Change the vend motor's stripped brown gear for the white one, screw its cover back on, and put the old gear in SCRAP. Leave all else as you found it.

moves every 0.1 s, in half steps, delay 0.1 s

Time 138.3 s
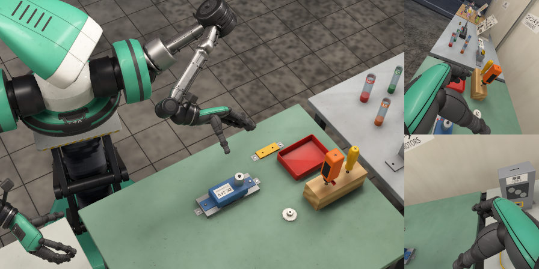C552 R412841433577555531536502407096t515488623i521606624m504606625r487607622l472604602e309865481 L527827503567547442437495423096t515512623i521394624m504394625r487393622l472396602e511790584

hold
B500502506
B499508521
B497516538
R508498504 B496521549
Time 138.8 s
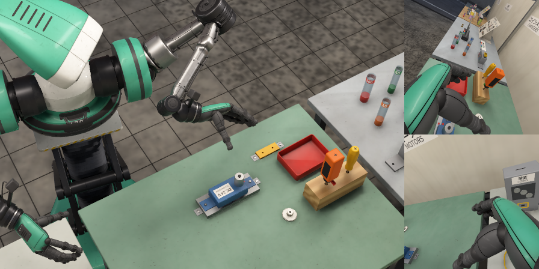C552 R418841434576555534540502408096t515488623i521606624m504606625r487607622l472604602e312865480 L530827508569547445440496420096t515512623i521394624m504394625r487393622l472396602e512790587

B496521550
B497516540
B498508522
hold
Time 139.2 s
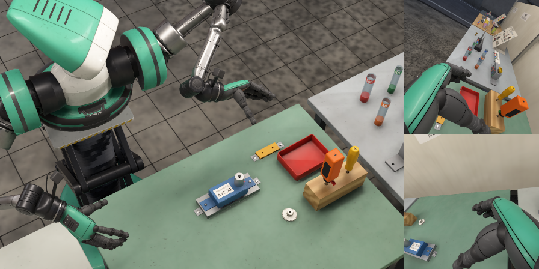C552 R444841444571556544552502414096t515488623i521606624m504606625r487607622l472604602e334865473 L545828533576547455451495413096t515512623i521394624m504394625r487393622l472396602e515790609

hold
hold
hold
hold
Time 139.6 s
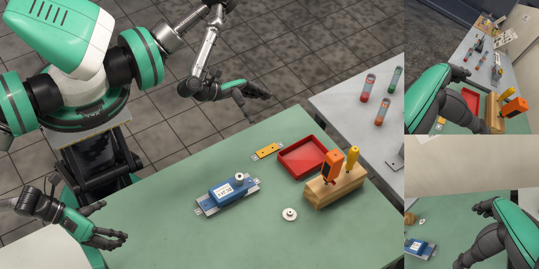C552 R442841443571555544552502414096t515488623i521606624m504606625r487607622l472604602e333865473 L543827531576547455451496413096t515512623i521394624m504394625r487393622l472396602e514790609

hold
hold
hold
hold
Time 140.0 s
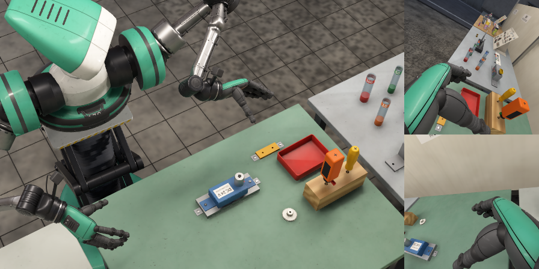C552 R442841443571555544552502414096t515488623i521606624m504606625r487607622l472604602e333865473 L544827532576547455451496413096t515512623i521394624m504394625r487393622l472396602e514790609

hold
hold
L503502500500500503500
L504506499498498507500
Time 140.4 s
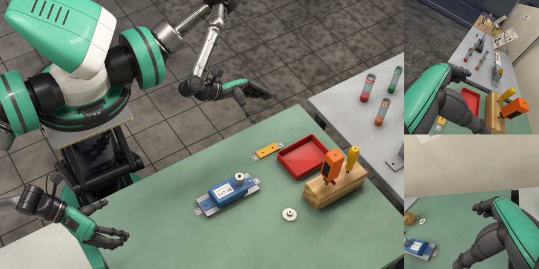C552 R442841443571555544552502414096t515488623i521606624m504606625r487607622l472604602e333865473 L544828532575548455451495413096t515512623i521394624m504394625r487393622l472396602e514790609

L509510498494498512500e499504506
L516516498492498519500e497504512
L520520497488496524500e499510516
L521526494486496531500e502514516
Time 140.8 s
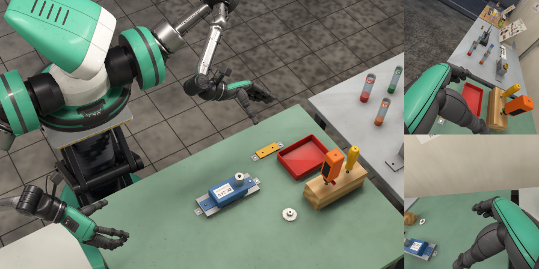C552 R442841443571555544552502414096t515488623i521606624m504606625r487607622l472604602e333865473 L546831531571553453453486413096t515512623i521394624m504394625r487393622l472396602e514791611

L523528490479496536500e502518519
L522528486473494541500e501520522
L523528480467494545500e503524520
L524522472458496550500e503528520
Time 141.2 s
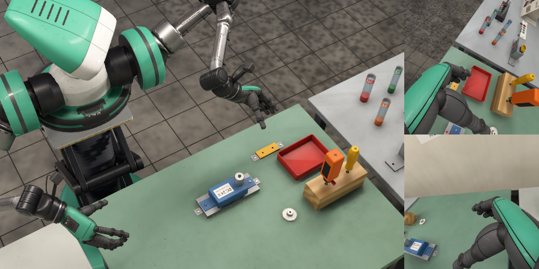C552 R442841443571555544552502414096t515488623i521606624m504606625r487607622l472604602e333865473 L551838528555562444467455417096t515512623i521394624m504394625r487393622l472396602e515796615

L520516460453498551500e505532524
L502514443451506548500e509536516
L484506429447516543500e510538513
L477492420440518540500e510540513
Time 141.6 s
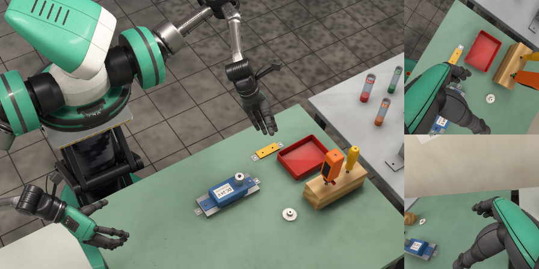C552 R442841443571555544552502414096t515488623i521606624m504606625r487607622l472604602e333865473 L552840517535555424484423438096t515512623i521394624m504394625r487393622l472396602e516801618

L479474416435516540500e512542509
L484456417431514538500e512544503
L494436419425510537500e513544500
L507418424421502535500
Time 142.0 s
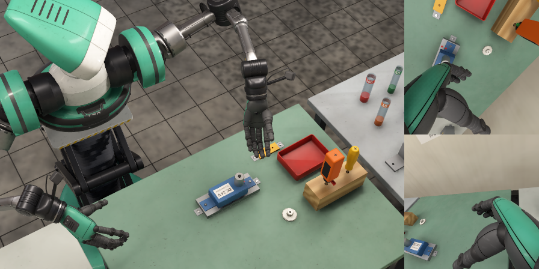C552 R442841443571555544552502414096t515488623i521606624m504606625r487607622l472604602e333865473 L548832499515517403505402483096t515512623i521394624m504394625r487393622l472396602e519810620

L523404435420496533500
L541400448418488535500
L563398464420480533500
L584406479423470534500
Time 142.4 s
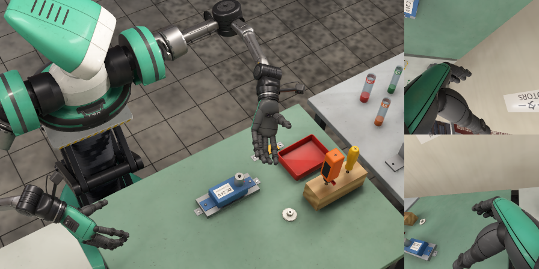C552 R442841443571555544552502414096t515488623i521606624m504606625r487607622l472604602e333865473 L558806486526458413529418549096t515512623i521394624m504394625r487393622l472396602e523821616

L600420492429462536500
L610442506436456538500
L616464517442450539500
L618492523454444542500e518524454
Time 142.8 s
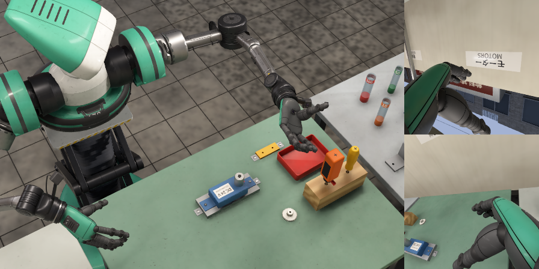C552 R442841443571555544552502414096t515488623i521606624m504606625r487607622l472604602e333865473 L579793489557436448527454585096t515512623i521394624m504394625r487393622l472396602e526828611

L613520527467442545500e515514451
L600542529475440547500e514508446
L583564530486438548500e512504446
L563576530496440548500e511498442
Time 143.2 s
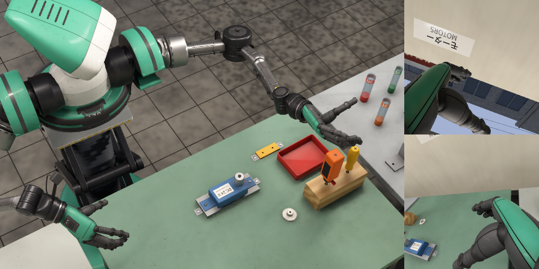C552 R442841443571555544552502414096t515488623i521606624m504606625r487607622l472604602e333865473 L606802498591458500492482598096t515512623i521394624m504394625r487393622l472396602e530832598

L541584531505442549500e507492447
L518586534513446550500e506488445
L517572545518448554500e502484450
L528554564516452563500
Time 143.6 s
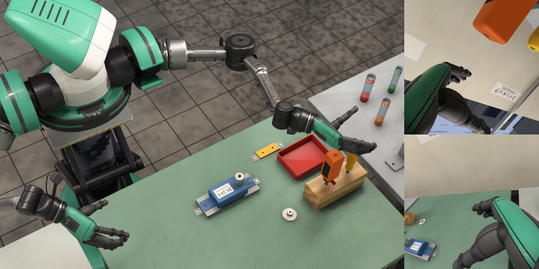C552 R442841443571555544552502414096t515488623i521606624m504606625r487607622l472604602e333865473 L613821508593491536463466586096t515512623i521394624m504394625r487393622l472396602e531829587

L529548571511460574500
L512544556503472576500
L496528521478478567500e496474452
L487504490454474555500e492462456
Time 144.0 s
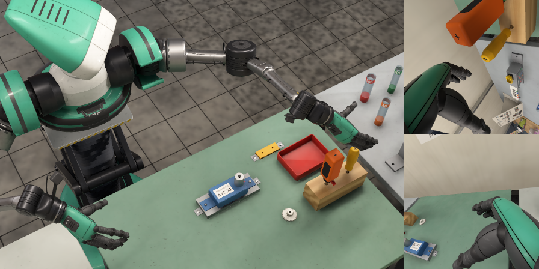C552 R442841443571555544552502414096t515488623i521606624m504606625r487607622l472604602e333865473 L615832519575537555468448579096t515512623i521394624m504394625r487393622l472396602e531825577

L482484473444472545500e491456459
L478474471446472541500e488460464
L474470472451474538500e490460467
L472464473454476535500e488462471
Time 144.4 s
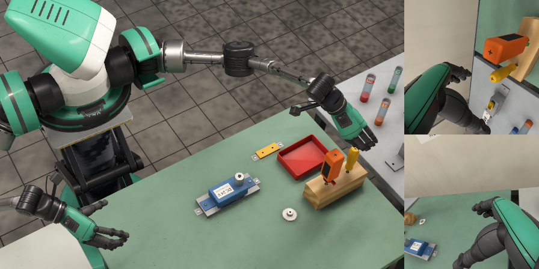C552 R442841443571555544552502414096t515488623i521606624m504606625r487607622l472604602e333865473 L610830514550573546464469588096t515512623i521394624m504394625r487393622l472396602e529818570

L471460475458478534500e483462475
L471458475461480532500e484458479
L473456478465482529500
L474454482468484524500
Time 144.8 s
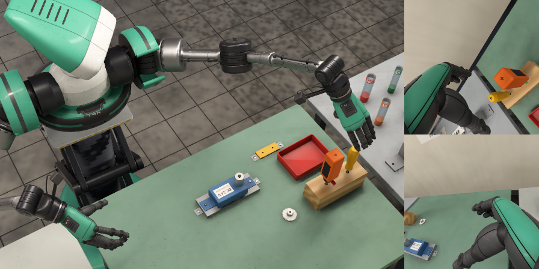C552 R442841443571555544552502414096t515488623i521606624m504606625r487607622l472604602e333865473 L603822507523594526456487589096t515512623i521394624m504394625r487393622l472396602e526810565

L475458484471486522500
L479464489477488520500
L483468491481492517500
L486472491484494512500
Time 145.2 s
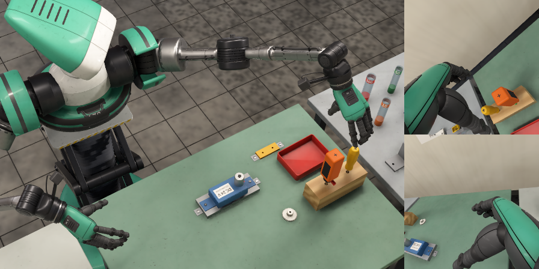C552 R442841443571555544552502414096t515488623i521606624m504606625r487607622l472604602e333865473 L598814503506599508449497586096t515512623i521394624m504394625r487393622l472396602e524805562

L491478494489496508500
L493486498492496506500
L496494498
hold
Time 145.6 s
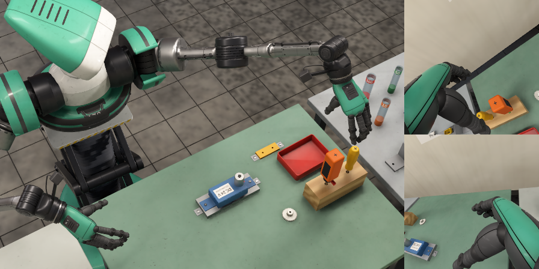C552 R442841443571555544552502414096t515488623i521606624m504606625r487607622l472604602e333865473 L595810502500600500446500584096t515512623i521394624m504394625r487393622l472396602e522802561

hold
hold
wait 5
L500516500t500495501i500505501m500506500r500506500l500504502
L499536498t500489501i500511501m500511500r500511500l500508504
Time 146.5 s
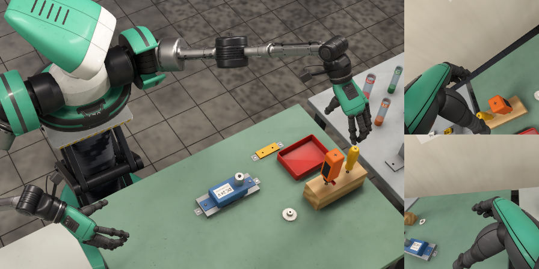C552 R442841443571555544552502414096t515488623i521606624m504606625r487607622l472604602e333865473 L595810501500600500446500584096t515512623i521394624m504394625r487393622l472396602e522802561

L500562497500502503500t500489501i500512501m500512500r500512500l500508504
L499582496t500487500i500512500m500512500r500512500
L499600496498502501500t500488500i500511500m500512500r500512500l500506503
L496608495t500489501i500505501m500503500r500506500l501507503
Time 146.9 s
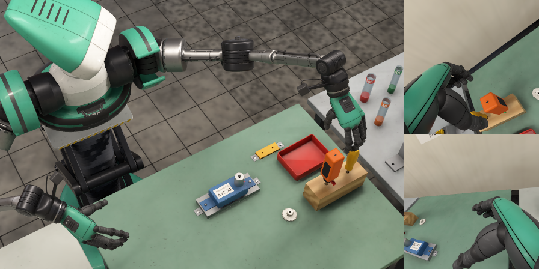C552 R442841443571555544552502414096t515488623i521606624m504606625r487607622l472604602e333865473 L595828500500600500447500585070t515496624i521411625m504410625r488410622l472405607e529817571

L498610497t500498500i500501500m500501500r500501500l501508502
L499604498498500501500t500499500i500499500m500501500r500502500l500504501e509540538
L497586500t501485498i500509499m500506499l500503500e506528531
L498568501t499500500i500500499m500502500r500502500e503522523
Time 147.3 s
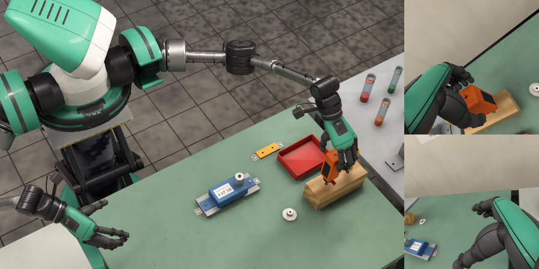C552 R442841443571555544552502414096t515488623i521606624m504606625r487607622l472604602e333865473 L595847500500600500447500585064t515492625i521413626m504412625r488413622l473412609e531825579

L498550501t500496500i500502500m500502500r500501500e502518513
L500534500t499508500i500498500e502510506
L500516500t500504500
L500504500
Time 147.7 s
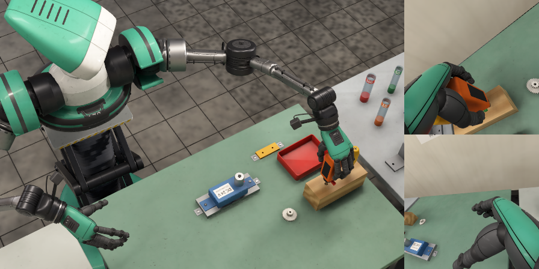C552 R442841443571555544552502414096t515488623i521606624m504606625r487607622l472604602e333865473 L595857499499600499447500585058t515488624i521416625m504415625r488415622l473413609e531829582

hold
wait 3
R501500502
R510498503502502499500
R526496508e511494492
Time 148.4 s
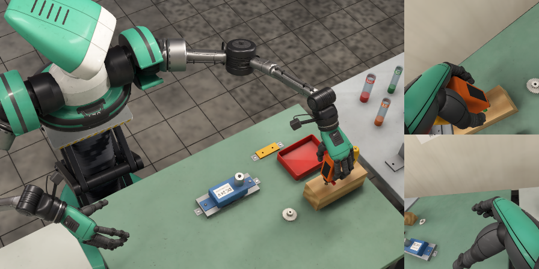C552 R443841443571555544551502414096t515488623i521606624m504606625r487607622l472604602e333865473 L595857499500600499447500585060t515491625i521416625m504415625r488415622l473413609e531829582

R545494513503504498500e516488485
R560494520505506494500e523484480
R573494527507508492500e530482477
R583492537506508491500e537476472
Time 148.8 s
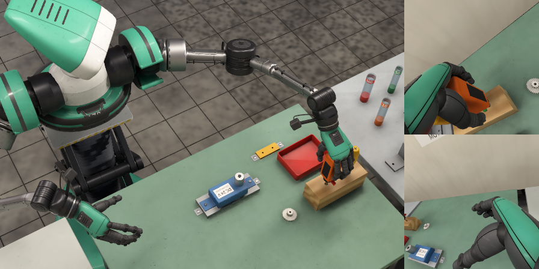C552 R455840448575551543548503412096t515488623i521606624m504606625r487607622l472604602e339862469 L595857499500600499447500585060t515491625i521416625m504415625r488415622l473413609e531829582

R586490547504506489500e539468473
R586494557504502489500e539464473
R584498564503500490500e541458474
R576506567503498490500e539456475
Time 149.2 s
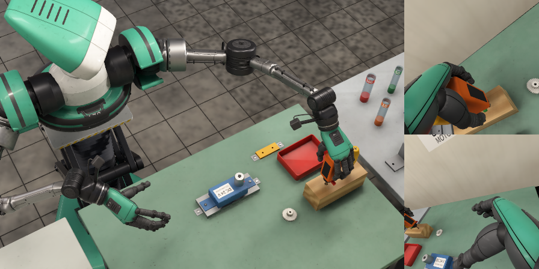C552 R472838457579545543546503412096t515488623i521606624m504606625r487607622l472604602e345857465 L595857499500600499447500585060t515491625i521416625m504415625r488415622l473413609e531829582

R568508569502496489500e536454478
R555514566501494492500e531456481
R542516561501494494500e528458487
R529518551500494497500e520464490 L498498501
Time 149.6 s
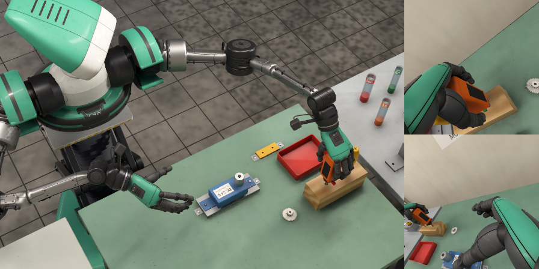C552 R486841473580539546550500413096t515488623i521606624m504606625r487607622l472604602e355845459 L595857499500600499447500585060t515491625i521416625m504415625r488415622l473413609e531829582

R520518540500494497500e517472492
R512514526502494499500e511480494
R507506512e505488496
Re502494499
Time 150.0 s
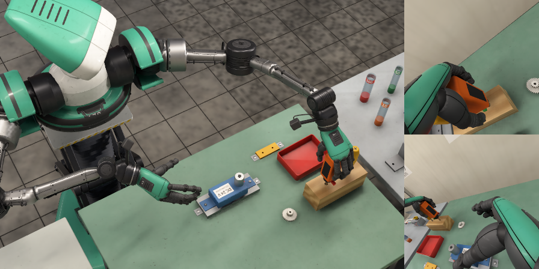C552 R490843480578537550553500415096t515488623i521606624m504606625r487607622l472604602e357841458 L595857500499600499447500585060t515491625i521416625m504415625r488415622l473413609e531829583

R498500501
hold
hold
Lt500496500i500504500m500504500r500504500l500505500
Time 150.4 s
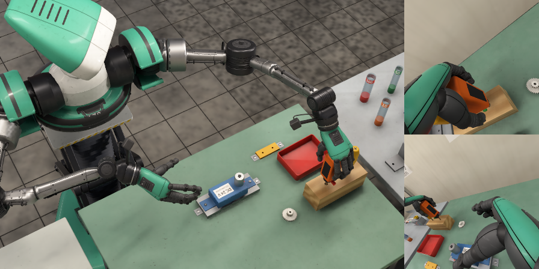C552 R490844480578537550553500415096t515488623i521606624m504606625r487607622l472604602e357841458 L595857500500600499447500585060t515491625i521416625m504415625r488415622l473413609e531829583

Lt500495500i500505500m500505500r500505500l500506500
Li500505500m500505500r500505500
Lt500496500i500505500m500505500r500505500l500505500
Lt500496500i500505500m500505500r500505500l500505500
Lt500496500i500505500m500505500r500505500l500505500
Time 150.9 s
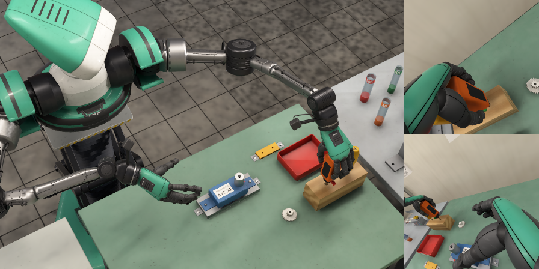C552 R490844480578537550553500415096t515488623i521606624m504606625r487607622l472604602e357841458 L595857500500600499447500585050t515486625i521421625m504421625r488420622l473420609e531829583

Lt500496500i500505500m500505500r500505500l500505500
Lt500496500i500505500m500505500r500505500l500505500
Lt500496500i500499500m500505500r500505500l500505500
Li500501500m500501500r500506500
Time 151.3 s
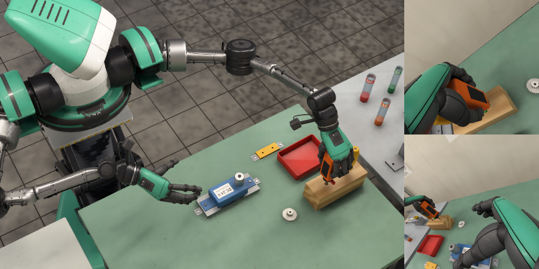C552 R490844480578537550553500415096t515488623i521606624m504606625r487607622l472604602e357841458 L595857499500600499447500585040t515482625i521427626m504427625r488427622l473427609e531829582

Lt501480496i500510498m500504499r500503499
Lt503465488i499519495m500508497r500505499
R500502500 L498494501t504457483i499523493m500512496r500507498
R500514500 L500480500t503459484r501506498
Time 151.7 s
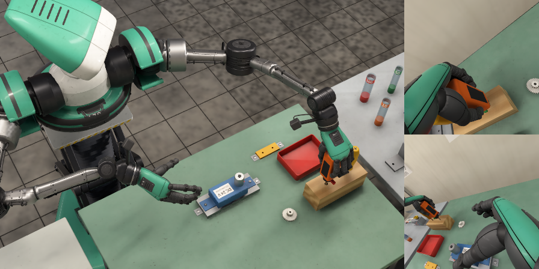C552 R490844480578537550553500415096t515488623i521606624m504606625r487607622l472604602e357841458 L595857499500600499447500585037t516479624i521428625m504427625r487428622l473430609e531829582

R498528501 L500458500t503459483i500526492m501514495r501507498l500503500
R497542502 L500430500
R496548501 L498410501t502459483r500506499
R497542500 L494406499m500514496
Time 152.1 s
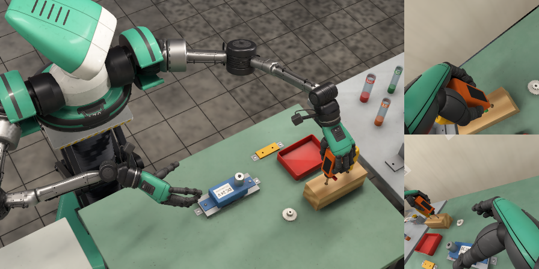C552 R490849480578537550553500416096t515488623i521606624m504606625r487607622l472604602e357844459 L595850500499600499447500585036t517478624i521428625m504428625r488429621l473432609e531827580

R498528501 L487416500
R498514501 L469440499
L448462494e502492519
L423480491e502502542
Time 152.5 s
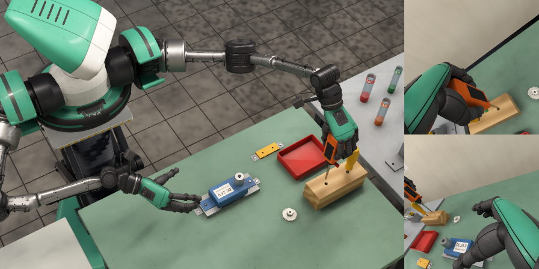C552 R490856480578537550553500415096t515488623i521606624m504606625r487607622l472604602e356849460 L592834499499600499447500585036t517478624i521428625m504428625r487429622l473432609e530821576

L403490488
L392498487
R500498500 L389498486
R500498500 L388498488t500459482i499525492r501507498
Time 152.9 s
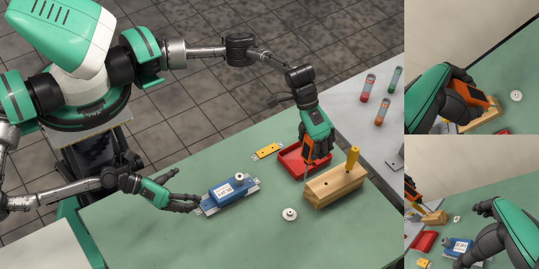C552 R489856480578537550553500415096t515488623i521606624m504606625r487607622l472604602e356848460 L573831497500600499447501585036t517478624i521428625m504428625r487429622l473432609e531822585

L388498488
L388496488
L388496485e500492497
L388496485
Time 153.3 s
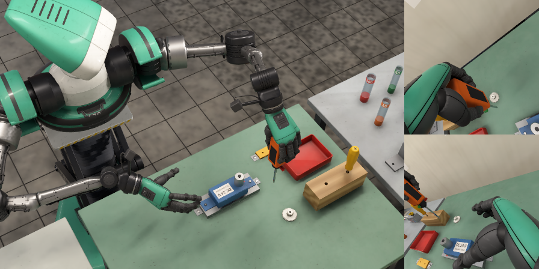C552 R490856480578537550553500415096t515488623i521606624m504606625r487607622l472604602e356848460 L550832493500600499447500585035t516478624i520428625m503428626r487429622l473432609e531823588

L388496485
L389496486
L390496488
L393498488
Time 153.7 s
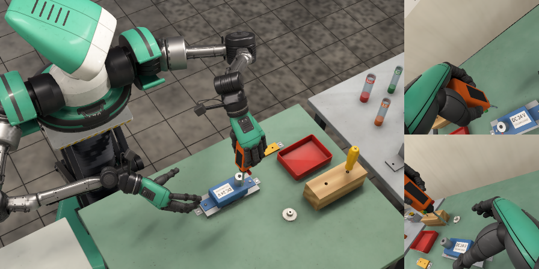C552 R490856480578537550553500415096t515488623i521606624m504606625r487607622l472604602e356849460 L526832490500600500447500585035t516478624i520428625m503428626r487429622l473432609e531822584

L403502488
L424516490
L447532493t500459483m501514495
L470552497
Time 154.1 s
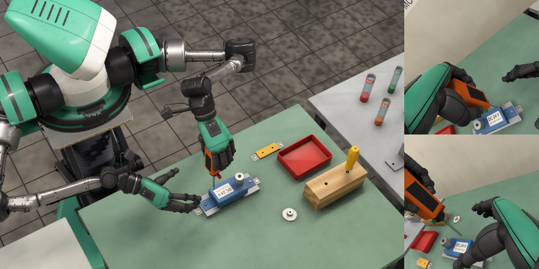C552 R489856480578537550553500415096t515488623i521606624m504606625r487607622l472604602e356849460 L506833487500600500447500585035t516478624i520428625m503428626r487429622l473432609e530821576

L488560501e501512512
L497552502
L498534501
L498516501502500499500
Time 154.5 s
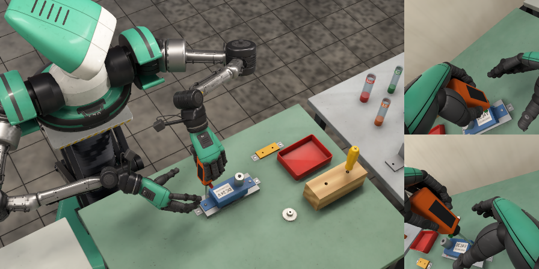C552 R490856480578537550553500415096t515488623i521606624m504606625r487607622l472604602e356848460 L503846486500600500447500585036t515478624i520428625m504428625r487428622l473432609e531824577

hold
hold
hold
hold
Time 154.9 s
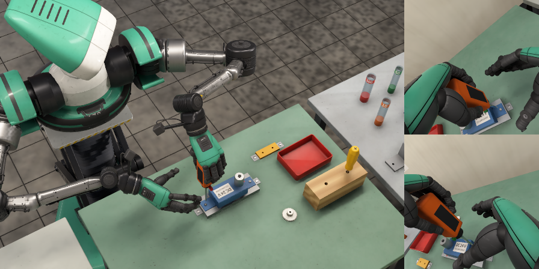C552 R490856480578537550553500415096t515488623i521606624m504606625r487607622l472604602e356848460 L503847486500600501447499585036t515478624i520428625m504428625r487428622l473432609e531824577

hold
hold
L498496501
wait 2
R502502503497496500500 L500496500
R508506504497490500500 Lt499459484
R514508505500482500500
R518512507500476500500
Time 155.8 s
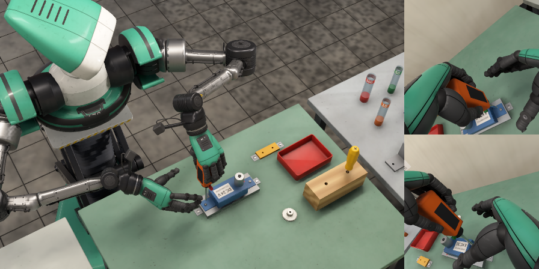C552 R491857481576538553558499418096t515488623i521606624m504606625r487607622l472604602e357846459 L503847486500600501447499585036t515478624i520428625m504428625r487428622l473432609e531824577

R523514510500476500500
R528516514500478500500
R528516517500482500500 Lt502458483i500523493r501507498
R522514519500488500500
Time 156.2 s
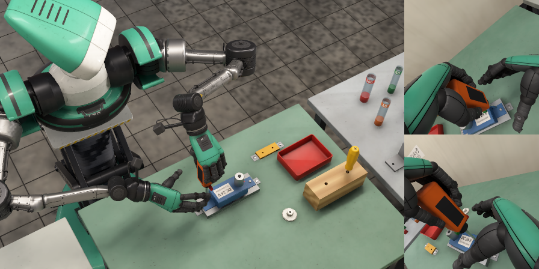C552 R496860484566538565571499429096t515488623i521606624m504606625r487607622l472604602e364837458 L503847486500600501447499585036t513479624i520429625m504428625r487428622l473432609e531824577

R507508520
R493502523
R487500522500500500500
R487498520 Lt504458483
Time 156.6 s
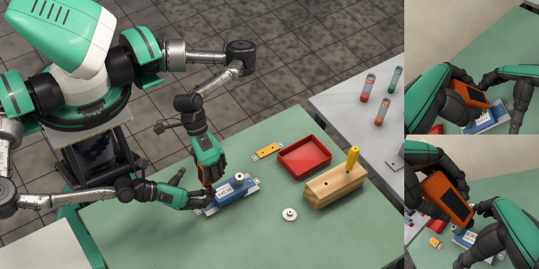C552 R497862487563538568573500432096t515488623i521607624m504606625r487607622l472604602e366838458 L503847486500600501447499585036t513479624i521429625m504428625r488427622l473432609e531824577

R489498518
R492498516i500497501
R494498512
Ri501493503
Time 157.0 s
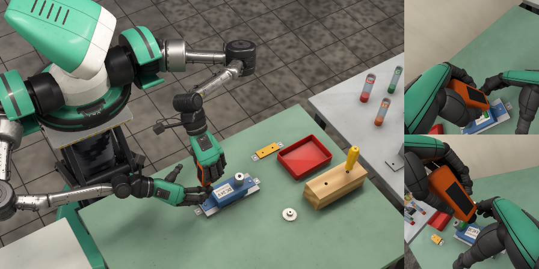C552 R495862491563538568573500432096t515488623i520611622m504606625r487607622l472604602e364841458 L502847487500600501447499585036t512480624i521430625m504429625r488428622l473432609e531824577

R505498494i501492503
R514498479i501491504 Lt505457483i499521493
R513496470499502498500i501492503e510472497
R504492469500508500500e499488498
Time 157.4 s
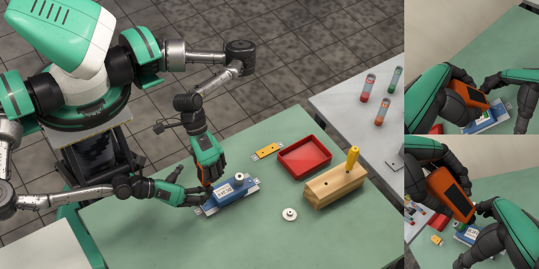C552 R496862489563537568574500432096t515488623i521604625m504606625r487607622l472604602e365839458 L502847486500600501447499585036t513480624i521430625m504428625r488428622l473432609e531824577

R485486474500514500500i500502499e478522501
R469478479500520500500i500504499
R459474479500526500500 Lt506457483r500506499
R457472480500526500500
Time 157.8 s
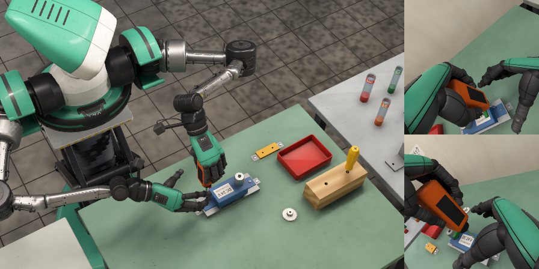C552 R494859483569538562567500426096t515488623i521601626m504606625r487607622l472604602e361842458 L503847486500600501447499585036t513480624i521429625m504428625r488428621l473432609e531824577

R466480485499520498500i500503499
R478486491499514498500
R489492496
hold
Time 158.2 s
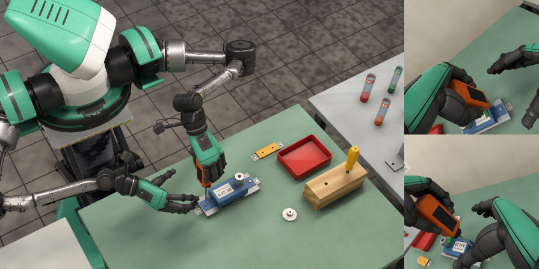C552 R487855479578537550554499416096t515488623i521605625m504606625r487607622l472604602e354848460 L502847486500600501447499585036t515479624i521429625m504429625r487429622l473432609e531824577

R500498500500500500500
hold
hold
L500498503
L498506504
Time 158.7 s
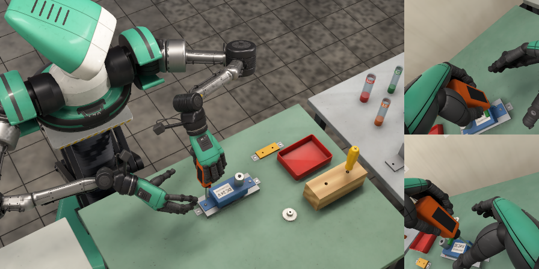C552 R487855478578538549554499416096t515488623i521605624m504606625r487607622l472604602e353848460 L503847486500600501447499585036t515479624i521429625m504429625r487429622l473432609e531824577

L498516504
L499522506
L499522506
L498522504
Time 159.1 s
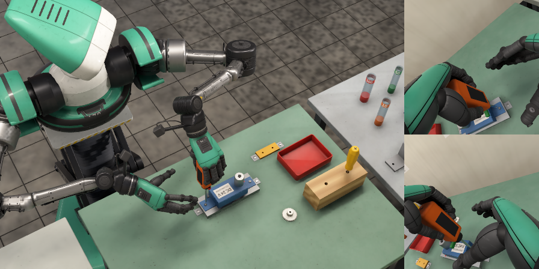C552 R487855478578538549554499416096t515488623i521605624m504606625r487607622l472604602e353848460 L503851487500600501447499585036t516479624i521429625m504429625r487429622l473432609e531826578

L498518501
L498514501
L498512501
L498512501
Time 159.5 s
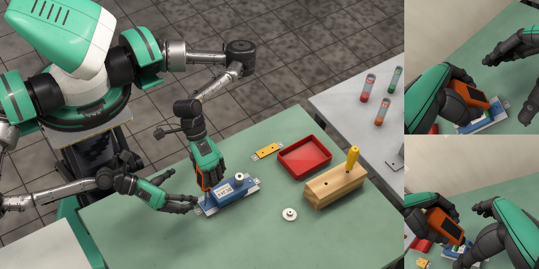C552 R487854478578538549554499416096t515488623i521605624m504606625r487607622l472604602e353848460 L502854487500600500447500585036t516479624i521429625m504429625r487429622l473432609e531827579

hold
Lt502457482i499523493r501506498
hold
hold
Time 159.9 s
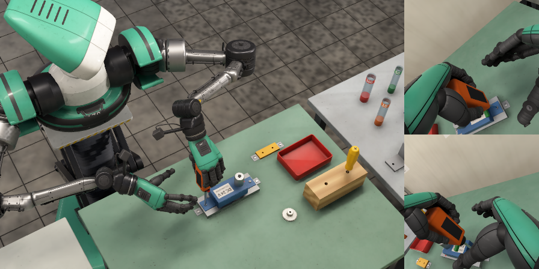C552 R487854478578538549554499416096t515488623i521605624m504606625r487607622l472604602e353848460 L502854487500600500447500585036t515479624i520429625m504429625r488429621l473432609e531827579

hold
L501510502
hold
L503510500
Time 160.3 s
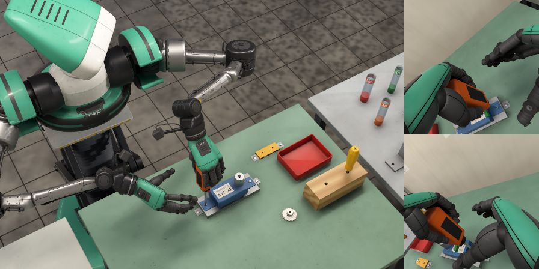C552 R487854478578538549554499416096t515488623i521605624m504606625r487607622l472604602e353848460 L502854487500600500447500585035t515479624i520429625m504429625r488429621l473432609e531827579

hold
hold
hold
hold
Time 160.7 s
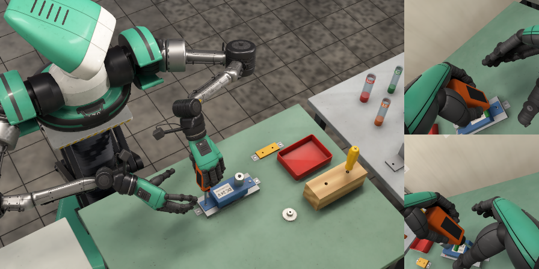C552 R487854478578538549554499416096t515488623i521605624m504606625r487607622l472604602e353848460 L502854487500600500447500585035t515479624i520429625m504429625r488429621l473432609e531827579

L501510502
hold
hold
hold
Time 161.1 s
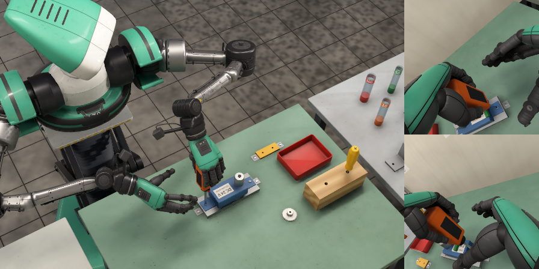C552 R487854478578538549554499416096t515488623i521605624m504606625r487607622l472604602e353848460 L502854487500600500447500585035t515479624i520429625m504429625r488429621l473432609e531827579

L501510502
hold
Lt502458483r500505499
hold
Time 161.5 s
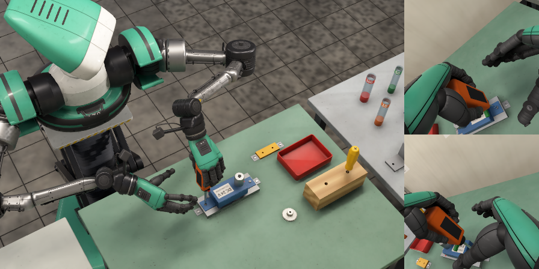C552 R487854478578538549554499416096t515488623i521605624m504606625r487607622l472604602e353848460 L502854487500600500447500585035t515479624i520429625m504429625r488429621l473432609e531827579

hold
L503510500
hold
hold
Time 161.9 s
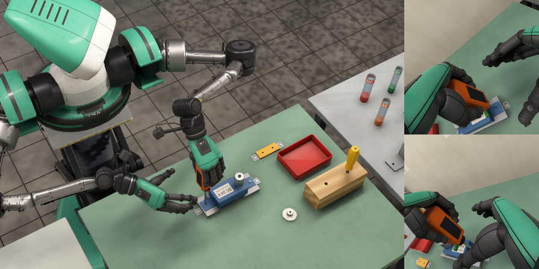C552 R487854478578538549554499416096t515488623i521605624m504606625r487607622l472604602e353848460 L502854487500600500447500585035t515479624i520429625m504429625r487429621l473432609e531827579

hold
L500510500
hold
hold
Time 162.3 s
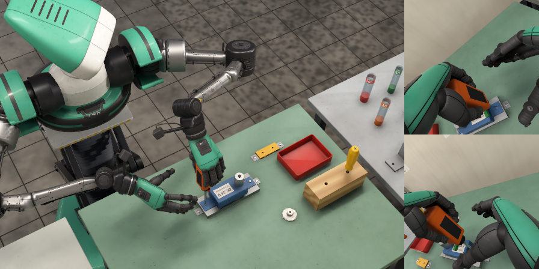C552 R487854478578538549554499416096t515488623i521605624m504606625r487607622l472604602e353848460 L502853487500600500447500585035t515479624i520429625m504429625r487429621l473432609e531827579

L501510502
hold
hold
hold
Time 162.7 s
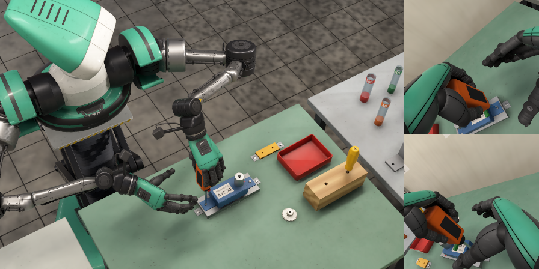C552 R487854478578538549554499416096t515488623i521605624m504606625r487607622l472604602e353848460 L502853487500600500447500585035t515479624i520429625m504429625r487429621l473432609e531827579

hold
hold
L501510502
hold
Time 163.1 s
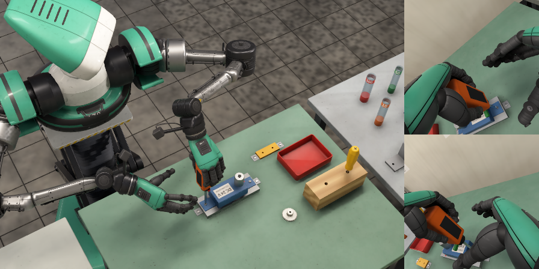C552 R487854478578538549554499416096t515488623i521605624m504606625r487607622l472604602e353848460 L502853487500600500447500585035t515479624i520429625m504429625r487429621l473432609e531827579

hold
hold
hold
hold
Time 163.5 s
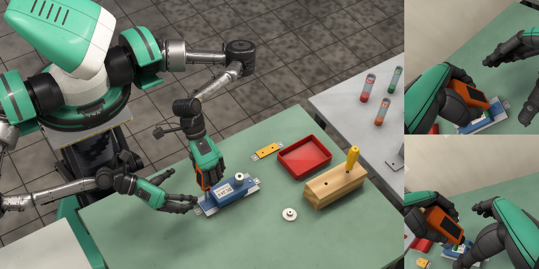C552 R487854478578538549554499416096t515488623i521605624m504606625r487607622l472604602e353848460 L502853487500600500447500585035t515479624i520429625m504429625r487429621l473432609e531827579

hold
hold
hold
L503504498
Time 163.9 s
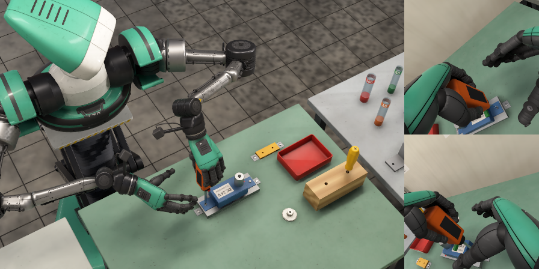C552 R487854478578538549554499416096t515488623i521605624m504606625r487607622l472604602e353848460 L502853487500600500447500585035t515479624i520429625m504429625r487429621l473432609e531827579

L504498495t501458483i501523493
L504498495
hold
hold
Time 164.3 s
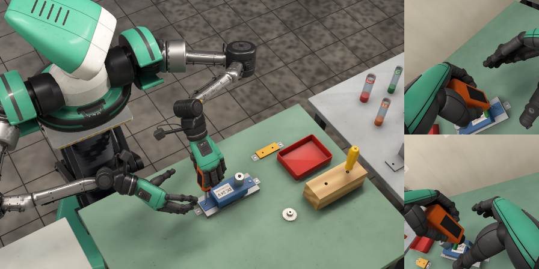C552 R487855478578538549554499416096t515488623i521605624m504606625r487607622l472604602e353848460 L503853486500600501447499585036t514479624i522429625m504428625r487428622l473432609e531827578

hold
R500502503498500504500t500505501i500495501m500494500r500495500l500496502 L500494500
R501504504494500509500t500511501i500489501m500489500r500489500l500492504 L502490499
R502506509489500516500t500507502i500496501m500496500r500493500l500496502 L504490495
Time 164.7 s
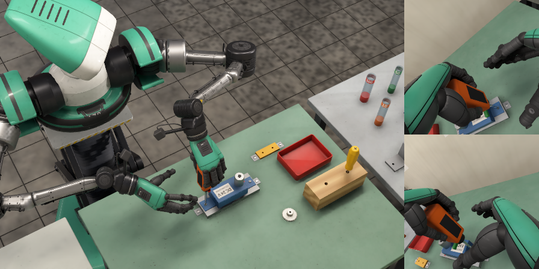C552 R487855478578540549554499416096t515490624i521602626m504603625r488604622l472602603e353847460 L503853487500600501447499585036t514479624i522429625m504428625r487428622l473432609e531827578

R501506512489502521500t500520503i500491501m500495500r500494500l500496502 L504494492
R504508515485502527500t500503500i500501499m500497500r500498500l500502499 L508496487
R505510516482502529500t500505500i500498500m500498500l500498501 L511494484
R507512515480500530500t501517499i500492501m500494500r500499500 L507482490
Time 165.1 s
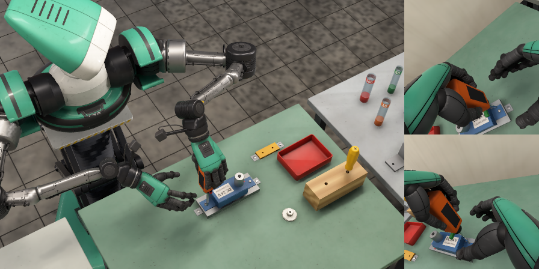C552 R487857481569559542552500415078t515503626i521595626m504596625r488596622l472599605e360839458 L505852484500600501447499585036t514479624i522429625m504428625r487428622l473432609e531827576

R507510515481500532500t500495499i500501500m500499500l501500500 L503468498t504458483
R505510516483502531500t500509500i500494500m500495500l500499501 L511462502500496500500
R502510516482502529500t499487498i500504498m500501500 L522466503500488500500
R504510515483502528500t500492499m500501500l500498501 L540474507501480502500
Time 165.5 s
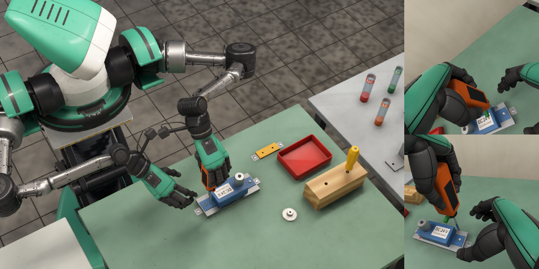C552 R488860484556575534552500414069t515508626i521591626m504593625r488596622l472598606e367833458 L506846483500600501445499584036t514479624i522429625m504428625r487428622l473432609e531825575

R504506512485502524500 L561480511501474502500
R504506509491500517500i500502500 L581488521501470502500
R502504506493500510500 L594492531503470500500e503494540
L596496537503472500500
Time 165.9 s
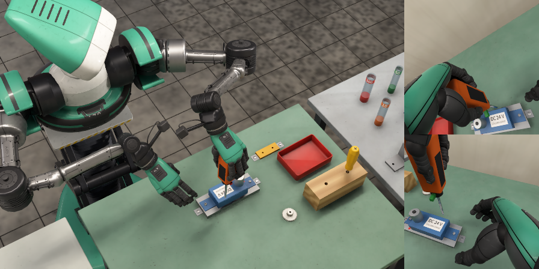C552 R488862486544586526551500414081t515499625i521595625m504594625r488596622l472596607e376827459 L520843487498600502430497571036t514479624i522429625m504428625r487428622l473432609e531825578

R500498503498500501500 L589498541502474499500
R498500501 L566506550502480499500
L544510562500488500500
L522514566
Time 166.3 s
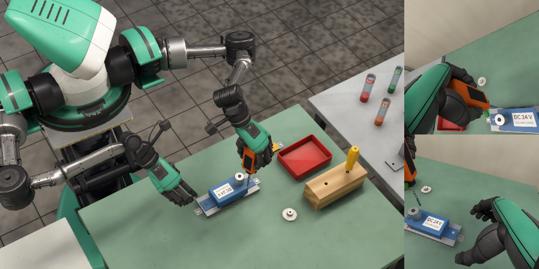C552 R488863486543587525551500414081t515499625i521595625m504594625r488596622l472596607e377826459 L538845499497600502419496558036t514479624i522429625m504428625r487428622l473432609e531825591

L509516561
L502520542502500499500
L500522520
L499514506t505458483i498523493m501514494
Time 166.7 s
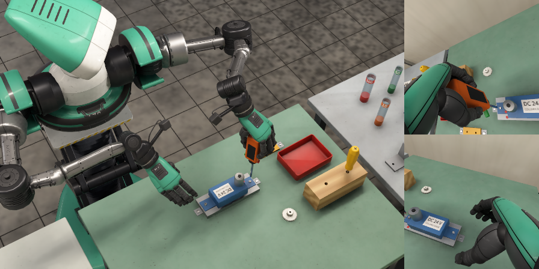C552 R488862486543587525551500414081t515499625i521595625m504594625r488596622l472596607e377826459 L539848508497600502418497557036t514479624i522429625m504428625r487428622l473432609e529826601

hold
hold
hold
hold
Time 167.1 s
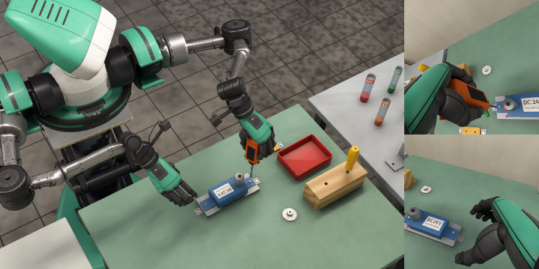C552 R488863486543587525551500414081t515499625i521595625m504594625r488596622l472596607e377826459 L539850508497600502418496558036t516479624i521429625m505428625r487429621l473432609e529826602

hold
L499500498
L498506497
L498512497
L498512497
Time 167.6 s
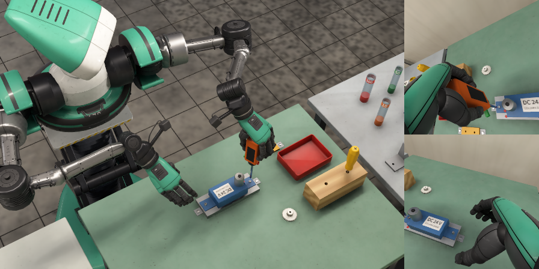C552 R488863486543587525551500414081t515499625i521595625m504594625r488596622l472596607e377826459 L539851508497600503418496558036t516479624i521429625m505428625r487429621l473432609e529826602

L498510497
L499510498
L498510501
L498510501
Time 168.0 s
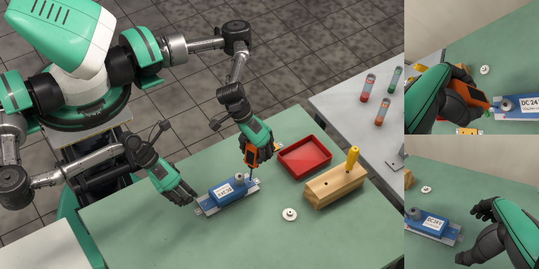C552 R488863486543587525551500414081t515499625i521595625m504594625r488596622l472596607e377826459 L539854507497600502418496558036t516479624i521429625m505429625r487429621l473432609e529827602

L498512501
hold
hold
hold
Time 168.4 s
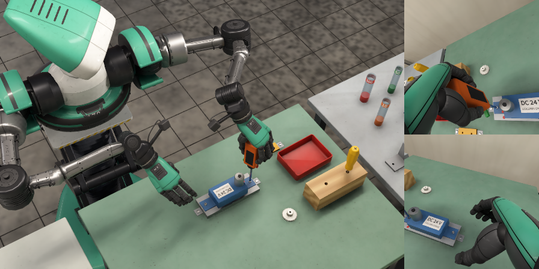C552 R488862486543587525551500414081t515499625i521595625m504594625r488596622l472596607e377826459 L538854507498600502418497558036t516479624i521429625m505429625r488429621l473432609e528827602

hold
hold
hold
hold
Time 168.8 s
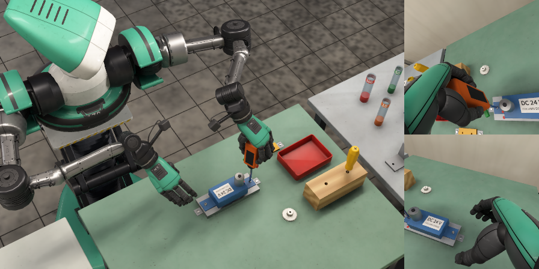C552 R488862486543587525551500414081t515499625i521595625m504594625r488596622l472596607e377826459 L538854507498600502418497558036t516479624i521429625m505429625r488429621l473432609e528827602

L501510502
hold
hold
Lt502458483m500513496
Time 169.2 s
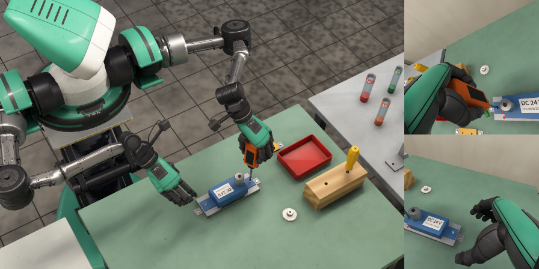C552 R488862486543587525551500414081t515499625i521595625m504594625r488596622l472596607e377826459 L539854507498600502418497558036t516479624i521429625m505429625r488429621l473432609e529827602

hold
hold
hold
hold
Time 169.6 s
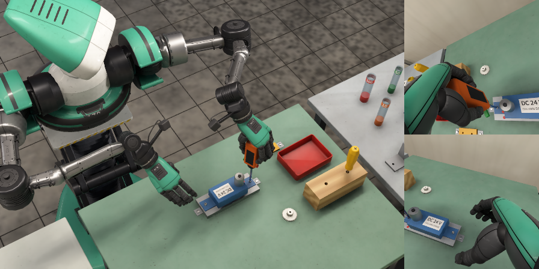C552 R488862486543587525551500414081t515499625i521595625m504594625r488596622l472596607e377826459 L539854507498600502418497558036t516479624i521429625m505428625r487429621l473432609e529827602

L501510502
hold
hold
hold
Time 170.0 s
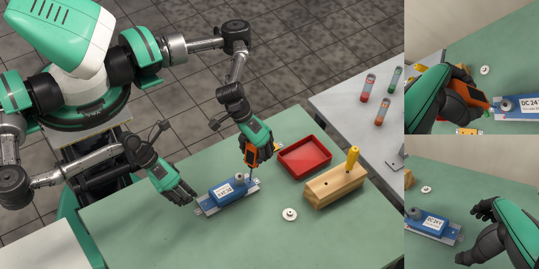C552 R488862486543587525551500414081t515499625i521595625m504594625r488596622l472596607e377826459 L539854507498600502418497558036t516479624i521429625m505428625r487429621l473432609e529827602

hold
L500510500
hold
hold
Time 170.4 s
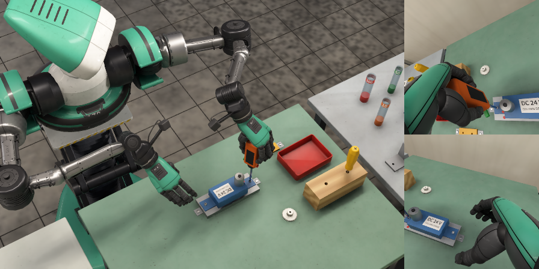C552 R488862486543587525551500414081t515499625i521595625m504594625r488596622l472596607e377826459 L539853507498600502418497558036t516479624i521429625m505428625r487429621l473432609e529827602

hold
L500510503
hold
hold
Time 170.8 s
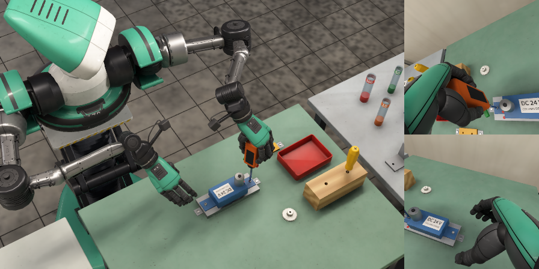C552 R488862486543587525551500414081t515499625i521595625m504594625r488596622l472596607e377826459 L538853507498600502418497558036t516479624i521429625m505428625r487429621l473432609e529827602

hold
L501510502
hold
hold
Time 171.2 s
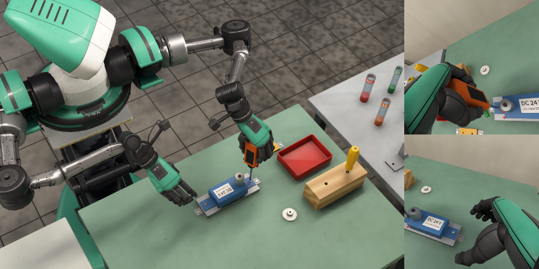C552 R488862486543587525551500414081t515499625i521595625m504594625r488596622l472596607e377826459 L539853507498600502418497558036t516479624i521429625m505428625r487429621l473432609e529827602

hold
hold
hold
hold
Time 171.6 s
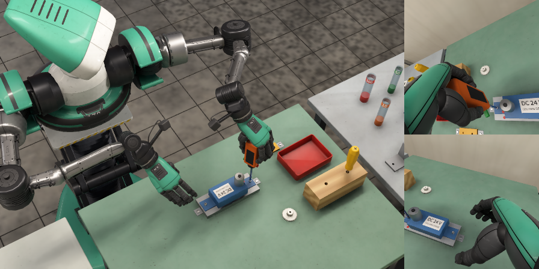C552 R488862486543587525551500414081t515499625i521595625m504594625r488596622l472596607e377826459 L539853507498600502418497558036t516479624i521429625m505428625r487429621l473432609e529827602

hold
hold
hold
L501510502
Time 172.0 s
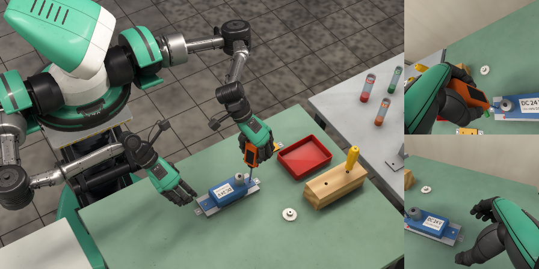C552 R488862486543587525551500414081t515499625i521595625m504594625r488596622l472596607e377826459 L538853507498600502418497558036t516479624i521429625m505428625r487429621l473432609e529827602

hold
hold
hold
hold
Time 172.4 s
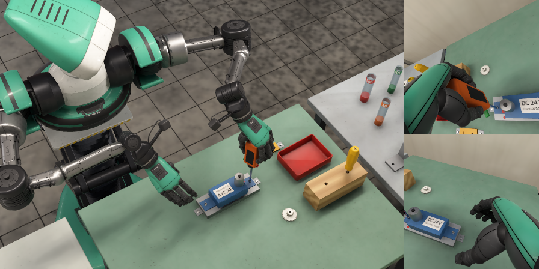C552 R488862486543587525551500414081t515499625i521595625m504594625r488596622l472596607e377826459 L539853507498600502418497558036t516479624i521429625m505428625r487429621l473432609e529827602

hold
hold
hold
hold
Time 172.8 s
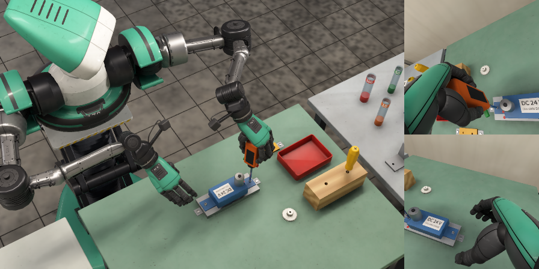C552 R488862486543587525551500414081t515499625i521595625m504594625r488596622l472596607e377826459 L539853507498600502418497558036t516479624i521429625m505428625r487429621l473432609e529827602

L504504499
L506498498
L505496496
hold
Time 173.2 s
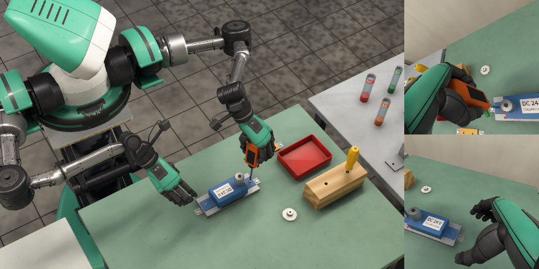C552 R488863486543587525551500414081t515499625i521595625m504594625r488596622l472596607e377826459 L539853507497600503418496557036t516479624i521428625m505428625r487428621l473432609e529827601

hold
Lt501458483i499524492r501506499
hold
L500498500
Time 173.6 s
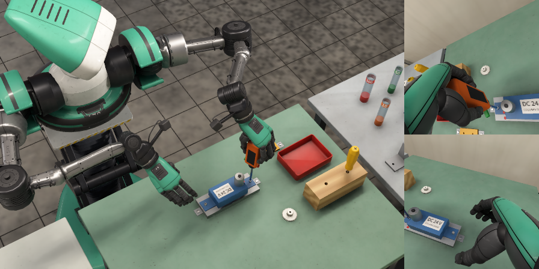C552 R488862486543587525551500414081t515499625i521595625m504594625r488596622l472596607e377826459 L539853507497600503418496557036t515479624i521429625m505428625r488428622l473432609e529827601

hold
L500500500
hold
hold
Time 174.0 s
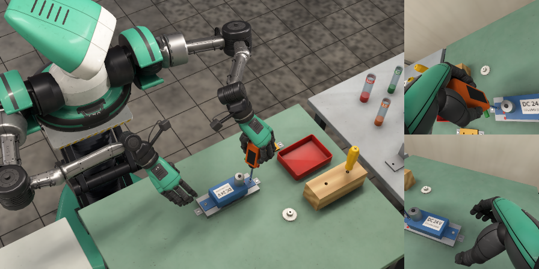C552 R488862486543587525551500414081t515499625i521595625m504594625r488596622l472596607e377826459 L539853507497600503418496557036t514479624i521429625m505428625r488428622l473432609e529827601

R512504503 L500496500
R526510508 L502492499
R544516514 L505492496
R557520522 L508494494
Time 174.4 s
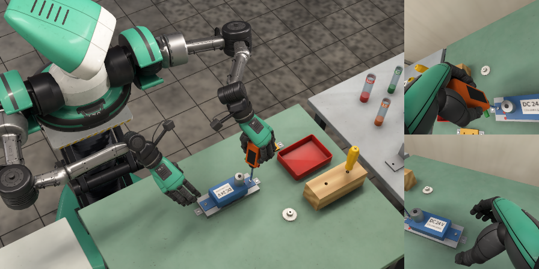C552 R492864487543587525551500414081t515499625i521595625m504594625r488596622l472596607e380827460 L540852506497600503418496557036t514479624i521429625m505428625r488428622l473432609e529827601

R572526525 L513496490
R581530527 L514496489
R585532529 L510482493
R582534528 L506466498t504458483m500514495r501507498
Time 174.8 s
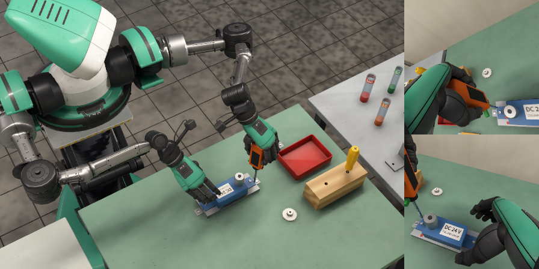C552 R508870492543587526551500414081t515499625i521595625m504594625r488596622l472596607e394829465 L542852504497600503418496558036t514479624i521429625m505428625r488428622l473432609e529827599

R571532527 L513456498500504500500
R557528522 L528454497500508500500
R541522514 L551460491500512500500
R527514509 L573472487500518500500
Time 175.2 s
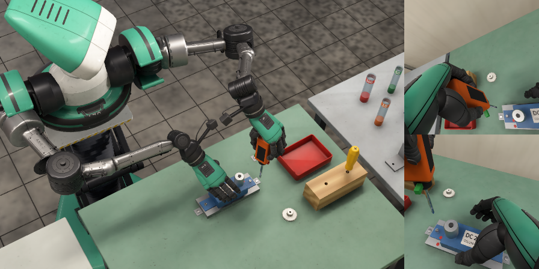C552 R522877498542587526551500414081t515499625i521595625m504594625r488596622l472596607e408832475 L547843504497600502421496561036t515479624i521429625m504428625r488428621l473432609e530826597

R514506505 L592478485499522498500
L600478486499524498500
L603478484499524498500
L603478484499524498500
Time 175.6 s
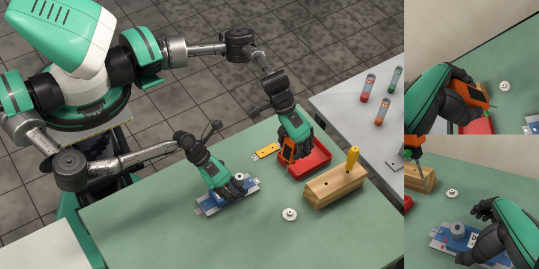C552 R525878499543587525551500414081t515499625i521595625m504594625r488596622l472596607e411834478 L567839501497600503432496573036t515479624i521429625m504428625r488428621l473432609e530825592

L601478484500524497500e500482440
L595480486500522497500
L579482488500518497500
L557490489499514498500
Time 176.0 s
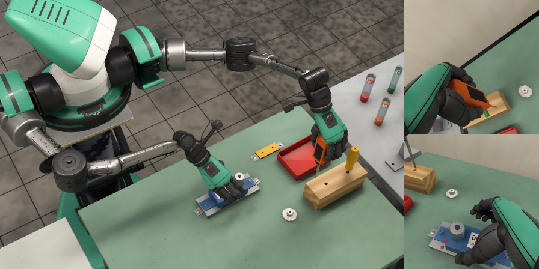C552 R525878499543587525551500414081t515499625i521595625m504594625r488596622l472596607e411834478 L590835498498600503446496584036t515479624i521429625m504428625r488428621l473432609e530821575

L534502495499508498500
L516512498500504497500
L506508501
L500502500
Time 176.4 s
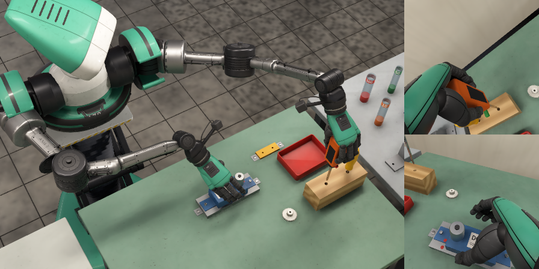C552 R525878499543587525551500414081t515499625i521595625m504594625r488596622l472596607e411834478 L595836497498600503450496586036t515479624i521429625m504428625r488428621l473432609e529820570

hold
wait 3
L498496501
L496494501
hold
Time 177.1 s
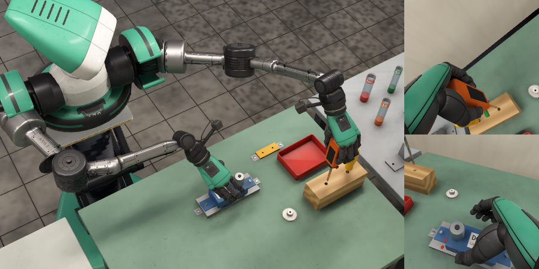C552 R525878499543587525551500414081t515499625i521595625m504594625r488596622l472596607e411834478 L595837497499600503450497586036t515479624i521429625m504428625r488428621l473432609e529820570

hold
hold
R500514503502500499500 L501508504
R499528508503502498500 L502524506
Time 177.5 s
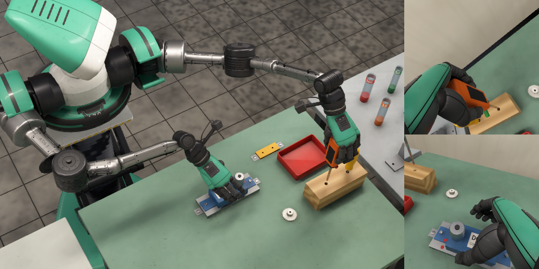C552 R525878499543587526551500414081t515499625i521595625m504594625r488596622l472596607e411834478 L594836497499600503450497586036t515479624i521429625m504428625r488428621l473432609e529820571

R499536508 L502540506
R499534506e498526504 L501550504
R500528503e498530504 L500556503
R498520501e497526502 L497554500
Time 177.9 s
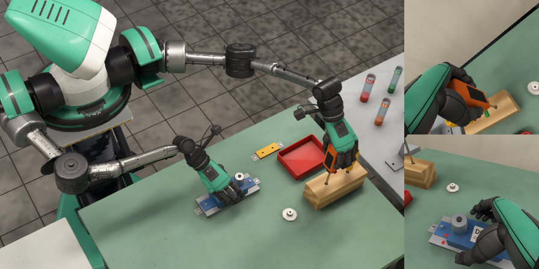C552 R525886500544586526550501414081t515499625i521595625m504594625r488596622l472596607e411838478 L595846498499600503449497586036t515479624i521429625m504428625r488428621l473432609e530824574

R497510500e496516501 L497546500
R497502500e497506500 L498534501
R498500501e498500501 L498522501
L497516502
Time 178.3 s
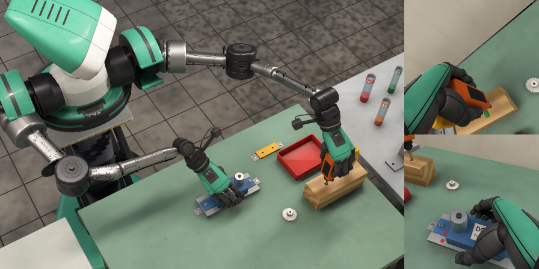C552 R525888500544586526550501414081t515499625i521595625m504594625r488596622l472596607e411842479 L595856498499600503449497586036t515479624i521429625m504428625r488428621l473432609e531828578

hold
L498500501
Lr500506499
hold
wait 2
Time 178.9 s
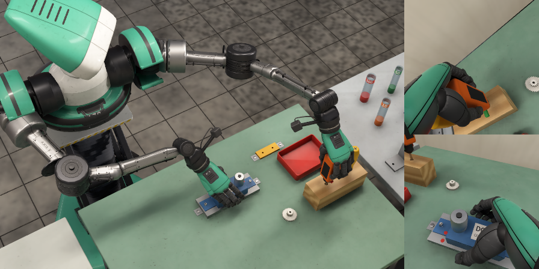C552 R525888500544586526550501414081t515499625i521595625m504594625r488596622l472596607e411841479 L595857498499600503449497586036t515479624i521429625m504428625r488428622l473432609e531829578

R498498501
R498496501
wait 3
Rt500504500i500495500m500495500r500495500l500496502 L498500501t501477494i500512497m500507498r500503499
Lt499500500i500501500m500501500r500501500
Rm500495500r500495500l500496502 Lt500501500i500499500m500499500r500499500l500499500
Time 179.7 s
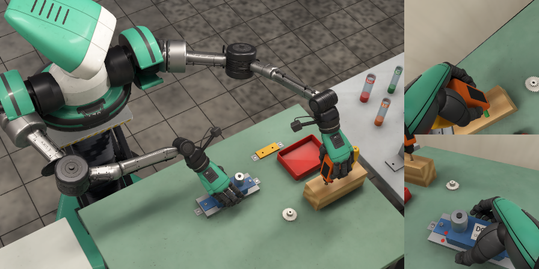C552 R525888500544586526550501414077t515501625i521592625m504592625r488593622l472594607e411841479 L595857498499600503449497586036t515479624i521428625m504428625r488428622l473432609e531829579

Rt500503500i500495500m500495500r500495500l500501499 L500500500t500501500i500498500m500498500r500498500l500498500
Rt500503500i500495500m500495500r500495500 Lt500501500i500498500m500497500r500497500l500497500
Rt500503500i500495500m500495500r500495500 Lt500501500i500497500m500497500r500497500l500496500
Rt500503500i500495500m500495500r500495500 Lt500508499i500492500m500492500r500492500l500489500
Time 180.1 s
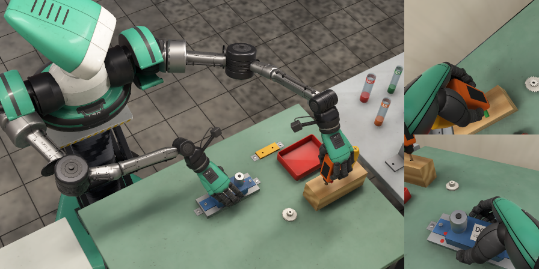C552 R525888500544586526550501414067t515505625i521586625m504586625r488587622l473593608e411841479 L595857498499600503449497586042t515482625i521426625m504425625r488426622l473430609e531829578

R500500503500500497500t500504500i500495500m500495500r500495500 Lt500510500i500488500m500488500r500488500l500484500
Ri500495500m500500499r500495500 Lt500508500i500492500m500491500r500491500l500486500
Rt500503500i500501500m500501500r499500500 Lm500497500
Rt500504500r500501500l499503499
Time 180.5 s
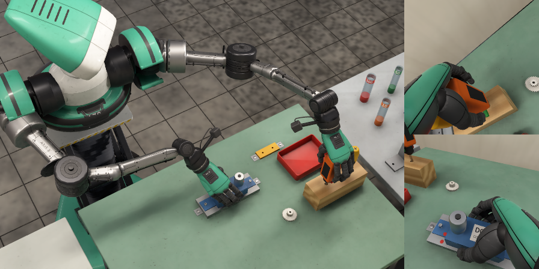C552 R525888499545586526550500414060t515508625i521583625m504584625r488583622l473592608e410841479 L595858498499600503449497586061t515491624i521415626m504415625r488415622l473414609e531829578

Lm500501500
Rt500504500 Lt500499500
Rt500504500
Rt500504500
Rt500499500
Rt500508499i500494500m500497499l500499500
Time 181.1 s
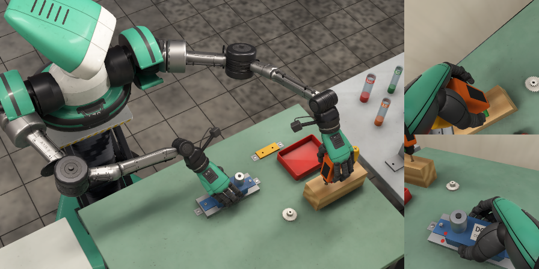C552 R525888500545585526550500414058t515513625i521585625m504586626r488585622l473595607e410842479 L595857498499600503449497586060t515491624i521415626m504416625r488415622l473413609e531829578

Rt501518497i500489499m500494499r500497500
Rt501526495i500486499m500492499
Rr500496500l500493502
R498496501t502525495i499485499m500491499 L498490501
R500494500 L500474500
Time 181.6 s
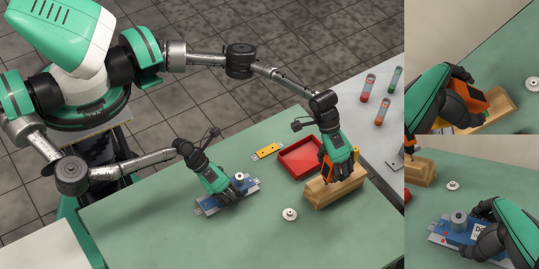C552 R525888500545585526550500414054t515515624i521584625m504585625r488585622l473592608e410842479 L595857498499600503449497586060t515491624i521415626m504416625r488415622l473413609e531829578

R500490500m500490499r500495500 L500452500
R498488501l500499500 L499428498
R498488501 L498414501
R498490501 L498412501
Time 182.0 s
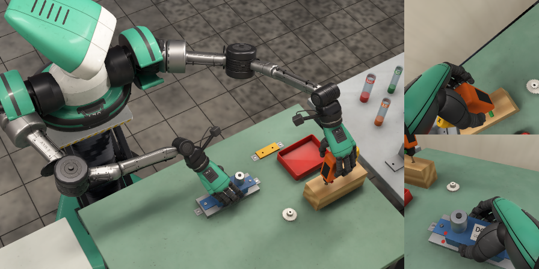C552 R525886500545585526551500414054t515515624i521583625m504584625r487584622l473587609e410841478 L595848498499600503449497586060t515491624i521415626m504416625r488415622l473413609e531826576

R498492501m500492499l500498501 L500424500
R499494498 L500444500
L500468500
Rt500526494l500499500 L500486500
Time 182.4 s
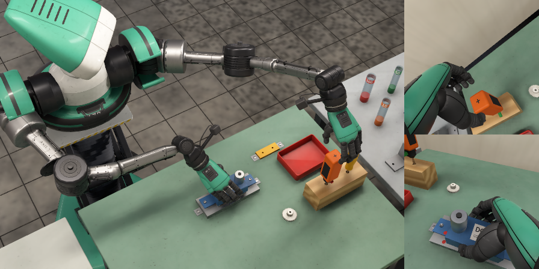C552 R525885500545585527550500414054t517515625i520583625m503583626r487583622l473586610e410840478 L595832498499600503450497586060t515491624i521415626m504416625r488415622l473413609e529818568

Rt499526494l500501500
L498500501
hold
hold
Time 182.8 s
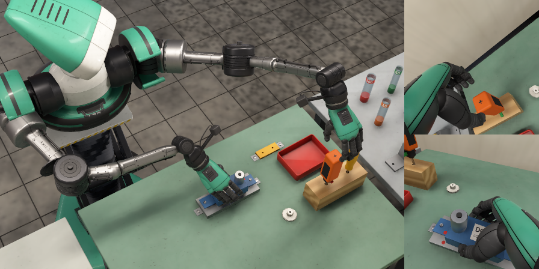C552 R525885500545585526550500414054t516515624i520583625m503584626r487583622l472588609e410840478 L595831498499600503450497586060t515491624i521415626m504416625r488415622l473413609e529818568

Lt500501500i500499500m500501500
Lt500505501i499494501m500512496r500507499l500502500
Lt500513500i497486500m501529481r501527489l502518500
Rt498526495m501492499 Lt500518499i495483499m502536463r502543465l506541486
Lt500516498i495486497m502527460r502536450l507546462
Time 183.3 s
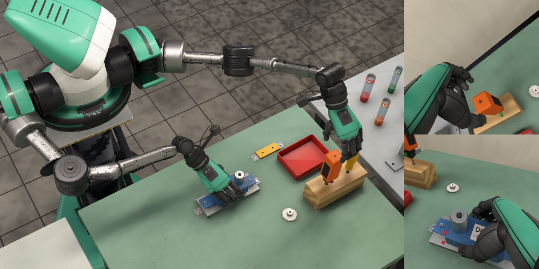C552 R525885500545585526550500414054t516515624i520583625m503584626r487583622l472588609e410840478 L595831498499600503450497586062t515496625i520409626m504429620r488424620l473418610e529818568

Li497492498m501513471r501518458l503529453
Lr501504481
Lm500502493r500500497l500498487
Lm500500495r501500498l501500497
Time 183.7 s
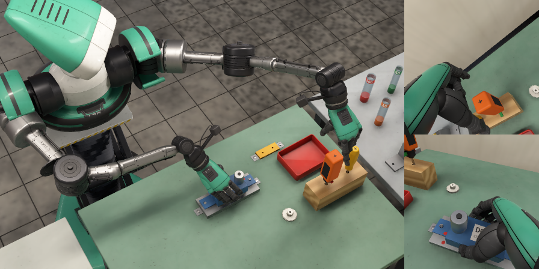C552 R525885500545585526550500414054t515514625i520583626m504583626r487583622l472588609e410840478 L595831498499600503450497586071t515512623i515396624m506456579r490460570l478462565e529818568

R498492501 L493502500498498501500t500495501i500506501r500499496l501500497
R498478501 L480508500497496502500t500490501i500512501
R498460501 L460518500494492505500t500488501i500512501e511524557
R496446501 L438526502489488508500t500487500i500508499
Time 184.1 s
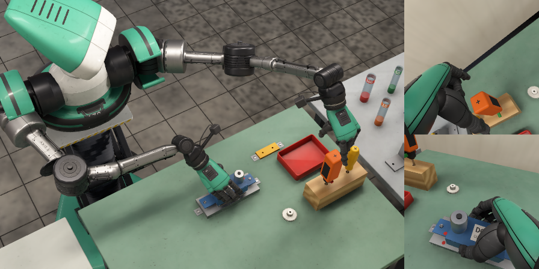C552 R524883500545585526550500414054t515514625i520583626m504583626r487583622l472588609e410839478 L593832498498600502448497586063t515507624i515402626m506456574r490460567l479461560e529819571

R484446505 L420534503486484511500t500489500i500507499
R469458506 L407538503484480512500i500506500r500500499
R448476507 L400542504484478515500t500497500i500502500r500500499
R429490509 L398544502485478517500t500495500i500505500
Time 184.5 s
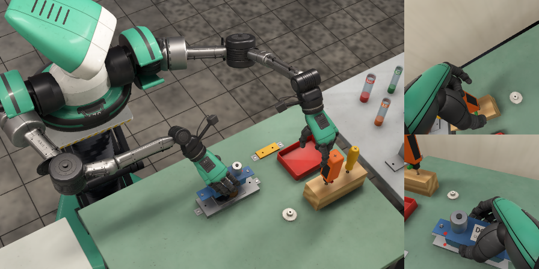C552 R520873501545585526550500414054t515514625i520583626m504583626r487583622l472588609e406835474 L575840498492599491437502578043t515493624i515414625m506456574r490460566l479461559e530827593

R413498511501500502500 L397544500484480515500t500499500i500501500r500500501
R401502515 L398544502484480515500
R393504518 L401546502484480515500
R393504518 L403550501484480515500t500501500i500499500
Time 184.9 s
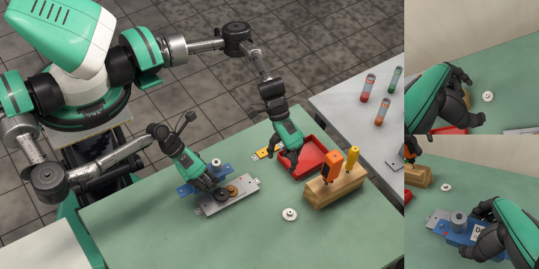C552 R501872503545585526550500413054t515514625i520583626m504583626r487583622l472588609e393835465 L553850497484596477426503567040t515491624i515415625m506456574r490460566l479461559e527828606

R404504516 L404554503484480515500
R417504513 L407558503487480515500
R437504510 L411562502488482514500
R455502507 L414566500487482512500
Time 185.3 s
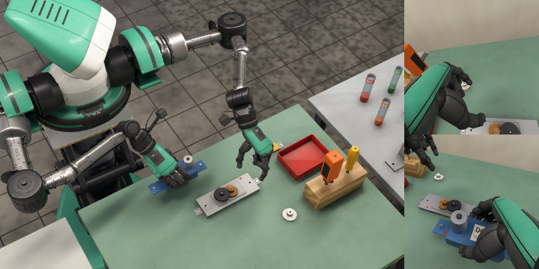C552 R484873506545585526550500413054t515514625i520583626m504583626r487583622l472588609e383835461 L535860496480592466417503556041t515492624i515415625m506456574r490460567l479461559e525828612

R474502505 L423566501487484512500
L436562501490486510500
L458552502493490508500
L478542501
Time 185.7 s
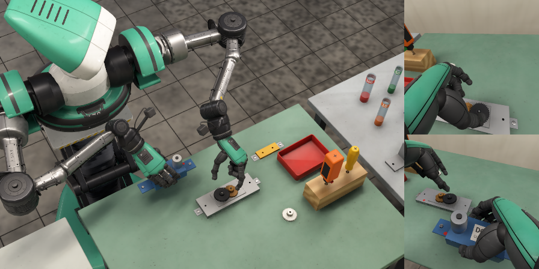C552 R477873507545585526550500414054t515514625i520583626m504583626r487583622l472588609e379835460 L519874496478587455411501546041t515492624i515415625m506456574r490460567l479461559e525829612

R500498500 L493528500
L497512500
hold
hold
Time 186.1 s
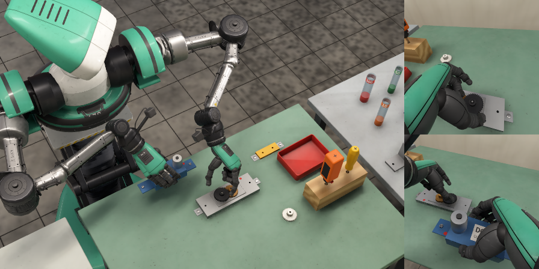C552 R477873507544586527550501414054t515514625i520583626m504583626r487583622l472588609e379835460 L516881496477586454410500544041t515492624i515415625m506456574r490460567l479461559e526830611

hold
Rt501527495i501487499l499499500
hold
L503500500
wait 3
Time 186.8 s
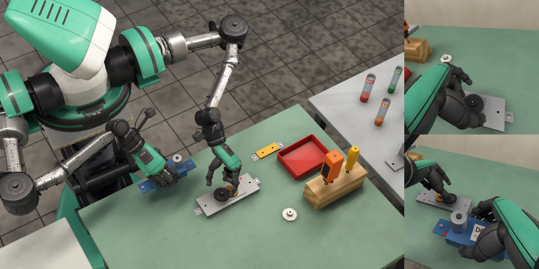C552 R477873507544586527550501414054t515514625i521583626m504583626r487584622l472588609e379835460 L517881496477586454410500544041t515492624i515415625m506456574r490460567l479461559e526830611

L502510503
L502522506
L502532506
L501532502
Rl500499500 L500528500
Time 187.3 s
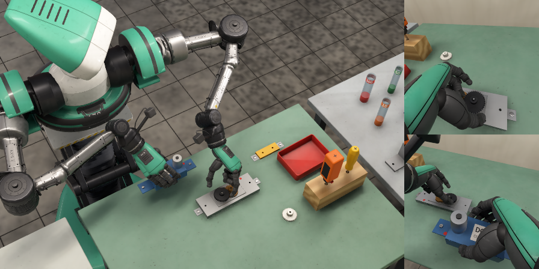C552 R477873507544586527550501414054t515514625i521583626m504583626r487584622l472588609e379835460 L517886497477586454410500544041t515492624i515415625m506456574r490460567l479461559e526831611

L498520501
L498510501
hold
hold
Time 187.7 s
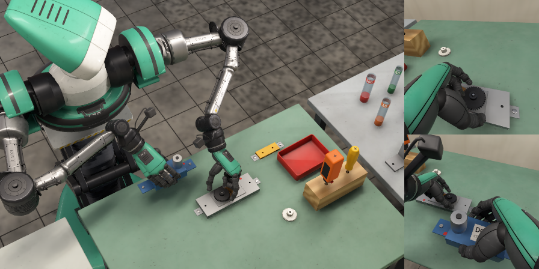C552 R477873507544586527550501414054t515514625i521583626m504583626r487584622l472587609e379835460 L517889497478586454410500544041t515492624i515415625m506456574r490460567l479461559e526832611

Rl501499500
Lt500498500i500503500
Lt500495500i500505500
Li500505500
Lt500496500i500505500
Lt500497500i500505500
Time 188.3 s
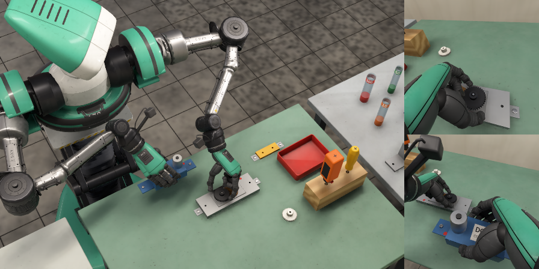C552 R477873507544586527550501414054t515514625i521583626m504583626r487584622l473586609e379835460 L517889497478586454410500544035t515488624i515419625m506456574r490460567l479461559e526832611

Lt500497500i500501500
Lt500497500i500499500
Lt500496500i500499500
Lt500496500
Rr501496499l499499500 Lt500496500
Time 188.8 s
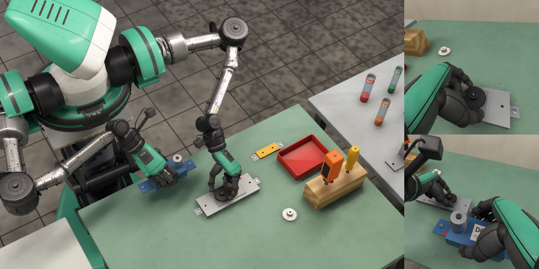C552 R477873507544586527550501414054t515514625i521583626m504583626r487584622l473586609e379835460 L517889497478586454410500544030t515483624i515419625m506456574r490460567l479461559e526832611

Lt500496500
Lt500496500
Lt500501500
Lt500497500i500505500r500500499
Lt501493499i501510499m501500497r500500497l500499498
Lt501489498i501512499l501500497
L500496500m500500497r500500497
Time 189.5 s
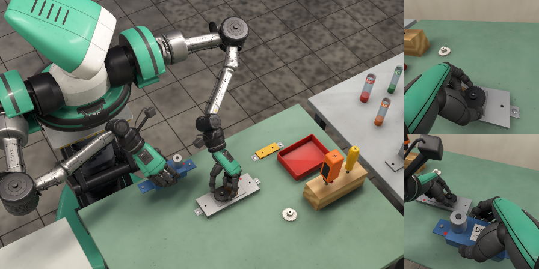C552 R477873507544586527550501414054t515514625i521583626m504583626r488584621l472586609e379835460 L517889496478586454410500544026t515479624i515421625m506456572r490460564l479461558e526832611

Rt502527494i499487498l500498500 L500484500t501488498i501512499m500500497r500500497l501500497
L500470500m500500497r500500497
L500454500t500489498m500500497r500500497l500500498
L502446499m500500497r500500497l500500498
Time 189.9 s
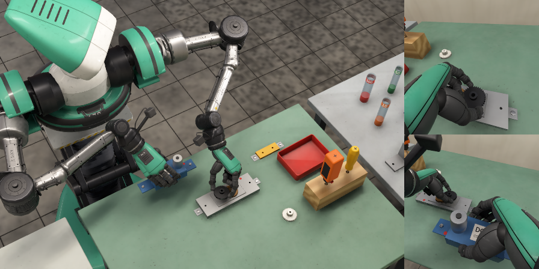C552 R477873507544586527550501414054t516514625i521583625m504583626r488584621l473584609e379835460 L517884496478586454410500544017t516473624i516426625m506456569r490460561l479461555e525830611

L504458489t500492498i500510498m500500497l500500498
L512474476t500494499i500507499m500500497r500499497l500499498
L514490469t500505502i499499501m500500508r500499507l500500506
L510498480t499504503i499499502
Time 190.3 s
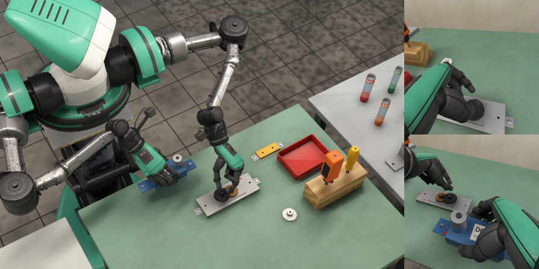C552 R477873507544586526550501414054t516515625i521583625m504583626r488584621l473584609e379835460 L519877493477586454410500544004t516465622i516437624m506456565r490460558l479460553e526830610

Lt499502502i499500501
Lt500497500i500503500
Lt500494500i500505500
Rt500526495i500485499r500496500l500499500 Lt500495500i500504500
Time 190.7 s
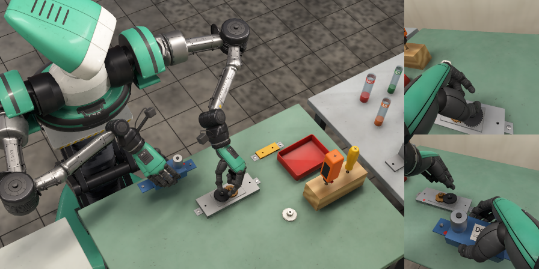C552 R477873507544586526550501414054t516515625i521583625m504583626r488584621l473584609e379835460 L520877492477586454410500544007t515468624i515436625m506456574r490459566l479461559e527831608

Li500504500
Lt500496500i501505500
Lt500496500i501505500
Lt500496500i501505500
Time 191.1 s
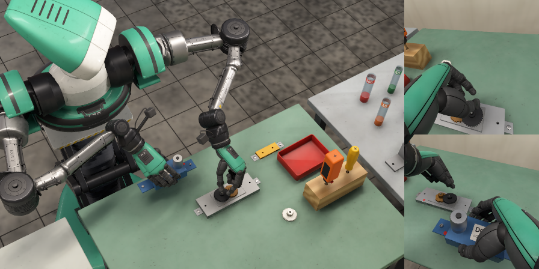C552 R477873507544586527550501414054t516514625i521583625m504583626r488583622l473584609e379835460 L520878492477586454410500544000t515462624i516442626m506456575r490459566l479461559e527831608

hold
Lt500509500i499493500
Lt500515500i499487500
Lt500520500i499482500
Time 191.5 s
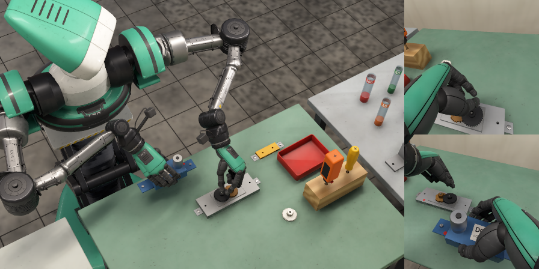C552 R477873507544586527550501414054t516514625i521583625m504583626r488583622l473584609e379835460 L520878492477586454410500544000t515464625i516442625m506456575r490459566l479461559e527831608

Rt499526494m500492498l500499500 Lt500519500i499481500
Lt500519500i499481500
hold
hold
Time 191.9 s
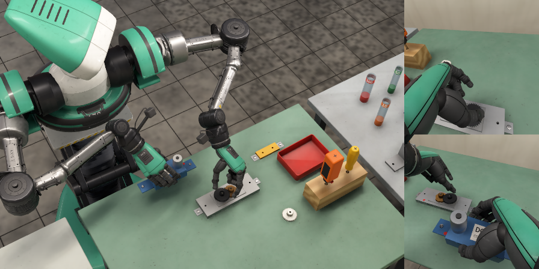C552 R477873507544586527550501414054t515514625i521583625m504583625r488583622l473583609e379835460 L520878492477586454410500544035t515487625i515418626m506456575r490459566l479461559e527831608

hold
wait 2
L498500501
L498504504
L496506508
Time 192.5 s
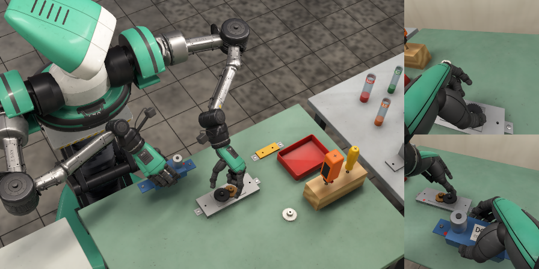C552 R477873507544586527550501414054t515514624i521583625m504583625r488583622l473584609e379835460 L520878492477586454410500544042t515492625i515414626m506456575r490459566l479461559e527831608

L494508509
L492512513
L494514515
L492512513
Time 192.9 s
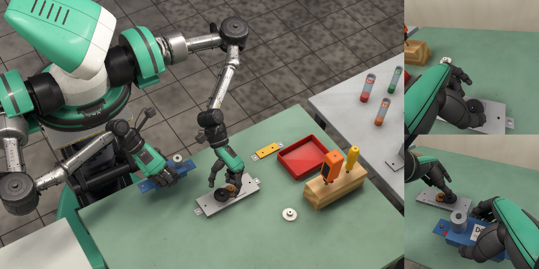C552 R477873507544586527550501414054t515514624i521583625m504583625r488583622l473584609e379835460 L519880494478586454410500544042t515492625i515414626m506456575r490459566l479461559e526831609

L493512510
L494510509
L498506507
L498504504
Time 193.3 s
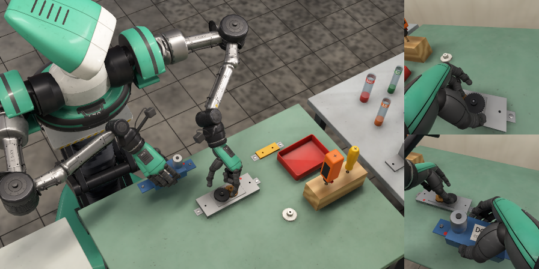C552 R477873507544586527550501414054t515514624i521583625m504583625r488583622l473584609e379835460 L517883496478586454410500544042t515492625i515414626m506456575r490459566l479461559e525830611

hold
hold
L500500500
L500508500
L498518501
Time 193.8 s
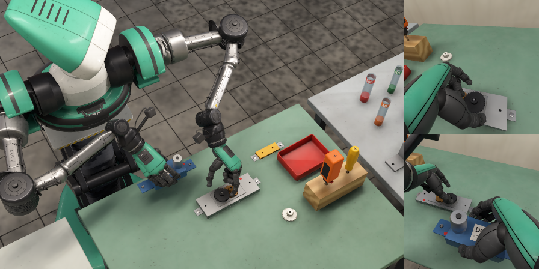C552 R477873507544586527550501414054t515514624i521583625m504583625r488583622l473584609e379835460 L517884496478586454410500544042t515492625i515414626m506456575r490459566l479461559e525830611

L498522501
L501522502
L501520502
L501514502
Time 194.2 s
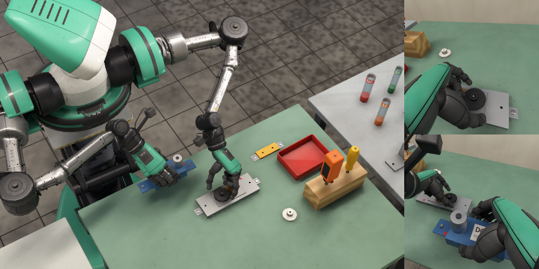C552 R477873507544586527550501414054t515514624i521583625m504583625r488583622l473584609e379835460 L517888497478586454410500544042t515492625i515414626m506456575r490459566l479461559e526831611

L500508500
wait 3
Lt500496500i501504500
hold
Lt500496500i500504500
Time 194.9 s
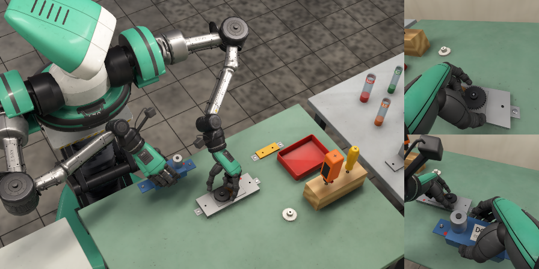C552 R477873507544586527550501414054t515514624i521583625m504583625r488583622l473584609e379835460 L517890497478586454410500544041t515492625i515415626m506456575r490459566l479461559e526832611

Lt500497500i500505500
Lt500497500i500505500
Lt500497500i500505500
Lt500497500i500501500
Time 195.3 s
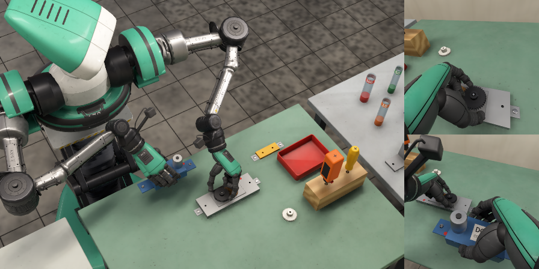C552 R477873507544586527550501414054t515514624i521583625m504583625r488583622l473584609e379835460 L518889497478586454410500544033t515486625i515422626m506456575r490459566l479461559e526832611

Lt500496500
Lt500496500
Lt500496500
Lt500496500
Ri500486499l499498501 Lt500495500
hold
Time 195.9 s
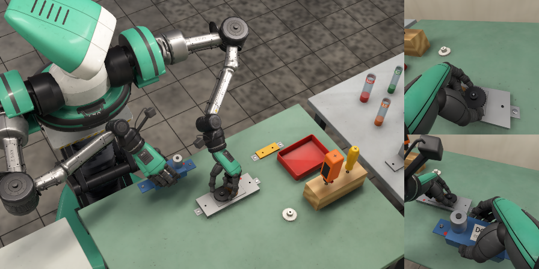C552 R477873507544586527550501414054t515514624i521583625m504583625r488583622l473584609e379835460 L517889497478586454410500544027t515481625i515421626m506456575r490459566l479461559e526832611

Lt500497499i500505499m500500499r500500499
Rl501500500 Lt500494499i501510499m500500497r500500497l500500498
Lt500490498i501513498
Lm500500497r500500497l501500497
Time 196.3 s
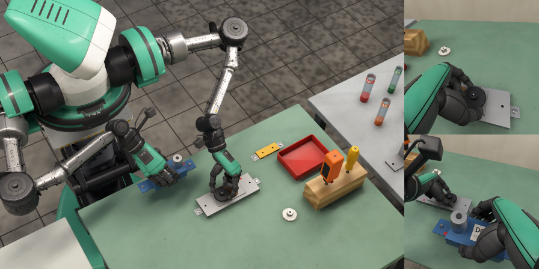C552 R477873507544586527550501414054t515514624i521583626m504583625r488583622l472584609e379835460 L517890497478586454410500544026t515480624i515422625m506456573r490459565l479461558e526832611

Lt501488498i501512499m500500497r500500497
Lm500500497l501499498
Lm500500497r500500497l500500498
Li501512498m500500497l500500498
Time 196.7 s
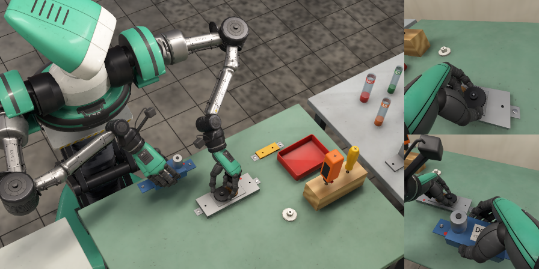C552 R477873507544586527550501414054t515514624i521583626m504583625r488583622l473584609e379835460 L517889497478586454410500544025t515479624i515423626m506456569r491459561l479460555e526832611

L498492501m500500497r499500497l500500498
L498478501
L500460500m500500497r500499497l500499498
Rm501493499l499500500 L500446500
L504450495
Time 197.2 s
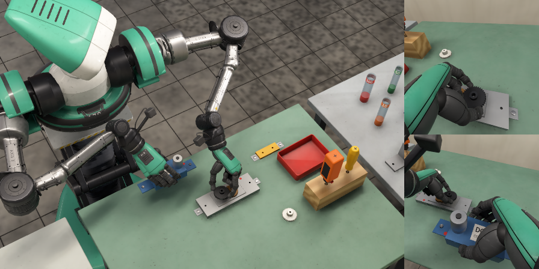C552 R477873507544586527550501414054t515514624i521583626m504583625r488583622l473584609e379835460 L517885496477586454410500544025t515479624i515423625m506456566r490459558l479460553e525831611

L508466484m500499498r499499499l500499499
L517484467
L527496449
L532504436r500499499
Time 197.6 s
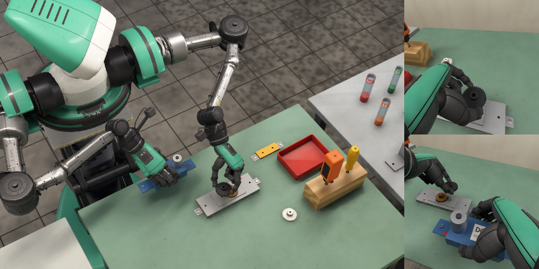C552 R477873507544586526550501414054t515514624i521583626m504583625r488583622l472585609e379835460 L519878493477586454410500544025t515479625i515423625m506455563r490458557l478459552e526831609

L537510427
L535520433
L527534449
L515546471e501516469
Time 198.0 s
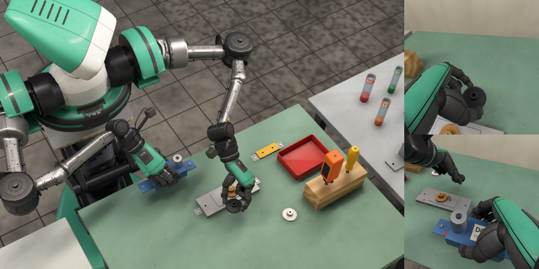C552 R477873507544586526550501414054t515514624i521583626m504583625r488583622l472585609e379835460 L527880479477586454410500544026t515479625i515423625m506455563r490457556l478459551e529837596

L508554487
L502548496
L498538501
L498522501
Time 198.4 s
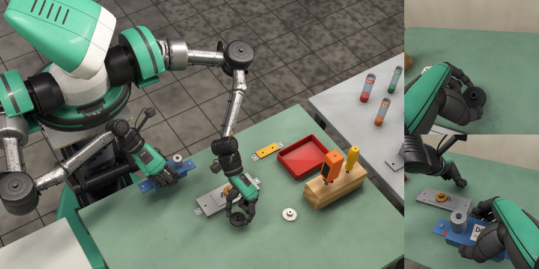C552 R477873507544586526550501414054t515514624i521583626m504583625r488583622l472585609e379835460 L529891475477586454410500544026t515479625i515423625m506455563r490457556l478459551e529842592

L500514500
L500510500
hold
Rl501499500
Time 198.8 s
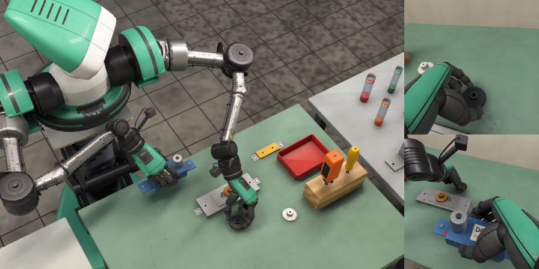C552 R477873507544586527550501414054t515514624i521583626m504583625r488583622l472585609e379835460 L529894475477586454410500544026t515480625i515423625m506455563r490457556l478459551e529842591

hold
hold
Lt500494499i501506499
L500498500t499500500i500500501
L500496500t500501500i500499500
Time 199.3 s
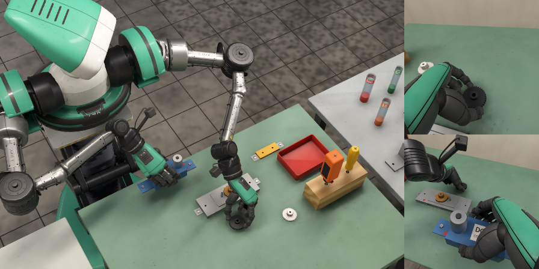C552 R477873507544586527550501414054t515514624i521583626m504583625r488583622l473584609e379835460 L529894475477586454410500544026t516480625i515423625m506455563r490457556l478459551e529842591

L500492500t500502500i500499500
L500486500t500502500i500498500
L498474501t500503500i500497500
L499458506500498500500t500509500i500493500m500501504r500500503l500501502
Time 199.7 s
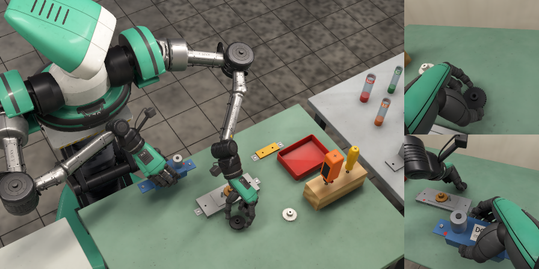C552 R477873507544586527550501414054t515514624i521583626m504583625r488583622l473584609e379835460 L529892475478586454410500544029t515482625i515420626m506455563r490457556l478459551e529842592

L497446512500496500500i500496500m500502507r500501504l501502505
L495450526500492500500m500501508r500502507l500501504
L491464544500486500500t500502500m500500507
Rl499499500 L488480567500480500500m500500505r500499503l500500502
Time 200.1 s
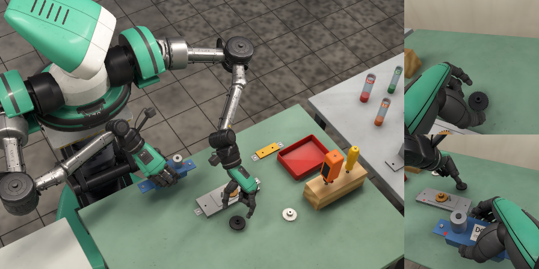C552 R477873507544586527550501414054t515514624i521583626m504583625r488583622l473584609e379835460 L528882480481586452408500538039t515490625i515416626m506456571r490459562l478460556e529838597

L485492582500476500500r500500502
L485500582501476502500r500500502
L485500572501478502500l500500502
Rl500498500 L488500554500484500500r500500502
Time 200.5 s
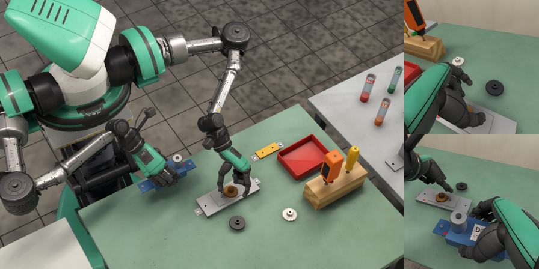C552 R477873507544586527550501414054t515514624i521583626m504583625r488583622l472584609e379835460 L526881495488586450403500523039t515490625i515416626m506457574r490459564l478460557e527833606

L494500535500490500500r500501501
L498502517l501500501
L499502506
hold
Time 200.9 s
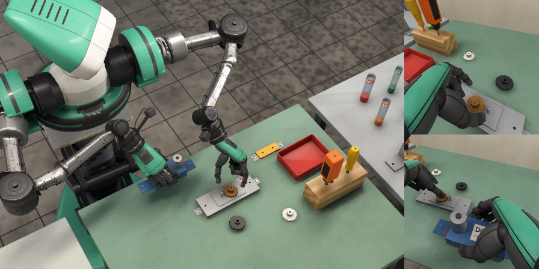C552 R477873507544586527550501414054t515514624i521583626m504583625r488583622l472583609e379835460 L524881501491585449401500517039t515490625i515416626m506457574r490460566l478460559e525830612

Ri500486498l500497501 Ll500501501
hold
hold
Rt500527495l500499500
hold
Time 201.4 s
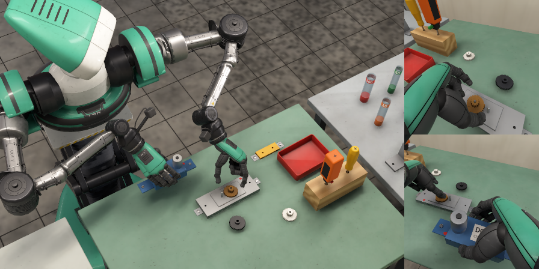C552 R477873507544586527550501414054t515514624i521582625m504583625r488583622l472583609e379835460 L524881501491586449402500517039t515490625i515416626m506457574r490460566l478461560e525830612

L499506498t500494500i500506500
L499516498t500489500i500511500
L499524498i500511500
L500526500t500499500i500502500
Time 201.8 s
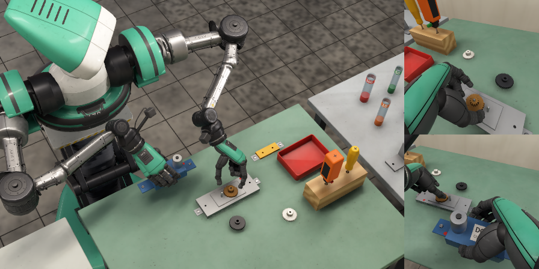C552 R477873507544586527550501414054t515514625i521582625m504583625r488583622l472583609e379835460 L524884501491586449402500517026t515482625i515425626m506457574r490460566l478461560e526831611

L500524500t500494499i501507499m500500499r500499499l501499498
L500518500t500499500i500503500m500500501r500499500l501500500
L500510500t500496500
Lt500497499i500504499m500500501
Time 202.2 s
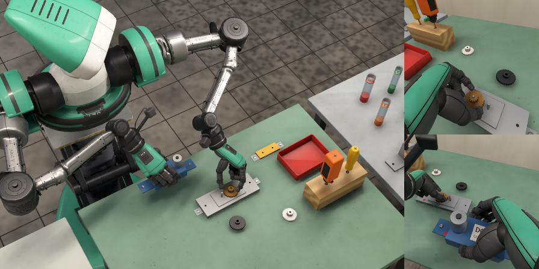C552 R477873507544586527550501414054t515514625i521582625m504583625r488583622l472583609e379835460 L524888501491586449402500517021t515479625i515429626m506457574r490459565l479461559e526832610

L498500501t500499500i499500500r500500501
Li500499500
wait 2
Lt500496500i500505500
Lt500495500
Lt500495500i500506500
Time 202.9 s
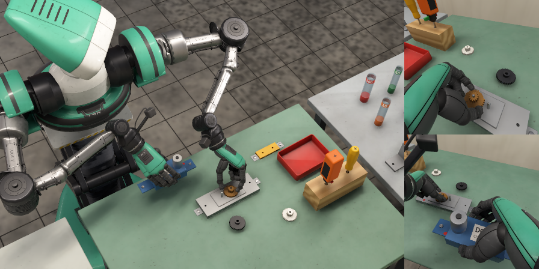C552 R477873507544586527550501414054t515514625i521582625m504583625r488583622l472583609e379835460 L524888501491586449402500517018t515476624i515431626m506457574r490459566l479461560e526832610

Lt500495500i500506500
Lt500496500i500506500
Lt499496500i500506500
Lt500496500i500501499
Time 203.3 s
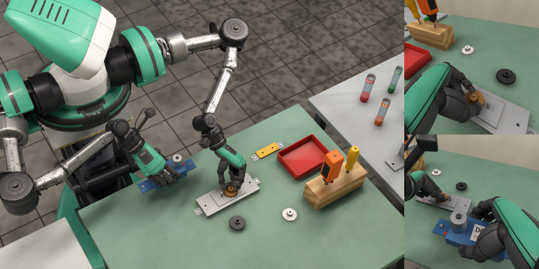C552 R477873507544586527550501414054t515514625i521582625m504583625r488583622l472583609e379835460 L524888501491586449401500517009t515471624i515436626m506457574r490459566l479461560e526832610

Lt500496500i500500499
Lt500495500
Lt500495500
Lt500495500
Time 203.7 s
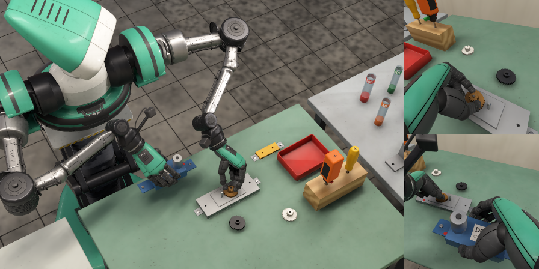C552 R477873507544586527550501414054t515514625i521582625m504583625r488583622l472583609e379835460 L524888501491586449402500517005t515466625i515436625m506457574r490459566l479461560e526832610

Lt500498499i500504499
Lt500494498i501509498m500500498r500500498l500499498
Lt501490496i502513496m500500497r500500497l500500497
L500494500m500500497
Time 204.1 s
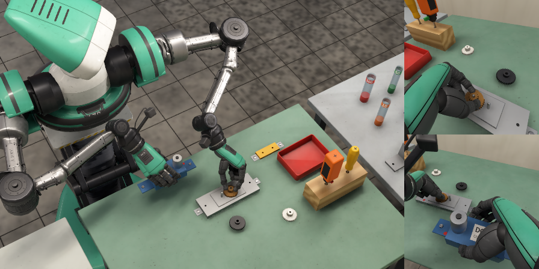C552 R477873507544586527550501414054t515514625i521582625m504583625r488583622l472583609e379835460 L524888501491586449402500517004t515465625i515436625m507457574r490459566l479461560e526832610

Rt501527495m500493499r500496499l501498500 L500480500t501489497m500500497r500500497l501500497
L500464500i502511497m500500497r500500497
L501448502t501489496m500500497l501499497
L507446502500498500500m500500497r500500497
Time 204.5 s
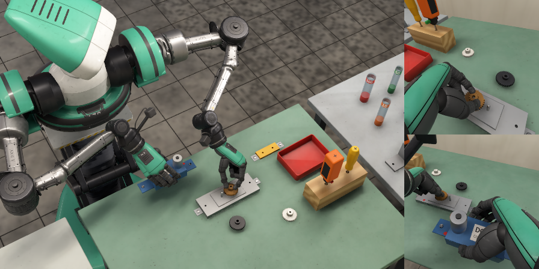C552 R477873507544586527550501414054t515514625i521582625m504583625r488583621l473583609e379835460 L524884501491586449402500517003t515465624i515438625m507456570r490460562l479461556e526831611

L519462508
L536480518500496500500m500500497r500500497l500500498
L559492528500492500500
L578500536500490500500t501489497m500500497r500499498l500500498e481482537
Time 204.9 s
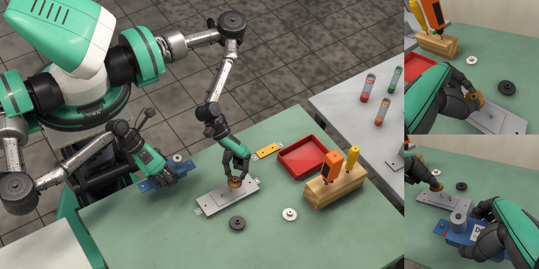C552 R477873507544586527550501414054t515514625i521582625m504583625r488583621l473583609e379835460 L530876503492586449401500515003t515465624i516437625m507456567r491460559l479460553e523826616

L590502542500488500500
L597502544500488500500
L599502548500486500500m500499498r499499499l500499499
L599502548500486500500
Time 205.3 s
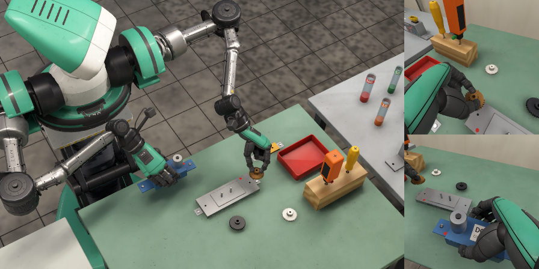C552 R477873507544586527550501414054t515514625i521582625m504583625r488583621l473583609e379835460 L547876511496586448400500507003t515465624i516437625m507456564r491459557l479460552e520823622

L599502548500486500500
L598504546502488499500r500499499l500499500
L596504543502488499500
L585504539500488500500
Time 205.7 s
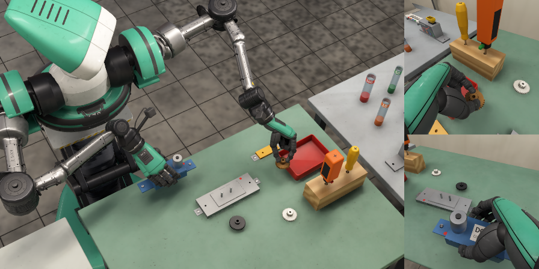C552 R477873507544586526550501414054t515514625i521582625m504583625r488583621l473583609e379835460 L568877522500586448400499498003t515465624i516437625m507455563r490458557l479459551e517820626

L567510532500490500500
L547518522500492500500
L524524512
L508524504
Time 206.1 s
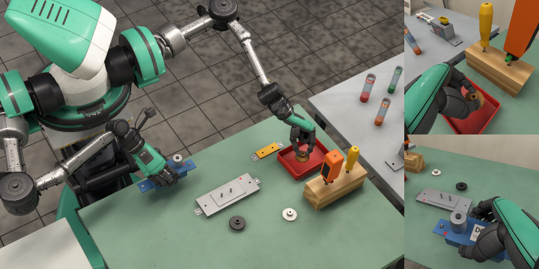C552 R477873507544586526550501414054t515514625i521582625m504583625r488583621l473583609e379835460 L583880529504585448400499491003t515465624i516437625m507455563r490458556l478458551e518821625

L501514502
hold
hold
Rl499498500
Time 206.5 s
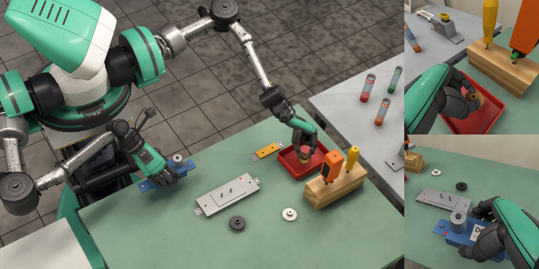C552 R477873507544586527550501414054t515514625i521582625m504583625r488583621l473583609e379835460 L584883530504585448400499490003t515465624i516437625m507455563r490458556l478458551e518821624

hold
L500500500
L502504499
L503510498
L502510496
L502510496
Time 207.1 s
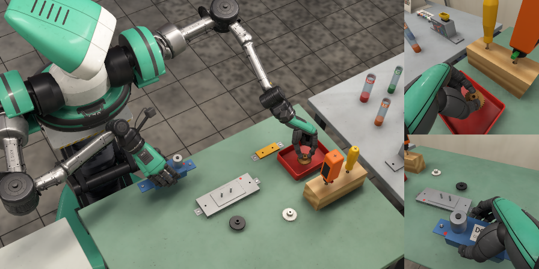C552 R477873507544586527550501414054t516514625i521582625m504583625r487583621l472582609e379835460 L584884529504586448400499490003t515465624i516437625m507455563r490458556l478458551e519822624

L502510499t502489496
L500510500
L500510500
L500512500
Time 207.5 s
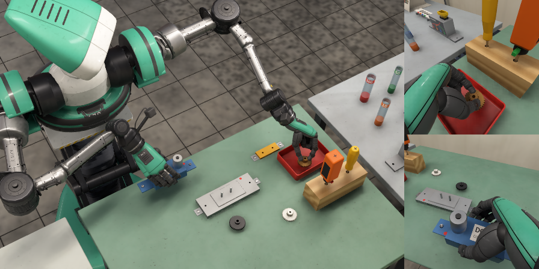C552 R477873507544586527550501414054t516514625i521582625m504583625r487583621l472582609e379835460 L585886529504585448400499490003t516465624i516437625m507455563r490458556l478458551e519822623

L498512501
L498510501
L500510500
Rt500527494l501497501 L500510500
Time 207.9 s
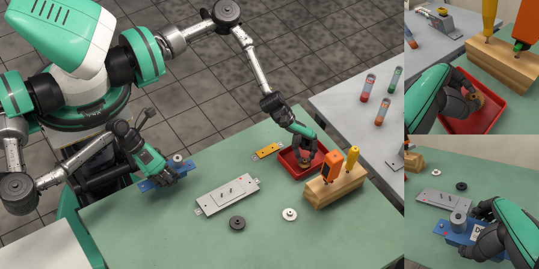C552 R477873507544586527550501414054t516514625i521582625m504583625r487583621l472582609e379835460 L585889529504586448400499490003t516465624i516437625m507455563r490458556l478458551e519823622

L498510501
L498510501
Rl500499500 L500512500
L500512500
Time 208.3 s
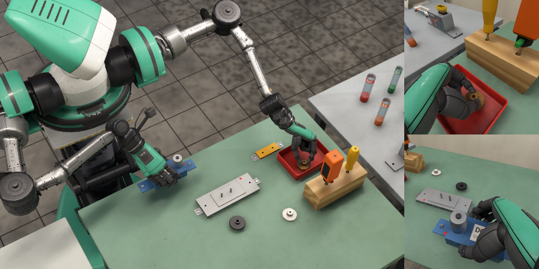C552 R477873507544586527550501414054t516514625i521582625m504583625r487583621l473582609e379835460 L585891529504585448400499490003t516465624i516437625m507455563r490458556l478458551e520823622

L498512501
L500498500
L500496500
hold
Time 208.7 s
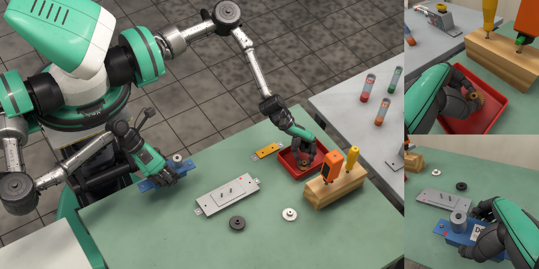C552 R477873507544586526550501414054t516514625i521582625m504583625r487583621l473583609e379835460 L585892529505585448400499490003t517464624i516437625m507455563r490458556l478458551e520823622

hold
hold
hold
Lt500493498i501508498
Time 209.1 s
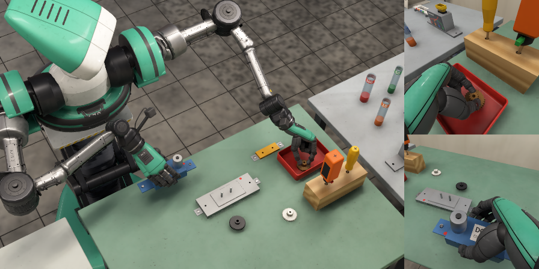C552 R477873507544586527550501414054t516514625i521582625m504583625r487583621l473583609e379835460 L585892529504586448400499490003t517464624i516437625m507455563r490458556l478458551e520823622

L500498500t500498500i500502500
L500496500t500501500i500499500
L498492501t500501500i500499500
L498484501t500502500i500498500
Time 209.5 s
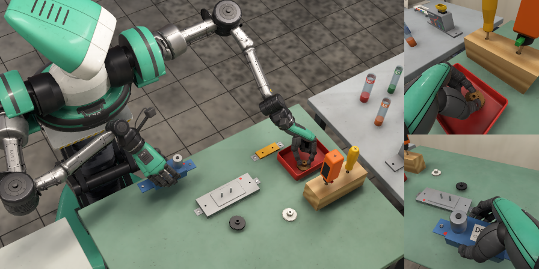C552 R477873507544586527550501414054t516514625i521582625m504583625r487583621l473583609e379835460 L585891529504586448400499490005t516466624i516436626m507455563r490458556l478458551e520823622

L499472498t500502500i500498500
L495458496t500508500i500494500m500501502r500501502l500501501
L487450492t500510500i500494500m500501506r500501504
L471460485t499509500m500501508l501502505
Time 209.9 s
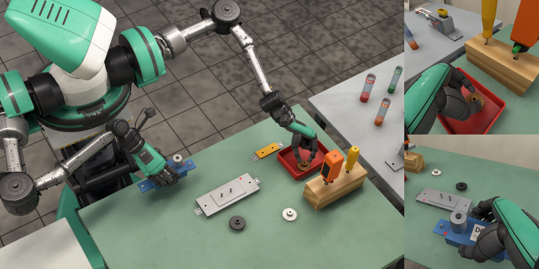C552 R477873507544586527550501414054t516514625i521582625m504583625r487583621l473583609e379835460 L584886529504585448400499490009t516469624i516433626m507456563r490458556l478459551e519822623

L452474474m500501507r500501506l500501504
L434488460m499500506l501502504
L423496448r500501505l501501503
L426500436499502498500r500500502l501501503
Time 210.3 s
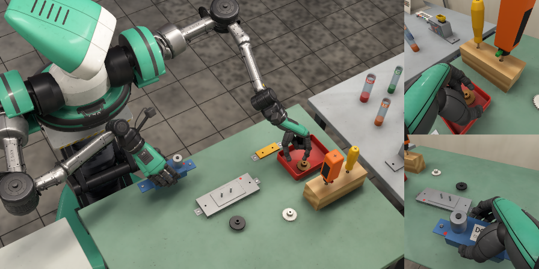C552 R477873507544586526550501414054t516514625i521582625m504583625r487583621l473583609e379835460 L573880522504586448400499490020t516477624i516428626m506457573r490459563l479461556e520822622

L441500426r500500502
L467500414
L492500403i499501500l500499501
L508500401
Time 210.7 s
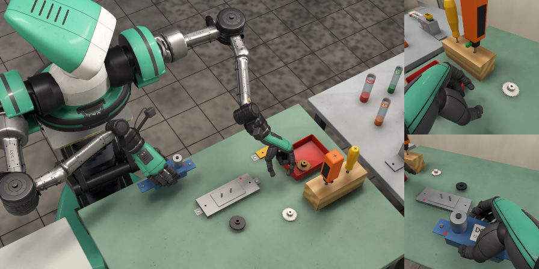C552 R477873507544586526550501414054t516514625i521582625m504583625r487583621l473583609e379835460 L563880507505585448400500491020t515477624i516428626m506457574r490460566l479462559e525828613

L515500408
L516502425
L512504446e506518445
L507512470
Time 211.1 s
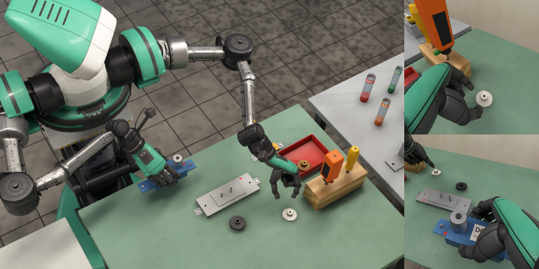C552 R477873507544586526550501414054t516514625i521582625m504583625r487583621l473583609e379835460 L566881488504586448400499491020t515478624i515428626m506457574r490460566l479461559e529839595

L505518486
L502516496
hold
Rt499526495r500496500
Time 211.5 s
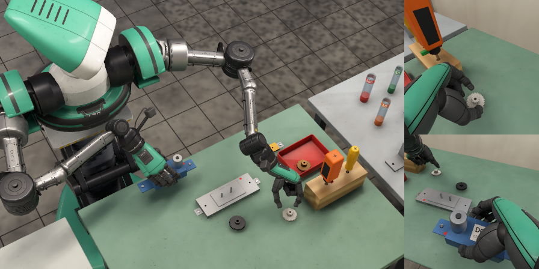C552 R477873507544586526550501414054t516514625i521582625m504583625r487583621l473583609e379835460 L567884484504585448400500491020t515478624i515428626m506457574r490460566l479461559e530840591

hold
L500500500
L506510498
L512520496
L510530497
L503532498
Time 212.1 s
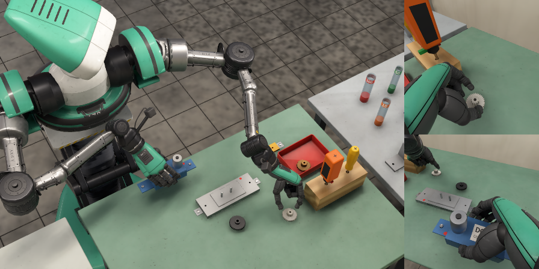C552 R477873507544586526550501414054t515514625i521582625m504583625r487583621l473583609e379835460 L569887483504585448400500491020t515478624i515428626m506457574r490460566l479461559e530842590

L500528500
L500520500
L500510500
hold
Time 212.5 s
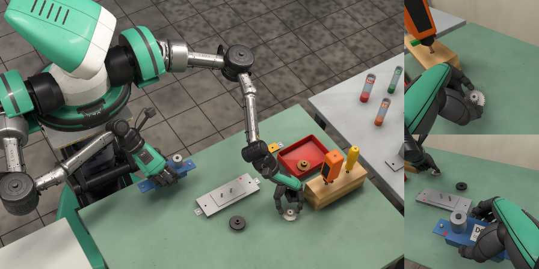C552 R477873507544586527550501414054t515514625i521582625m504583625r487583621l473583609e379835460 L569892483504585448400500491020t515478624i515428626m506457574r490460566l479461559e529843589

hold
Lt499498500i500505499
Lt499496500i500507499
Lt500496500i500506500
Lt500496500i500504500
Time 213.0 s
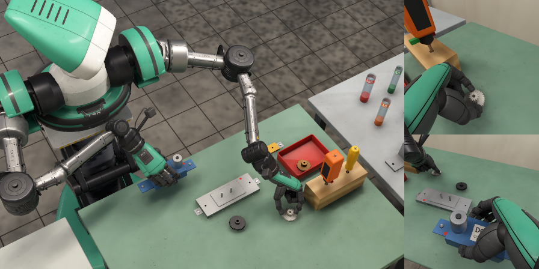C552 R477873507544586527550501414054t515514625i521582625m504583625r487583621l473583609e379835460 L569892483504585448400500491015t515475624i515433625m506457574r490460566l479461559e529843589

Lt500496500i500504500
Li500505500
Lt500496500i500505500
Lt500496500i500505500
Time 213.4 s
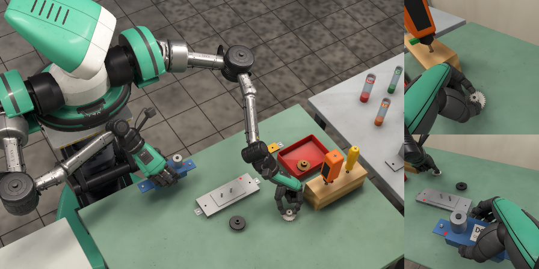C552 R477873507544586527550501414054t515514625i521582625m504583625r487583621l473583609e379835460 L569892483504585448400500491009t515471624i515437626m506457574r490460566l479461559e529843589

Lt500496500i501505500
Lt500499500i500502500
Lt500495499i501506498m500500499r500500499l500500499
Lt501491497i502510496m500500497r500500497l500500497
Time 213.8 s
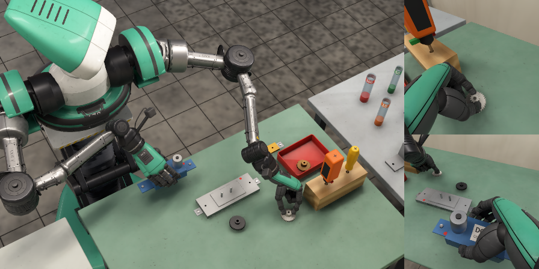C552 R477873507544586527550501414054t515514625i521582625m504583625r487583621l473583609e379835460 L569892483504585448400500491007t515470625i516440626m506457574r490460566l479461559e529843589

L500498500t501489496i502511496
L500484500t501487496i502511496m500500497r500500497l501499497
L498464501m500500497r500500497l501499498
L492444509m500500497l501499498
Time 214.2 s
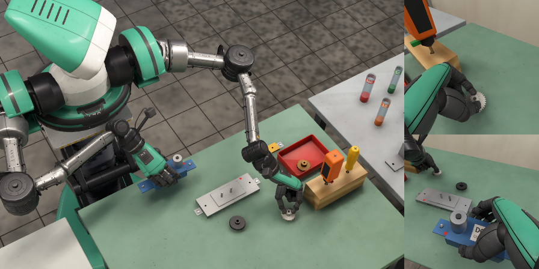C552 R477873507544586527550501414054t515514625i521582625m504583625r487583621l473583609e379835460 L569889483504585448400500491000t515465623i517446624m506456570r490460562l479460556e529842590

L482436519500502500500t501494499i500505499m500500497r500500497l500500498
L467442535500504500500m500500497l500500498
L452458552500504500500t502493498m500500497r500500497l500500498
L438478567500506500500t503492497i501505498m500500497l500499498
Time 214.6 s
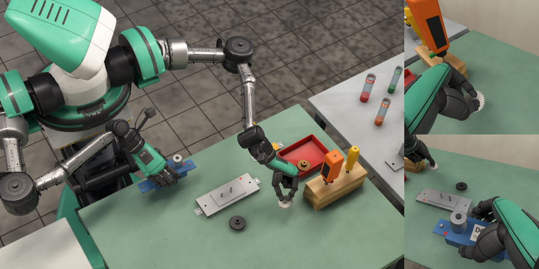C552 R477873507544586527550501414054t515514625i521582625m504583625r487583621l473583609e379835460 L564878488504585448400500493000t514465624i517447624m506456567r490460559l479460553e529838595

L426492574500508500500t502490497i501507498m500500497r500499498
L415498567500510500500l500499499
L408500550501514502500m500499498r499499499l500499499
L401502525501520502500t503489497r499499499
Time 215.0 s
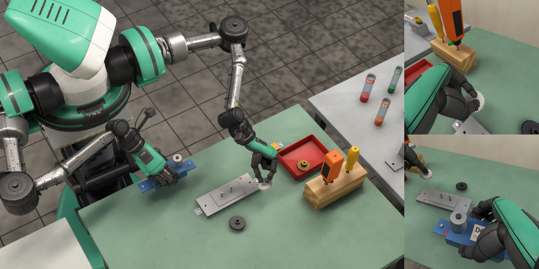C552 R477873507544586527550501414054t515514625i521582625m504583625r487583621l473583609e379835460 L545876503501585448400501500000t514465624i517447624m506456563r490459557l478458552e525829612

L400502501501524502500
L414502490500522503500
L435504487500518503500r500498499
L460514490500512500500
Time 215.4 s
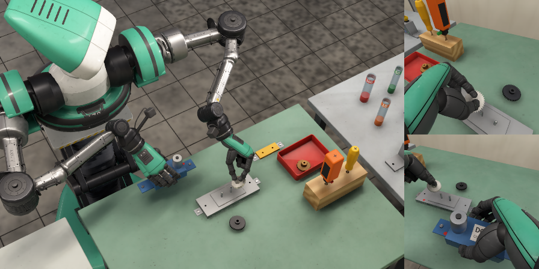C552 R477873507544586527550501414054t515514625i521582625m504583625r487583621l473583609e379835460 L527877502492585448401500515000t514465624i517447624m506455563r490458556l478458551e525829613

L479520496
L492516499
hold
hold
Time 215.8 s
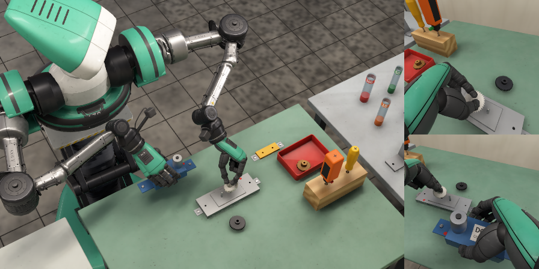C552 R477873507544586527550501414054t515514625i521582625m504583625r487583621l473583609e379835460 L524880501492585449401501517000t514465624i517447624m506455563r490457556l478458551e525830612

hold
L503498500501500504500
L504498499502500509500t505489497
L504498499504500515500
Rt500527494r501496500 L506500498505500519500
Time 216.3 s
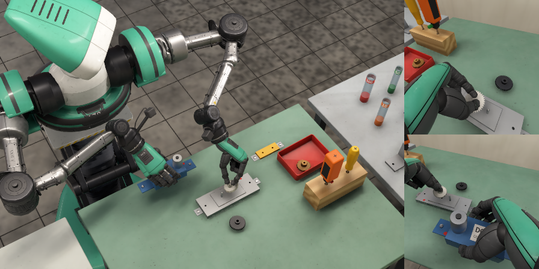C552 R477873507544586527550501414054t515514625i521582625m504583625r487583621l473583609e379835460 L525880501488585449402496517000t515465624i517447624m506455563r490457556l478458551e525830612

L509500498507500522500
L509500498507500525500
L508500497508502527500t499490497i501509497
L508502497508500527500
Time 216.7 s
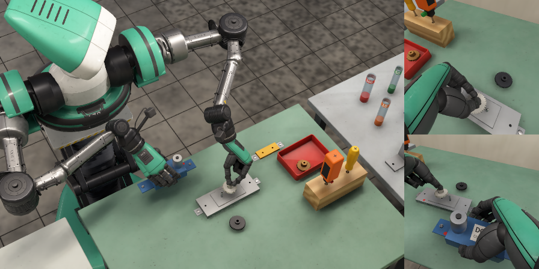C552 R477873507544586526550501414054t515514624i521582625m504583625r488583622l473583609e379835460 L526880500471584454404476517000t518463624i517447625m506455563r490457556l478458551e525829612

L508502497507500525500
L506500498506500521500
L504500499504500515500
L503500500502500509500
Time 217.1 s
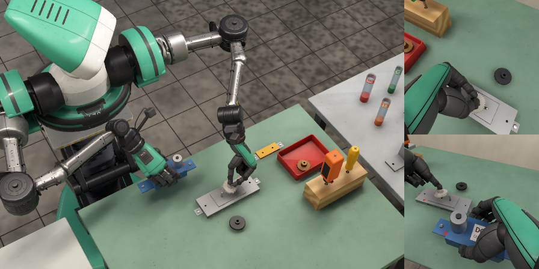C552 R477873507544586527550501414054t515514624i521582625m504583625r488583622l473583609e379835460 L527880500458580457409461516000t515463624i517448625m506455563r490457556l478458551e526830610

hold
L500500500501500502500
hold
hold
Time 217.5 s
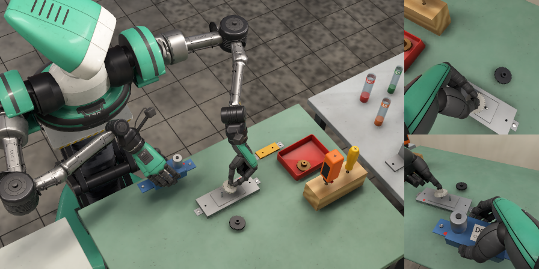C552 R477873507544586526550501414054t515514624i521582625m504583625r488583622l473583609e379835460 L527880500456579457410458515000t515463624i517448625m506455563r490457556l478458551e526830610

hold
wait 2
L498500501
hold
hold
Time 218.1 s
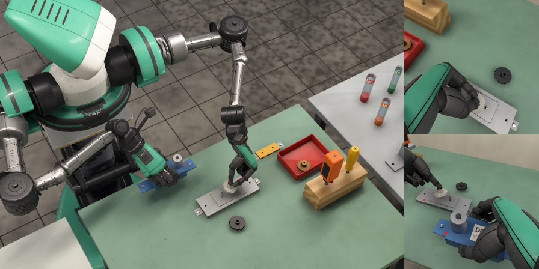C552 R477873507544586527550501414054t515514624i521582625m504583625r488583622l473583609e379835460 L527880500456579457410458515000t515463624i517448625m506455563r490457556l478458551e526830610

L498500501499500496500
L498500501497500492500
L497500502496500488500
L497498502496500485500
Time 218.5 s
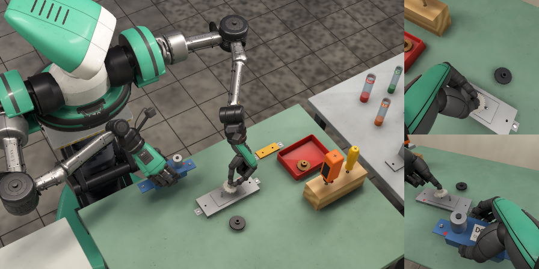C552 R477873507544586527550501414054t515514624i521582625m504583625r488583622l473583609e379835460 L527880500458580456409461516000t515463624i517448625m506455563r490457556l478458551e526830610

L496498501494500482500
L496496501491500479500
L496496501494500479500
L496496501495500484500
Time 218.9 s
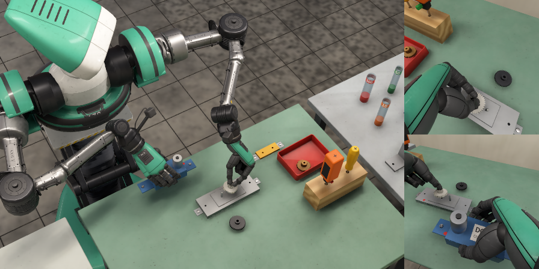C552 R477873507544586527550501414054t515514624i521582625m504583625r488583622l473583609e379835460 L526880500471583453404476517000t515463624i517448625m506455563r490457556l478458551e525829612

L496498501496500488500
L498498501497500492500
hold
L498500501499500498500
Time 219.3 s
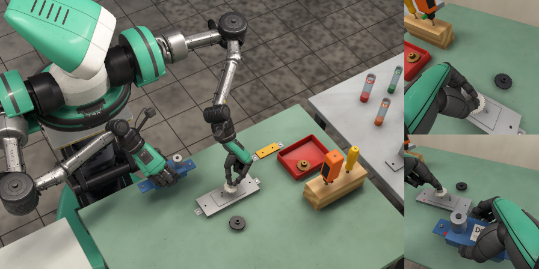C552 R477873507544586527550501414054t515514624i521582625m504583625r488583622l473583609e379835460 L526880500477584451403484518000t515463624i517448625m506455563r490457556l478458551e525829612

hold
hold
hold
L500504500
L500508500
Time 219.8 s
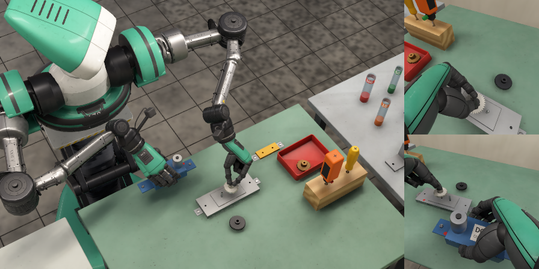C552 R477873507544586527550501414054t515514624i521582625m504583625r488583622l473583609e379835460 L526880500478584451403485518000t515463624i517448625m506455563r490457556l478458551e525829613

L500510500
L500512500
L498512501
L498510501
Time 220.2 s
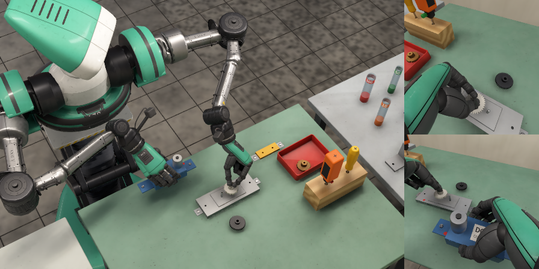C552 R477873507544586527550501414054t515514624i521582625m504583625r488583622l473583609e379835460 L526882500478584451403485518000t515463624i517448625m506455563r490457556l478458551e525829612

L500510500
L500510500
L500510500
L500510500
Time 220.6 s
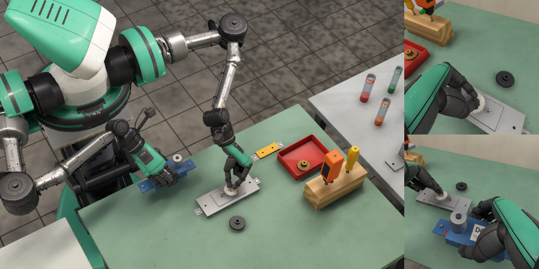C552 R477873507544586527550501414054t515514624i521582625m504583625r488583622l473583609e379835460 L526885500478584451403485518000t515463624i517448625m506455563r490457556l478458551e525830612

L498512501
L498512501
L499510498
L500498500
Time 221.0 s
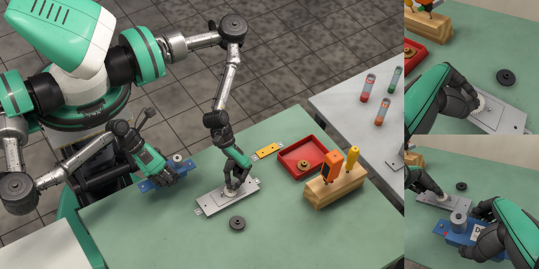C552 R477873507544586526550501414054t515514624i521582625m504583625r488583622l473583609e379835460 L526886500478584450403485518000t515463624i517448625m506455563r490457556l478458551e525830612

hold
hold
hold
hold
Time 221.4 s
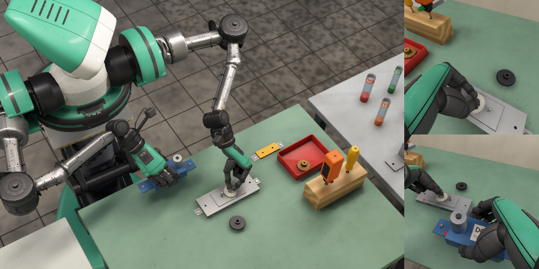C552 R477873507544586527550501414054t515514624i521582625m504583625r488583622l473583609e379835460 L526886500478584451403485518000t515463624i517448625m506455563r490457556l478458551e525830612

L500500500
Lt501491497i501507497
Lt501501499i500496500m500500502r500502502l500501501
L500498500t500518501i498478502m500501507r500504504l501502505
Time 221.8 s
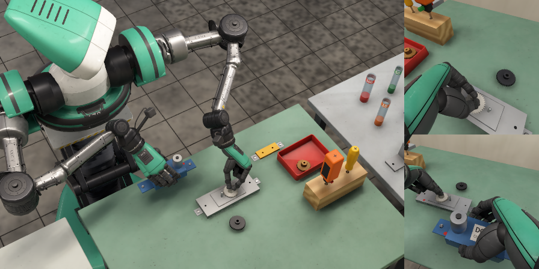C552 R477873507544586526550501414054t515514624i521582625m504583625r488583622l473583609e379835460 L526886500478584451403485518000t515463624i517448625m506455563r490457556l478458551e525830612

L500496500t500528501i498468501m500500507r500501506
L500492500t500526501i499471501m500501505r500501505l500501504
L500482500i500484499m500500502
L499472498m500501505r500500502l500500502
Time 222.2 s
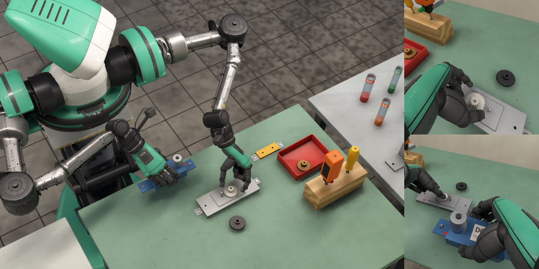C552 R477873507544586527550501414054t515514624i521582625m504583625r488583622l473583609e379835460 L526885500478584451403485518037t515488625i515417626m506456570r490459562l478460556e525830612

L500468490500502497500r500500502
L501472479499506496500r500500502
L503486458498514494500r500500502l500500501
L506498438497520490500r500500502l500500501
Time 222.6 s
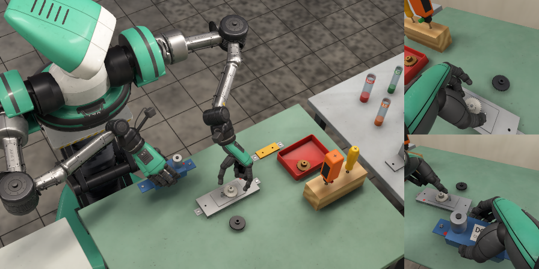C552 R477873507544586526550501414054t515514624i521582625m504583625r488583622l473583609e379835460 L527880497478584451403487521041t515492625i515414625m506457574r490459564l478460558e526830611

L505504421498524487500
L506506415496526485500
L504514426495522486500l501501501
L502520446496516491500
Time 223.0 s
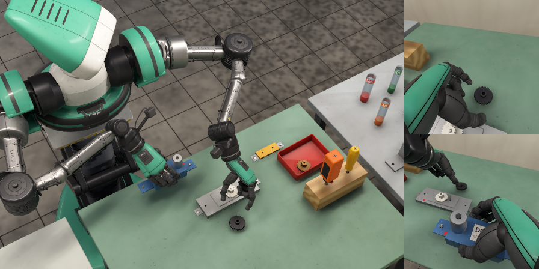C552 R477873507544586526550501414054t515514624i521582625m504583625r488583622l473583609e379835460 L528881481477586454408496538041t516492625i515414625m506457574r490459566l478460559e529839599

L501526472498510494500
L500526490
L500518497
L500506500
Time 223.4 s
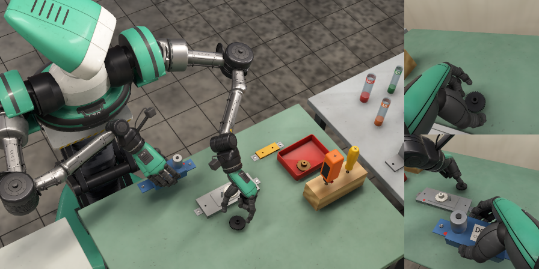C552 R477873507544586526550501414054t515514624i521582625m504583625r488583622l473583609e379835460 L528886475477586454410500544041t516492625i515414625m506457574r490459566l479461559e529844592

hold
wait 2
L500500500
L503510498
Rt501527495r500497500l501498500 L505520496
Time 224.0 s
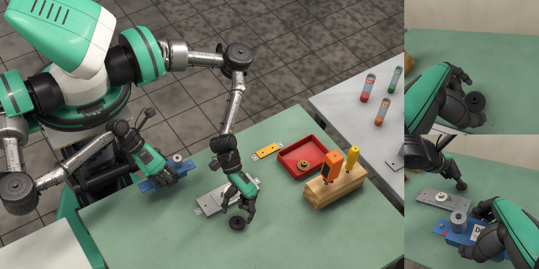C552 R477873507544586526550501414054t515514624i521582625m504583625r488583622l473583609e379835460 L529887475478586454410500543041t516492625i515414625m506457574r490459566l479461559e529844592

L503528498
L500530497
L500524500
L498518501
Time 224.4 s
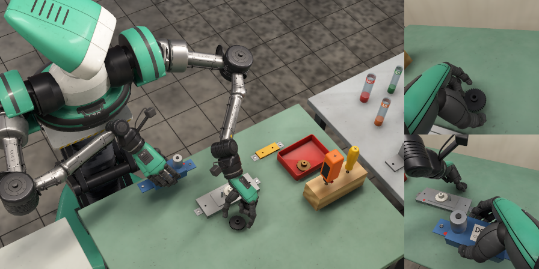C552 R477873507544586527550501414054t516514625i521582625m504583625r488583622l473583609e379835460 L529893474477586454410500544041t516492625i515414625m506457574r490459566l479461559e528846592

hold
L500502500
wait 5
L500498500
hold
L500498500
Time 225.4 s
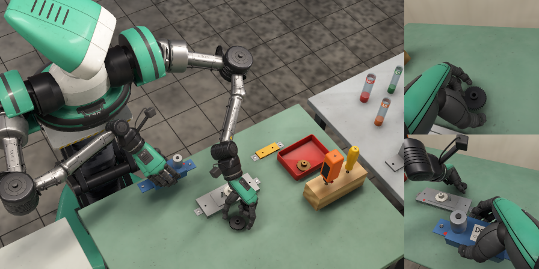C552 R477873507544586527550501414054t516514625i521582625m504583625r488583622l473583609e379835460 L530894474478586454410500544041t516492625i515414625m506457574r490459566l479461559e528846592

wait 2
Rm500492498l499498501 Lt500497500i500505500
hold
Lt500497500
Rm501493499l501500500 Lt500497500i500505500
Lt500497500i500505500
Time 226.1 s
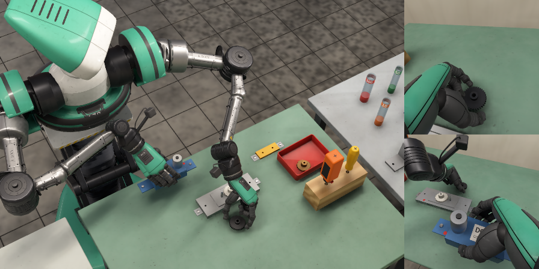C552 R477873507544586527550501414054t516514625i521582625m504583625r488583622l472582609e379835460 L530894474478586454410500544036t516489625i515419626m506457574r490459566l479461559e528846592

Lt500497500i500505500
Lt500497500i500505500
Lt500496500i500505500
Lt500496500i500505500
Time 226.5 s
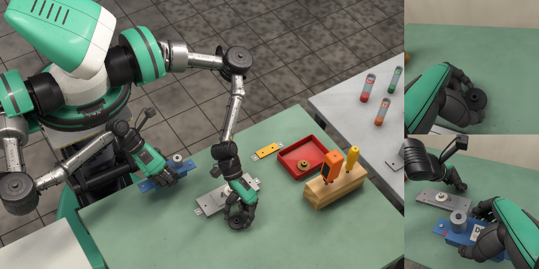C552 R477873507544586527550501414054t516514625i521582625m505583625r488583622l473583609e379835460 L530894474478586454410500544029t515485625i515426626m506457574r490459566l479461559e528846592

Lt500499500i500501500
Lt500495499i500505499m500500499r500500499
Lt500491499i501510498m500500497r500500497l500500498
Lt500488498i501512497
Li501511498m500500497r500500497l501500497
L500490500t501487498i501512498m500500497r500500497l501499497
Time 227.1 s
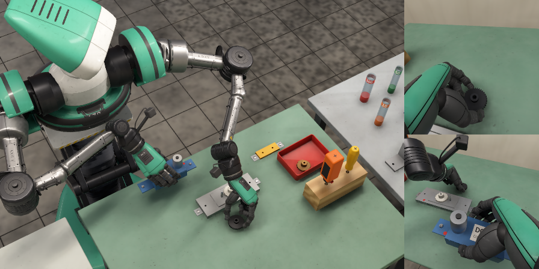C552 R477873507544586527550501414054t516514625i521582625m505583625r488583622l473583609e379835460 L530894474478586454410500544027t515484624i515428625m506457572r490460564l479461558e528846592

L500478500m500500497
L498460504m500500497r500500497l500500498
L493446510m500500497r500500497l500500498e504474509
L487442522
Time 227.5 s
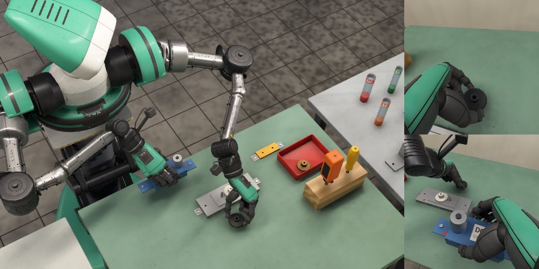C552 R477873507544586527550501414054t516514625i521582625m505583625r488583622l473583609e379835460 L529888475478586454410500543027t515484624i515427625m506457568r490460560l479460555e529843593

L480452540m500500497r500499497l500499498
L471468557
L463482571m500500497l500499498
L463492571
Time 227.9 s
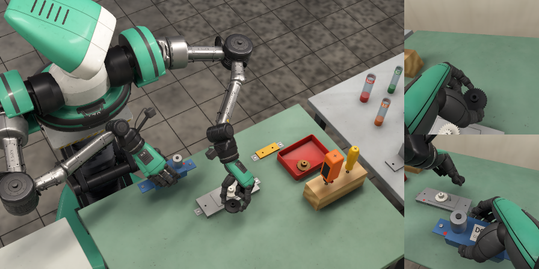C552 R477873507544586527550501414054t516514625i521582625m505583625r488583622l473583609e379835460 L524879484478586454410500543027t515484624i515427625m506457565r490459557l479459552e528836603

L468498560m500499498r499499499l500499499
L477504543498502501500
L487510525
L493510510
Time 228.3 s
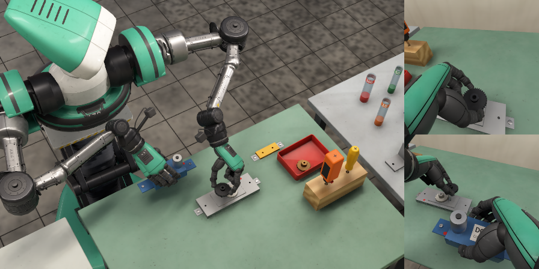C552 R477873507544586527550501414054t516514625i521582625m505583625r488583622l473583609e379835460 L518879495478586453410500543027t515484624i515427625m506456563r490458556l478459551e526830611

L498506504
L498502501
hold
hold
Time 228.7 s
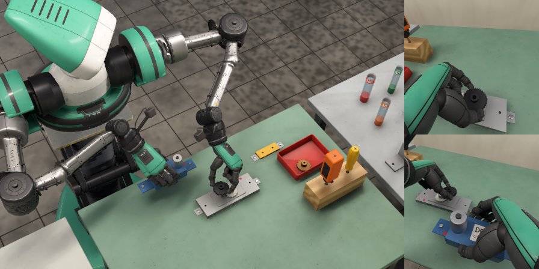C552 R477873507544586527550501414054t516514625i521582625m505583625r488583622l473583609e379835460 L517881496477585453410500544027t515484624i515427625m506456563r490458556l478458551e525829612

L502502499
L503506498501500502500
L503510498504500502500
L503510498
Rm500493499l499499500 L504510499501500502500
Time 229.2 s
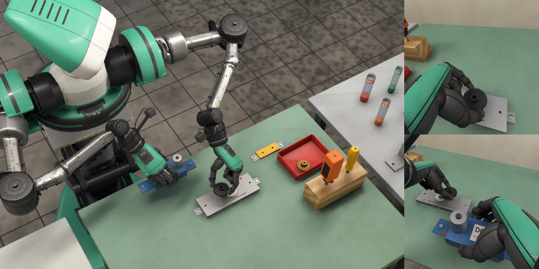C552 R477873507544586526550501414054t516514625i521582625m505583625r488583622l473583609e379835460 L518882496476586454410499544027t515484624i515427625m506456563r490458556l478458551e525830611

L503510500
L500510500
L498510501
L498510501
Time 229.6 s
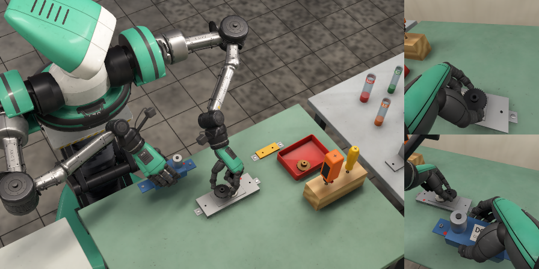C552 R477873507544586526550501414054t516514625i521582625m504583625r488583622l472583609e379835460 L518884496476586455410498544027t515484624i515427625m506456563r490458556l478458551e526831611

L500510500
L500512500
L498512501
L498510501
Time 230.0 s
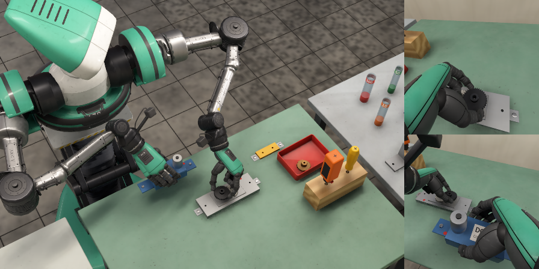C552 R477873507544586527550501414054t516514625i521582625m504583625r488583622l472583609e379835460 L518887496476586455410498544027t515484624i515427625m506456563r490458556l478458551e526832610

L500510500
L500510500
L498510501
L498510501
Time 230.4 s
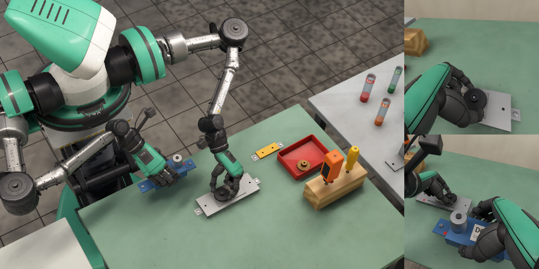C552 R477873507544586527550501414054t516514625i521582625m504583625r488583622l472583609e379835460 L518889496476586455410498544027t515484624i515427625m506456563r490458556l478458551e526832610

L500498500t500488499m500499500r500499499
hold
Rt500527494l501499500
hold
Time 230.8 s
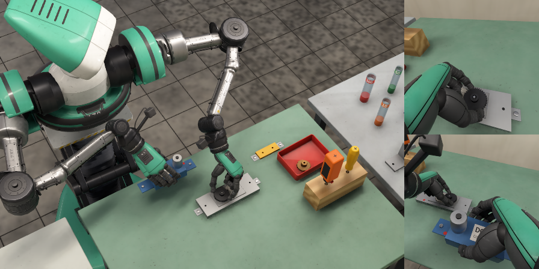C552 R477873507544586526550501414054t516514625i521582625m504583625r488583622l472583609e379835460 L519889496476586455410498544028t515484625i515428625m506455563r490457556l478458551e526832610

L498500501
hold
Lt500489498i502510498
Lt500496499i501504499
L498498501t500501500i500499500
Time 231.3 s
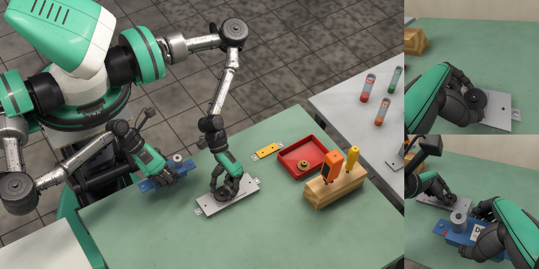C552 R477873507544586527550501414054t516514624i521582625m504583625r488583622l473583609e379835460 L518889496476586455410498544028t515484625i515428625m506455563r490457556l478458551e526832610

L500496500t500501500
R500498500 L499494498t500502500i499499500
R512498499 L499486498t500502500i500498500
R526498495 L500472500t500504500i500495500m500500501r500500501
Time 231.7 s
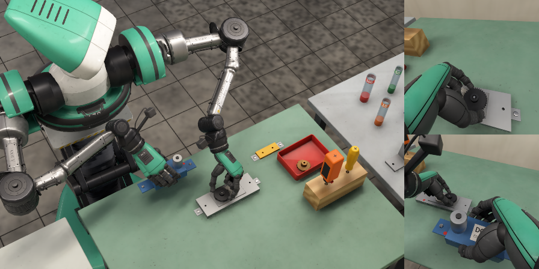C552 R477873507544586527550501414054t516514624i521582625m504583625r488583622l473583609e379835460 L518889496476586455410498544031t515486624i515425625m506455563r490457556l478458551e526832610

R547498492 L506450501502502499500t500509500i500488500m500501505r500503503l500500503
R564498489 L513428500503504498500t500507500m500500506r500502506l500501504
R585498486497498500500 L533416500507508492500t500504500i500493500m500500506r500501504l501502506
R601496484 L553414500510514490500m500500506r500500503
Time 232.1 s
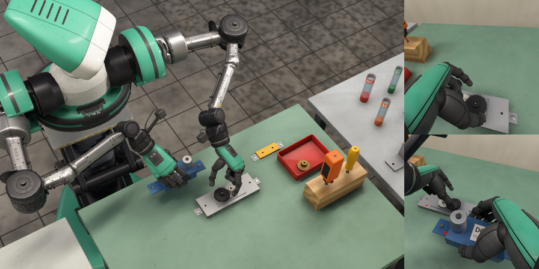C552 R487873505544586527550501414054t516514624i521582625m504583625r488583622l473583609e385835462 L519879496476587456411498545042t515493625i515415626m506456567r490460559l478459553e525830611

R608496480 L567414499513518488500m500501505r500500502l500500502
R608496480 L572414498513520485500m500501504r500500502l500500502
R599498482499500498500 L572416498513522485500r500500502
R586500485499498498500 L572416498513522485500r500500502
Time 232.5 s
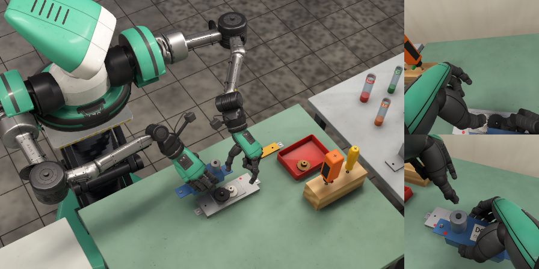C552 R511873501543586527552500414054t516514624i521582625m504583625r488583622l473583609e403834471 L534859496480593468418502557044t515493624i515414626m506456574r490459563l478460558e526828610

R564510489 L576420500513520485500r500500502
R544524492 L578426501515520483500r500500502l501501501
R524530495 L583432500513520485500
R510530497 L587438499513520485500
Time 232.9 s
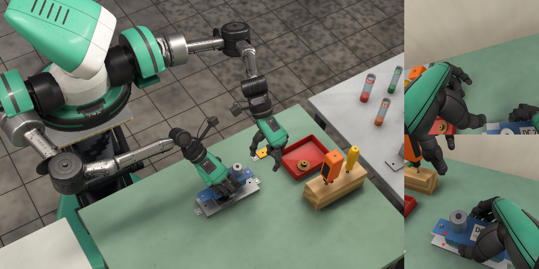C552 R523876499543586527552500415054t516514624i521582625m504583625r488583622l473583609e410835476 L549844497485597480427503568044t515493624i515414626m506456574r490460565l478460559e528830602

R503520500 L593444500513518485500
L596452500512516486500
L600458502512516486500e504476429
L602466502512514486500
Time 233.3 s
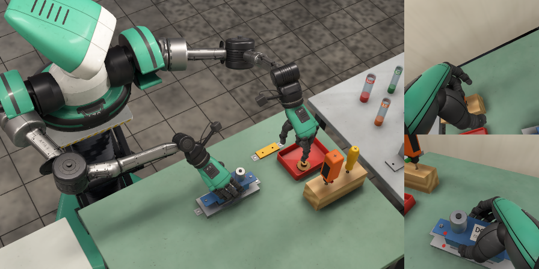C552 R525880499544586527552500415054t516514624i521582625m504583625r488583622l473583609e411837478 L568832498491599490437502578044t515493624i515414626m506456574r490460566l479461560e531831587

L597472502510512487500
L586480500507510490500
L567486502507508492500
L545492503505504494500
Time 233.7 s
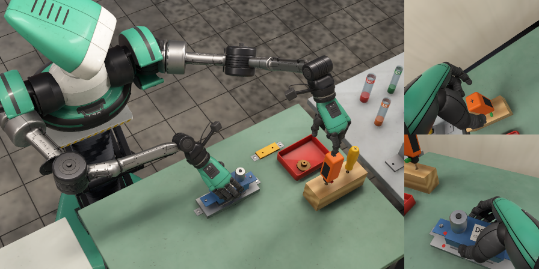C552 R525880499544586527552500415054t516514624i521582625m504583625r488583622l473583609e411837478 L590826499497600498446500584044t515493624i515414626m506456574r490460566l479461560e529821569

L524494502502502493500
L511496502
hold
hold
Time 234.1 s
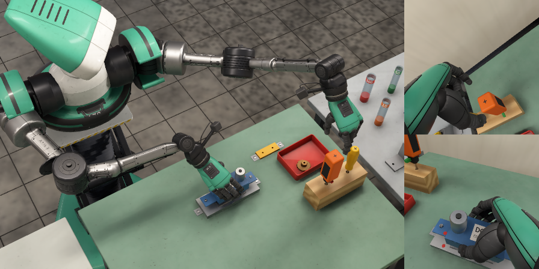C552 R525880499544586527552500415054t516514624i521582625m504583625r488583622l473583609e411837478 L595825500500600500448500585044t515493624i515414626m506456574r490460566l479461560e528819566

hold
Lt500501500i501498500m500500502r500500501
Lt500506500i502492500m499499517r500502510l500501503
Lt500513500i504489501m498480540r499493535l501501520
Lt500516499i505484499m498456547r497462553l498482543
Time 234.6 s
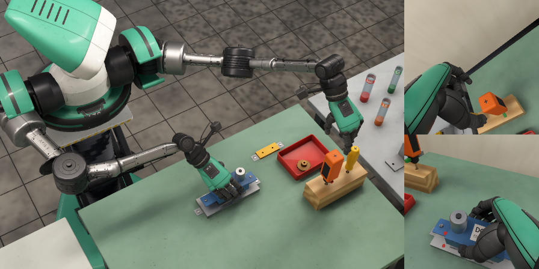C552 R525880499544586527552500415054t516514624i521582625m504583625r488583622l473583609e411837478 L595825500501600500448500585046t515495625i516411626m506457578r490460568l479461560e528819567

Lt500513498i504488498m499445534r498437545l492448544
Lm500455513r499447523l490437524
Rt499527495r500496499l499498500 Lm500475501r500465502l495455503
Lm500489499r500486498l500480494
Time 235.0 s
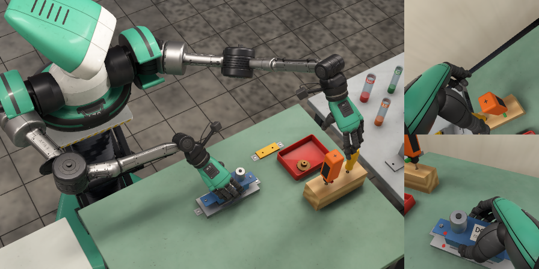C552 R525880499544586527552500415054t516514624i521582625m504583625r488583622l473583609e411837478 L595825500501600500447500585096t515511623i520396625m504404626r488408624l472418610e528819567

Ll501491495
hold
Lr500499500
hold
hold
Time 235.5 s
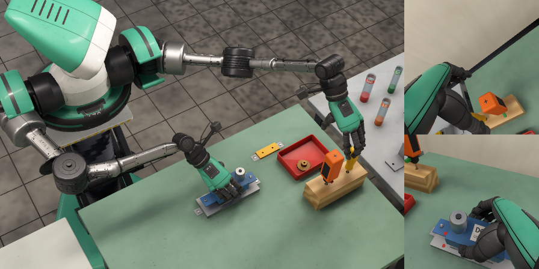C552 R525880499544586527552500415054t515514625i521582625m504583625r488583621l472583609e411837478 L595825500501600500447500585096t515512623i521397625m504394625r488393622l472398604e528819567

hold
Rl500497501
hold
hold
Rl501499500
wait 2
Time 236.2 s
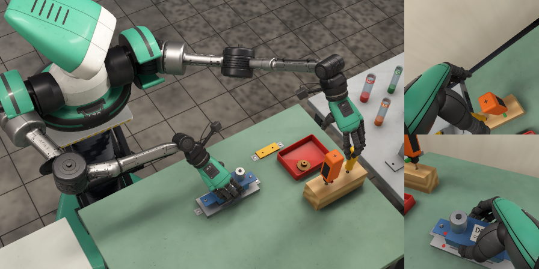C552 R525880499544586527552500415054t515514625i521582625m504583625r487583621l472582609e411837478 L595825500501600500447500585096t515512623i521396625m504394625r488393622l472398604e528819567

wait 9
Rt501528494m500493499l499499500
hold
hold
Ll500498499
Rt501527494l500498500
hold
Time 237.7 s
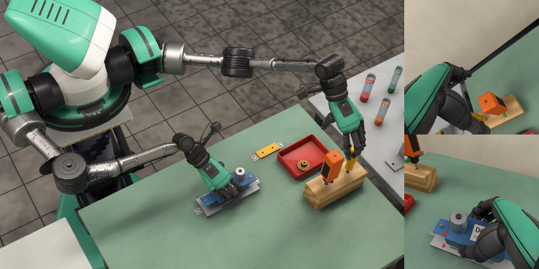C552 R525880499544586527552500415054t515514625i521582625m504583625r487583621l472583609e411837478 L595825500501600500447500585096t515512623i521396625m504394625r488393622l472397603e528819567

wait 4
Rt500527495r501496500l501497501
hold
hold
Rt500527494l500499500
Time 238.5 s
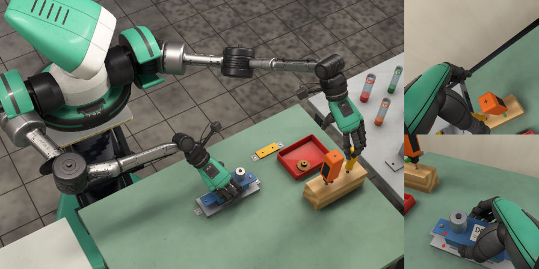C552 R525880499544586527552500415054t516514625i521582625m504583625r488583621l473582609e411837478 L595825500501600500447500585096t515512623i521396625m504394625r488393622l472396602e528819567

hold
L498500501t500494502i500502501m500502500r500502500l500501501
R498506501 L498512501t500487502i500507501m500507500r500507500l500505503
R498516501 L499528498t500483501i500512500m500512500r500511500l500508504
R498522501 L499550498t500488500i500511500m500512500r500511500l500508504
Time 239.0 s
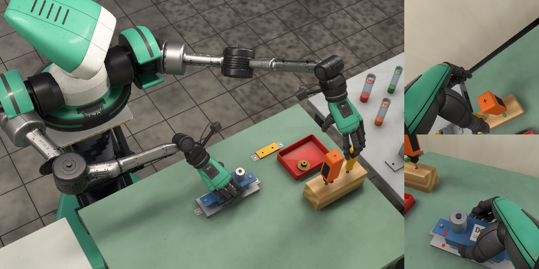C552 R525881499544586527552500415054t516514624i521582625m504583625r488583621l473583609e411837478 L595827500501600500447500585089t515504625i521401626m504398625r488398622l472398604e529820567

R498520501 L499570498501502502500t500491499i501510499m500512500r500511500l501508504
R500512500 L499586498t500496500i501505500m500511500r500511500l501507503
R500504500 L498592501t500496500i500505500m500505500r500504500l501508502
L500582503i500501500m500501500r500505500l500505501
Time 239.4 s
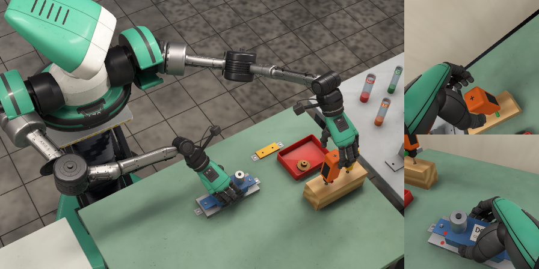C552 R525885499544586527552500415054t516514624i521582625m504583625r488583621l473583609e410839478 L595845499500600501448499586064t515492624i521413625m504414625r488413622l473410609e530831574

L498566501t500494500i500503500e502524529
L498548501t500499500i500501500m500501500r500501500
L498534501t500498500i500502500r500501500
L498518501t500502500m500503500
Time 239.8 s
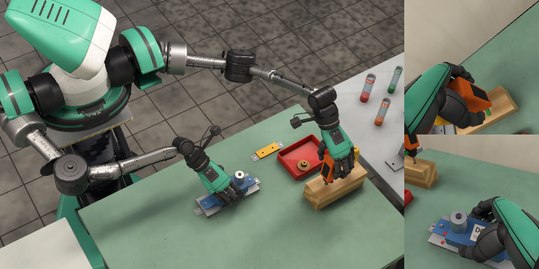C552 R525885499544586527552500415054t516514624i521582625m504583625r488583621l473583609e411839478 L595856499500600501448499585060t515489624i521415625m504413625r488414622l473413609e531834578

Lt500502500
hold
hold
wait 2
R498500501500502503500
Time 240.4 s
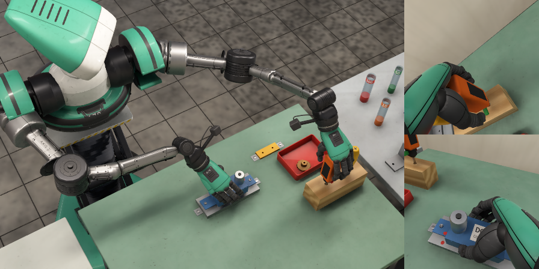C552 R525885499544586527552500415054t516514624i521582625m504583625r488583621l473583609e411839478 L595857499500600501448499585060t515491624i521416625m504415625r488415622l473413609e531835579

R498504501
R500506500500500500500
R500508500
R499508498
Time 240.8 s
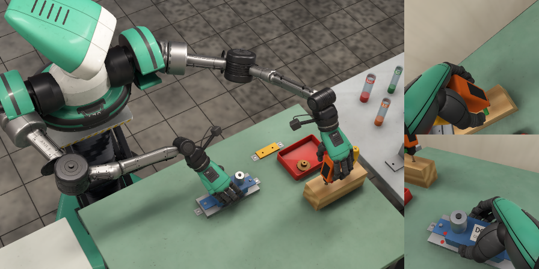C552 R525886499543586526552500414054t516514624i521582625m504583625r488583621l473583609e411839478 L595857499500600501448499585060t515491624i521416625m504415625r488415622l473413609e531835579

R498506501
R498506501
R498508501
R500510500
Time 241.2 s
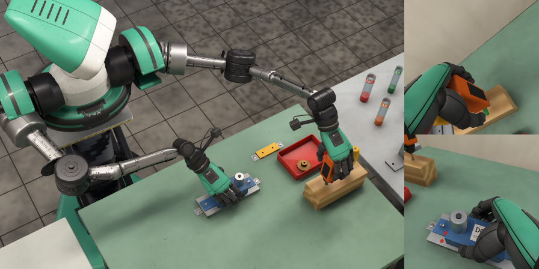C552 R525888499543586526552500414054t516514624i521582625m504583625r488583621l473583609e411840478 L595857499500600501448499585060t515491624i521416625m504415625r488415622l473413609e531835579

R500498500
Rt498526495r499497500l501499500
hold
hold
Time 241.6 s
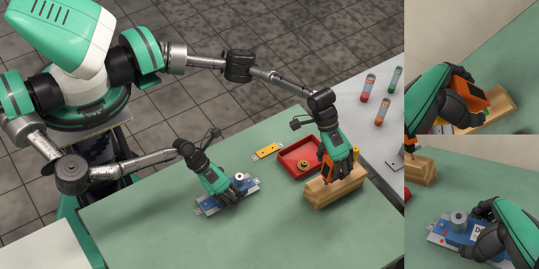C552 R525888499543586526552500414054t516514624i521582625m504583625r488583621l473583609e411840479 L595857499500600501448499585060t515491624i521416625m504415625r488415622l473413609e531835579

hold
Rt499527494
hold
Rt500526495i499488499 Lt500499500i500501500
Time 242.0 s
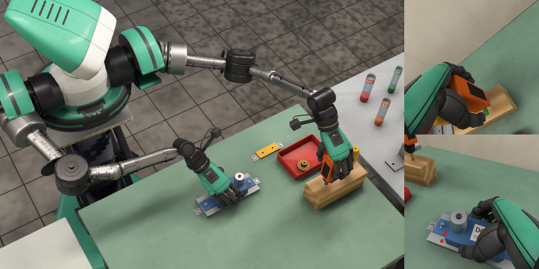C552 R525888499543586526552500414054t515514624i521582625m504583625r487583622l473583609e411840479 L595857499500600501448499585060t515491624i521416625m504415625r488415622l473413609e531835579

Rt500513499i500494500m500497500r500498500l500499500 Lt500495500i500505500m500505500r500505500l500505500
Rt500499500i501500500m500500501r500501500l500501500
Ri500501500m500501500 Lt500495500i500505500m500505500r500505500l500505500
Rt500499500i500502500m500502500r500502500l500502500 Lt500496500i500505500m500505500r500505500l500504500
Rt500499500i500502500m500502499r500503500l500503500 Lt500496500i500505500m500505500r500505500l500505500
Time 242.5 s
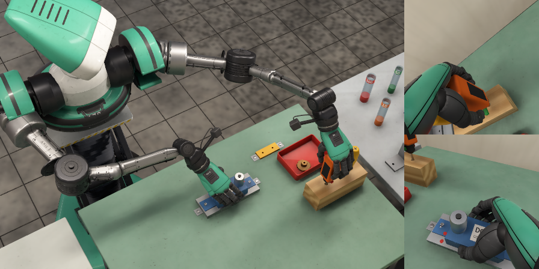C552 R525888499543586526552500414058t516511625i521584625m504584626r487584622l473584609e411840478 L595857499500600501448499585050t515486624i521421625m504420625r488420622l473418609e531835579

Rt500497500i500503500m500503500r500504500l500504500 Lt500496500i500505500m500505500r500505500
Rt500489500i500508500m500508500r500509500l501504500 Lt500496500i500505500m500505500r500505500l500504500
Rt499486500i500512500m500513500r500512500l500510497 Lt500496500i500499500m500505500r500505500l500505500
Rt499489500i500509500m500509500r500509500 Lt500496500i500498500m500505500r500506500
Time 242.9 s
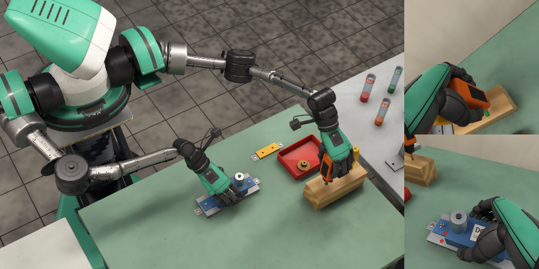C552 R525888499543586526552500414070t516505625i521590625m504590626r487591622l473589609e411840479 L595857499500600501448499585040t515482624i521426625m504426625r488426622l473424609e531835579

Ri500504500m500504500r500503500l499507498 Lt500491498i500505499m500502499r500503499l500505500
Rt500499500 Lt502474493i499515497m500506498r500504499
Lt503460485i499522494m500510496r500506498
R498490501 L500488500t504459484i499522494m500512496
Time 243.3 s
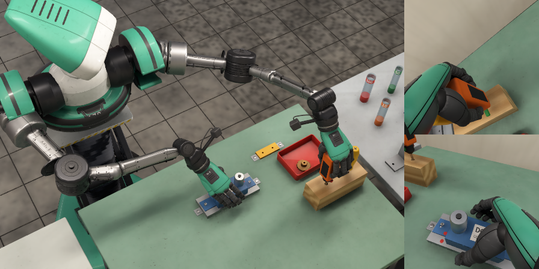C552 R525888499543586526552500414084t515497625i521596625m504596626r487597622l472597606e411840479 L595857499500600501448499586037t516479624i521427625m504427625r488428622l472429609e531835579

R498476501 L500472500t503459484i500524494m500514496l500502500
R496456498 L497446500
R492436496502500496500 L497424500i500525493
R478428487506500491500 L496408498t502459483
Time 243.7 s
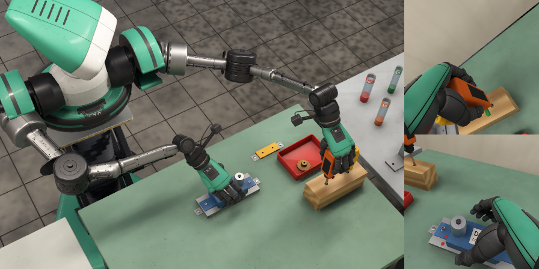C552 R524879499544586527552500414084t515497625i521596625m504596626r487596622l472597606e410836477 L595848499500600501448499585036t517478624i521427626m504428625r487429622l472431609e531832576

R462432476509498486500 L493406498
R446440466514498479500 L479424496
R434450457519498473500 L460448493
R428456455520498470500 L437470493
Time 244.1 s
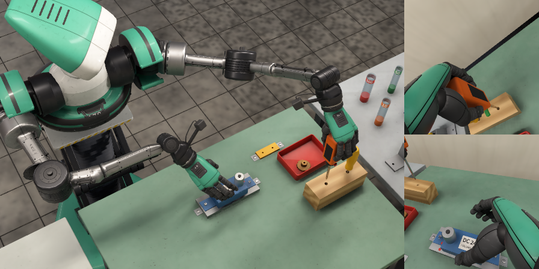C552 R516867494554578533552500415084t515497625i521596625m504596626r487596622l472597606e400835469 L592834499500600501448499586036t516478624i521427626m504428626r487429622l472431609e530826571

R425458454519498468500 L416484491500498500500
R428458455519498468500 L400494491e504516545
R428460455521498469500 L392498490
R433462458518498471500 L389498489500500503500
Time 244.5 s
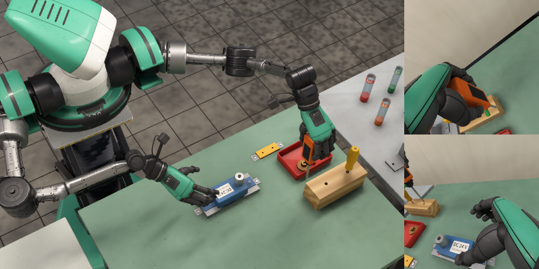C552 R502857484569558543553500415084t515497625i521596625m504596626r487596622l472597606e377840460 L574831496501600501447499585036t517478624i521427626m504428626r487429622l472431609e531829578

R442470464516498475500 L389496489t501459483
R461484475513498480500 L389496489498498501500
R479500486509498486500 L389498489
R495514496506498491500 L390498488
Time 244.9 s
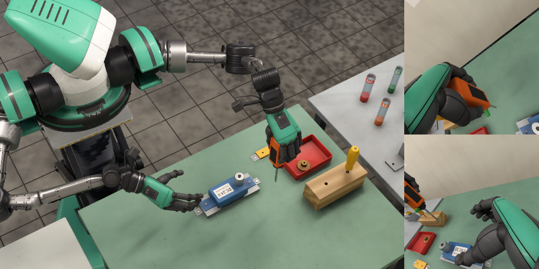C552 R491852477577540550555500416084t515497625i521596625m504596626r487596622l472597606e358846459 L548831493500600500446500584036t516478624i521427626m504428626r487428622l472431609e531831583

R504524502 L390498488500500503500e499496483
R506520505 L388498488e499496476
L389496489e499500468
L392496490500500503500e496498458
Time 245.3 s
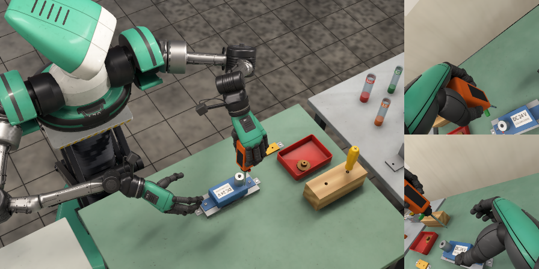C552 R492855477577538551555500416084t515497625i521596625m504596626r487596622l472597606e358849460 L527832490500600500446500584036t516478624i521427626m504428626r487428622l472431609e531831580

L399498489t500459483
R500500500 L416508491501498502500
L437524493
L462542496
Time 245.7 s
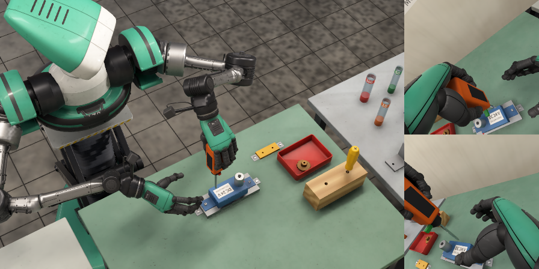C552 R492855477577538551555500416084t515497625i521596625m504596626r487596622l472597606e358849460 L506834488499600500445499584036t514478624i521428626m504428626r487428622l472431609e530831570

L482558499
L494558502
L497546502
L498526501
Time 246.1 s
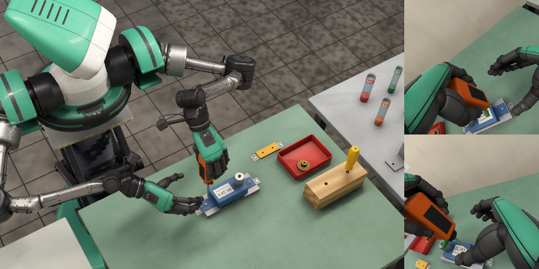C552 R492856477577538551555500416084t515497625i521596625m504596626r487596622l472597606e358849460 L504845487499600501445499584036t514478624i521428626m504428626r487428622l472431609e530835572

hold
L500498500
hold
Rt500499500i500501500m500501500r500502500l500501499
R502500503500502500500t500493500i500507500m500507500r500508500l500505497
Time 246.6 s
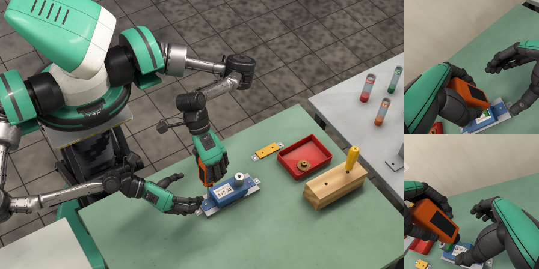C552 R492855477577538551555500416084t515497625i521596625m504596626r487597622l472597606e358849460 L504847487499600501445499584036t514478624i521428626m504428626r487428622l472431609e530836574

R506500505500508503500t500491498i500509499m500510500r500510500l500507496
R513502510496514505500
R519502515494520509500i500503499
R526506518494522509500
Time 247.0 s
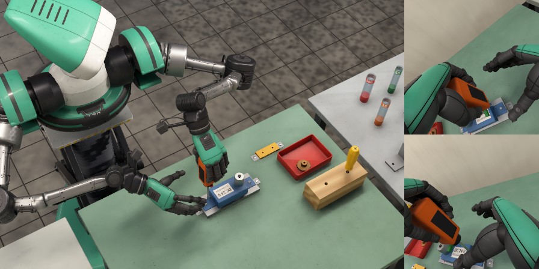C552 R494856478580541544549500413096t515489623i521605625m504606626r487606622l472604602e361851461 L504847487499600501445499584036t514478624i521428626m504428626r487428622l472431609e530836574

R531510521496520505500
R531514521498518504500
R529516518498514501500
R525514506500508500500
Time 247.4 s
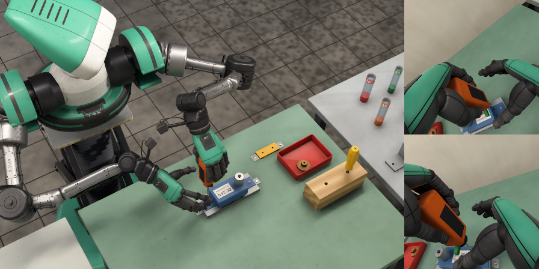C552 R501859482584545531535500406096t515488623i521606624m504606626r487606622l472604602e374856464 L504847487499600501445499584036t514478624i521428626m504428626r487428622l472431609e530836574

R518506491
R514500482
R511498482
R509498483 Lt503459484m501514495
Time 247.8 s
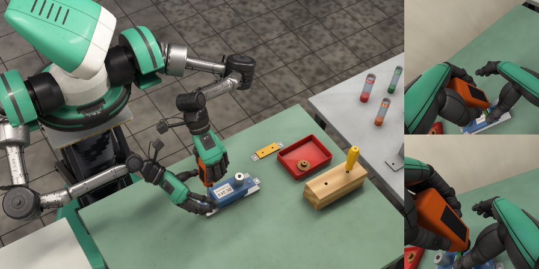C552 R504860480584545530534500406096t514487622i521606624m504606626r487606622l472604602e376857465 L504847487499600501445499584036t514478624i521428626m504427626r487428622l472431609e530836574

R509500483
R506500488t501503501
hold
R495498504
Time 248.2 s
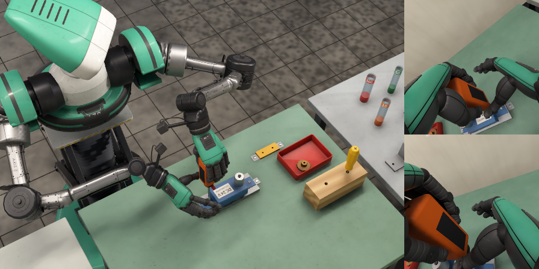C552 R506860477584545531534500406096t514486622i521606624m504606626r487606622l472604602e377856465 L504847487499600500445499584036t514478624i521428626m504427626r487427622l472431609e530836574

R488498517
R479498526t501504501
R475494527500496500500t501501501
R471488512500490500500
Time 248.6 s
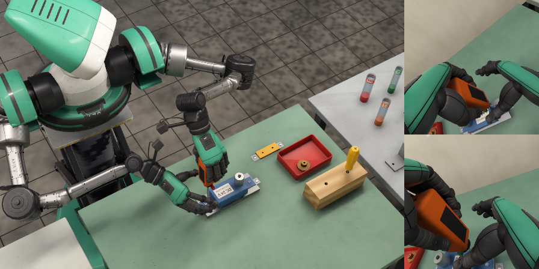C552 R503860481584545530534500406096t515489623i521606624m504606626r487606622l472604602e376857465 L504847487499600501445499584036t514478624i521428626m504427626r487428622l472431609e530836574

R467480493500484500500t500499500
R463474478500480500500
R460470470500476500500
R465470474500478500500
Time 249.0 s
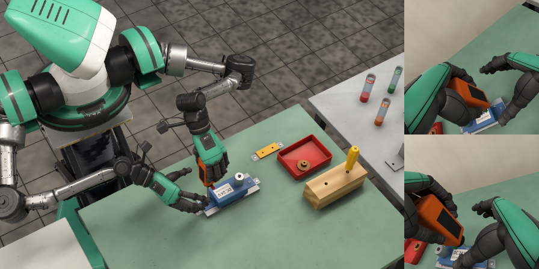C552 R496856479580545540545500411096t515488623i521606624m504606626r487606622l472604602e367853462 L504847487499600501445499584036t514478624i521428626m504427626r487428622l472431609e530836574

R474478482500484500500
R484488489
R494494495
R500498500500498500500
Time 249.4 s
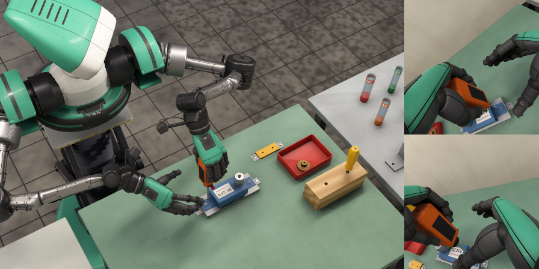C552 R491852476576545548553500415096t515488623i521606624m504606626r487606622l472604602e359846459 L504847487499600501445499584036t514478624i521428626m504427626r487428622l472431609e530836574

hold
hold
R498498501
L496502501
L493510500
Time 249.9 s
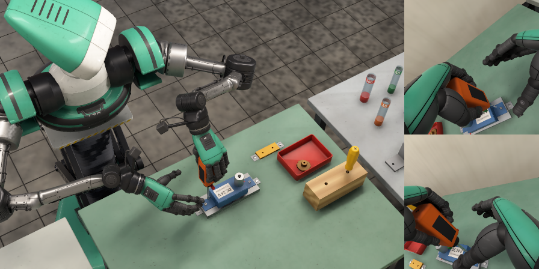C552 R491852476575545548554500416096t515488623i521606624m504606626r487606622l472604602e359846459 L504847487499600501445499584036t514478624i521428626m504427626r487428622l472431609e530836574

L490516500
L492518499
L494518499
L497516500
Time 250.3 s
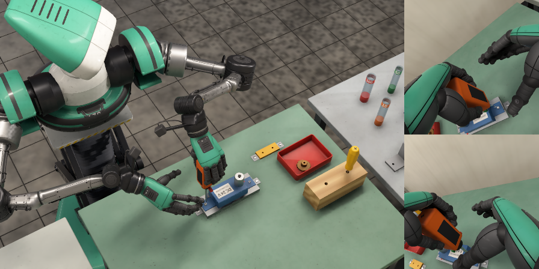C552 R491852476575545548554500416096t515488623i521606624m504606626r487606622l472604602e359845459 L502851487499600501445499584036t514478624i521428626m504427626r487428622l472431609e530838574

L498512501
L498510501
L498512501
L501512502t504459484i499524492r501506499
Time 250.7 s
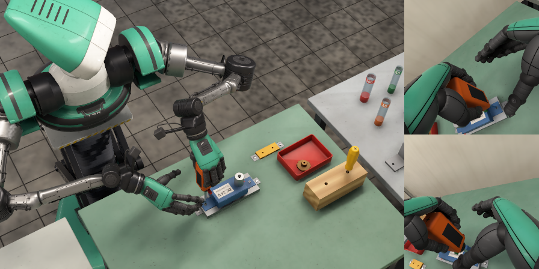C552 R491852476575545548554500416096t515488623i521606624m504606626r487606622l472604602e359845459 L502853487499600500445499584036t514478624i521428625m504428625r487428622l472431609e530839575

hold
hold
hold
L500510500
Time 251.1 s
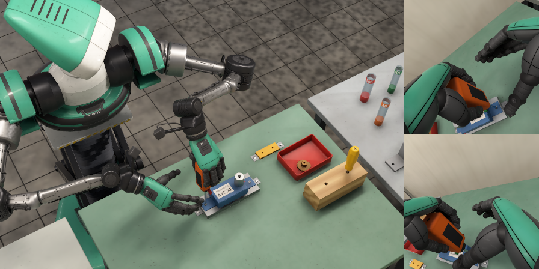C552 R491852476575545548554500416096t515488623i521606624m504606626r487606622l472604602e359846459 L502853487499600500445499584036t516478624i521428625m504428625r488428622l472431609e530839575

hold
hold
hold
hold
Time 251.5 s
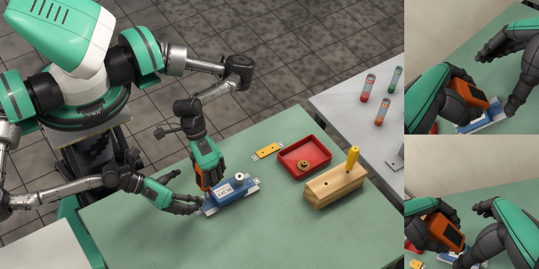C552 R491852476575545548554500416096t515488623i521606624m504606626r487606622l472604602e359846459 L502853487499600500445499584036t516478624i521428625m504428625r488428622l472431609e530839575

hold
hold
hold
hold
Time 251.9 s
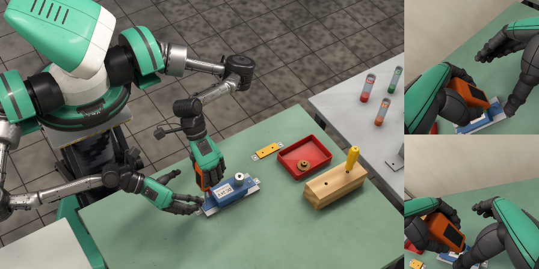C552 R491852476575545548554500416096t515488623i521606624m504606626r487606622l472604602e359846459 L502853487499600500445499584036t516478624i521428625m504428625r488428622l472431609e530839575

hold
L501510502
hold
hold
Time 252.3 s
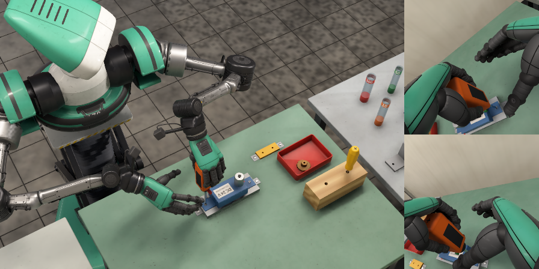C552 R491852476575545548554500416096t515488623i521606624m504606626r487606622l472604602e359845459 L502854487499600500445499584036t516478624i521428625m504428625r488428622l472431609e530839575

hold
hold
L500510500
hold
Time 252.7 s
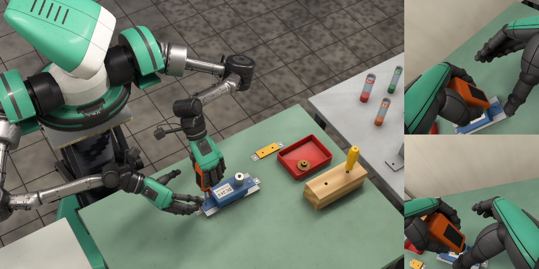C552 R491852476575545548554500416096t515488623i521606624m504606626r487606622l472604602e359846459 L502854487499600500445499584036t516478624i521428625m504428625r488428622l472431609e530839575

hold
hold
Lt502459483
L501510502
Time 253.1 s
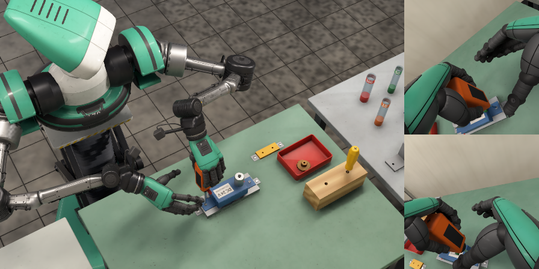C552 R491852476575545548554500416096t515488623i521606624m504606626r487606622l472604602e359846459 L502854487499600500445499584036t516478624i521428625m504428625r488428622l472431609e530839575

hold
hold
hold
hold
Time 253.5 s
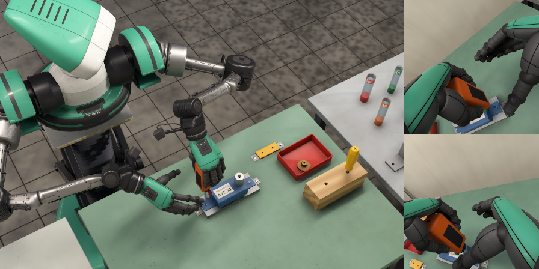C552 R491852476575545548554500416096t515488623i521606624m504606626r487606622l472604602e359845459 L502854487499600500445499584036t515478624i521428625m504428625r488428622l472431609e530839575

L500510500
hold
hold
L503510500
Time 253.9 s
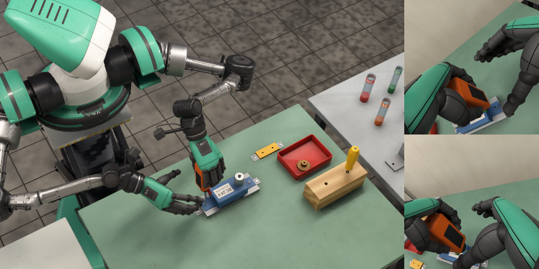C552 R491852476575545548554500416096t515488623i521606624m504606626r487606622l472604602e359845459 L502854487499600500445499584036t515478624i521428625m504428625r488428622l472431609e530839575

hold
L501510502
hold
hold
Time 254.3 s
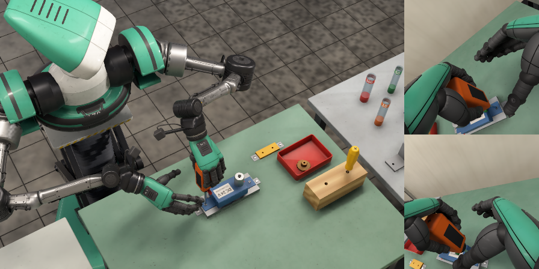C552 R491852476575545548554500416096t515488623i521606624m504606626r487606622l472604602e359845459 L502854487499600500445499584036t515478624i521428625m504428625r488428622l472431609e530839575

hold
hold
L500510500
hold
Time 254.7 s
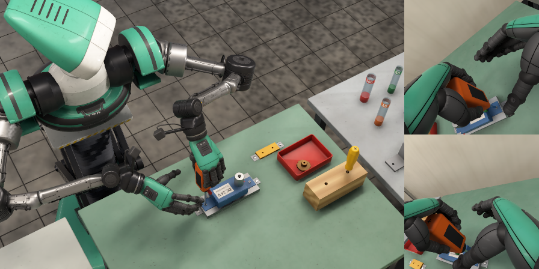C552 R491852476575545548554500416096t515488623i521606624m504606626r487606622l472604602e359845459 L502854487499600500445499584036t515478624i521428625m504428625r488428622l472431609e530839575

hold
L501510502
hold
hold
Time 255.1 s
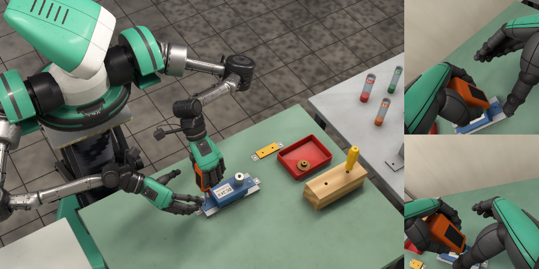C552 R491852476575545548554500416096t515488623i521606624m504606626r487606622l472604602e359845459 L502854487499600500445499584036t515478624i521428625m504428625r488428622l472431609e530839575

Lt501459483
L500510500
hold
hold
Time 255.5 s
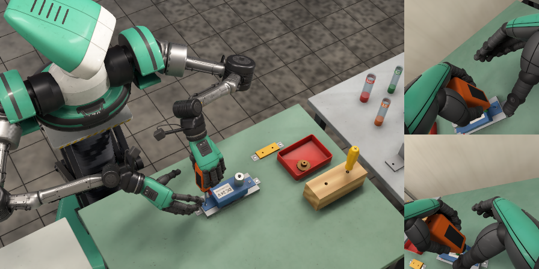C552 R491852476575545548554500416096t515488623i521606624m504606626r487606622l472604602e359845459 L502854487499600500445499583036t516478624i521428625m504428625r488429622l472431609e530839575

hold
hold
Lt494460484i500526492
Lm502511496r500504499
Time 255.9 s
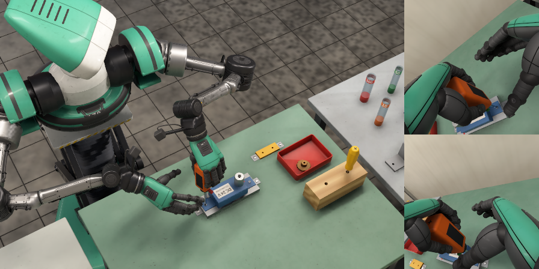C552 R491852476575545548554500416096t515488623i521606624m504606626r487606622l472604602e359845459 L503855487499600500444500583034t522477624i519426625m503430625r488432621l472431609e530839575

Lt487461484i502527492
L496508498501506502500
Lt485461484r500502500
hold
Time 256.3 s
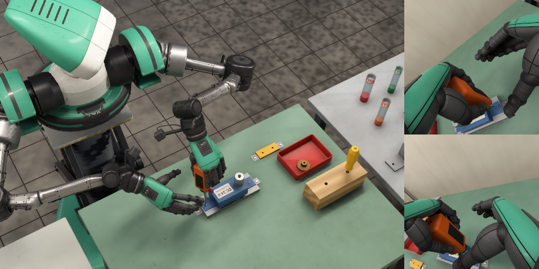C552 R491852476575545548554500416096t515488623i521606624m504606626r487606622l472604602e359845459 L502855487499600500443500583034t525477624i518426625m504431624r488435620l472431609e530839575

hold
L500508500501488502500
L500508500501472502500t485460483r500503499
L502508499501466502500
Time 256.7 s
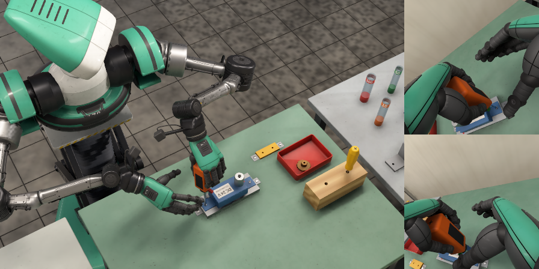C552 R491852476575545548554500416096t515488623i521606624m504606626r487606622l472604602e359845459 L502855487499600499440500580034t523477624i519426625m504430625r488434621l472431609e530839574

L503508500501464502500
L503508500501462502500e497488472
L503508500501466502500t493459483i501524492e500476480
L501506502501478502500e501482492
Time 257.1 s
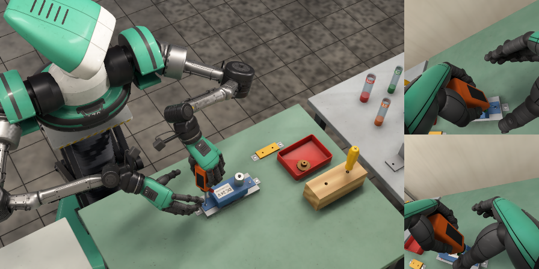C552 R491852476575545548554500416096t515488623i521606624m504606626r487606622l472604602e359846459 L503854487498600498420500561036t512479624i520429625m505428625r488429622l472431609e529839567

Lt500459484i500521494m501511497r501509497
hold
Lt503458484i499520494m500511497
Lr500509498
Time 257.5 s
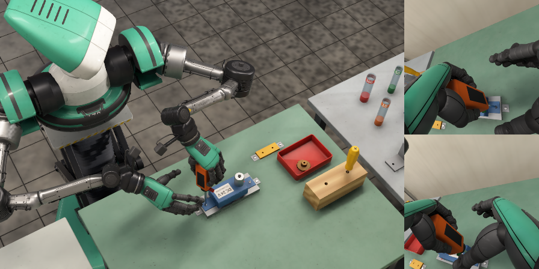C552 R491852476575545548554500416096t515488623i521606624m504606626r487606622l472604602e359846459 L503854487498600498415499552036t509480624i521430625m506428625r489427621l472431609e529836566

R498498497498500504500 L501506502502494499500
R492496493494502509500 L501504502500488500500t504458484e498492491
R486492488489502516500 L500500500501488502500e501484494
R479490483487502522500 L501494502t507459484
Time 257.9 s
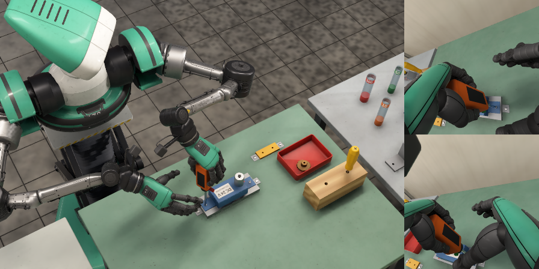C552 R490852475573550546553500415096t515488623i521606624m504606626r487606622l472604602e359844459 L503854487498600497412500547036t508479624i521430625m505428625r489426622l472431609e528835565

R474484479485502527500 L500482500501496502500e502476499
R471486479483502531500 L501468502500498500500t508458484m500512496e502466499
R471484479480502533500 L511460502500502500500e504458512
R471484479480502533500 L527460502503506500500e505464519
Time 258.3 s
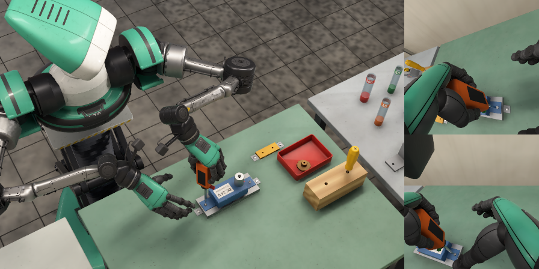C552 R483849469560571537552501414096t515488623i521606624m504606626r487606622l472604602e359831457 L504850487498600498411499546036t510480624i521430625m505428625r489427622l472431609e529828565

R475484481482502529500 L551464504503508500500t508458484r499509497e509474538
R478490484485502524500 L573474510501510502500
R484490489489502518500 L591484517501512502500
R490494493492500513500 L598492523503512500500
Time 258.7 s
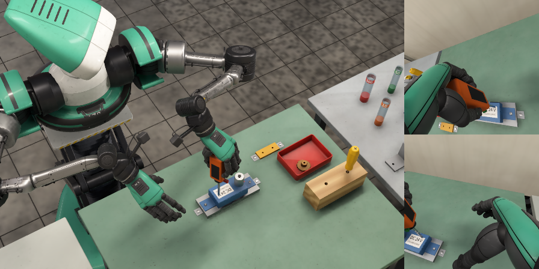C552 R478847466547584527550500413096t515488623i521606624m504606626r487606622l472604602e360824457 L518844489496600500415497552036t513480624i521429625m505429625r488429621l472431609e531825575

L595496529500510500500
L585500533500508500500
L566502543500506500500
L542506556
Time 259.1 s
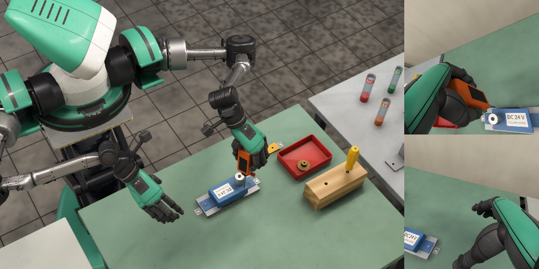C552 R478847465545586526550500414096t515488623i521606624m504606626r487606622l472604602e361823457 L535844495496600501418496557036t513480624i521429625m505429625r488429621l472431609e531826585

L523510560t506457483i499522493m500511497
L511512557502500499500
L503518540
L499520521
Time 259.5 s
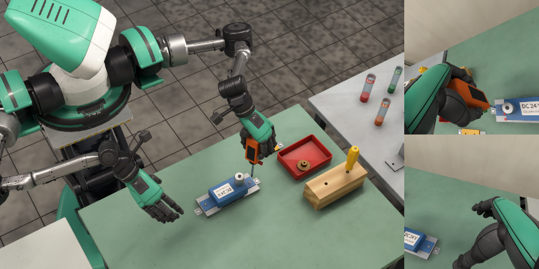C552 R478847465545586526550500414096t515488623i521606624m504606626r487606622l472604602e361823457 L539847507496600501418496558036t515480624i521429625m505429625r488429620l472431609e529827600

R499500498 L498514507
hold
hold
hold
L499496498
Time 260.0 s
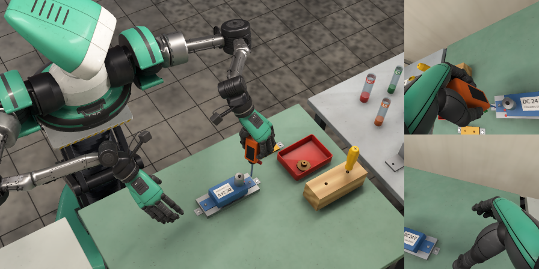C552 R478847465545586526550500414096t515488623i521606624m504606626r487606622l472604602e361823457 L539850509496600501418496558036t515480624i521429625m505429625r488429620l472431609e528827603

L498498494
L498498491
L497498492
L497498492
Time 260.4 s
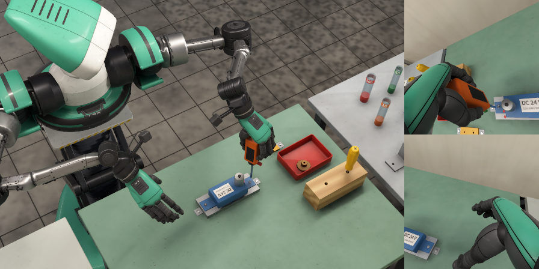C552 R478847465545586526550500414096t515488623i521606624m504606626r487606622l472604602e361823457 L539850508496600501418496558036t515480624i521429625m505429625r488429620l472431609e529827602

L496498491
L497500492
L498504497
L499504498
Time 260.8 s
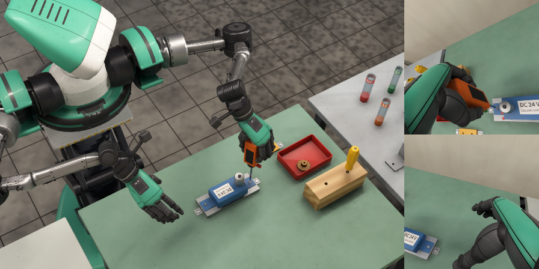C552 R478847465545586526550500414096t515488623i521606624m504606626r487606622l472604602e361823457 L538851506496600501418496558036t515480624i521429625m505429625r488429620l472431609e529827600

L498502501
hold
hold
L500498500
L500500500
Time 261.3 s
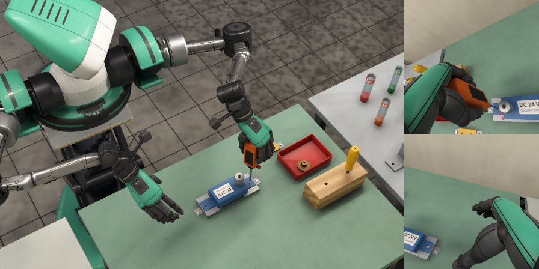C552 R478847465545586526550500414096t515488623i521606624m504606626r487606622l472604602e361823457 L538852506496600501418496558036t515480624i521429625m505429625r488429620l472431609e529827600

hold
hold
L498498501
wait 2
L500500500
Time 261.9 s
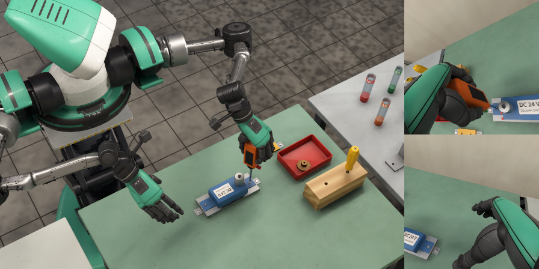C552 R478847465545586526550500414096t515488623i521606624m504606626r487606622l472604602e361823457 L538852506496600501418496558036t515480624i521429625m505429625r488429620l472431609e529828601

hold
hold
L498498501
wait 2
L500500500
hold
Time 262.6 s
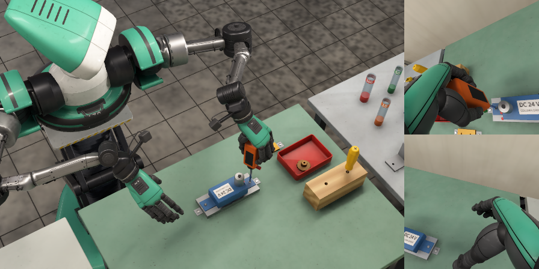C552 R478847465545586526550500414096t515488623i521606624m504606626r487606622l472604602e361823457 L538853506496600501418496558036t515480624i521429625m505429625r488429620l472431609e529828601

hold
L498498501
hold
hold
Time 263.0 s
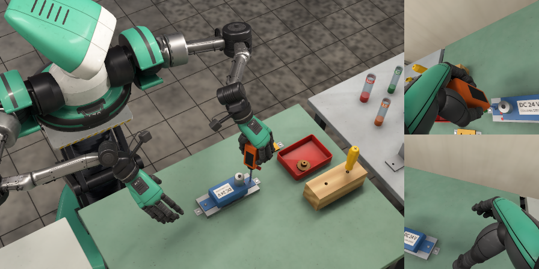C552 R478847465545586526550500414096t515488623i521606624m504606626r487606622l472604602e361823457 L538853506496600501418496558036t515480624i521429625m505429625r488429620l472431609e529828601

L498500501
hold
L500496500
L500496500
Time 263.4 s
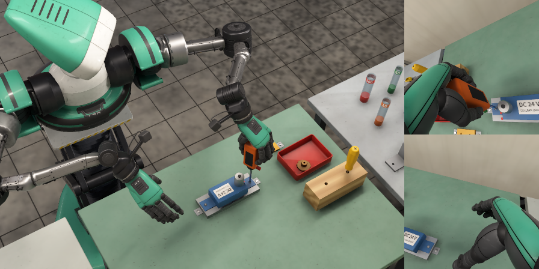C552 R478847465545586526550500414096t515488623i521606624m504606626r487606622l472604602e361823457 L538853506496600501418496558036t515480624i521429625m505429625r488429620l472431609e529828601

hold
hold
hold
hold
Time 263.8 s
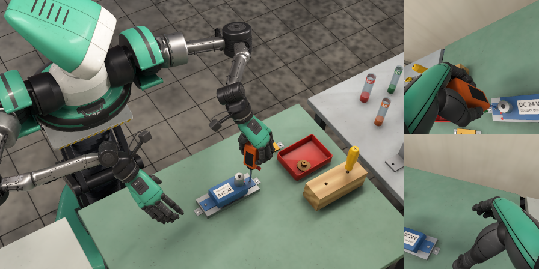C552 R478847465545586526550500414096t515488623i521606624m504606626r487606622l472604602e361823457 L538853506496600501418496558036t515480624i521429625m505429625r488429620l472431609e529828601

hold
Lm499510497r501507498
L498496501
L500496503
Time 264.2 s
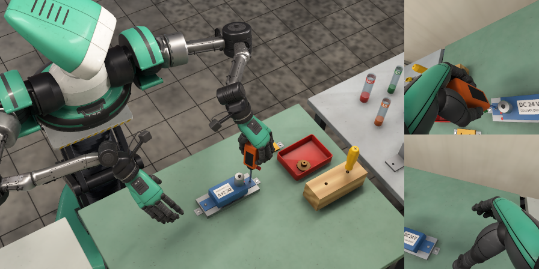C552 R478847465545586526550500414096t515488623i521606624m504606626r487606622l472604602e361823457 L538853506496600501418496558036t515480624i521429625m504429625r488430620l472431609e529828601

L501496504
L499496506
L499496506
L501498504
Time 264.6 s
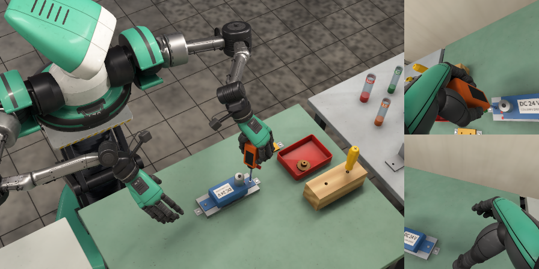C552 R478847465545586526550500414096t515488623i521606624m504606626r487606622l472604602e361823457 L538853507496600501418496558036t515480624i521429625m504429625r488430620l472431609e529828602

hold
hold
hold
L498500501
L498504501
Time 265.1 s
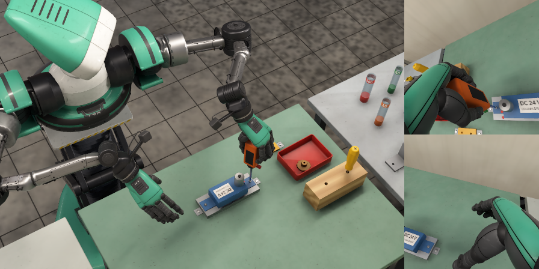C552 R478847465545586526550500414096t515488623i521606624m504606626r487606622l472604602e361823457 L538853507496600501418496558036t515479624i521429625m504429625r488430620l472431609e529828602

L498508501
L498510501
L498512501
L501510502
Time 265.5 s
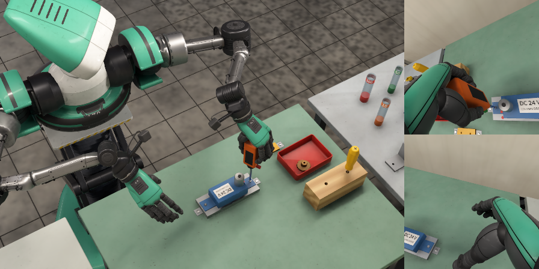C552 R477847465545585526550500414096t515488623i521606624m504606626r487606622l472604602e361823457 L538854507496600501418497558036t516479624i521429625m504429625r488430620l472431609e528828602

L501510502
hold
hold
hold
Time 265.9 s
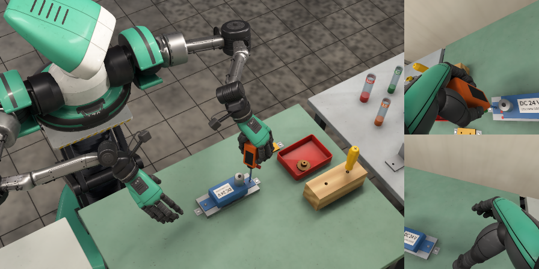C552 R477847465545585526550500414096t515488623i521606624m504606626r487606622l472604602e361823457 L538854507496600501418497558036t516479624i521428625m504429625r488430620l472431609e528828603

hold
hold
hold
Lt502458484
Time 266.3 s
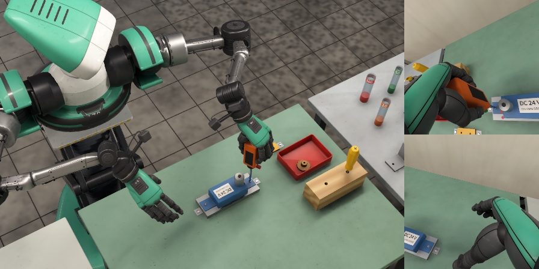C552 R477847465545585526550500414096t515488623i521606624m504606626r487606622l472604602e361823457 L538854507496600501418497558036t516479624i521428625m504429625r488430620l472431609e528828603

hold
L500510500
hold
hold
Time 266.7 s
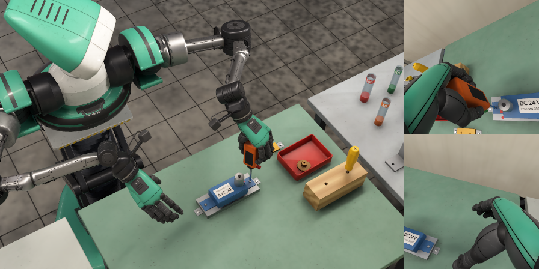C552 R477847465545585526550500414096t515488623i521606624m504606626r487606622l472604602e361823457 L538854507496600501418497558036t516479624i521428625m504429625r488430620l472431609e528828602

L501510502
hold
hold
hold
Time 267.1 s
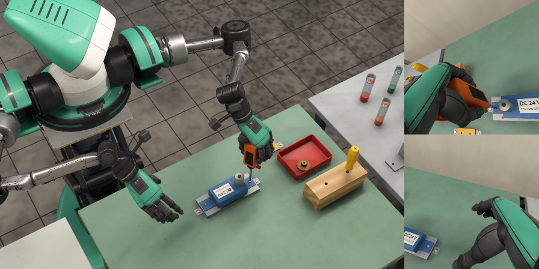C552 R477847465545585526550500414096t515488623i521606624m504606626r487606622l472604602e361823457 L538854507496600501418497558036t516479624i521428625m504429625r488430620l472431609e528828603

hold
hold
L498510501t501458483m501509498
hold
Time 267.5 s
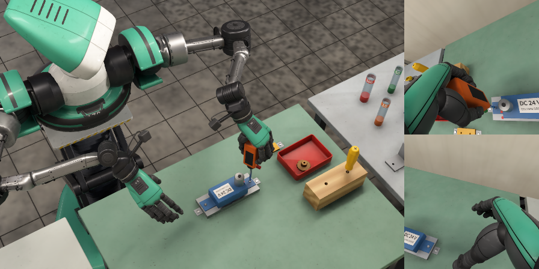C552 R477847465545585526550500414096t515488623i521606624m504606626r487606622l472604602e361823457 L538854507496600501418497558036t516479624i521428625m504429625r488430620l472431609e528828603

L501510502
L501510502
hold
hold
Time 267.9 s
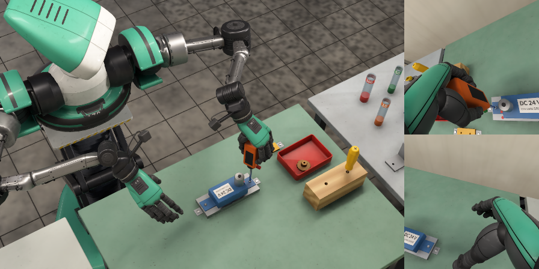C552 R477847465545585526550500414096t515488623i521606624m504606626r487606622l472604602e361823457 L538854507496600501418497558036t515479624i521429625m504429625r488430620l472431609e528828603

hold
hold
hold
L500510500
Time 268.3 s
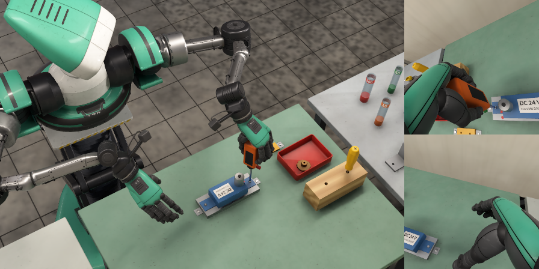C552 R477847465545585526550500414096t515488623i521606624m504606626r487606622l472604602e361823457 L538854507496600501418497557036t515479624i521429625m504429625r488430620l472431609e528828603

hold
hold
hold
L500512503
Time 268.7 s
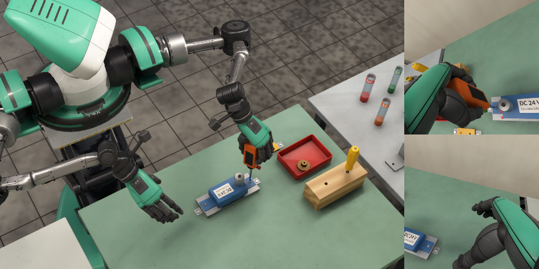C552 R477847465545585526550500414096t515488623i521606624m504606626r487606622l472604602e361823457 L538854507496600501418497557036t515479624i521429625m504429625r488430620l472431609e528828603

hold
L500510500
L500510500
hold
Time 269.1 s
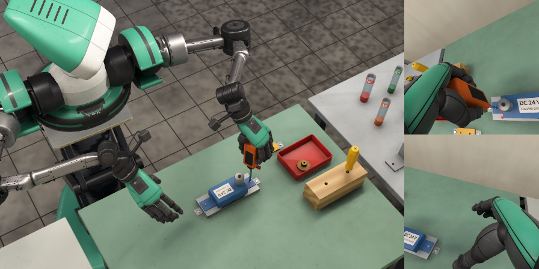C552 R477847465545585526550500414096t515488623i521606624m504606626r487606622l472604602e361823457 L538854507496600501418497557036t515479624i521429625m504429625r488430620l472431609e528828603

hold
hold
L500512500
hold
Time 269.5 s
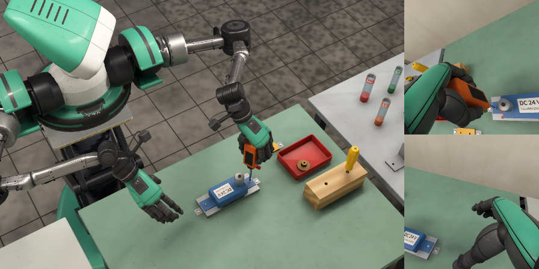C552 R477847465545585526550500414096t515488623i521606624m504606626r487606622l472604602e361823457 L538854507496600501418497557036t515479624i521429625m504429625r488430620l472431609e528828603

hold
L501510502
L501510502501502502500
hold
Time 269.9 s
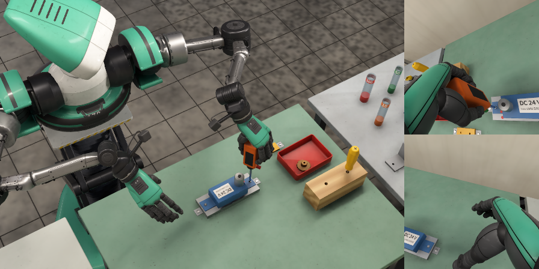C552 R477847465545585526550500414096t515488623i521606624m504606626r487606622l472604602e361823457 L538854507496600501418497557035t519479624i520428625m504430625r488432620l472431609e528828603

Lt495459483i500525492r500504499
Lt490459483
Lt488466486m502514496r500501501
Lt488466486i499520493m503515496
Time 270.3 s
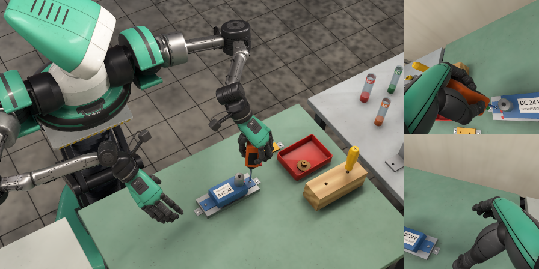C552 R477847465545585526550500414096t515488623i521606624m504606626r487606622l472604602e361823457 L538855507497600501418497557029t523473623i521432624m502426626r488434619l472431609e528828603

hold
L500510500t488467485m503516495r500505500
hold
Lt486467486m504517495r501505499
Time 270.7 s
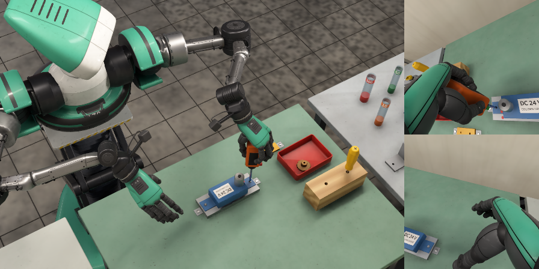C552 R477847465545586526550500414096t515488623i521606624m504606626r487606622l472604602e361823457 L538855507497600501418497557027t523472623i521433624m501426626r487435620l472431609e528828603

L497510500r501505499
hold
hold
L497510500500490503500
L498510501498474501500t485468485m505518494r501506498
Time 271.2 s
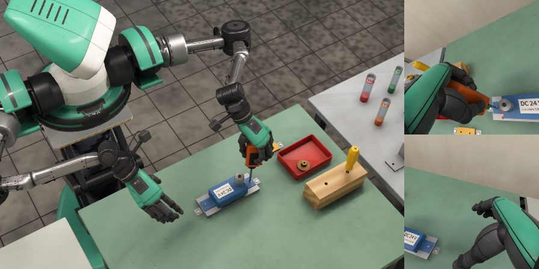C552 R477847465545586526550500414096t515488623i521606624m504606626r487606622l472604602e361823457 L539855507497600501417497556027t524472623i521434624m501427626r487436620l472431609e528828603

L500510500498466501500
L501510502501462502500i499516494m504518494
L501510502501462502500
L501508502498466501500t491464485i499512496m503516495r501508498
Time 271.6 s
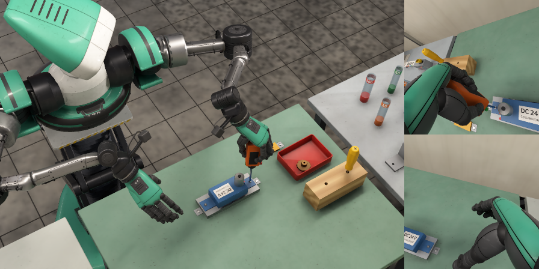C552 R477847465545585526550500414096t515488623i521606624m504606626r487606622l472604602e361823457 L539855507497600499406497534029t517475624i522437623m503427626r487433621l472431609e530829597

L501508502498478501500
Li499509497
hold
hold
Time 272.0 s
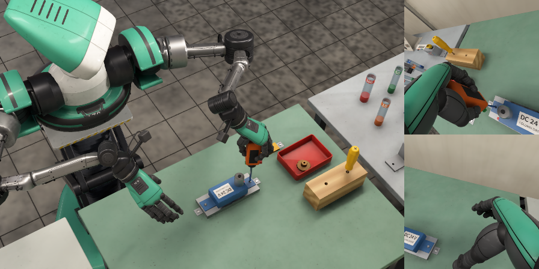C552 R477847465545586526550500414096t515488623i521606624m504606626r487606622l472604602e361823457 L539855508497600498402498517029t511476623i522439623m504426626r487430621l472431609e530829594

L500508500501496502500t498463485i498508497r501511496
L500506500501492502500
L500502500501494502500
L500496500498496501500t501463485r501511497
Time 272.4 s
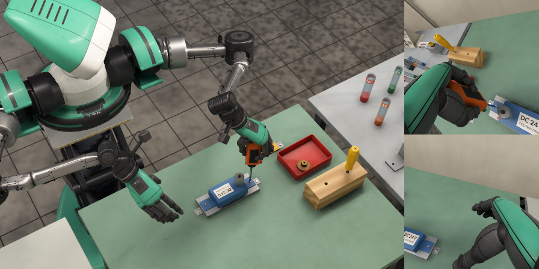C552 R477847465545586526550500414096t515488623i521606624m504606626r487606622l472604602e361823457 L539855508497600498401497513029t510476623i521439623m504425626r488429621l472431609e530829592

L500482500
L500466500500500500500t503463486r501511497
L509450498500506500500l500503500
L522452496500512500500
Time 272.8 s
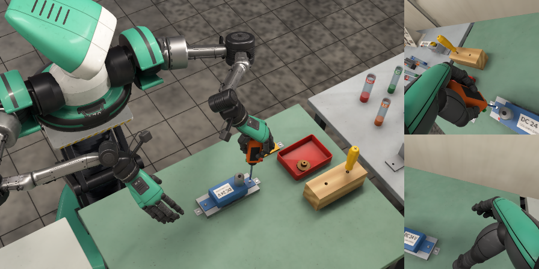C552 R478847465545586526550500414096t515488623i521606624m504606626r487606622l472604602e361823457 L539850507497600498401497513029t510476623i521438623m504425626r488428621l472431609e531829591

L541464491500520500500
L557476489501526502500t504463486r501511496l500499500
L569484488501532502500
L576484487500536500500t505463485i499507497
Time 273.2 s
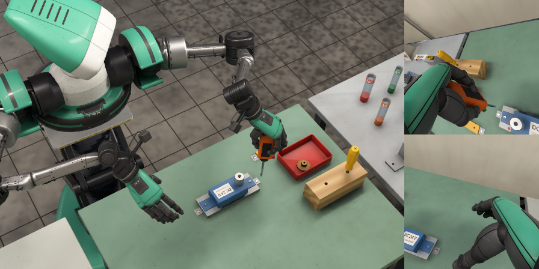C552 R478847465545586526550500414096t515488623i521606624m504606626r487606622l472604602e361823457 L549844506495600499404496528029t510476623i521438623m504425626r488429621l472432609e531828591

L578484486500538500500i499507498l501501500
L578482486500540500500
L578482483500540500500e500494487
L579482485500538500500t504464486i498508497e502490473
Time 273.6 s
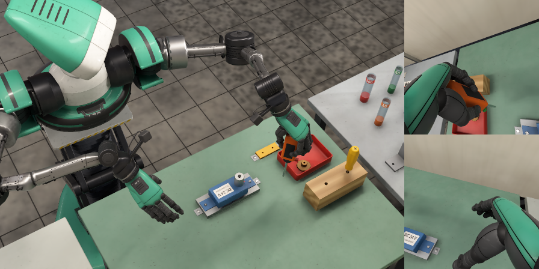C552 R478847465545586526550500414096t515488623i521606624m504606626r487606622l472604602e361823457 L566840503494600501416495554029t512475623i522438624m504425626r488429620l472432609e531827591

L578482483499538498500e502490463
L578484483500538500500
L575482483500538500500
L569484485500536500500t505464486m501518494
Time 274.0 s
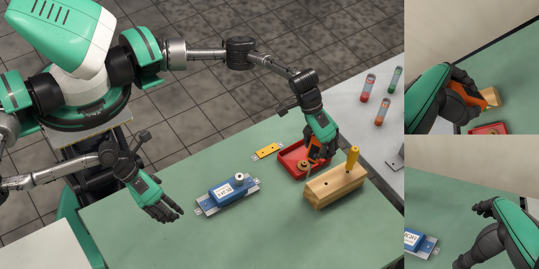C552 R478847465545586526550500414096t515488623i521606624m504606626r487606622l472604602e361823457 L585837500493600503437494578029t513475624i522437624m504425626r488429620l473432609e531824580

L559486488500530497500
L543492490500522497500
L524502495499514498500
L510512497
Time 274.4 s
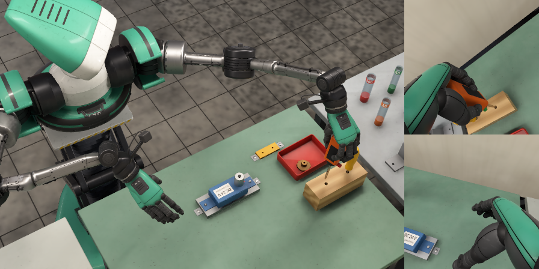C552 R478847465545586526550500414096t515488623i521606624m504606626r487606622l472604602e361823457 L594836498494600503451494587029t515475624i522436624m503425626r488430620l473432609e529820569

L504510499
L501502502502500499500
hold
L497496500
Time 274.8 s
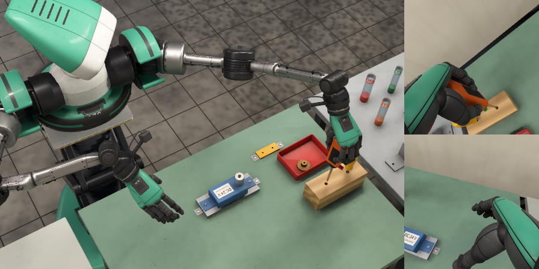C552 R478847465545586526550500414096t515488623i521606624m504606626r487606622l472604602e361823457 L596838498494600504452494588029t515474624i522436624m503425626r488430620l473432609e529820567

hold
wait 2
L497496500
hold
hold
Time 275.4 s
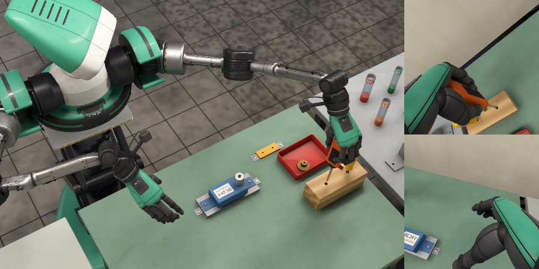C552 R478847465545586526550500414096t515488623i521606624m504606626r487606622l472604602e361823457 L595838498495600504452494588029t515474624i522436624m503425626r488430620l473432609e529820567

Lt501465486m502519493r501510496
hold
L498500501499500498500
L496504501500500497500
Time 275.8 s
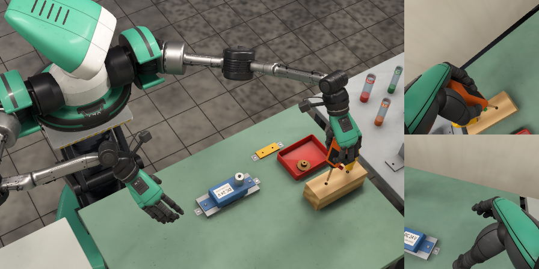C552 R478847465545586526550500414096t515488623i521606624m504606626r487606622l472604602e361823457 L595838498495600504452494588029t515475624i521436624m503425626r488430620l473432609e529820567

L494506502499500496500
L494506502499500496500
L492508503501500494500
L494508502
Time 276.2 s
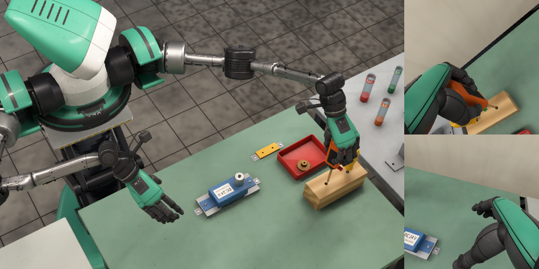C552 R478847465545586526550500414096t515488623i521606624m504606626r487606622l472604602e361823457 L594840498497600503452496588029t515475624i521436624m503425626r488430620l473432609e530823570

L496508501
L497508500
L498508501
L498508501
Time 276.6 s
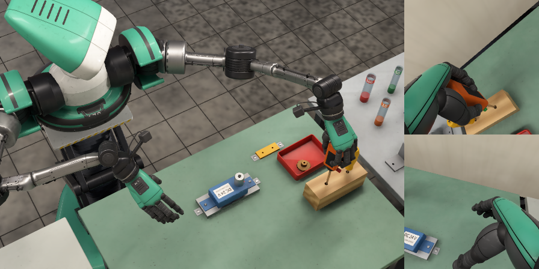C552 R478847465545586526550500414096t515488623i521606624m504606626r487606622l472604602e361823457 L594842498499600504452496588029t515475624i521436624m503425626r488430620l473432609e530824573

L498508501
L498508501
L498508501
L500508500
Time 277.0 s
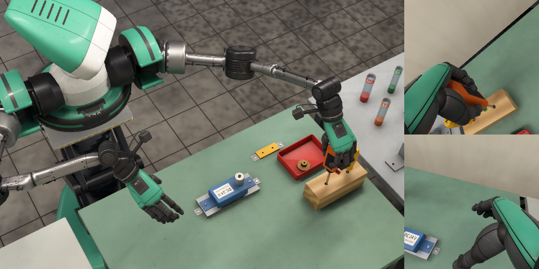C552 R478847465545586526550500414096t515488623i521606624m504606626r487606622l472604602e361823457 L594845498499600504452496588029t515475624i521436624m503425626r488430620l473432609e530826573

L500508500
L498508501t500465486i498508497
L498508501
L498508501
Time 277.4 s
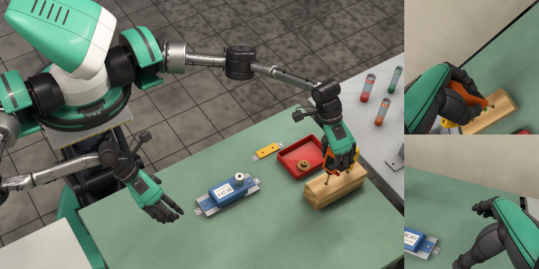C552 R478847465545586526550500414096t515488623i521606624m504606626r487606622l472604602e361823457 L594847498499600504452496588029t515475624i521436624m503425626r488430620l473432609e530827574

L498508501
L498508501
L498508501
L498508501
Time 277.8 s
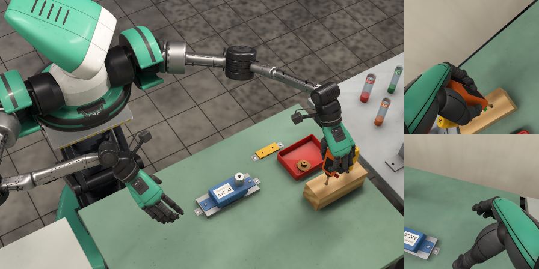C552 R478847465545586526550500414096t515488623i521606624m504606626r487606622l472604602e361823457 L594850498499600504452496588029t515475624i521436624m503425626r488430620l473432609e531828575

L498508501
L498508501
L500510500
L500508500
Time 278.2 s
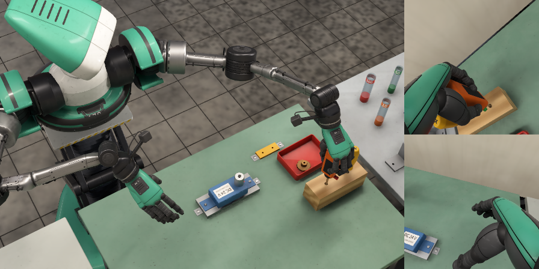C552 R478847465545586526550500414096t515488623i521606624m504606626r487606622l472604602e361823457 L594853498499600504452496588029t515475624i521436624m503425626r488430620l473432609e531829576

L498508501
L498508501
L498508501
L498508501500502500500
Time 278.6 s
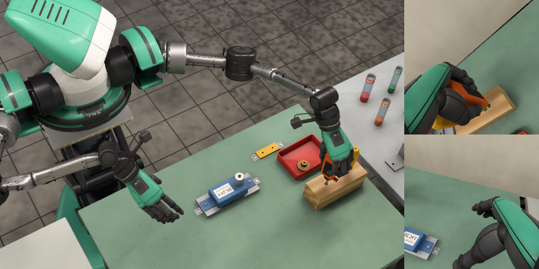C552 R478847465545586526550500414096t515488623i521606624m504606626r487606622l472604602e361823457 L594855498499600504452496588029t515475624i521436624m503425626r488430620l473432609e531830577

L498508501t499466486i498508498m503520493
L500508500500500500500
L499506498
hold
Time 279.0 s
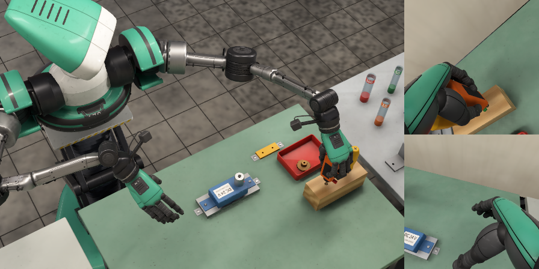C552 R478847465545586526550500414096t515488623i521606624m504606626r487606622l472604602e361823457 L594857498498600504452496588029t514475624i521436624m504425626r488430620l473432609e531831577

L498498501
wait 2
L498500501t500477493i499505499m501513496r501506498
Lt500494499i500501500m500503499r500502500
Lt500501500i500499500m500499500r500499500l500499500
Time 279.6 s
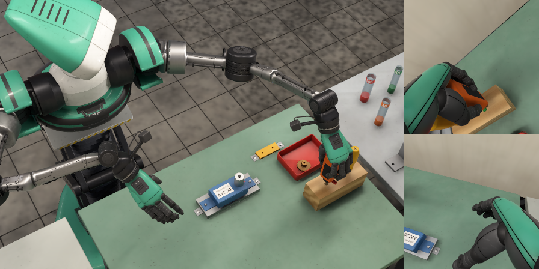C552 R478847465545586526550500414096t515488623i521606624m504606626r487606622l472604602e361823457 L594858498498600504452496588030t514475624i521436624m504425626r488429620l473432609e531831577

Lt500501500i500498500m501499500r500499500l500498500
Lt500501500i500497500m501498500r500498500l500497500
Lt500502500i500497500m500498500r500498500l500497500
Lt500508500i499491501m500494500r500492501l500490500
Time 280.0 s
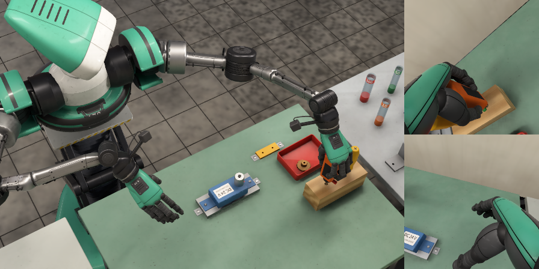C552 R478847465545586526550500414096t515488623i521606624m504606626r487606622l472604602e361823457 L594858498499600504452496588034t514477624i522435624m504422626r488427620l473430609e531831578

Lt501512500i499482501m500488499r500486501l500485500
Lt501514500i499481501m500487499r500484501l501486500
L500498500i500487500m500493499r500490501
Lm500499500r500497500
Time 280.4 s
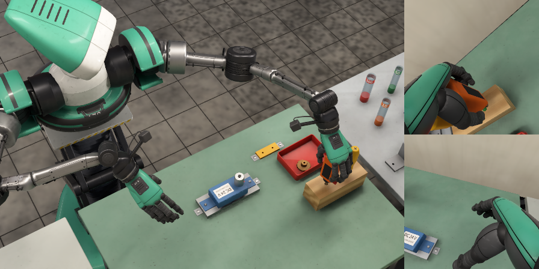C552 R478847465545586526550500414096t515488623i521606624m504606626r487606622l472604602e361823457 L594858498498600504452496588064t515491624i521415625m504409625r488411621l473414610e531831578

Lm500504500r500502500l499497500
L500496500
L500484500
L500468500
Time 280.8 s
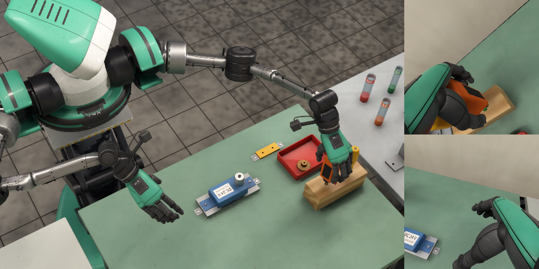C552 R478847465545586526550500414096t515488623i521606624m504606626r487606622l472604602e361823457 L594857498498600504452496588065t515493624i521413625m504413625r488413621l472411609e531831577

L499448498
L499432498e497468480
L500416500e493458475
L497408502
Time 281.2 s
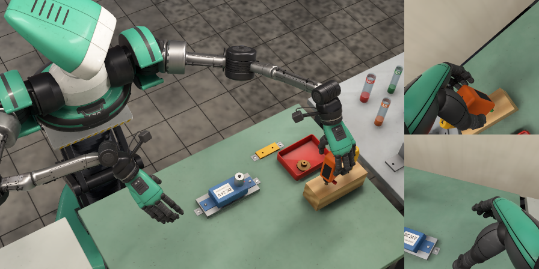C552 R478847465545586526550500414096t515488623i521606624m504606626r487606622l472604602e361823457 L594843498498600504452496588065t515493624i521413625m504413625r488413621l472411609e530825573

L489412506
L481422512
L472438519
L465454524
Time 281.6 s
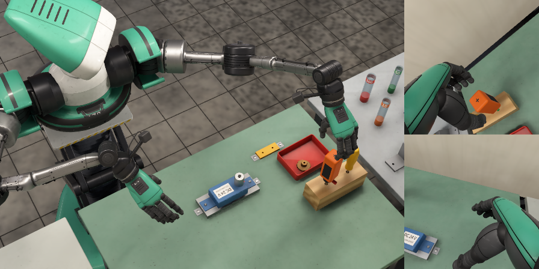C552 R477847465545586526550500414096t515488623i521606624m504606626r487606622l472604602e361823457 L590827500498600504452496588065t515493624i521413625m504413625r488413621l472411609e529818571

L470470520
L479484516
L489494506
hold
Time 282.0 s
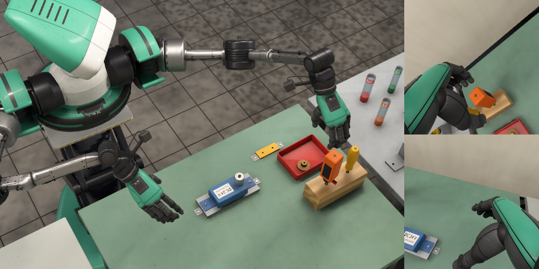C552 R477847465545586526550500414096t515488623i521606624m504606626r487606622l472604602e361823457 L585823504499600504452496588065t515493624i521413625m504413625r488413621l472411609e530819575

hold
hold
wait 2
L501498502
hold
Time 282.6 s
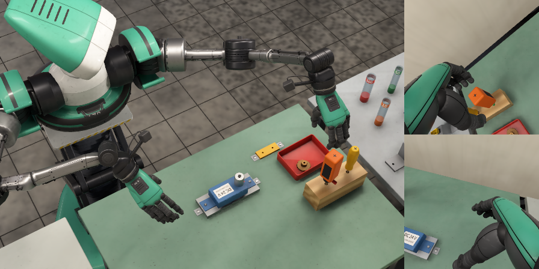C552 R478847465545586526550500414096t515488623i521606624m504606626r487606622l472604602e361823457 L585823504498600504452496588065t515493624i521413625m504413625r488413621l472411609e530819575

hold
hold
hold
hold
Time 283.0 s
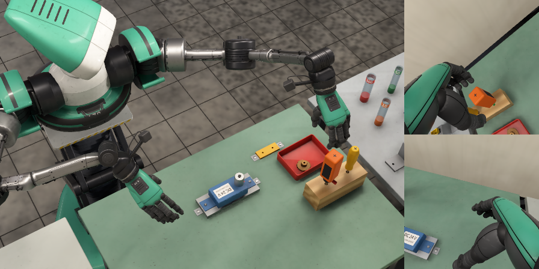C552 R478847465545586526550500414096t515488623i521606624m504606626r487606622l472604602e361823457 L585823504498600504452496588065t515493624i521413625m504413625r488413621l472411609e530819575

hold
hold
hold
hold
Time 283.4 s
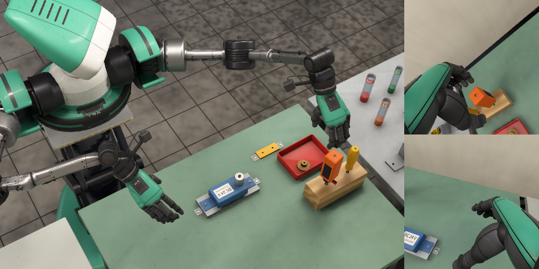C552 R478847465545586526550500414096t515488623i521606624m504606626r487606622l472604602e361823457 L585823504498600504452496588065t515493624i521413625m504413625r488413621l472411609e530819575

done
